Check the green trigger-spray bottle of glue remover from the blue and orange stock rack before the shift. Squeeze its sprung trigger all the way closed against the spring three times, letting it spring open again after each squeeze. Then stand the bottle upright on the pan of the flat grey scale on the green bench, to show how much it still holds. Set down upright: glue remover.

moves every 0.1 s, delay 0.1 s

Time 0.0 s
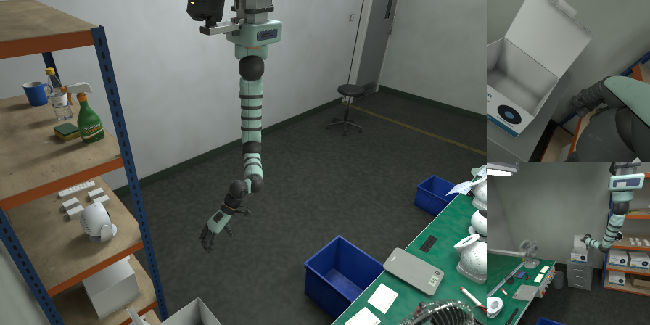C533 R474752484500600500424500435096t515488623i526605624m505606625r484606622l460602603e508699578

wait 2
Rr501490501l500498501
Rr504458494l505476507
Rr505436467l511447495
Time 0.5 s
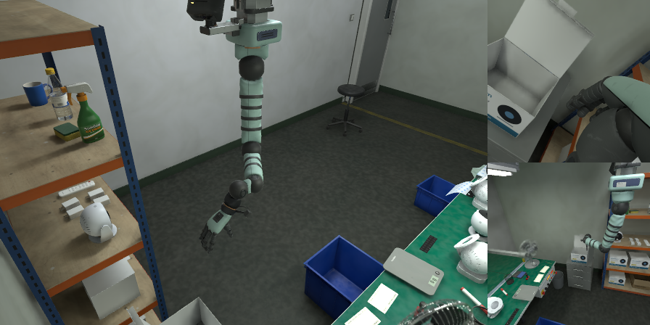C533 R474752484500600500424500435096t515488623i526605624m505606625r484604622l460602603e508699578

Rr504447447l512439468
Rr501475456l508459453
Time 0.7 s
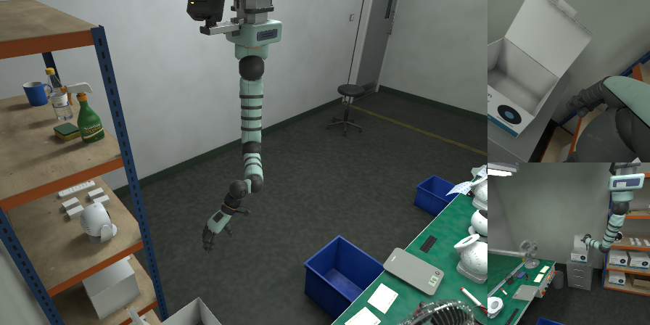C533 R474752484500600500424500435096t515488623i526605624m505606625r487565615l466577610e508699578

Rr500495477l502487464
Rr500499493l499501484
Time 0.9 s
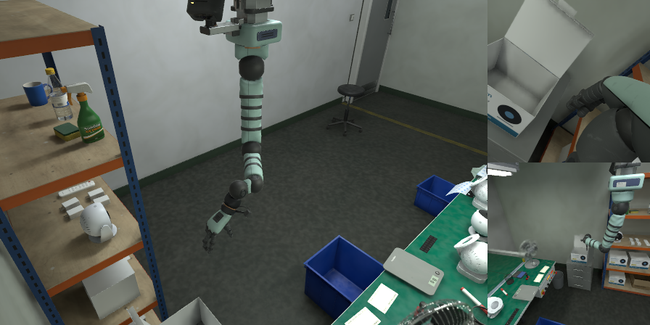C533 R474752484500600500424500435096t515488623i526605624m505606625r489540575l473537578e508699578

Rr500500495l500501494
Rr500501496l500500496 B500497499
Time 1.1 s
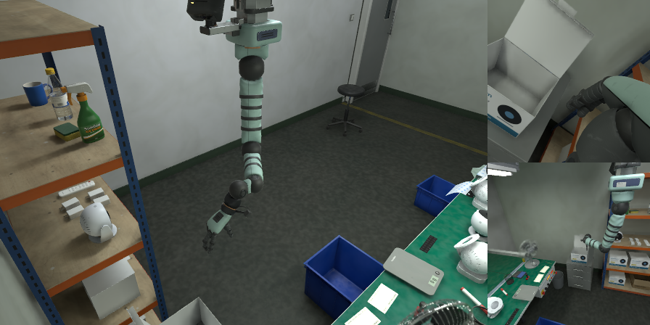C533 R474752484500600500424500435096t515488623i526605624m505606625r489539570l473537564e508699578

B500490495
B499480490
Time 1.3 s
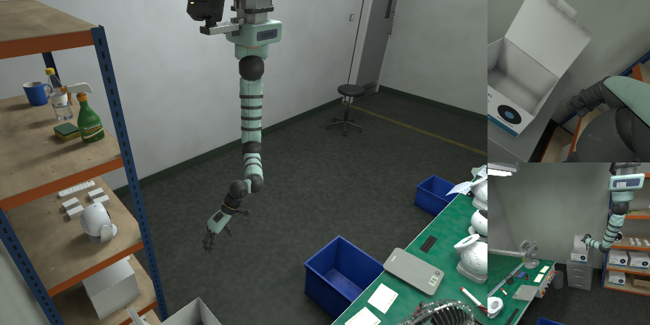C533 R474752484500600500424500436096t515488623i526605624m505606625r489540567l473537561e508699578

B498470484
B498461480
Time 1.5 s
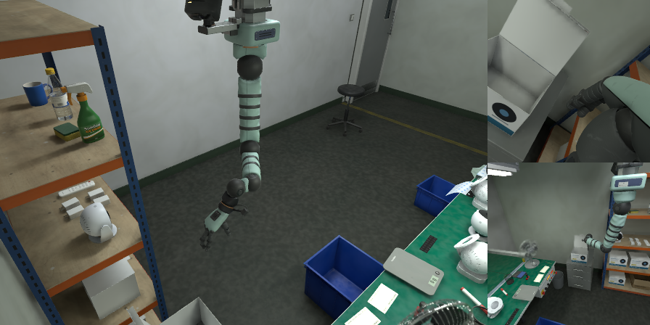C533 R470752488500600500423500437096t515488623i526605624m505606625r489540566l473537560e505699581

B498453476
B497446473
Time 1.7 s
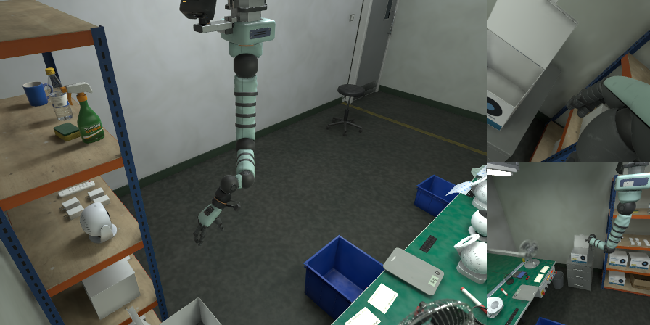C533 R462752495500600500421500439096t515488623i526605624m505606625r489540566l473537560e500699588

B496440470
B496437467
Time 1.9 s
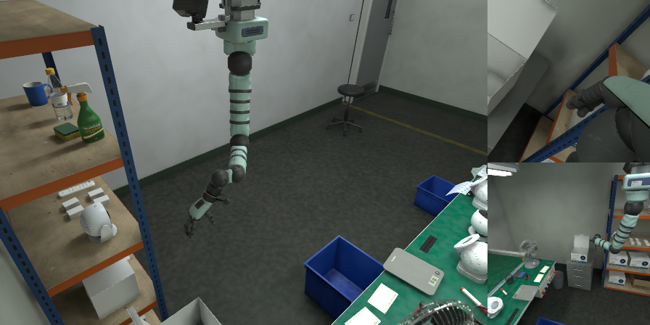C533 R450752507500600500418500442096t515488623i526605624m505606625r489540566l473537560e492699597

B496435466
B496433466
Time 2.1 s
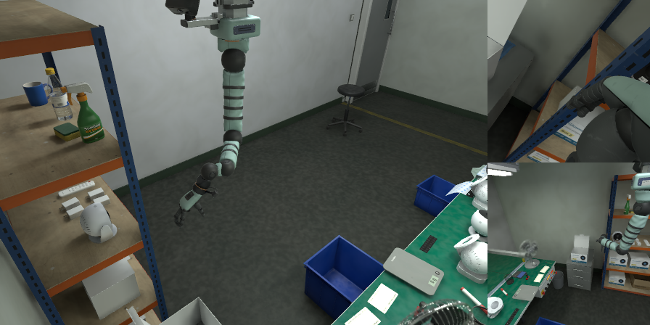C533 R437752521500600500416500446096t515488623i526605624m505606625r489540566l473537560e483699609

B495434466
B495436467
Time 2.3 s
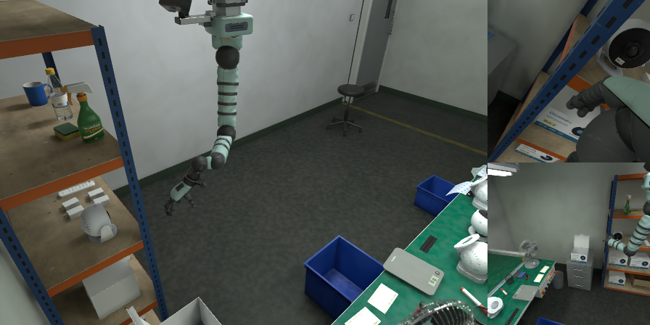C533 R424752537500600500413500451096t515488623i526605624m505606625r489540566l473537560e475699622

B496440469
B497444472
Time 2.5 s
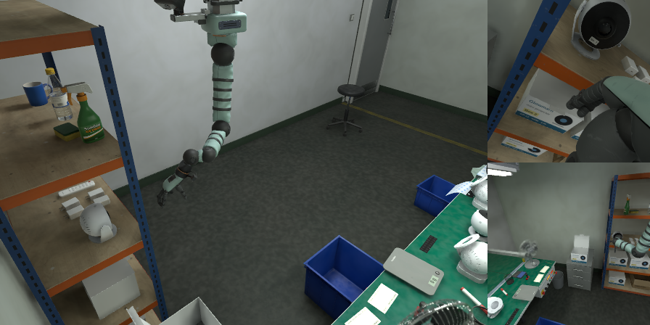C533 R413752553500600500410500456096t515488623i526605624m505606625r489540566l473537560e468699636

B498451475
B498459479
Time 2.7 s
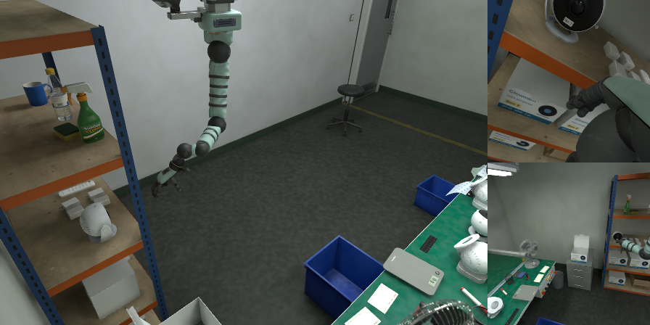C533 R403752567500600500409500460096t515488623i526605624m505606625r489540566l473537560e462699647

B498467483
B499476487
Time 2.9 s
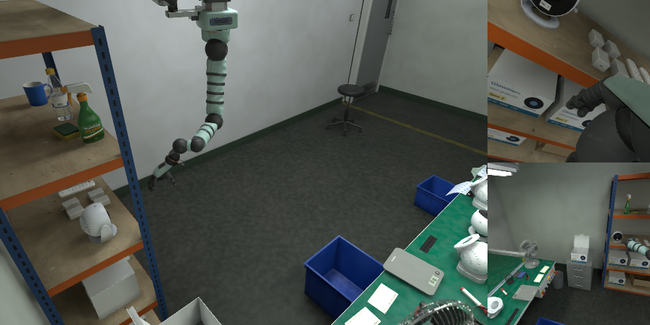C533 R396752578500600500407500463096t515488623i526605624m505606625r489540566l473537560e458699657

B500486492
hold
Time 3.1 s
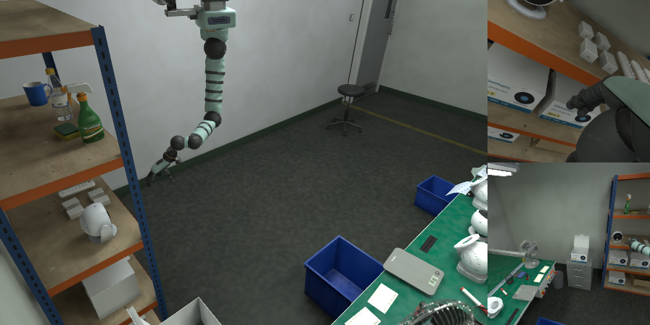C533 R392752586500600500406500465096t515488623i526605624m505606625r489540566l473537560e455699662

hold
hold
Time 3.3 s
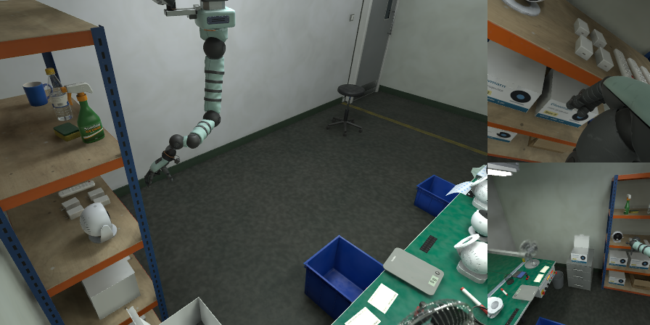C533 R391752587500600500406500465096t515488623i526605624m505606625r489540566l473537560e455699664

hold
hold
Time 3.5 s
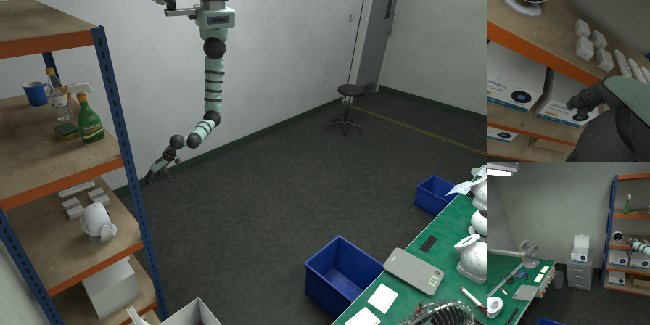C533 R391752586500600500406500465096t515488623i526605624m505606625r489540566l473537560e455699663

R499496500498500499500
R499491499496500499500
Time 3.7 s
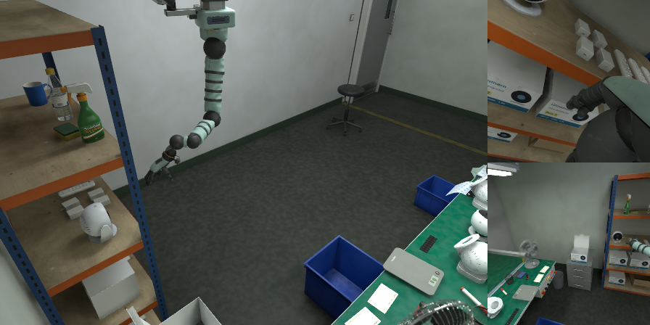C533 R391752586500600500406500465096t515488623i526605624m505606625r489540566l473537560e455699663

R497486498493499498500
R496480496490499497500
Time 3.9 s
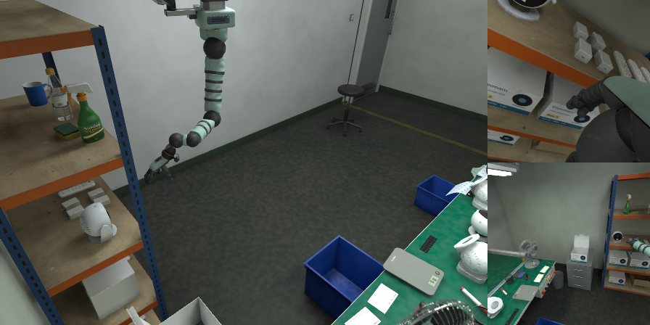C533 R391749586501600496406500465096t515488623i526605624m505606625r489540566l473537560e455699664

R494473496487499496500
R494468495484499496500
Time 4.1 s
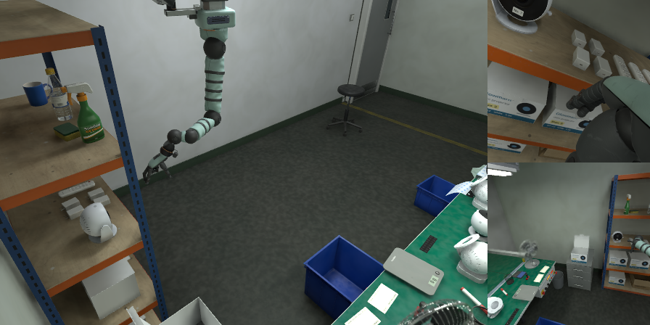C533 R390744585504599487407499464096t515488623i526605624m505606625r489540566l473537560e455700667

R494465495484500496500
R495464495484500495500
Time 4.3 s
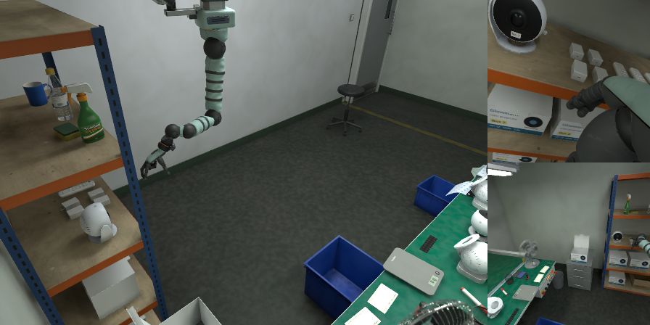C533 R389737583507597476407498464096t515488623i526605624m505606625r489540566l473537560e455701672

R495462494484500496500
R497462495484500496500
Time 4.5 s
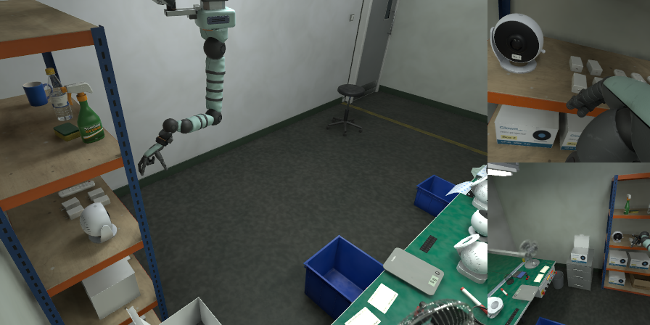C533 R387728582510593464407497465096t515488623i526605624m505606625r489540566l473537560e456701675

R498460494484501496500
R497459495484501496500
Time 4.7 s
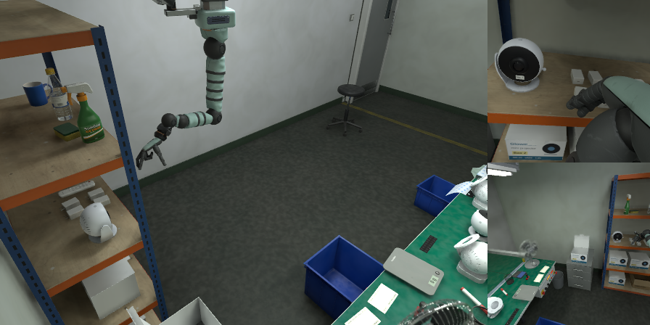C533 R387719580512588454406495465096t515488623i526605624m505606625r489540566l473537560e456701677

R497457494483500495500
R496455494483500495500
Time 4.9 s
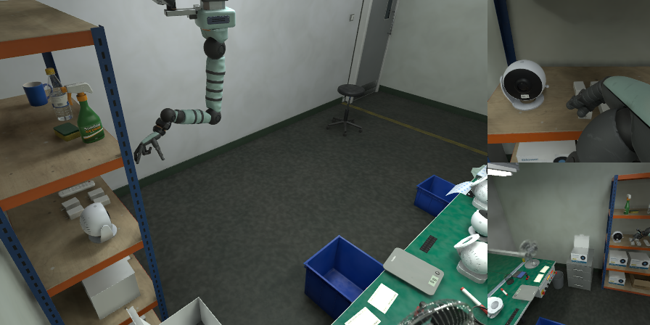C533 R386710578514581443406493467096t515488623i526605624m505606625r489540566l473537560e455701677

R496453494483500495500
R496452495482499494500
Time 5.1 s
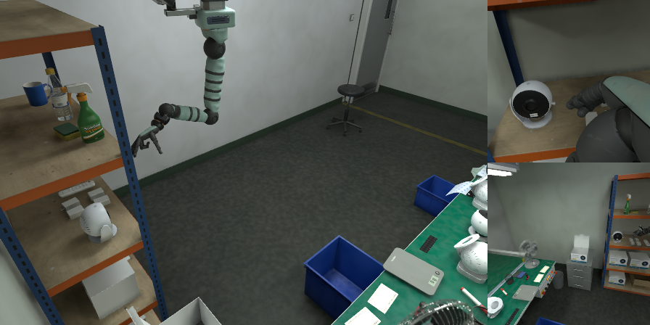C533 R385699577516573433405492469096t515488623i526605624m505606625r489540566l473537560e451701676

R494452496483498493500
R494452496484497492500
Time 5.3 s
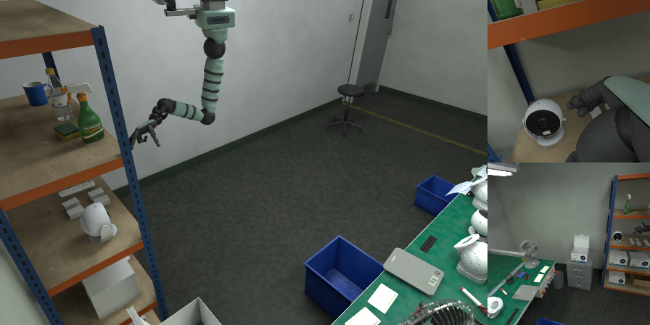C533 R384688576519562424405492469096t515488623i526605624m505606625r489540566l473537560e446700674

R493451496484497492500t500503501i500498501m500497500
R491451497485497492500t500506501i499494501m500494500
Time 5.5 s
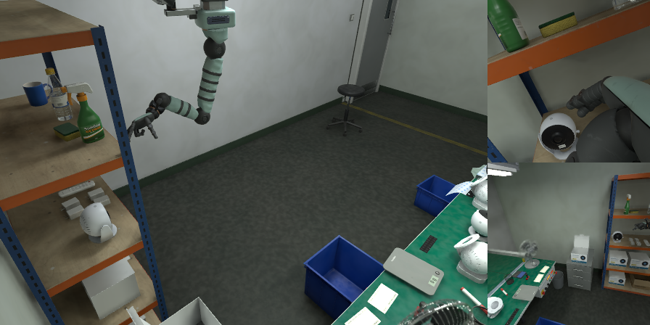C533 R383677575524552418405493468096t515488623i526605624m505606625r489540566l473537560e440698671

R490451496486497491500t500509501i499491501m500491500
R488451495487496491500i499495500m500495500
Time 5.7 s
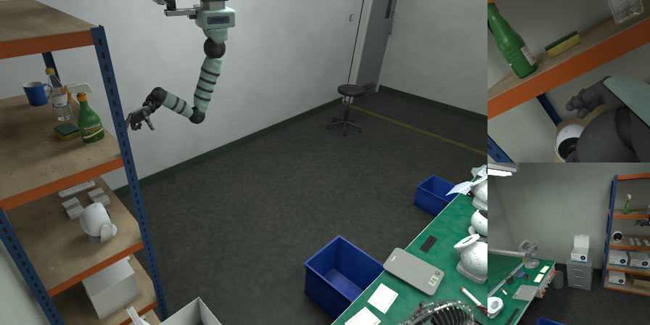C533 R381666574528541413406495467095t515492624i525601626m505602625r489540566l473537560e433696669

R486453493488495491500t500505500i500496500m500495500
R483454491488496490500t500503501i500499500m500498500
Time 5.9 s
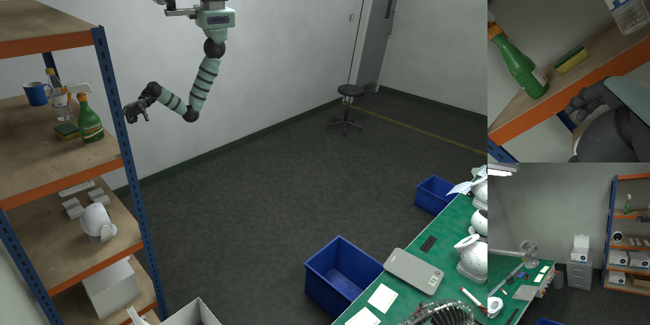C533 R379655573534530411407498464086t515497624i525597625m505598625r489540566l473537560e425692667

R482455489489496489500t500513501i500493501m500492500r500500498l500501498
R479456487490495489500t500501500i500498500m500498500r500500499l500501500
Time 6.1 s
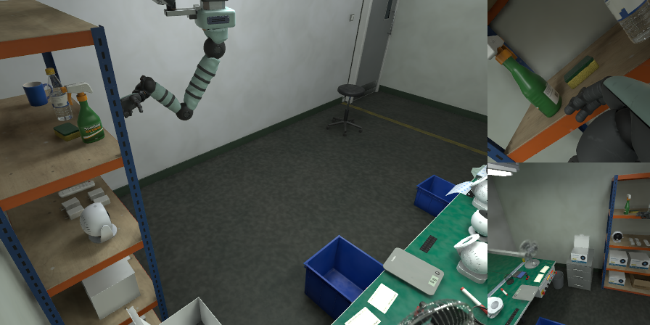C533 R375644570538519410408502461083t515498625i525596626m505596625r489540566l473537560e417688665

R476458483491495490500t500505500i500498500m500497500
R475462478492495489500t500494499i500502499m500502500r500500501l500500501
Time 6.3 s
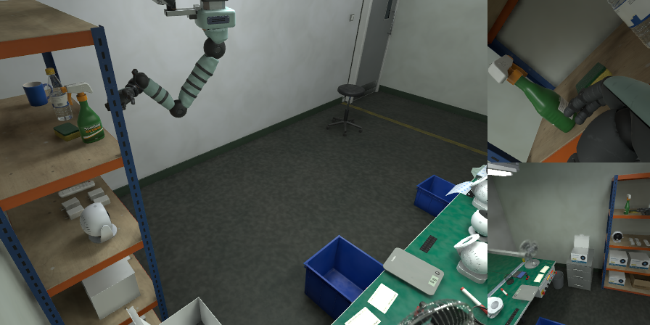C533 R370634567543509410410507457074t515504625i525593626m505593625r489540565l473538559e409683662

R475465473492494489500m500501500
R476469470492494489500
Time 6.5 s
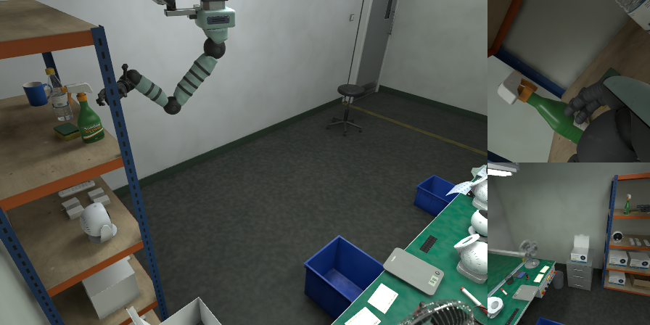C533 R365626562548500412413512453077t515502625i525594625m505594625r489540566l473538560e403676658

R480475470493495489500
R484482472494496491500
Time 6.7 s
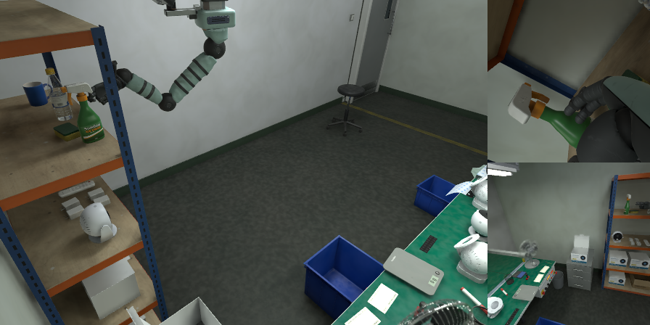C533 R360619555552491415416516448080t515499624i525594625m505594625r489540566l473538560e397670654

R489488477495497493500
R493493484497498495500
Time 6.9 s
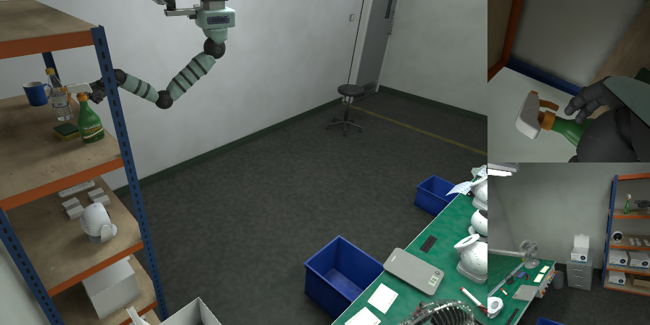C533 R357615550554484417419519444080t515499624i525594625m505594625r489540566l473538560e395665650

R497496491498499497500
R499499496
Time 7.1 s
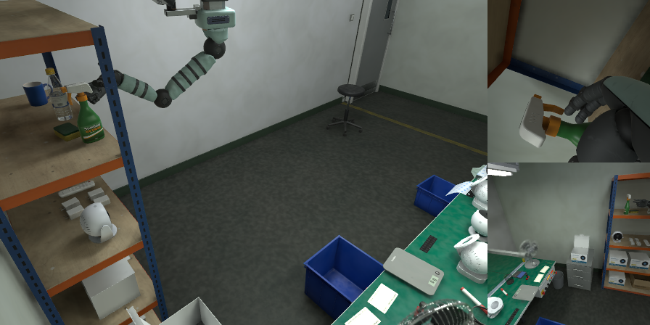C533 R356613547554480418421520442080t515499624i525594625m505594625r489540566l473538560e394662648

hold
R499500500500500500500
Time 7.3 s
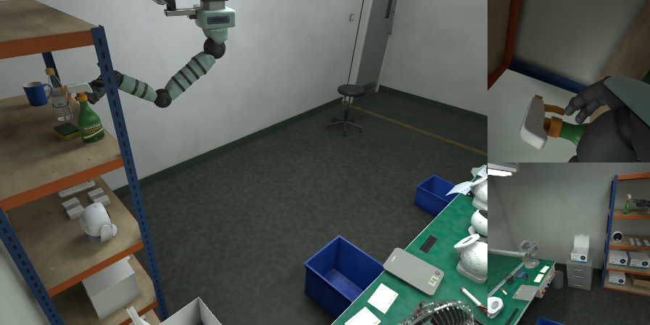C533 R356613546554479419421520442080t515499624i525594625m505594625r489540566l473538560e394662647

hold
hold
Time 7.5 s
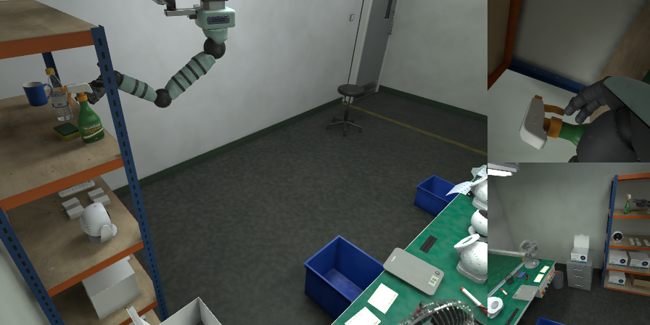C533 R355613546554479419421520442080t515499624i525594625m505594625r489540566l473538560e394662647

R498501496
R496502490500499500500
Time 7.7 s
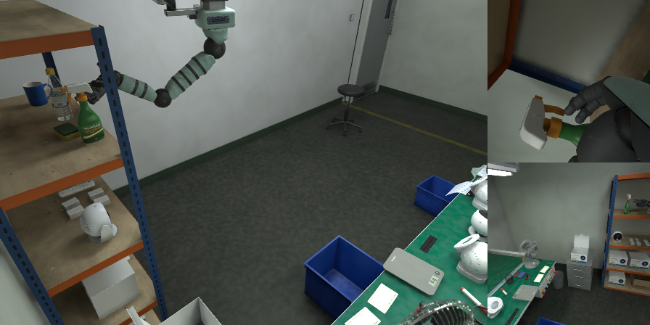C533 R355613546554479419421520442080t515499624i525594625m505594625r489540566l473538560e394662647

R493502483
R489503478500499500500
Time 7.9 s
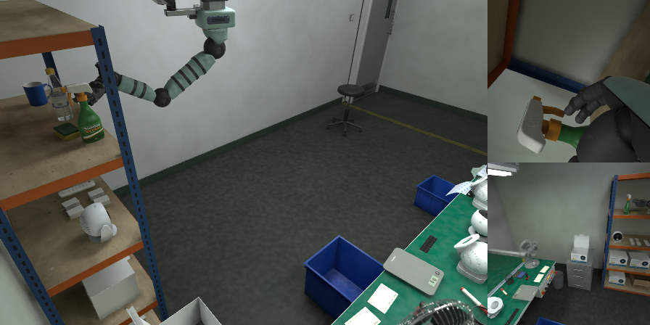C533 R354614543555479419422520441080t515499624i525594625m505594625r489540566l473538560e393660646

R487504473501498500500
R486504471501497500500
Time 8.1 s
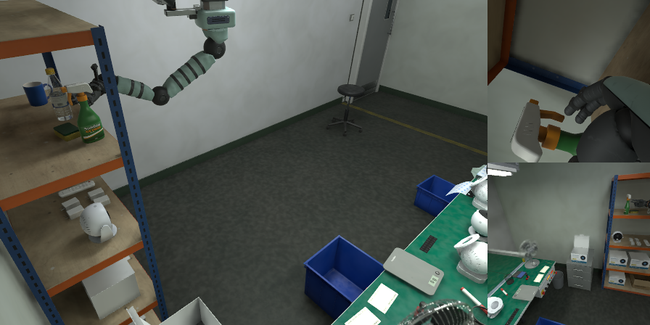C533 R351615538556479420422520440080t515499624i525594625m505594625r489540566l473538560e392657644

R491503472500495500500
R497501477500494500500t500502500i500497500m500498500
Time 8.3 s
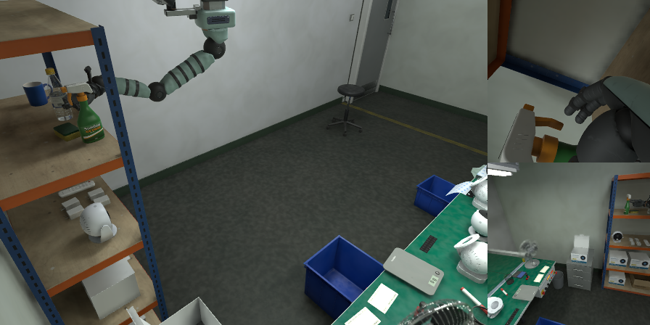C533 R349615532559480422424520438080t515499624i525594625m505594625r489540566l473538560e390650640

R501499484501494500500t500505500i500495500m500495500
R504499489501494500500t500510501i500494501r500500499l500500499
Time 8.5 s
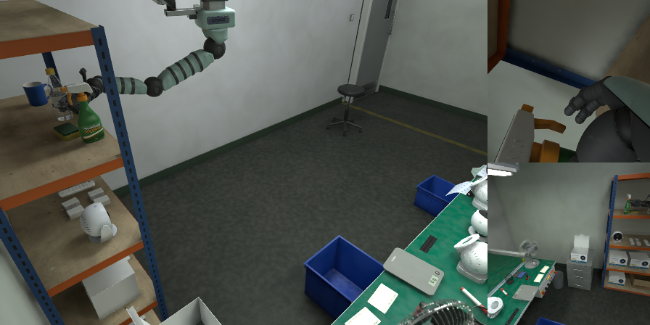C533 R349615527563479425427520434078t515500624i525593625m505593625r489540566l473538560e388642637

R505499492500494500500t500501500i500498500m500499500r500500501l500499500
R504499494500496500500t500504500i500497500m500498500r500501500
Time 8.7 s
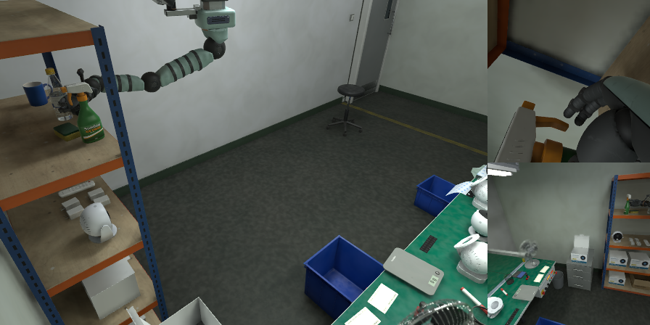C533 R350615525566480428431521431069t515505625i524589626m505590625r489540566l473538559e386636635

R502499497500498500500t500498500i500501500m500499500r500500501
R501500500m500499500
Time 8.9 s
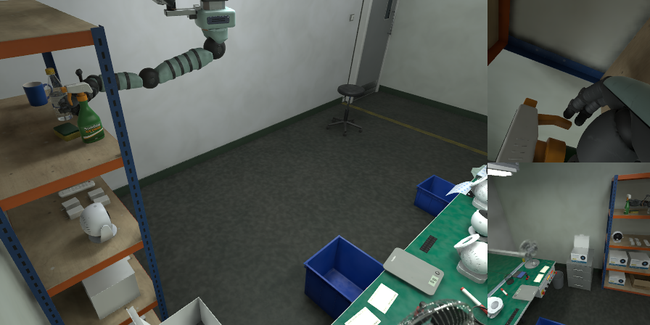C533 R351615524568479430433520429069t515505625i524588625m505590625r489540566l473537560e385631634

Ri500501500
hold
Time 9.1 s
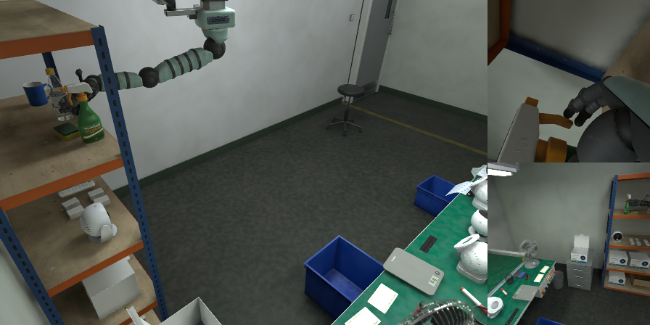C533 R351615524568479430433520429070t515504625i524590626m505589625r489540567l473537560e385630634

Rm500498500r500500499
R500501499t500504500i500496500m500495500
R501501499501501499500t500507500i499493500m500491500
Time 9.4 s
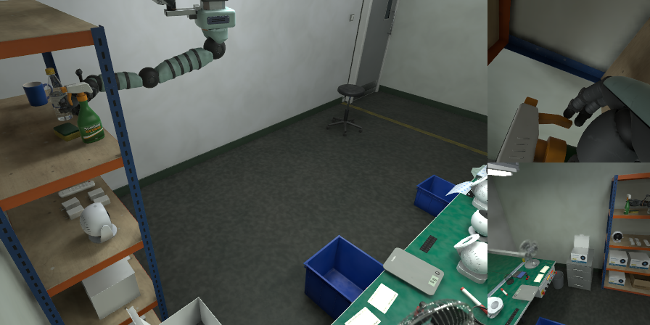C533 R351615524568479430433520429070t515504625i524589625m505589625r489540567l473537560e385630634

Rt500510500i499490500m500490500
R501501500501500499500t500510500i499489500m500489500
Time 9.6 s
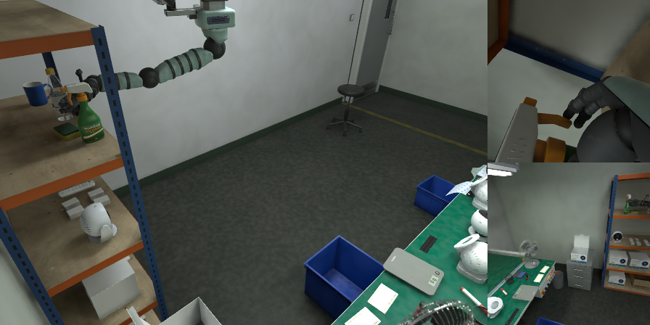C533 R351615524568479429432521429063t515507625i524586625m505585625r489540566l473537560e385631634

R501500501502500498500t500497500i500501500m500489500
R501501502503500498500t501504500i500497500m500498500
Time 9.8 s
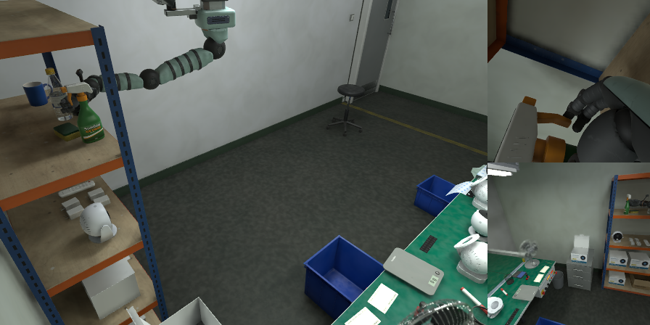C533 R351615524567479429433522430055t515510625i524582626m505578625r489540566l473537560e385632634

R501501502503500498500t502519498i499490499m500495498r500500498l500501498
R501500501503500497500t502533493i499482497m500490495r500500497l500500497
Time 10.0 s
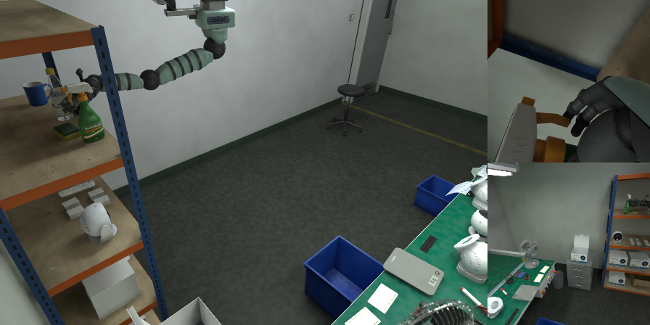C533 R351615524567480428433525430054t515509625i524583626m505572625r489540566l473537560e385633634

R502501502503500497500t503536491i498480497m500487495
R502501502502500497500t503535489i498475495m500486495r500500497l500500498
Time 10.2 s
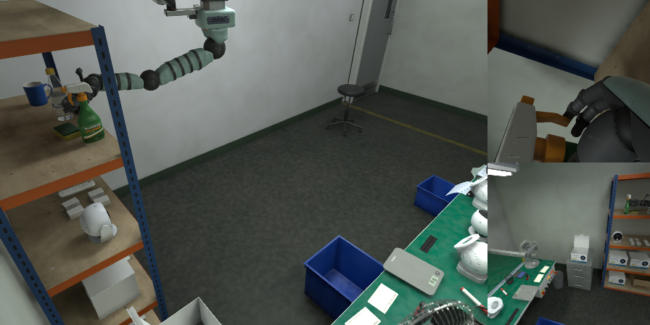C533 R352615524566480428433528431044t515516625i524581625m505570623r489540564l473538558e386633634

R501501501502500498500i498474494m500486496r500500497l500500498
R501501501502499498500t502529491i498476495m500484496l500500498
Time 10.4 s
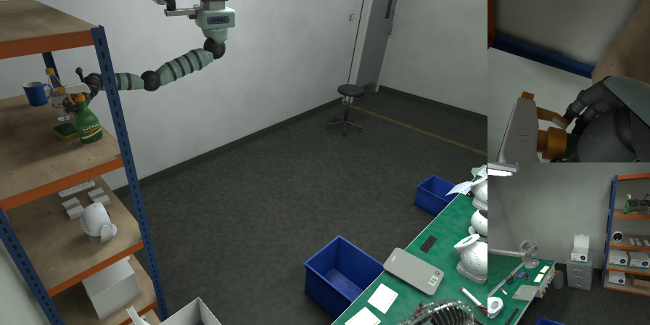C533 R352615525566480428434531431035t516523623i523577625m505567623r489540563l473537557e386635634

Rt502530490m500485495r500500497l500500498
Rt503532490i498479495l500501498
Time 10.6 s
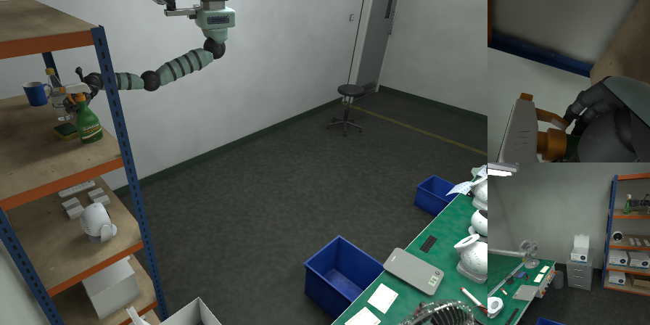C533 R352615525566480428435532432034t515521624i523575625m505566623r489540561l473537555e386634634

hold
Rt504530491i499482496m500489496r500501498l500501498
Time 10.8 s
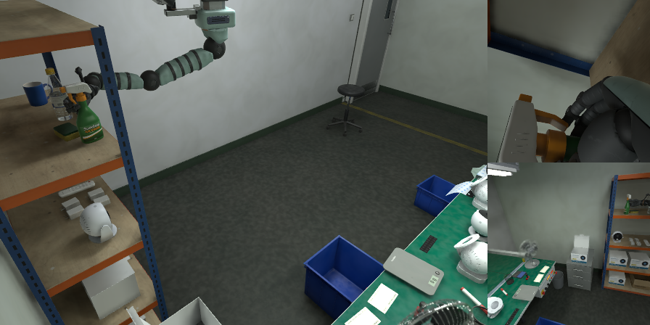C533 R352615525566480428435533431034t514520624i523574625m505565623r489540559l473538554e385634634

Rt503523494i499486497m500492497
Rt501508499i500495499m500497499r500500499l500499500
R500501499499501501500t499500500i500501500m500501500r500499501
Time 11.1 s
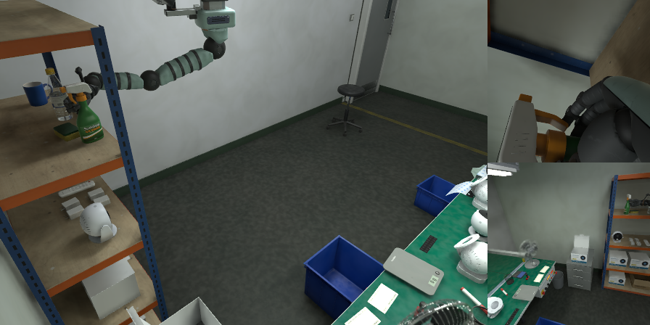C533 R352615525566480428435533431034t514520624i523574625m505565623r488541557l473539553e385634634

R499501499498501502500t500500499l500500501
R500500499498500502500t500501500i500498500m500502500
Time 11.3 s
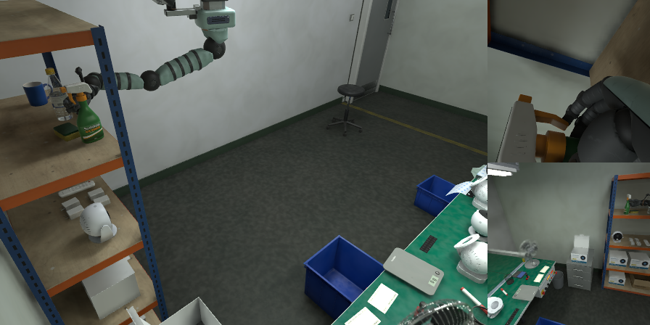C533 R352615525566480427434532432039t514517624i523578625m505565623r488540558l473538553e386635634

R499500499498500503500m500502500
R499500498497500503500t501502499i500497499m500503500
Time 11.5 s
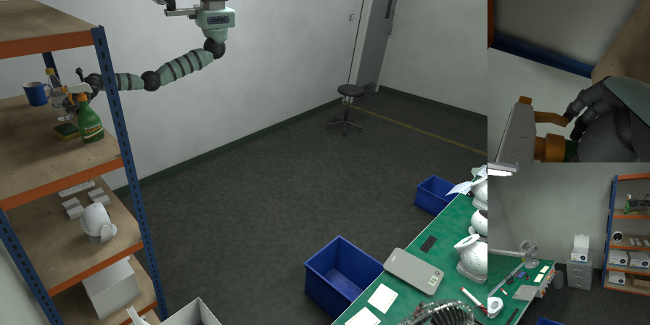C533 R352615525566480428434530431045t514514624i524582626m505566623r489540558l473538553e386634634

R499500498497500503500t501501499i500499499m500509501r500500503l500499502
R499499498497500503500t501499500i500503500m500514502r500500505l500499504
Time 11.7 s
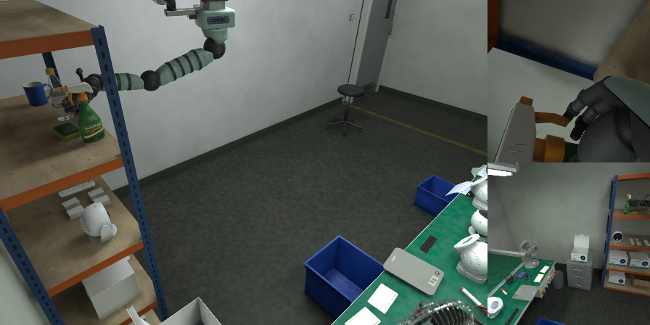C533 R351616524567480428433527431048t514512624i524583626m505567623r489540558l473538553e386634634

R499499499497500502500t501496500i501507500m500516501r500500505l500499505
R499499499498500502500t501493500i501511500m500514501r500500504
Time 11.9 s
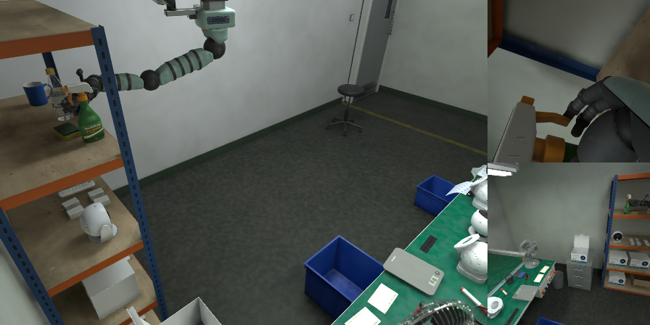C533 R351615524567480429433524430054t515510624i524583625m505574624r489540561l473537555e386633634

Ri501507500r500500503l500500502
Rt500497500i500502500
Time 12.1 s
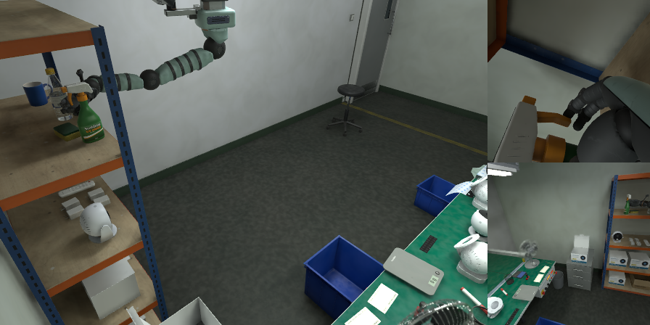C533 R351615524567480429432522430064t515508624i524589625m505584625r489540564l473537558e385632634

Ri500498500m500502500
Ri500497500l500500501
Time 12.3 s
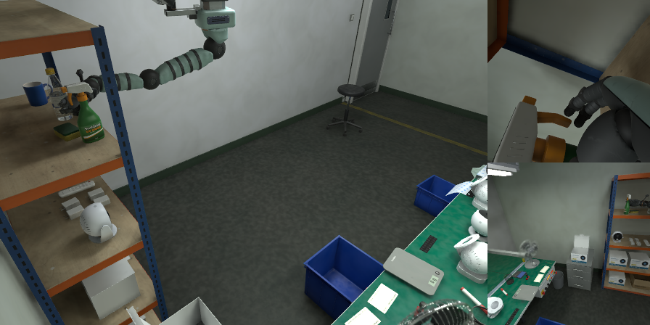C533 R351615524567480429432521430071t515504624i525592625m505588625r489540566l473537559e385632634

Rt500504500m500498500
R499500500500499499500t500507500i500496500m500494500
R499499501500498499500t500510500i499493500m500491500
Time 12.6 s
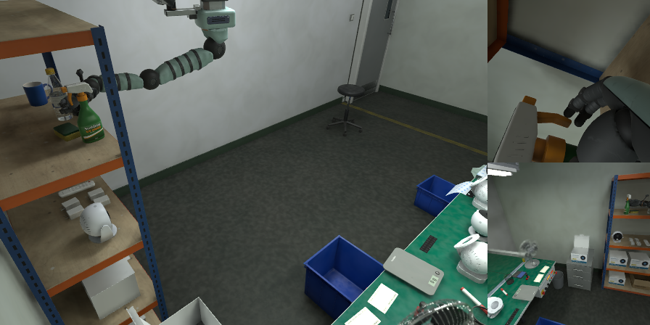C533 R351615524567480429432521430069t515505624i524590625m505588625r489540566l473537559e385632634

R500499502501499498500t500511500i499490500m500489500
R501501502502500498500t500500501i499489500m500489500
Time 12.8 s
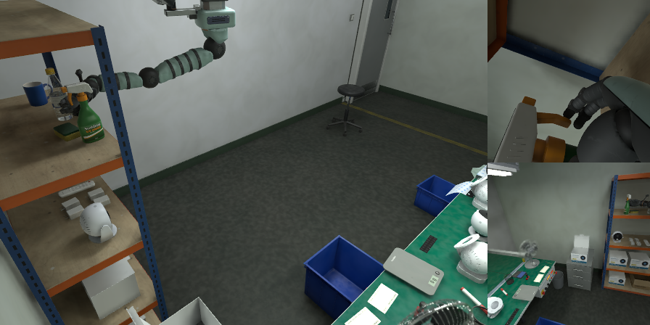C533 R351615524568479430433522429061t515510624i524587625m505583625r489540566l473537560e385629633

R502501501503500497500i500500501m500489500
R501501501503499497500t501508500i500497500m500499500l500500499
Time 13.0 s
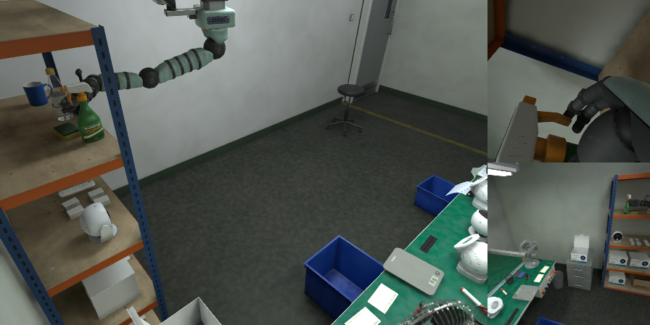C533 R351615524568479430434524429054t515511624i524584625m505576625r489540566l473537560e385631634

R502501502503499497500t502526496i499493499m500496498r500501498l500500498
R501500502503500497500t503538491i499484498m500491496r500500497l500500497
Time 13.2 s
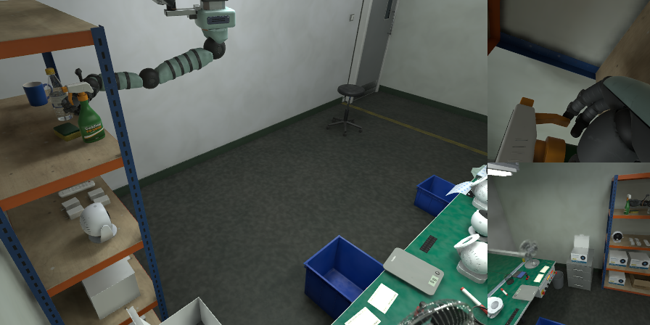C533 R351615525568479430435527429053t515510625i524584626m505571625r489540566l473537560e385631634

R501501501t504537490i498480497m500488495
R501500501502500499500t502532490i498474496m500487496r500500497l500500497
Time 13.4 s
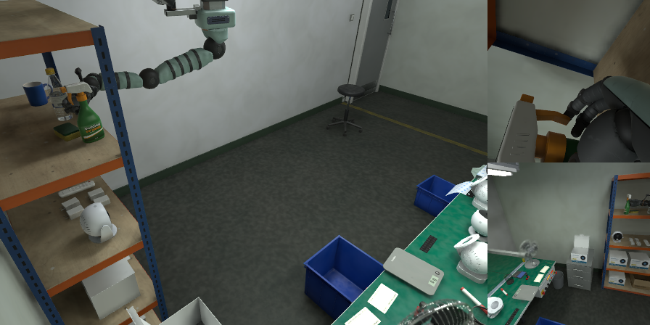C533 R352615525567479429436530430041t515520624i524584625m505569623r489540564l473537558e385632634

Rt502529490i498474495m500485495r500500497
Rt503529490i498477495m500483494l500500498
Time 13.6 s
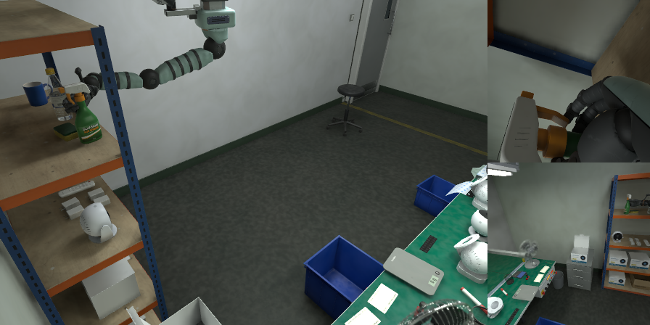C533 R352615525567479429436532430034t515525623i523579625m505569623r489540562l473537556e385632634

Rt504531489r500500497l500500498
Ri498480496m500485495l500501498
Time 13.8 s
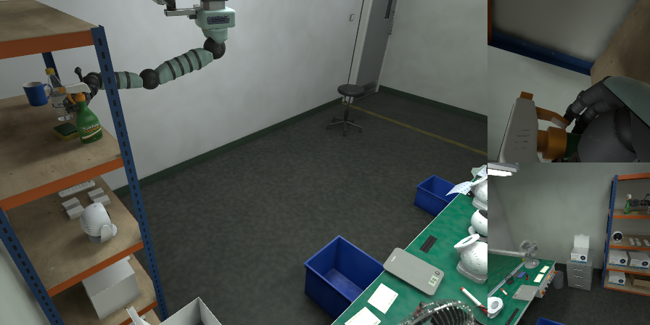C533 R352615525567480429436532430034t514523624i523577625m505567623r489540561l473537555e385632634

hold
Rm500486495r500501498l500501498
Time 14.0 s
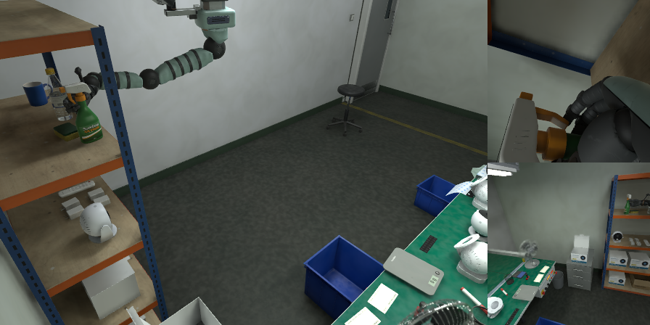C533 R352615525567480429436532430034t514523624i523576625m505567623r489540559l473537554e385632634

hold
R501500499t504530490i499482496m500487495r500501498l500501498
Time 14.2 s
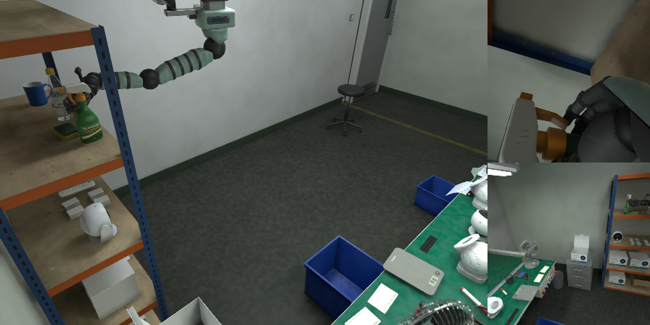C533 R352615525567480429436532430034t514523624i523577625m505567624r488541558l473538552e385632634

Rt504528491m500488495r500501499
Rt504527491i499483496r500501499l500501499
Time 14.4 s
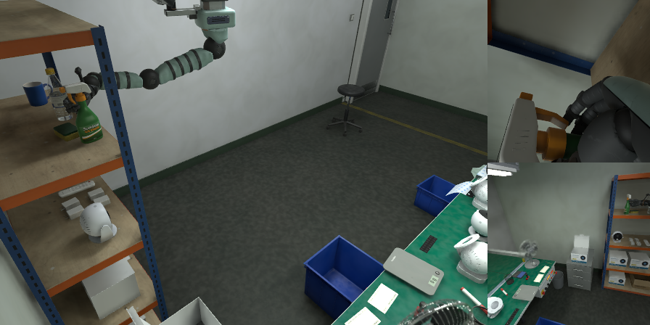C533 R352615525567480429436532430034t514523624i523577625m505567624r488541557l473539551e385632634

Rt503526492i499484497m500489496r500502499l500501500
hold
Rt502514497i499492499m500494498r500501500
R500500500499500500500t500501500i500500501m500499500r500499501l500499500
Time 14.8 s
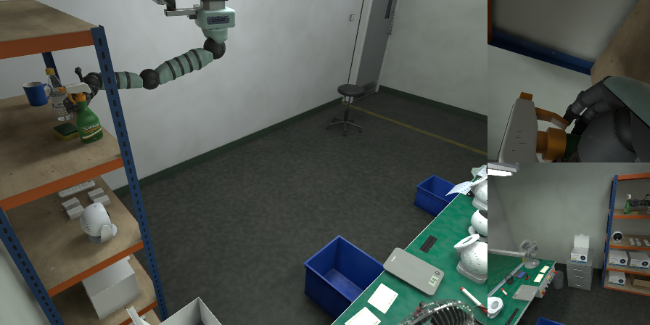C533 R352615525567480429436532430034t514523624i523576625m505567624r488543556l472540551e385632634

R499500499498500501500t500499500i500501500m500501500
R499500499498500502500
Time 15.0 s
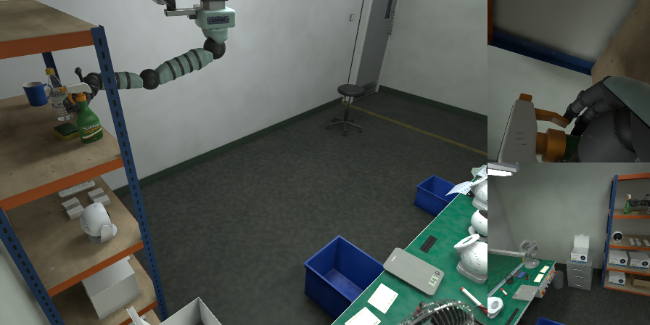C533 R352615525567479429436531430040t514520624i524582626m505566624r488543556l472539551e385632634

R499499499498500502500t501503499i500495499m500502500
R498499499497500503500t501504499i500495499m500502500
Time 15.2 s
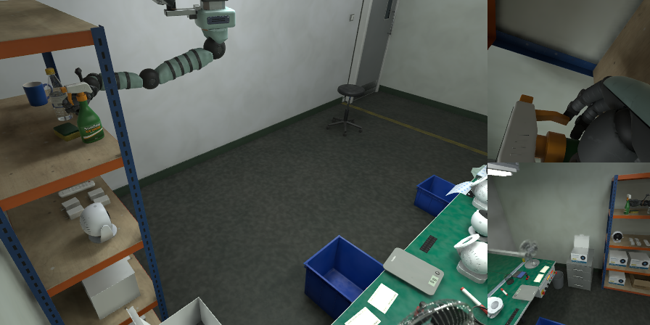C533 R352615525568479429435529429045t513516624i524584626m505567624r488542557l473539551e385632634

R498499498497500503500t501501499i500497499m500506500
R498499498497500502500t502497500i500500499m500511501r500498504l500499504
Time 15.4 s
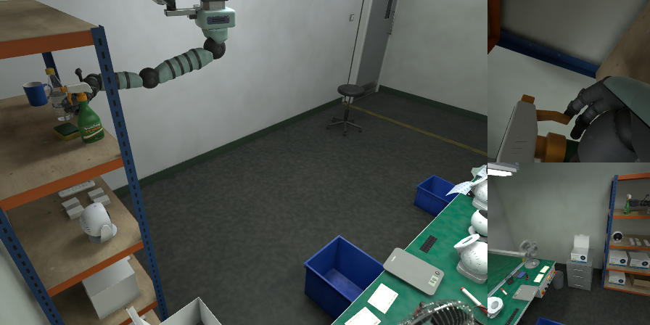C533 R352615525568479430435526429047t513515624i524586625m505569624r488542557l473539551e385631634

R498499499497500502500t503494500i500504500m500514501r500499505l500499505
R498499500498500502500t503490500i501508500m500514501r500499505l500500506
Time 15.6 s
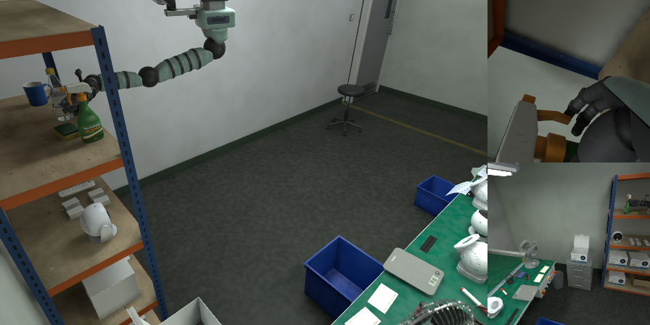C533 R351615524569479430434523428053t514513624i524586625m505575624r488541558l473538553e385629634

R499500500499500502500t502489500i501510501m500511501r500499506l500500505
Rt500495500i500505500
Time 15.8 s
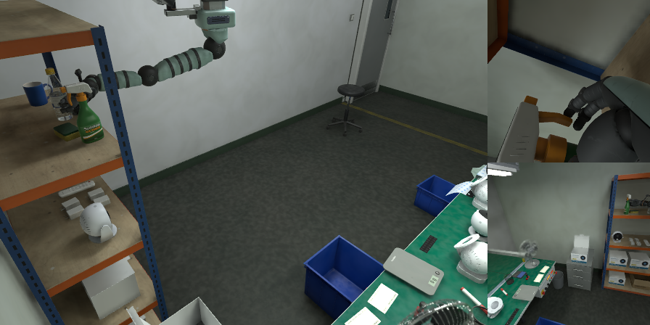C533 R351615524569479431434521428066t516507624i525591625m505584625r489541562l473538557e384628633

Rt499499500i500499500m500503500
Rt499502500
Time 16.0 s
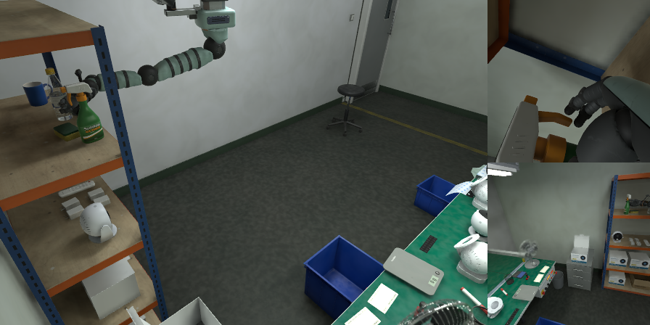C533 R351615524569479431434521428074t516503624i525595625m505588626r489540565l473538559e384627633

Ri500497500
R500500499t499505500i500497500m500496500r500500501
R500500498501500499500t500508500i499494500m500493500
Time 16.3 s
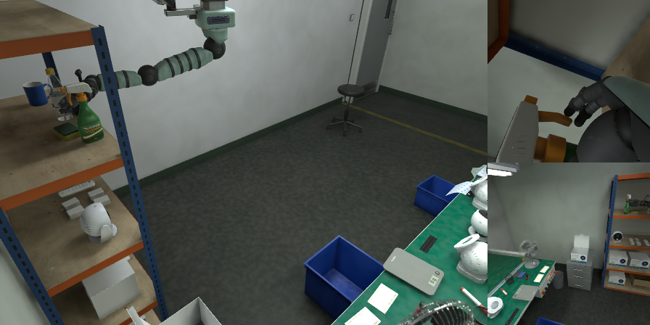C533 R351615524569479431434521428071t515504624i525592625m505589625r489540565l473538559e384627633

Rt500511500i499492500m500490500
R500500501502500498500t500512500i499490500m500489500
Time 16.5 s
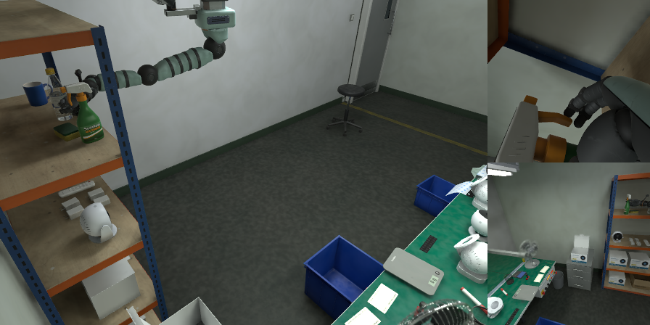C533 R351615524569479431434522428065t515508624i524590625m505586625r489540566l473538559e384626633

R500500502503500498500t500499500i499489500m500489500
R501501502503500497500t500499500i500499500
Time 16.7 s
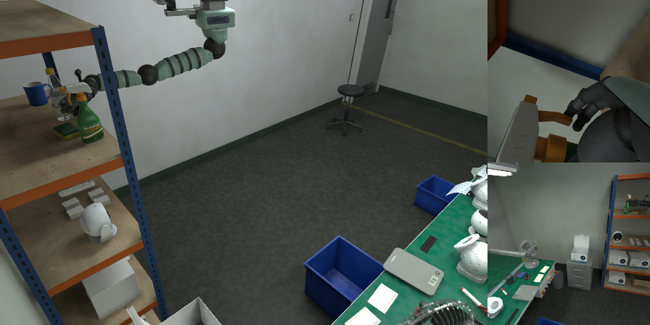C533 R351615524569479430434523428055t515512624i524585625m505579625r489540566l473538559e384627633

R502501501503500497500t501513499i499493500m500497499r500500498l500500499
R502501501503500497500t503531495i499489499m500493497r500500497l500500497
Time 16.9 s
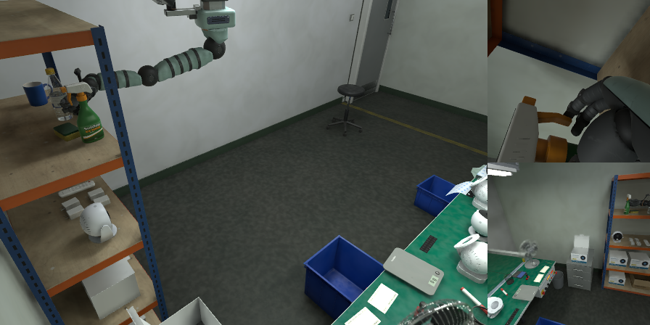C533 R351615524568479430435526429053t514510624i524583625m505573625r489540566l473538559e384628634

R501500501503500498500t504540490i499482498m500489495
R501501501502500498500t504534491i498480498r500500497
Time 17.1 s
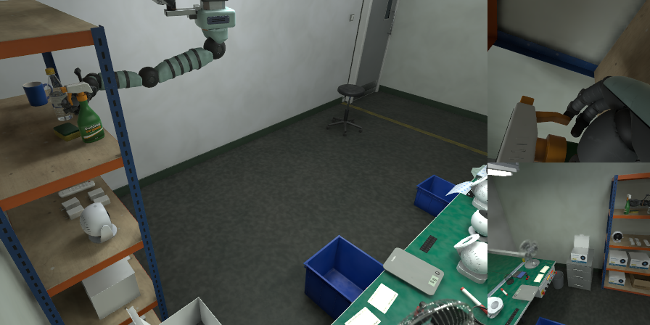C533 R352615524568479429436529429047t514515624i524584625m505571624r489540565l473538558e385630634

R500501501501500498500t502530490i498473495m500487496r500500497l500500498
Rt503529490m500483495l500500498
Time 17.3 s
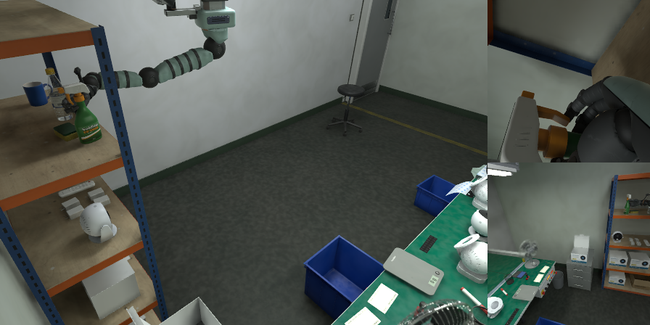C533 R352615525567480429436532430035t515525623i524580625m505569623r489540563l473538556e385630634

Rt503530489m500482494r500500497l500500498
Rm500484494l500501498
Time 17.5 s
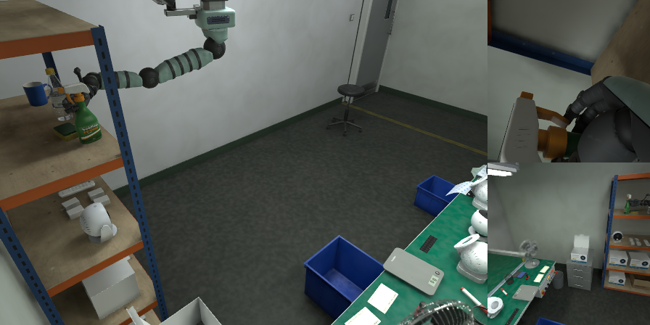C533 R352615525567479429436532430034t515524624i523577625m505568623r489540561l473538555e385630634

Rt504533488i498480495r500501497l500501498
Rt502517496i499490499m500493498r500500499l500500499
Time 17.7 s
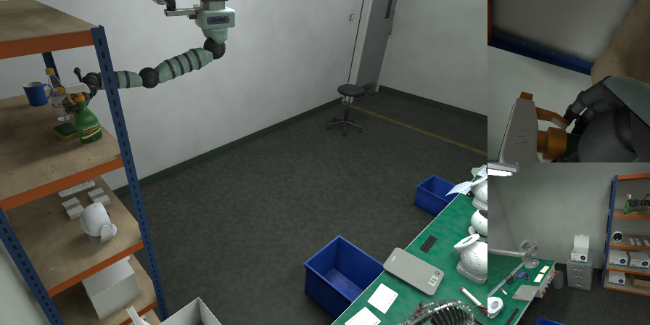C533 R352615525567479429436532430034t514523624i523576625m505567624r489540560l473538554e385630634

R500500500500499501500t500501500i500501500m500501500r500500502l500499501
R500500499499499502500t500500499
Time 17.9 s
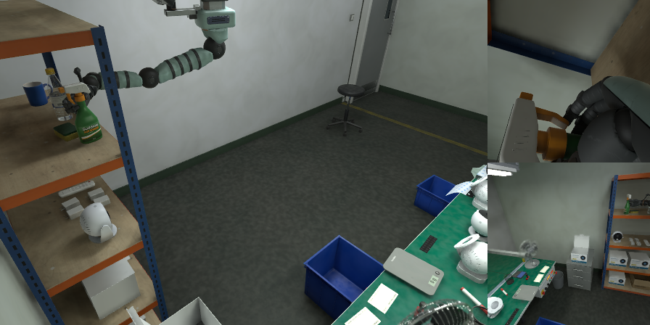C533 R352615525567479429436532430034t514523624i523576625m505567624r489540558l473539553e385630634

R500500499498500502500t500501500i500499500m500501500r500500502
R500500499498500502500t501502499i500495499m500502500
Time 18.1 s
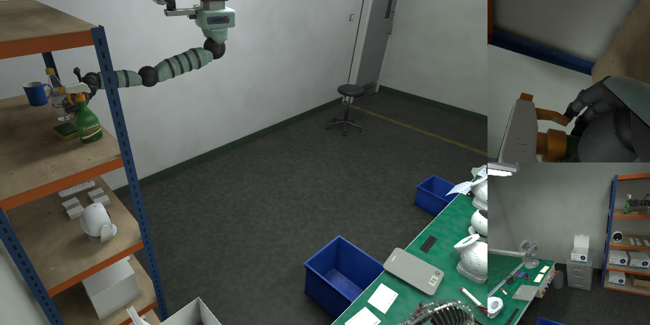C533 R351615525568480430436531429041t514519624i524583626m505567624r489540560l473538554e384628634

R499499499497500503500t501503500i500495500m500502500
R498499498497500503500t501501500i500498500m500506501
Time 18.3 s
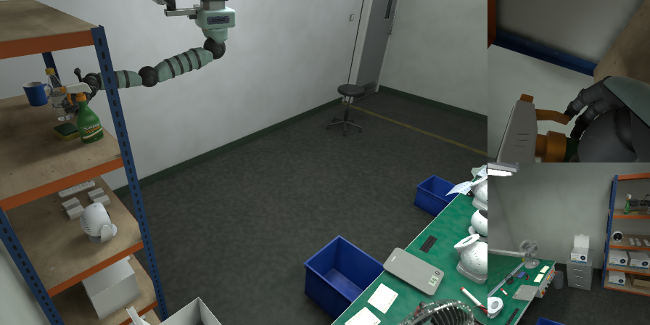C533 R352615524568480430436529429045t514516624i524584626m505568624r489540561l473538554e384628634

R498499498497500503500t501497500i500501500m500512501r500500502l500500503
R499499499497500503500t501493500i500504500m500515501r500500504l500500504
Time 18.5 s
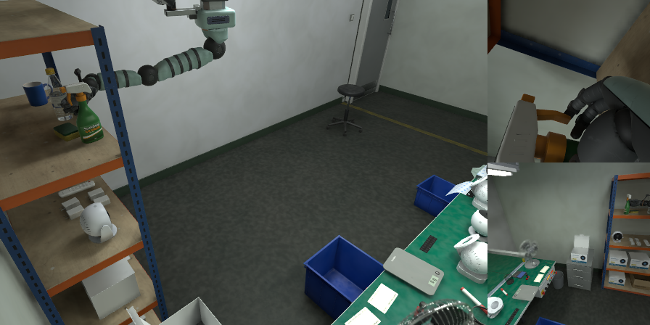C533 R351615524569480431435526428048t514514624i524586625m505570624r489540561l473538554e384626633

R499499499498500502500t502489500i501508500m500515501r500500504l500500504
R499500499499500501500t501490500i501509500r500500503l500500503
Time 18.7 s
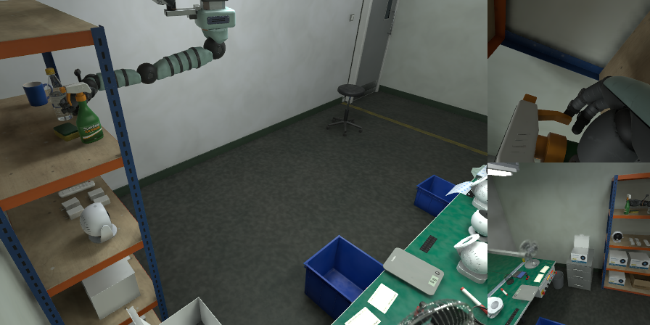C533 R351615524570480431435522428056t514512624i524587625m505579625r489540563l473538556e384625633

Rt500496500i500504500
Ri500499500m500502500r500500501
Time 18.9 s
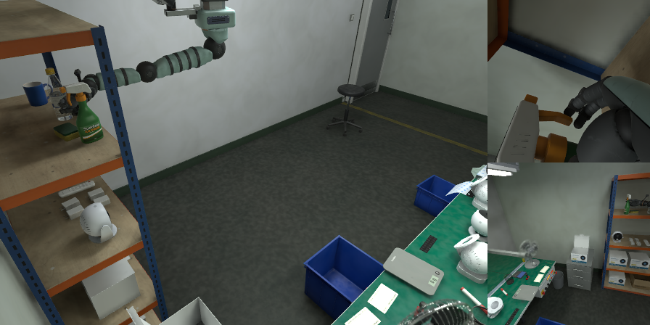C533 R351615524570480431435521427070t516505624i525593626m505587625r489540565l473538558e383622633

Ri500497500
Ri500497500
R499501500499502502500i500497500
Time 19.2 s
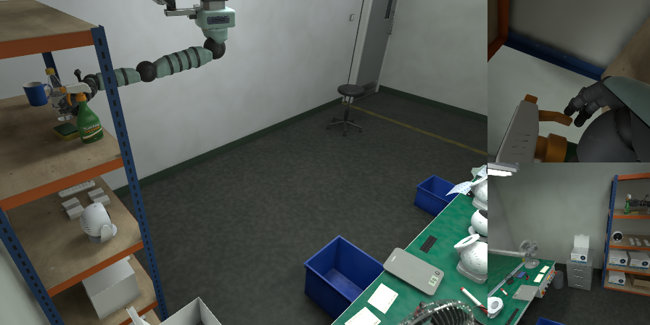C533 R351615524570480431435521427071t515504624i525593626m505588625r489540566l473538559e383622633

R498502500496505504500i500497500
R498505501495508504500t500502500m500498500
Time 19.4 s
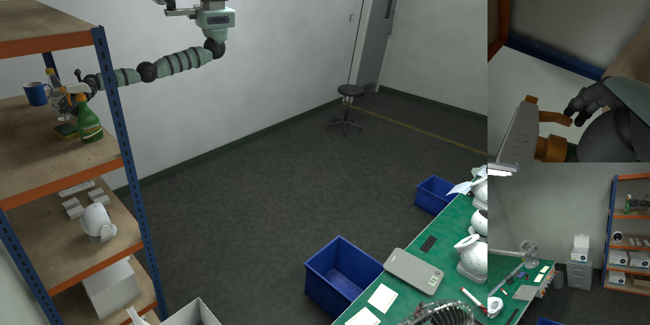C533 R350615524569480430433520428070t515504624i525591625m505589625r489540566l473538559e384625633

R499505502494511505500t500506500i500496500m500494500
R500506503494513505500t500509500i499493500m500491500
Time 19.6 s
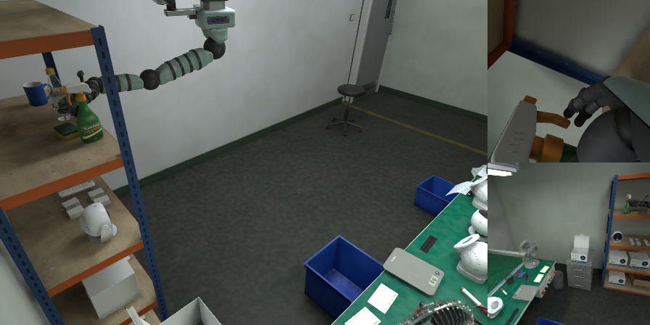C533 R350616523566480427429515431069t515505624i524589625m505588625r489540566l473538559e386635634

R502505503495515505500t500511500i499490500m500489500
R503503503496516505500t500511500i499489500m500489500
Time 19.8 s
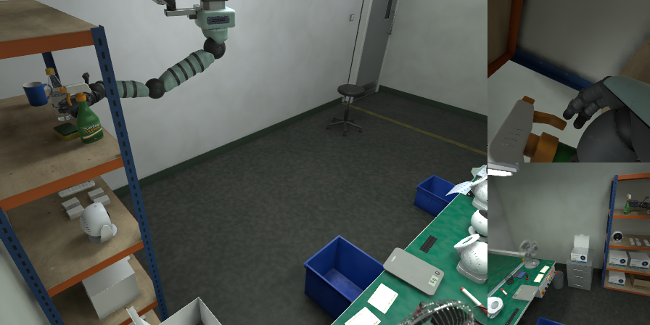C533 R349617524559480422422509438061t515509624i524586625m505584625r489540566l473538559e391647635

R504503504497516504500t500498500i499489500m500488500
R505502504498516503500i500502500m500489500
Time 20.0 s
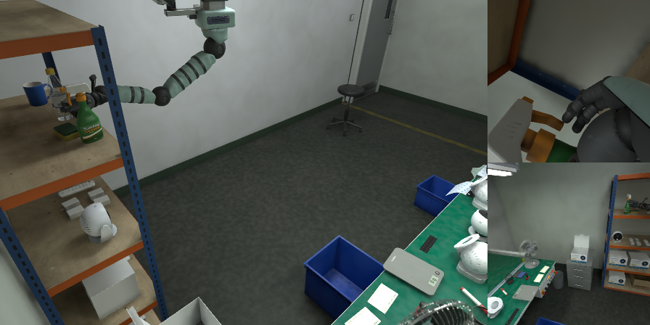C533 R350618524550480416415504448050t515514625i524580626m505577625r489540566l473538559e397657636

R506501504499513501500m500489500
R506500503499509500500t500512499i500495499m500498499r500500499l500500499
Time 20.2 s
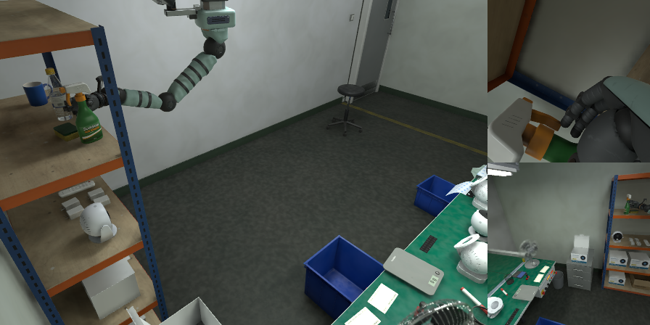C533 R350619525540480411409501459045t515513625i523575626m505569626r489540566l473538559e403664636

R504499502499505500500t500502500i500497500m500499500r500500501l500500501
R504500501t500504500i499494500m500499500
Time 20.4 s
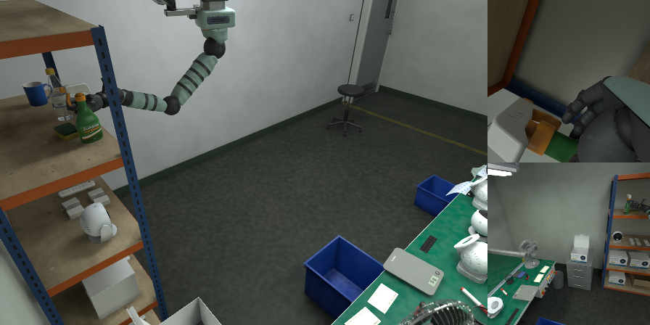C533 R351619526534479408406501465045t515512624i523580626m505565626r489540566l473538559e407668636

Rt500502500i500496500m500499500r500500501l500500501
R502500500500500500500t500507500i499492500
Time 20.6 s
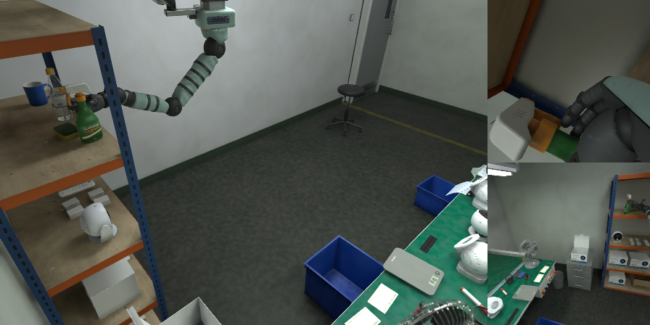C533 R352619526532479408406501467040t515516624i523575625m505567626r489540566l473538560e408669637

Rt500506500i499495500m500500499
Rt500505500i500495500
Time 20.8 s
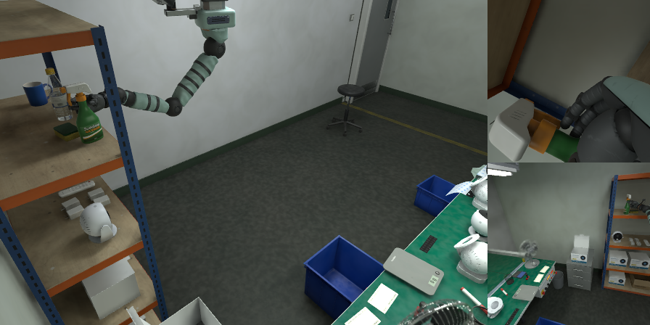C533 R352619526532479408406501467035t515519624i523571625m505566626r489540566l473538560e408669637

Rt500505500i499494500
Rt500505500
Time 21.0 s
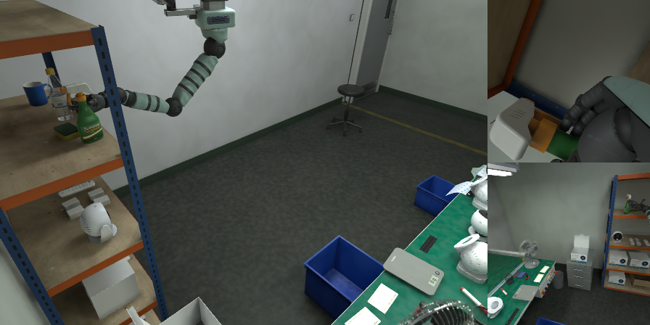C533 R352619526532479408406501467030t515522624i522568625m505567625r489540566l473538560e408669637

Rt500505500i499494500
Rt500504499i500497499m500498499l500500499
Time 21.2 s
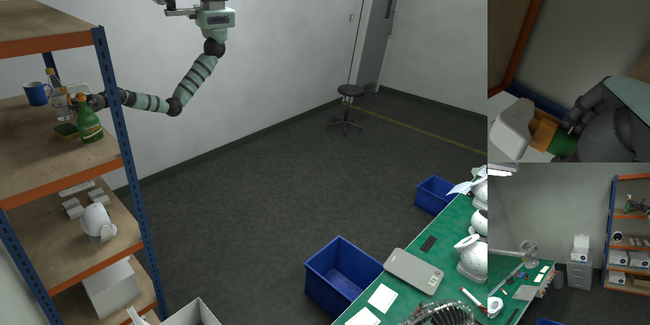C533 R352619526532479408406501467026t515525625i522565626m505567625r489540566l473538560e408669637

Rt501515496i499492497m500493497r500500497l500500498
Rt502525491i499487495m500488495l500500497
Rt503528490i499485495m500487495r500500497
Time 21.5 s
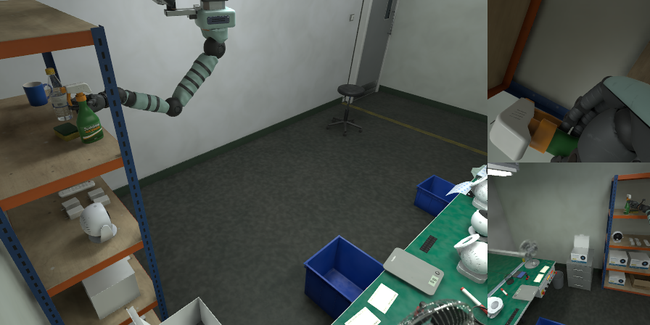C533 R352619526532479408406501467025t515526624i522564626m505566625r489540566l473538559e408669637

Ri499484495r500500497l500500498
Rr500500497l500500498
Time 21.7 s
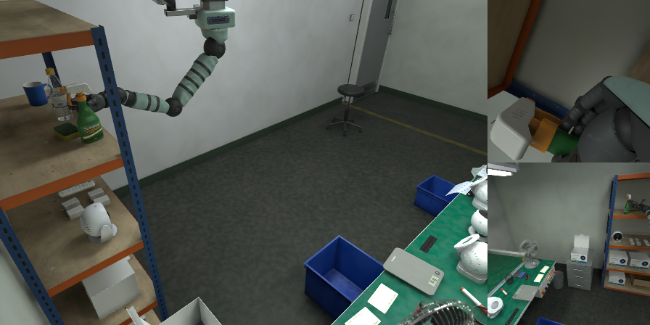C533 R353618526532479408406501467023t515527624i522564625m505565624r489540564l473538557e408669636

Rr500500497l500500498
Rr500500497l500500498
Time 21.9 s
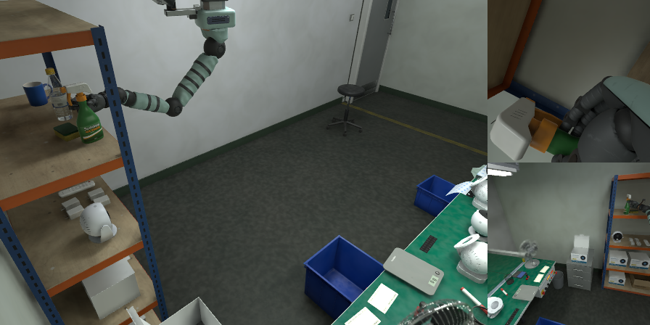C533 R353618526532479408406501467022t515527624i522564625m505565624r489540562l473538556e408669637

hold
R501495500r500501497l500501498
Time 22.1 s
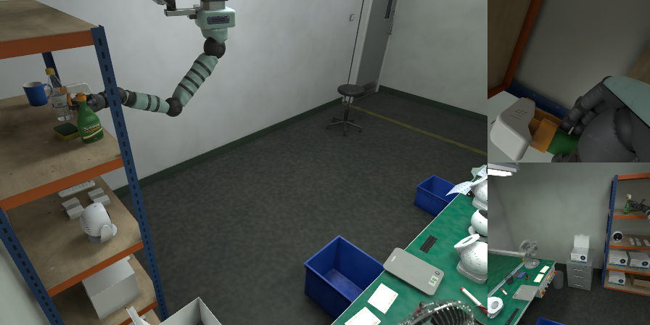C533 R353618526532479408406501467022t515527624i522564625m505565624r489540560l473538555e408669637

R503490501
R508483502
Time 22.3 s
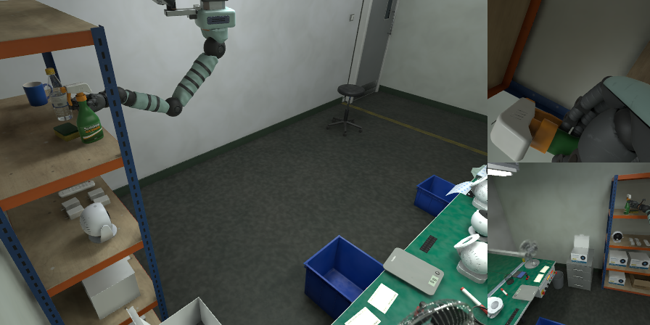C533 R353618526532479408406501467022t514527624i522564625m505565624r488541558l473538554e408669636

R513480504500499500500r500501499l500501498
R524480507500498500500
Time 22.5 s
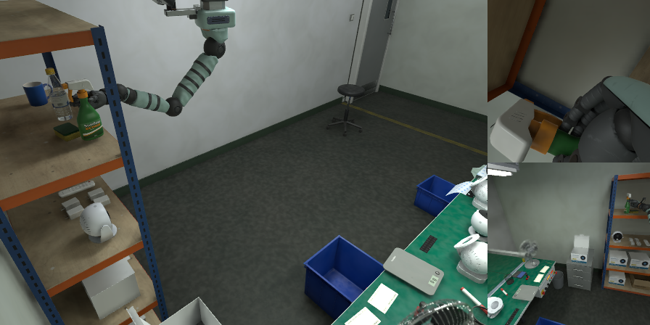C533 R355614527532479408406501467022t513527624i522564625m505565624r488541557l473539553e408669636

R533483510500498500500
R543489512500497500500t506527491r500501499l500501499
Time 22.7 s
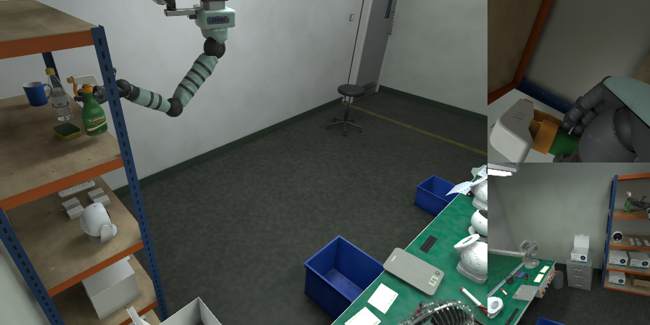C533 R361610529534480408406501465022t513527624i522563625m505565624r488542557l472539552e409670636

R548494514499497500500
R551502513499497500500
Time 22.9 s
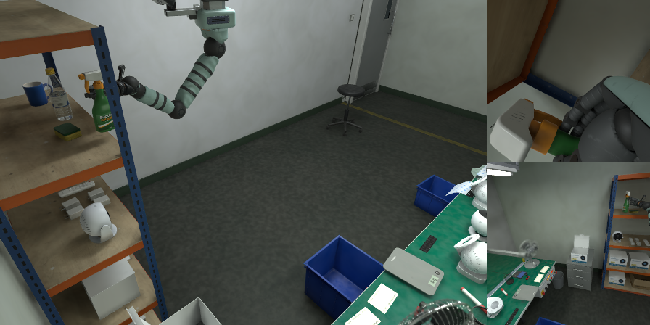C533 R371608532535480409407501464022t514527624i522564625m505565624r488542556l472540551e412673637

R550508512500497500500
R548516508500496500500
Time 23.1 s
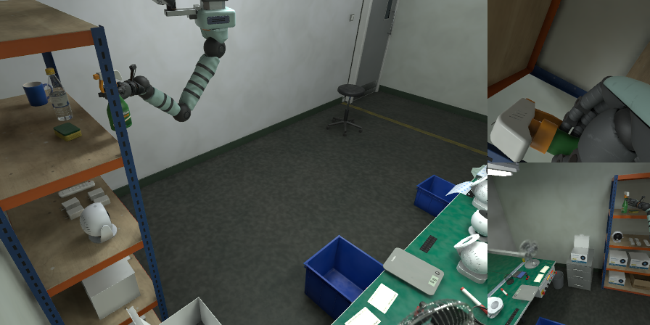C533 R382610535537479409408501462022t514527624i522564625m505565624r488543556l472540551e418678639

R546524504500495500500
R542531500500495500500
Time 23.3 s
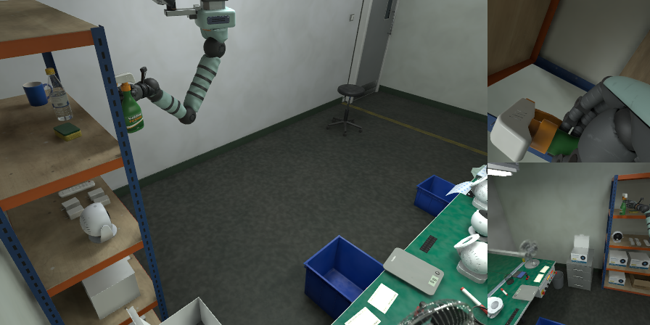C533 R393614536540480411409502459022t514527624i522564625m505565624r488543556l472540551e424683641

R539535497499496500500
R536538494499496500500
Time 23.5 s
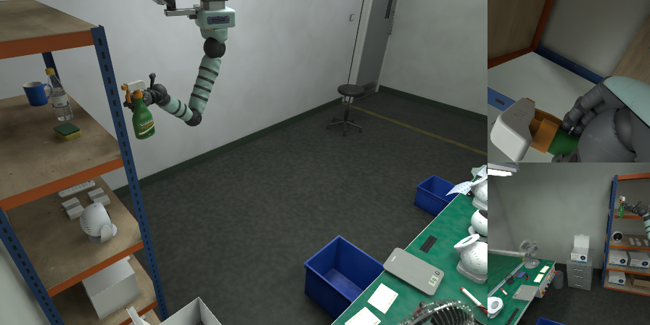C533 R402622536543479412410502456022t514527624i522564625m505565624r488543556l472540551e431687645

R533540492500495500500
R531541491500496500500
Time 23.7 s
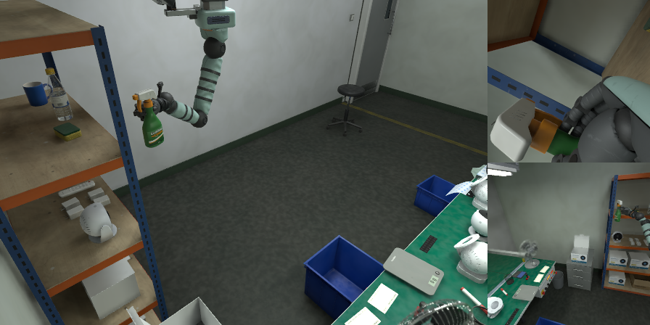C533 R410630535545479413412502453022t514527624i522564625m505565624r488543556l472540551e438692649

R531542491500496500500
R531542491500496500500
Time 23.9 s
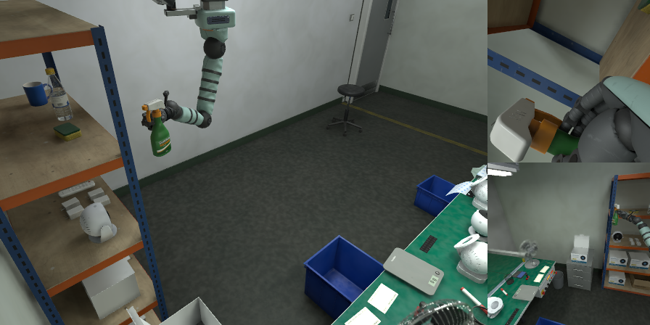C533 R417640533548479415413502451022t514527624i522564625m505565624r488543556l472540551e443694653

R530541491500497500500
R531542491500497500500
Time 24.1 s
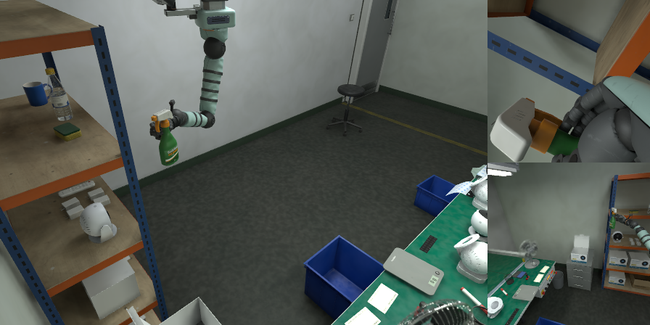C533 R424649531551479416415501448022t514527624i522564625m505565624r488543556l472540551e447696656

R531541492500497500500t506528490m500489496
R532541491500497500500
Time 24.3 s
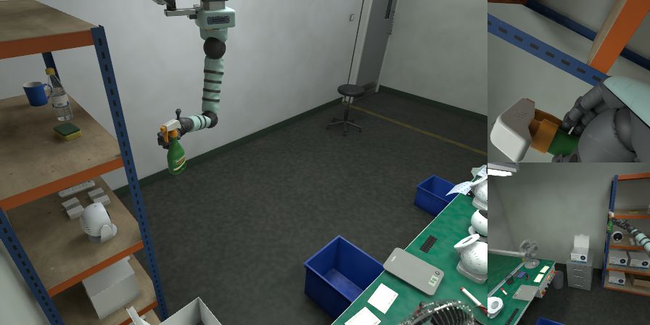C533 R431659529553479417416501446022t514527624i522564625m505565624r488543556l472540551e451698659

R533541491500497500500
R533540491500497500500
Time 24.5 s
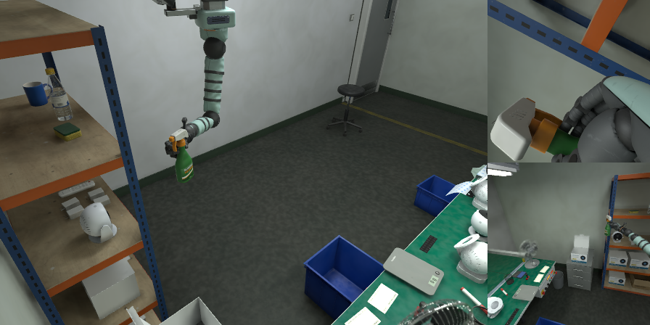C533 R438668527554479419417501444022t515527624i522564625m505565624r488543556l472540551e454698661

R533540492500497500500
R532540491500497500500
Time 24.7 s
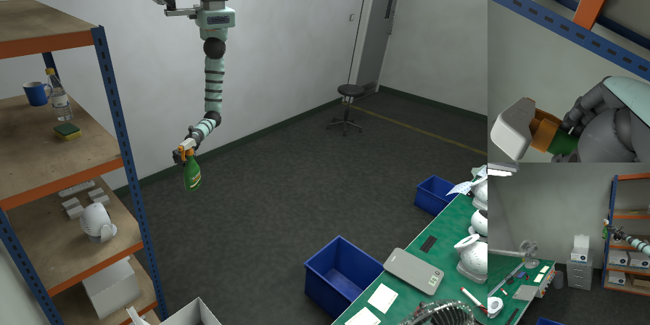C533 R446677525556479420418501442022t515527624i522564625m505565625r488543556l472540551e456699662

R532541491501497500500
R531539492500497500500
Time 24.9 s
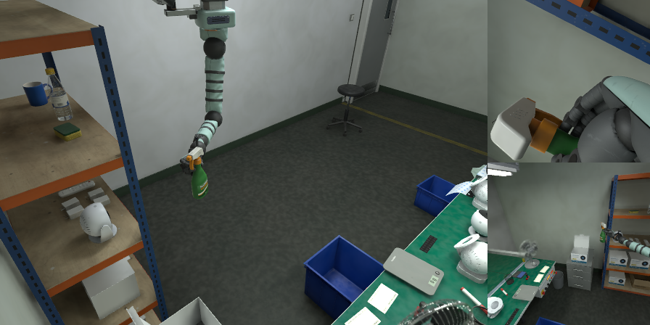C533 R453687524558479421420501440022t515527624i522564625m505564625r488543556l472540551e457699661

R530538493500497500500
R526533494
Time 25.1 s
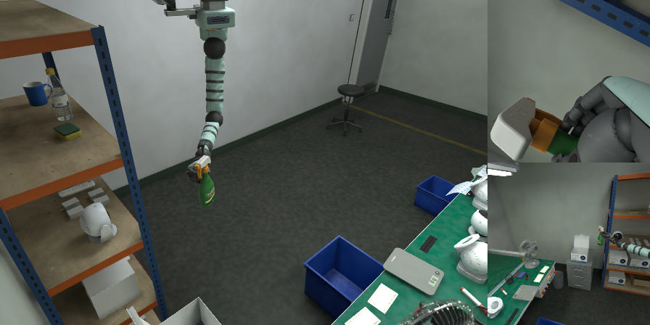C533 R460696522560479423421501439022t515527624i522564625m505564625r488543556l472540551e458698660

R522526494500498500500
R515518496
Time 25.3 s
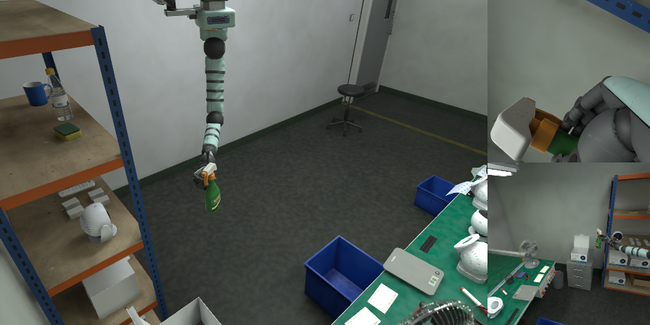C533 R465703521561479423422501438022t515527624i522564625m505565625r488543556l472540551e460698657

R509511497
R505504498
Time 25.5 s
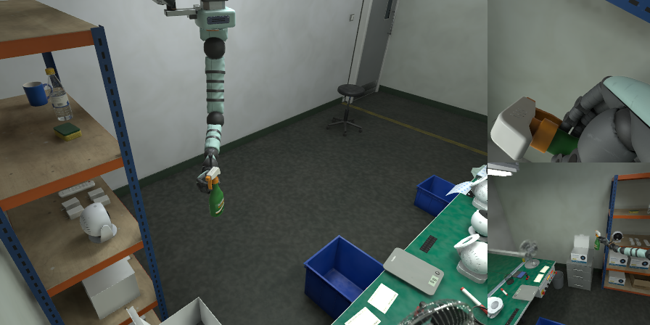C533 R468706520561479424422501437022t515527624i522564625m505565625r488543556l472540551e460697655

R502500499
hold
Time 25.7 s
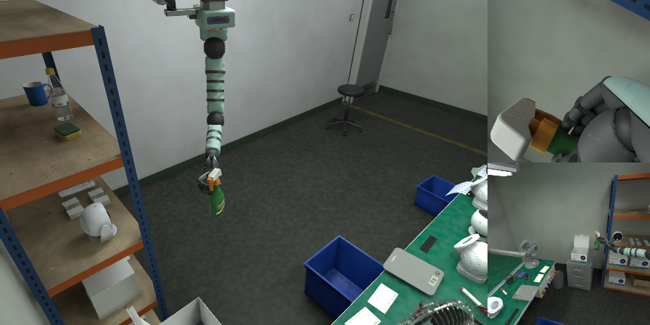C533 R469707520561479424422501437022t515527624i522564625m505564625r488543556l472540551e461697654

hold
B499501501
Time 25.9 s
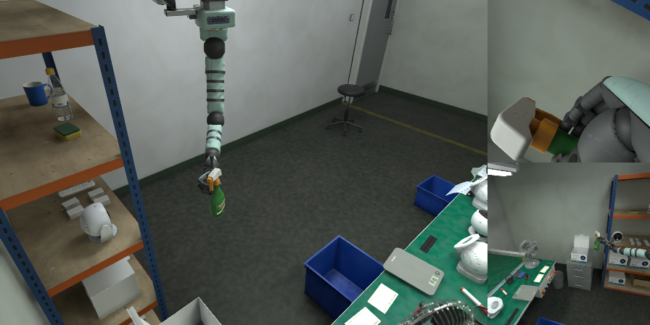C533 R469707520561479424422501437022t515527624i522564625m505564625r488543556l472540551e461697654

B496505502
B492510505
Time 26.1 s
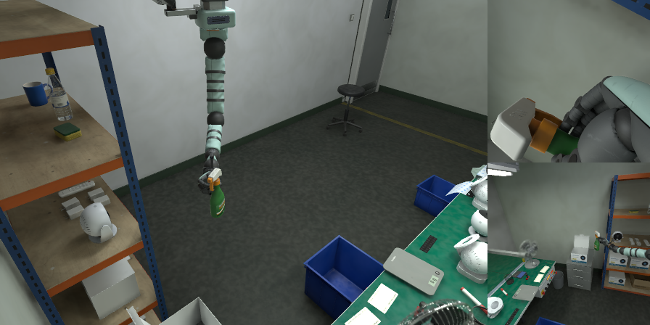C533 R469707520562479424422501437022t515527624i522564625m505565625r488543556l472540551e461697654

B488515508
B483520510
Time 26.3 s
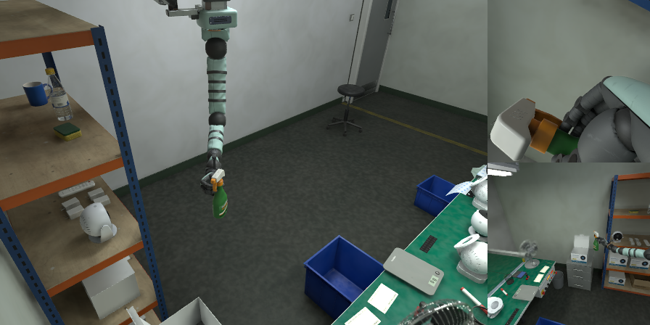C533 R474707518562479425423501436022t515527624i522564625m505565625r488543556l472540551e463697653

B479525512
B475530515
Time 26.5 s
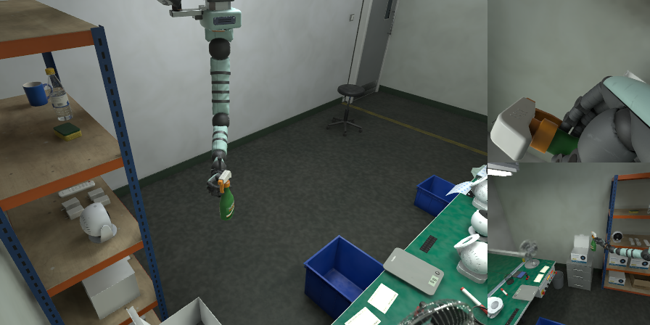C533 R482707515563479426424501435022t515527624i522564625m505565625r488543556l472540551e468697650

B471534518
B467538520
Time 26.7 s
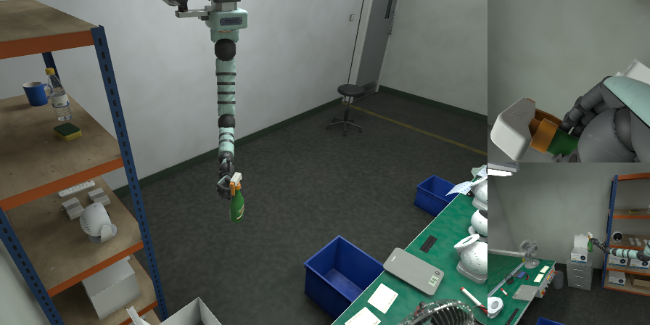C533 R494707511565479427426501433022t515527624i522564625m505565625r488543556l472540551e476697646

B464542521
B462545523
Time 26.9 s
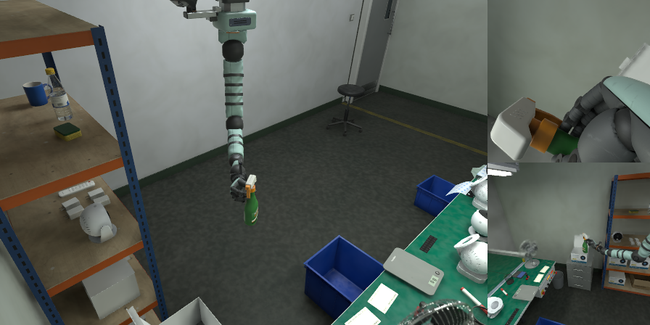C533 R509707507568479429428501431022t515527624i522564625m505565625r488543556l472540551e487697642

B460547524
B457550525
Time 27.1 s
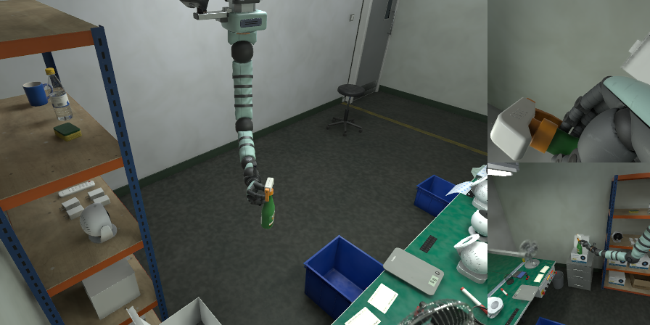C533 R527707502570479432430501428022t515527624i522564625m505565625r488543556l472540551e500697636

B455552527
B454553528
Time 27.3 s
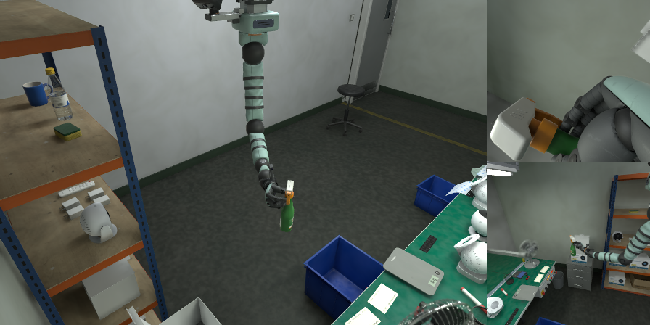C533 R547707498573479435433501426022t515527624i522564625m505565625r488543556l472540551e514697631

B454553528
B454554527
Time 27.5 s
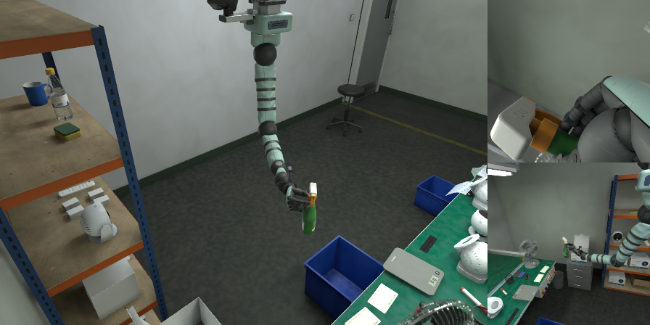C533 R569707494575479438437501423022t515527624i522564625m505565625r488543556l472540551e530697625

B454554527
B454553528
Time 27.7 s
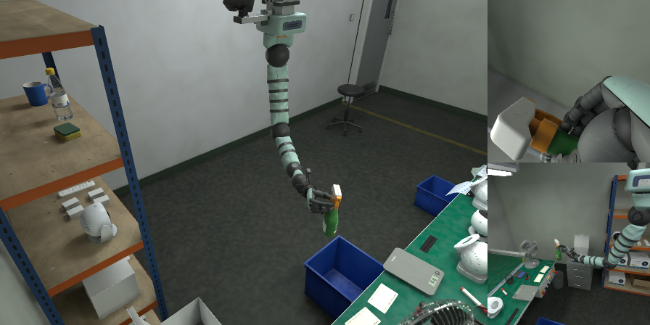C533 R591707491578479441440501420022t515527624i522564625m505565625r488543556l472540551e546697621

B455552527
B456550526
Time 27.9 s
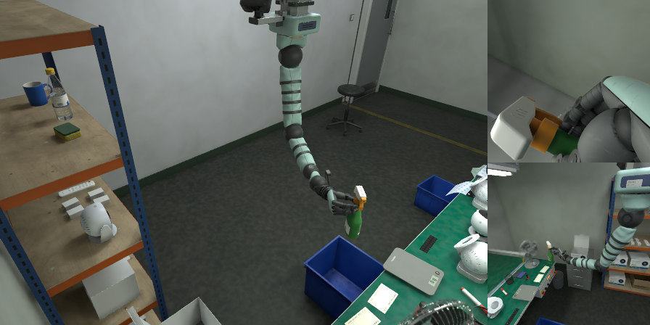C533 R613707489580479444443501418022t515527624i522564625m505565625r488543556l472540551e563697617

B459548524
B462545523
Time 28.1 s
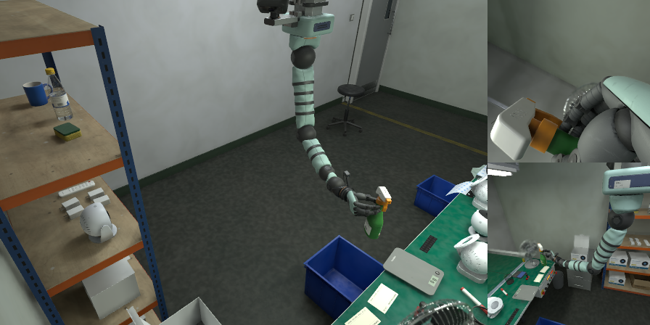C533 R633707489583479448447501415022t515527624i522564625m505564625r488543556l472540551e578697614

B464542522
B467539520
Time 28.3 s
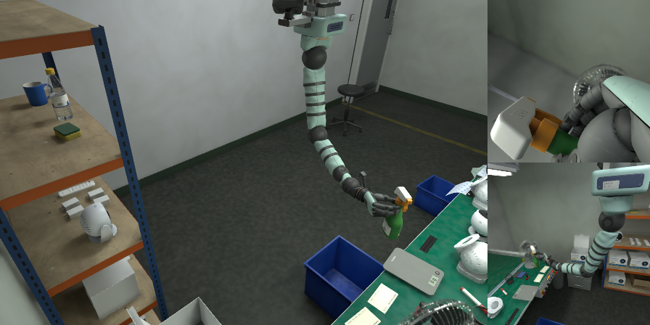C533 R651707488584479450450501414022t515527624i522564625m505564625r488543556l472540551e592697612

B470535518
B474531516
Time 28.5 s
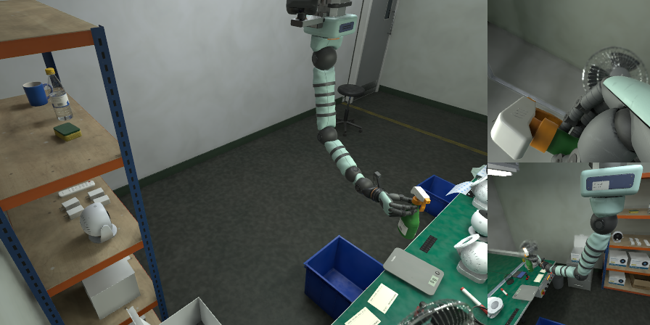C533 R666707489586479453452502412022t515527624i522564625m505564625r488543556l472540551e605697610

B478526513
B482521511
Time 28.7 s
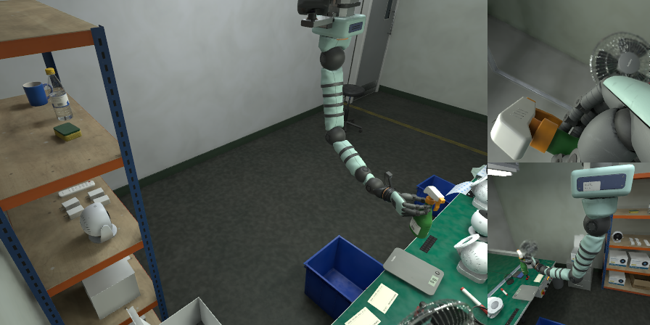C533 R678707489587479455454502411022t515527624i522564625m505564625r488543556l472540551e614697609

B486514508
B491506506
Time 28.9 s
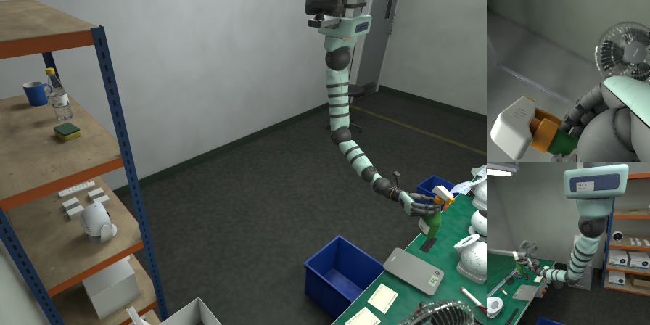C533 R686707490588479456456502410022t515527624i522564625m505564625r488543556l472540551e621697609

B495500503
hold
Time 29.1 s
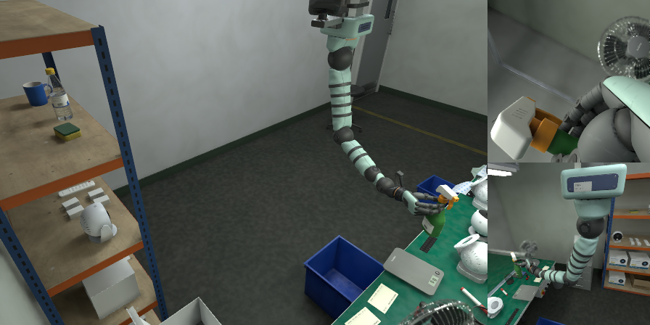C533 R689707491588479457456501410022t515527624i522564625m505564625r488543556l472540551e624697609

hold
hold
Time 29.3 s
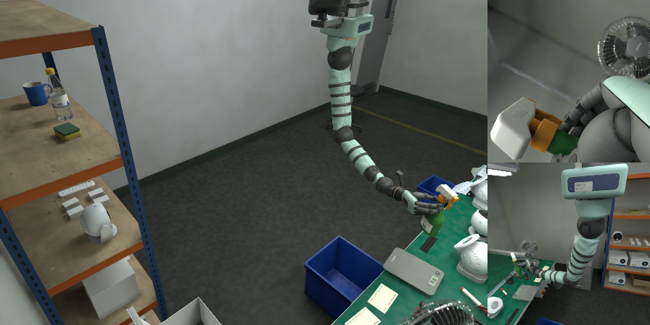C533 R689707492588479457456502410022t515527624i522564625m505564625r488543556l472540551e624697610

hold
hold
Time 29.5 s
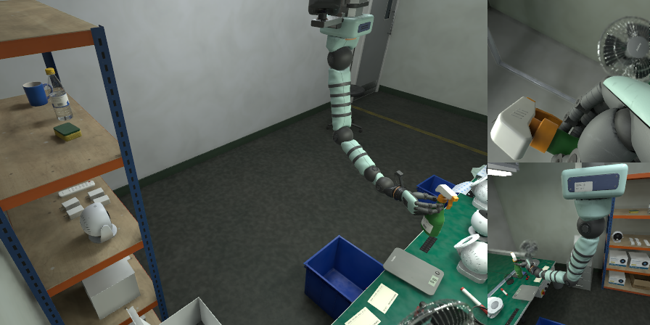C533 R689707492588479457456501410022t515527624i522564625m505564625r488543556l472540551e624697610

R500500500
R500504500e500505500
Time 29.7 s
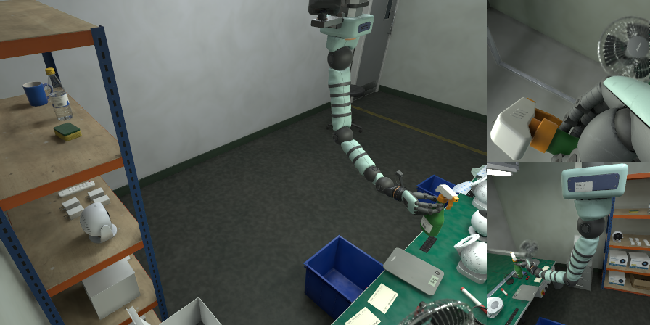C533 R689707492588479457456501410022t515527624i522564625m505564625r488543556l472540551e624697610

R500511499e500512500
R501516499e500518500
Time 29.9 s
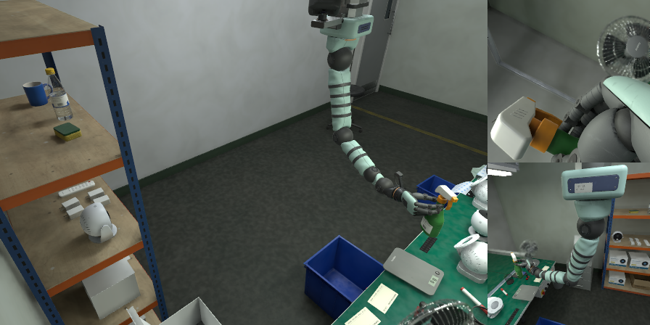C533 R689709492588479457457501410022t515527624i522564625m505564625r488543556l472540551e624697610

R501520499e500520500
R501524500e501520499
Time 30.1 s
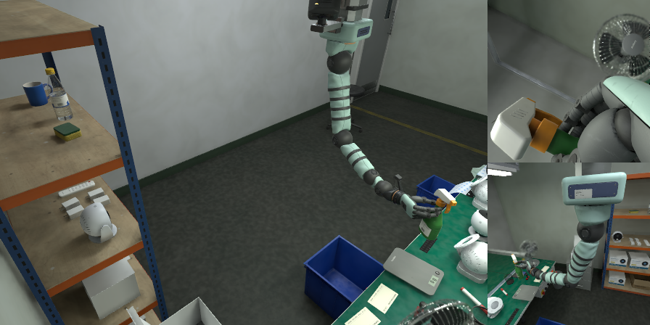C533 R689713492588479457456501410022t515527624i522564625m505564625r488543556l472540551e624701610

R500524500e501520499
R500521500e500520500
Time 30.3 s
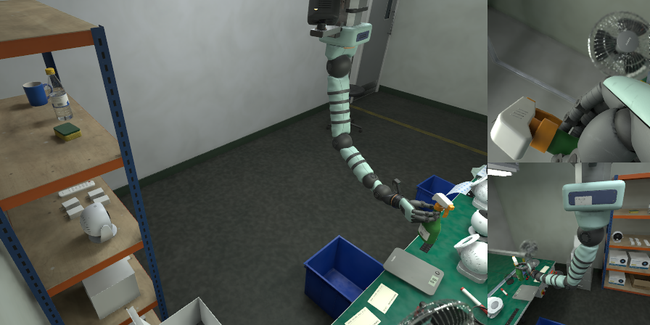C533 R689719492588479457456502410022t515527624i522564625m505564625r488543556l472540551e625706609

R500518499e500520500
R500517499e500520500
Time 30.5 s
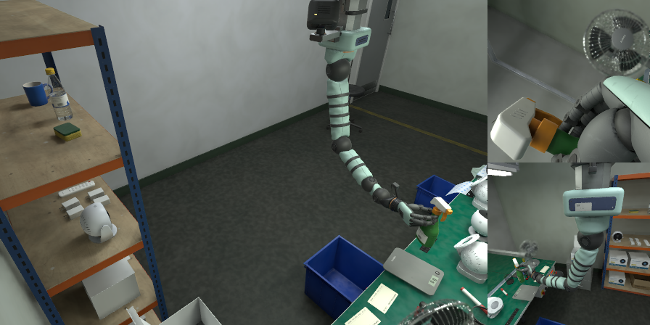C533 R689724492588479457457501410022t515527624i522564625m505564625r488543556l472540551e625710609

R501518499e500520500
R501519500e500521500
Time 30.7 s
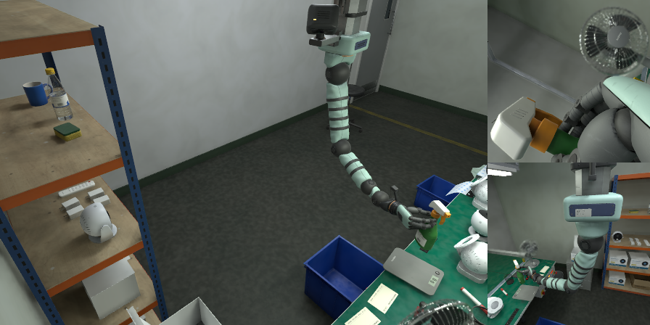C533 R689728492588479457457501410022t515527624i522564625m505564625r488543556l472540551e625715609

R500519500e500521501
R500519499e500521500
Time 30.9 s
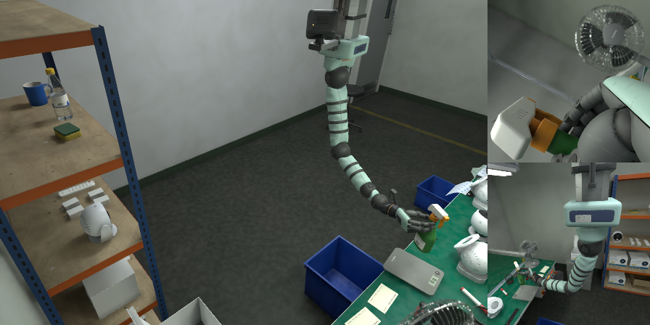C533 R689733492588479457457501410022t515527624i522564625m505564625r488543556l472540551e625719609

R500519499e500521500
R501519500e500521500
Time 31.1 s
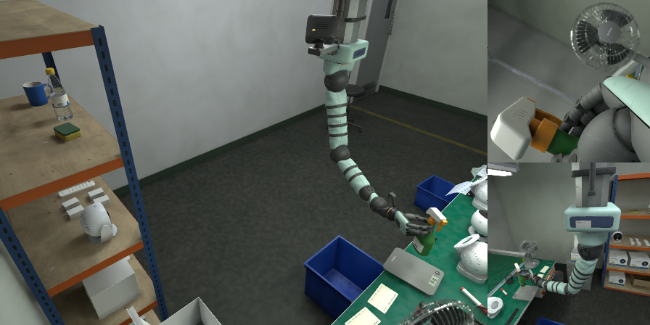C533 R689737492588479457456501410022t515527624i522564625m505564625r488543556l472540551e625724609

R501520500e500521500
R500520499e500521500
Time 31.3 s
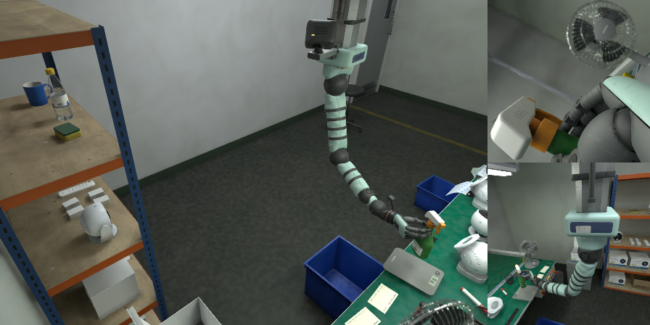C533 R689742492588479457457501410022t515527624i522564625m505564625r488543556l472540551e625728609

R500519499e500521500
R500517499e500521501
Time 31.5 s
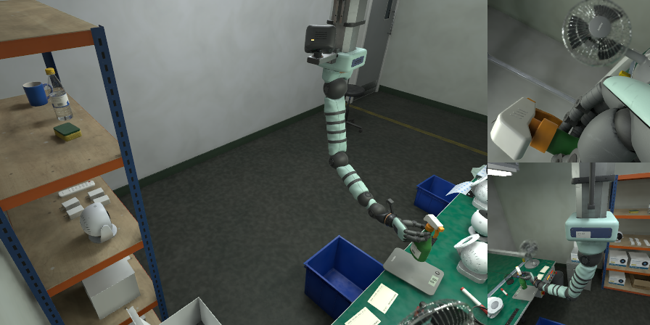C533 R689747492588479457456501410022t515527624i522564625m505564625r488543556l472540551e625733609

R501514500e499521502
R501509500i499484494m500490497e499516502
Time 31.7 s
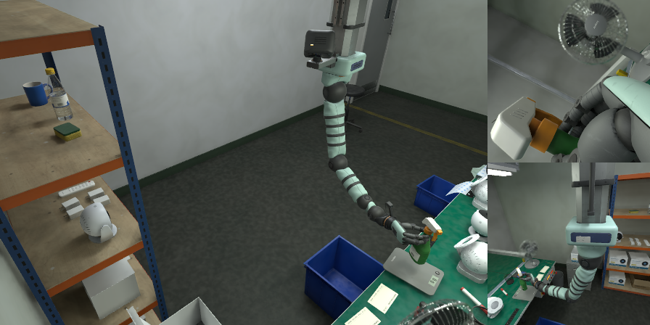C533 R689750492588479457457501410022t515527624i522564625m505564625r488543556l472540551e625738609

hold
hold
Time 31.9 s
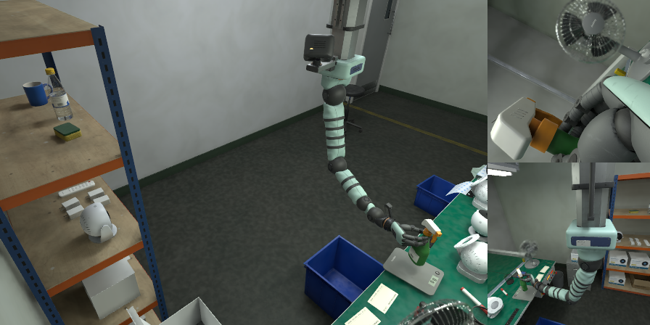C533 R689752492588479457457502410022t515527624i522564625m505564625r488543556l472540551e624742610

R500499499
hold
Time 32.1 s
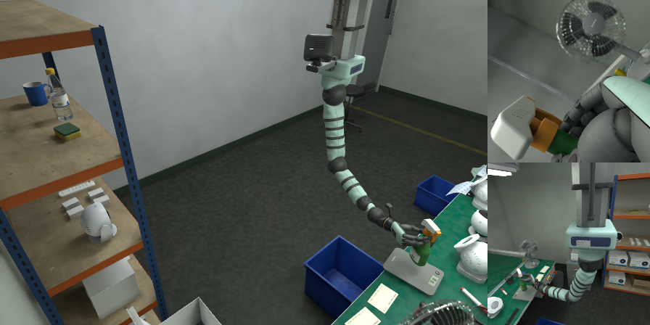C533 R689752492588479457457501410022t515527624i522564625m505564625r488543556l472540551e624742610

hold
R500504499
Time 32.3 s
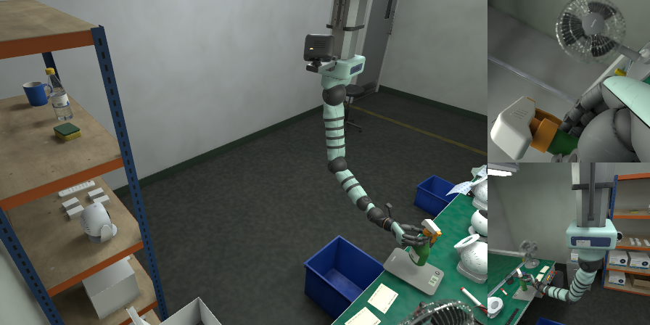C533 R689752492588479457456501410022t515527624i522564625m505564625r488543556l472540551e624742610

R500510500500500501500
R499517500500500502500
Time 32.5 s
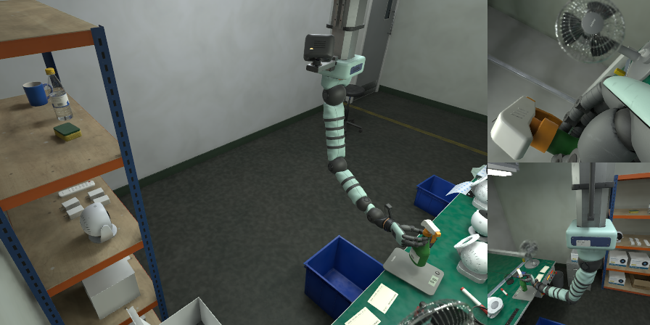C533 R689754492588479457457501410022t515527624i522564625m505564625r488543556l472540551e625742610

R499520500500500502500
R499518499
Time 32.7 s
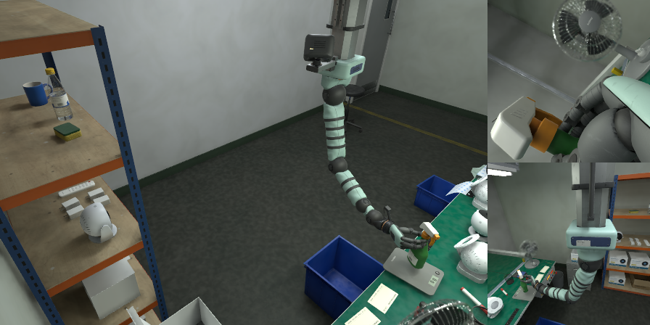C533 R689758492588481457457501410022t515527624i522564625m505564625r488543556l472540551e625741609

R500514499499500501500
R500511499
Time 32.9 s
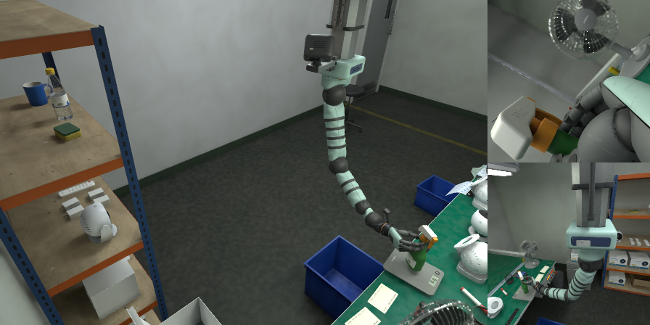C533 R688762492588481457456500410022t515527624i522564625m505564625r488543556l472540551e625741607

R500508499
hold
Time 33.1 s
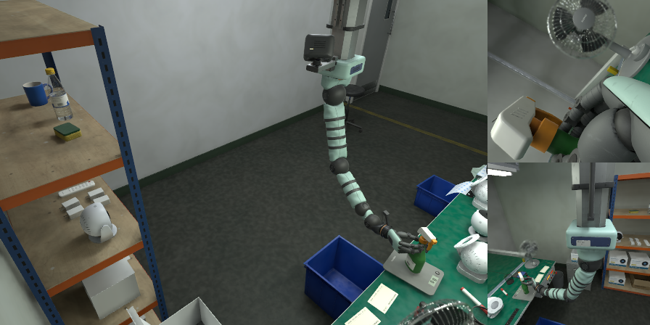C533 R688764492589482457456499410022t515527624i522564625m505564625r488543556l472540551e626740605

hold
hold
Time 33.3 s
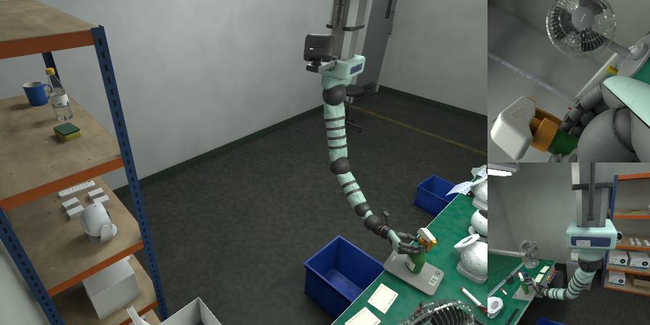C533 R688765492589482457456499410022t515527624i522564625m505564625r488543556l472540551e626740605

hold
hold
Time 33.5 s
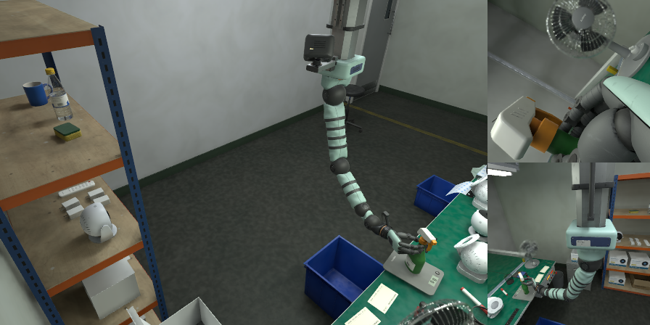C533 R688765492589482457457499410022t515527624i522564625m505564625r488543556l472540551e626740605

hold
R500500499
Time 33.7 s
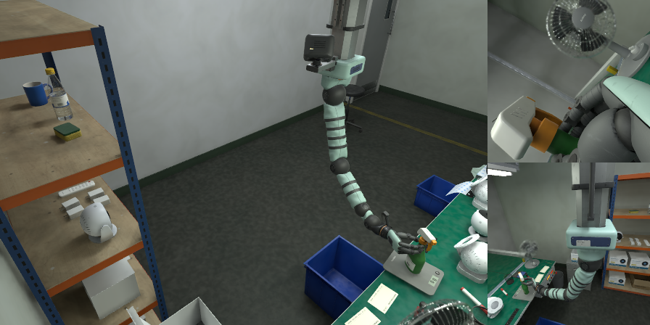C533 R688765492589482457457499410022t515527624i522564625m505564625r488543556l472540551e626740605

hold
hold
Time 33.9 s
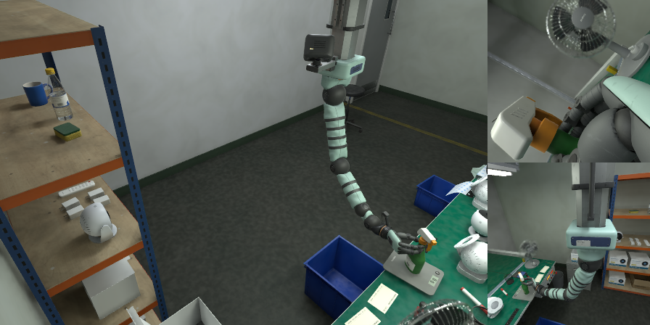C533 R688765492589482457457499410022t515527624i522564625m505564625r488543556l472540551e626740604

hold
hold
R500501500
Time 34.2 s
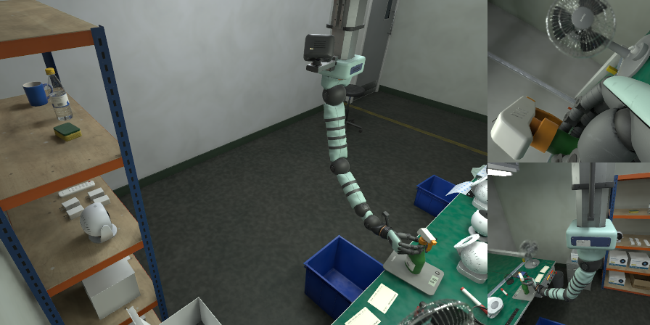C533 R688765492589482457457499410022t515527624i522564625m505564625r488543556l472540551e626740604

R500503500
R500503499
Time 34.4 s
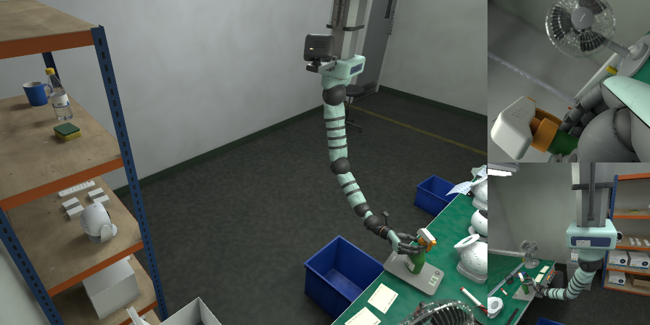C533 R688766492589482457457499410022t515527624i522564625m505564625r488543556l472540551e626740604

R501503499
R501503499
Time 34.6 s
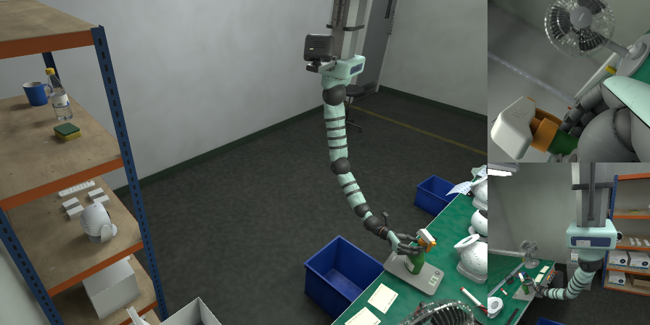C533 R688767492589482457457499410022t515527624i522564625m505564625r488543556l472540551e626739604

R501504499
R500505500
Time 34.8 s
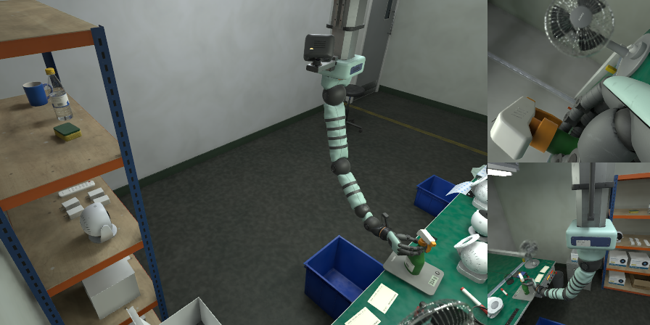C533 R688767492589481457457499410022t516527624i522564625m505564625r488543556l472540551e627739603

R500499500
R499499501t503528490m500490496
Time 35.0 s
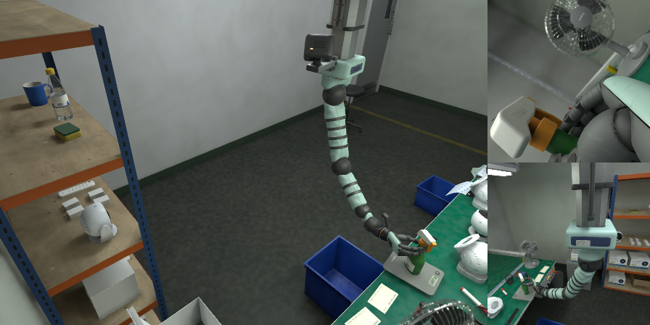C533 R688767491589481458457499410022t516527624i522564625m505564625r488543556l472540551e627739602

hold
hold
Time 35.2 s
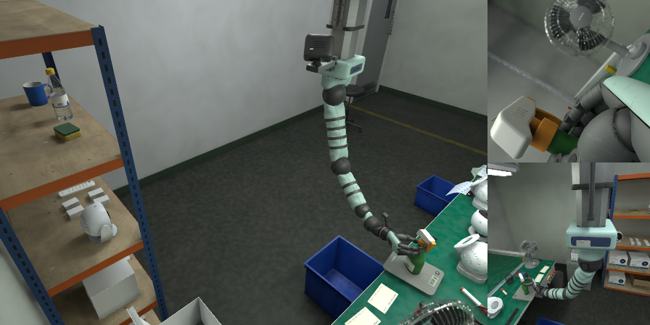C533 R688767492589482457457499410022t516527624i522564625m505564625r488543556l472540551e627739603

hold
hold
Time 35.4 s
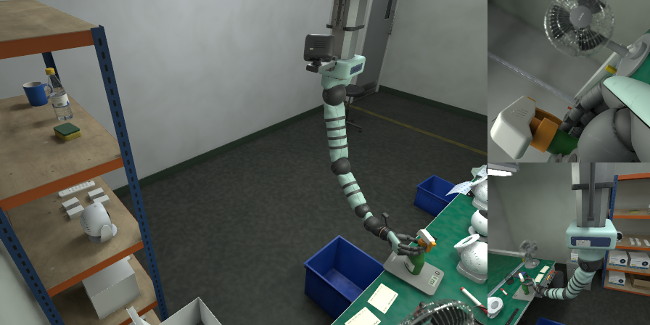C533 R688767492589482457457499410022t515527624i522564625m505564625r488543556l472540551e627739603

Rt502519495i499490497m500493498
Rt500504499i500498499m500498499
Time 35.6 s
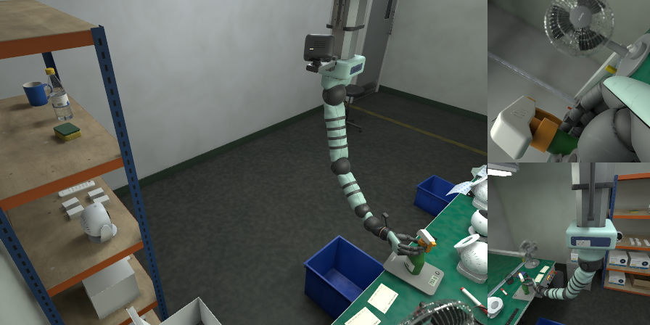C533 R688767492589482457457499410022t515527624i522564625m505564625r488543556l472540551e627739603

Rt500499500i500501500m500501500
hold
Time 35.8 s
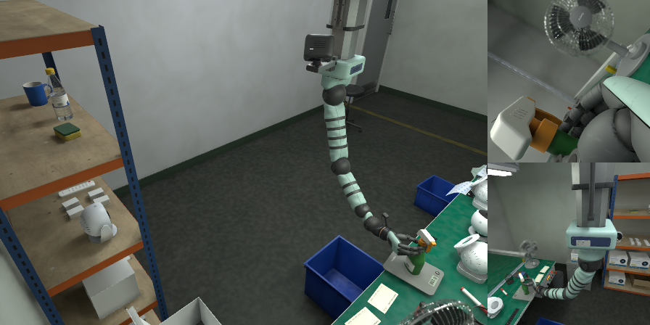C533 R688767492589482457457499410024t515525624i522564625m505565625r488543556l472540551e627739603

Ri500501500m500501500
Rt501500500i500501500m500501500
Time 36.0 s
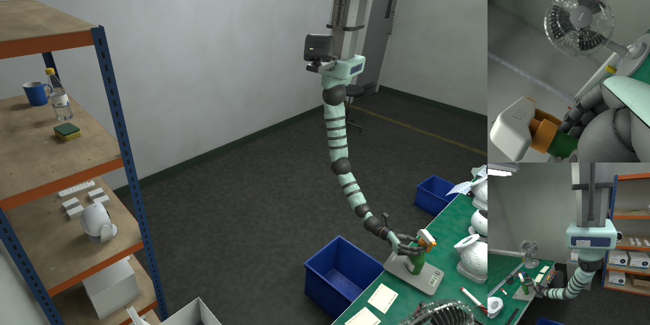C533 R688767491589482457457499410026t515524625i522565625m505565625r488543556l472540551e627739603

Rt501497500i500504500m500504500
Rt501494500i501508500m500507500r500499504l500499503
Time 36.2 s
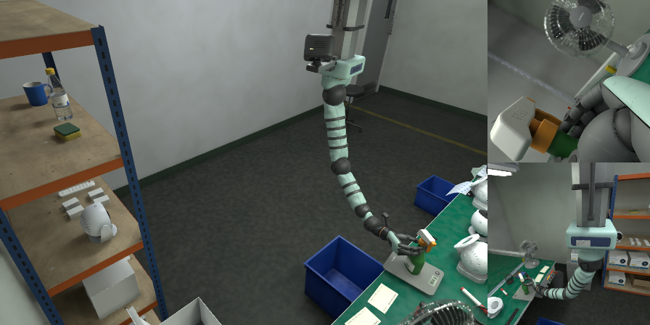C533 R688767491589482457457499410027t515524625i522566625m505566625r488543556l472540551e627739603

Rt500492499i501509500m500509500r500498506l500499504
Rt499496500r500498508l500499504
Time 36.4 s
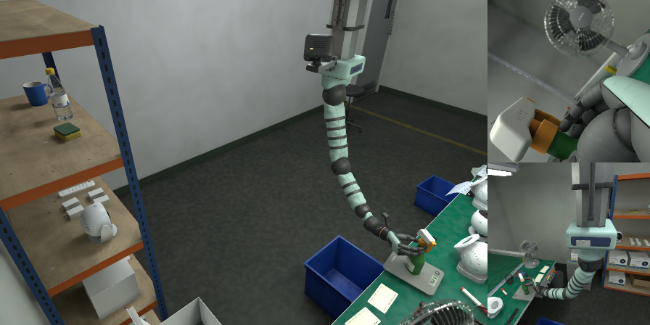C533 R688767491589482457456499410035t516520625i523570625m505571625r488542558l472540552e627739603

Rt499499500l500499505
Rr500499504
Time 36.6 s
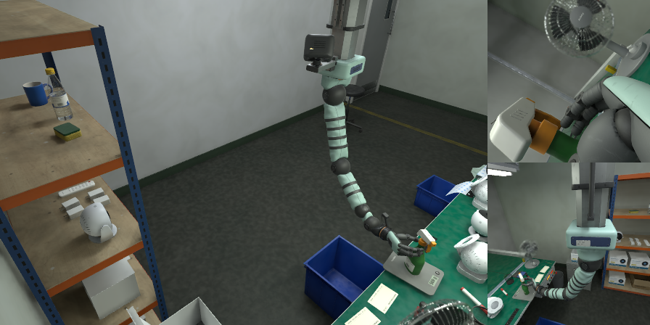C533 R688767491589482457456499410043t515517624i523575625m505575625r489540563l473539555e627739603

R498500501t500499500i500502500m500502500r500500502l500499504
R494500503t500495500i501506500m500505500l500499502
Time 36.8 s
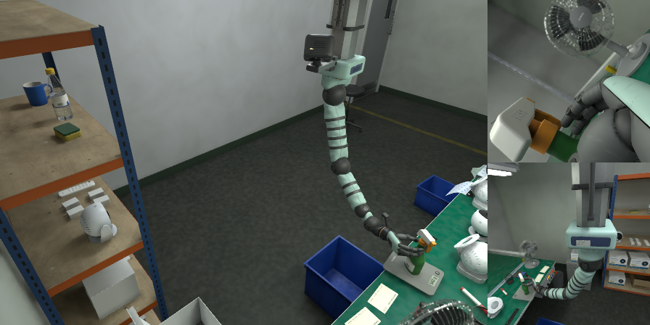C533 R688767491589482457457499410043t515518624i523575625m505576625r489540565l473538558e627739603

R488501506t500492500i501509500m500508500r500500501
R483500509t500490500i501511500m500510500
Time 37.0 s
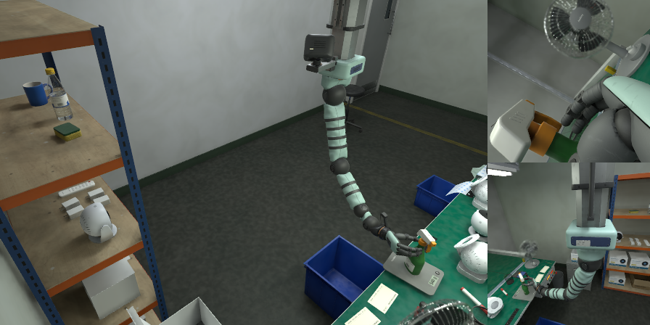C533 R686767492589482457457499410049t515515624i523578625m505579625r489540565l473538559e626740604

R479499513t500491500i501509500m500509500
R473495518
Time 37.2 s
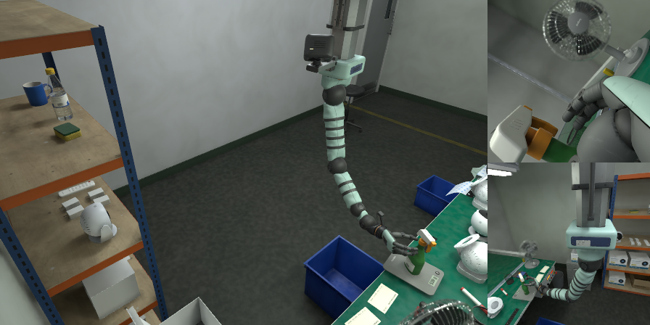C533 R682767494589482457456499410061t515509624i524585625m505585625r489540566l473538559e624741607

R470491524m500503500
R472487529
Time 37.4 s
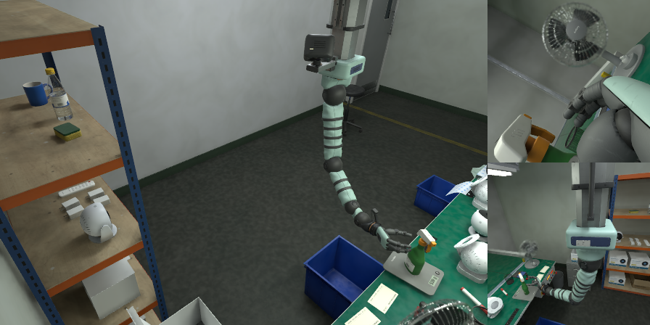C533 R676765499589482457456499410068t515505624i524589625m505588625r489540566l473538559e620743614

R476484529500500500500t500499500
R480484526
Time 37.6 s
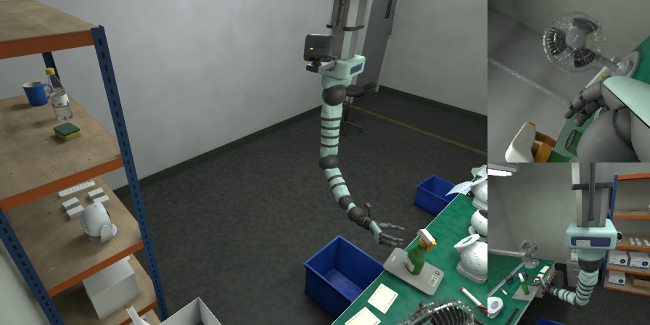C533 R670762506589482457457500410069t515505624i524589625m505589625r489540566l473538559e616745623

R483487522
R488491515
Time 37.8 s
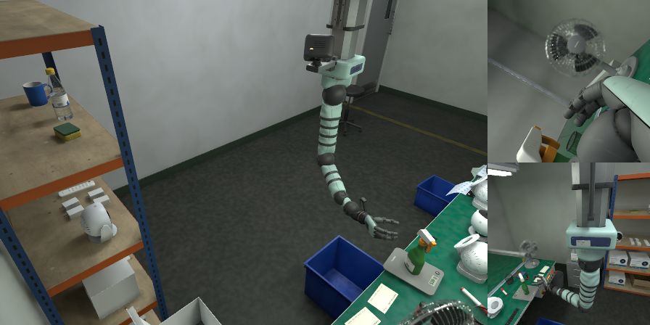C533 R666759511589483457456500410070t515504624i524589625m505589625r489540566l473538559e614746631

R493495509
R497497503
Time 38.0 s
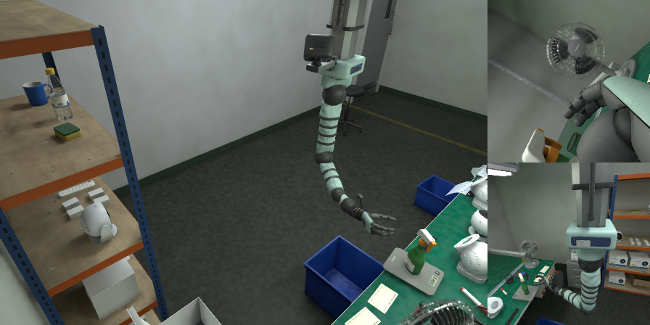C533 R664757514589482457456500410070t515504624i524589625m505589625r489540566l473538559e613746636

hold
hold
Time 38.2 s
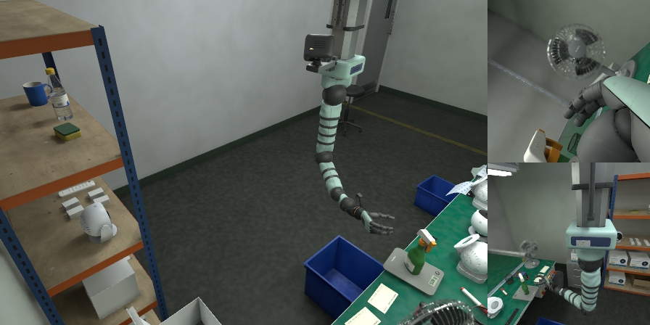C533 R663757515589482457456500410070t515504624i524589625m505589625r489540566l473538559e613746637

hold
hold
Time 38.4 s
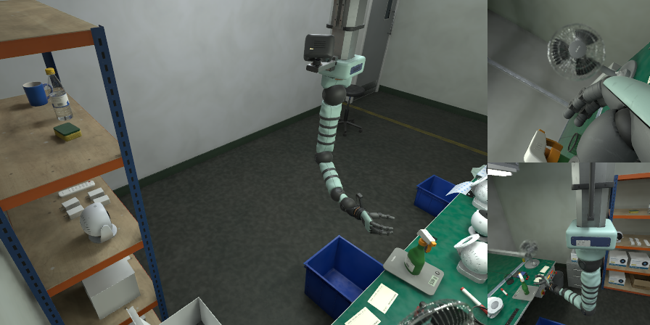C533 R663757515589482457456499410070t515504624i524589625m505589625r489540566l473538559e613746637

hold
hold
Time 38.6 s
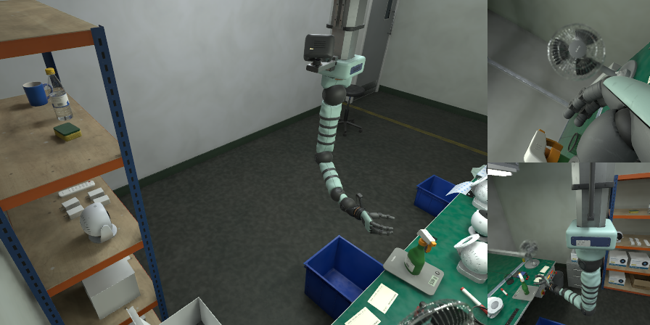C533 R663757515589482457456499410070t515504624i524589625m505589625r489540566l473538559e613746637

hold
hold
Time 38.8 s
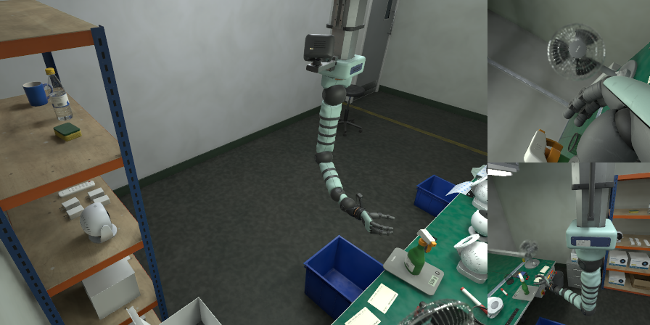C533 R663757515589482457456499410070t515504624i524589625m505589625r489540566l473538559e613746637

done
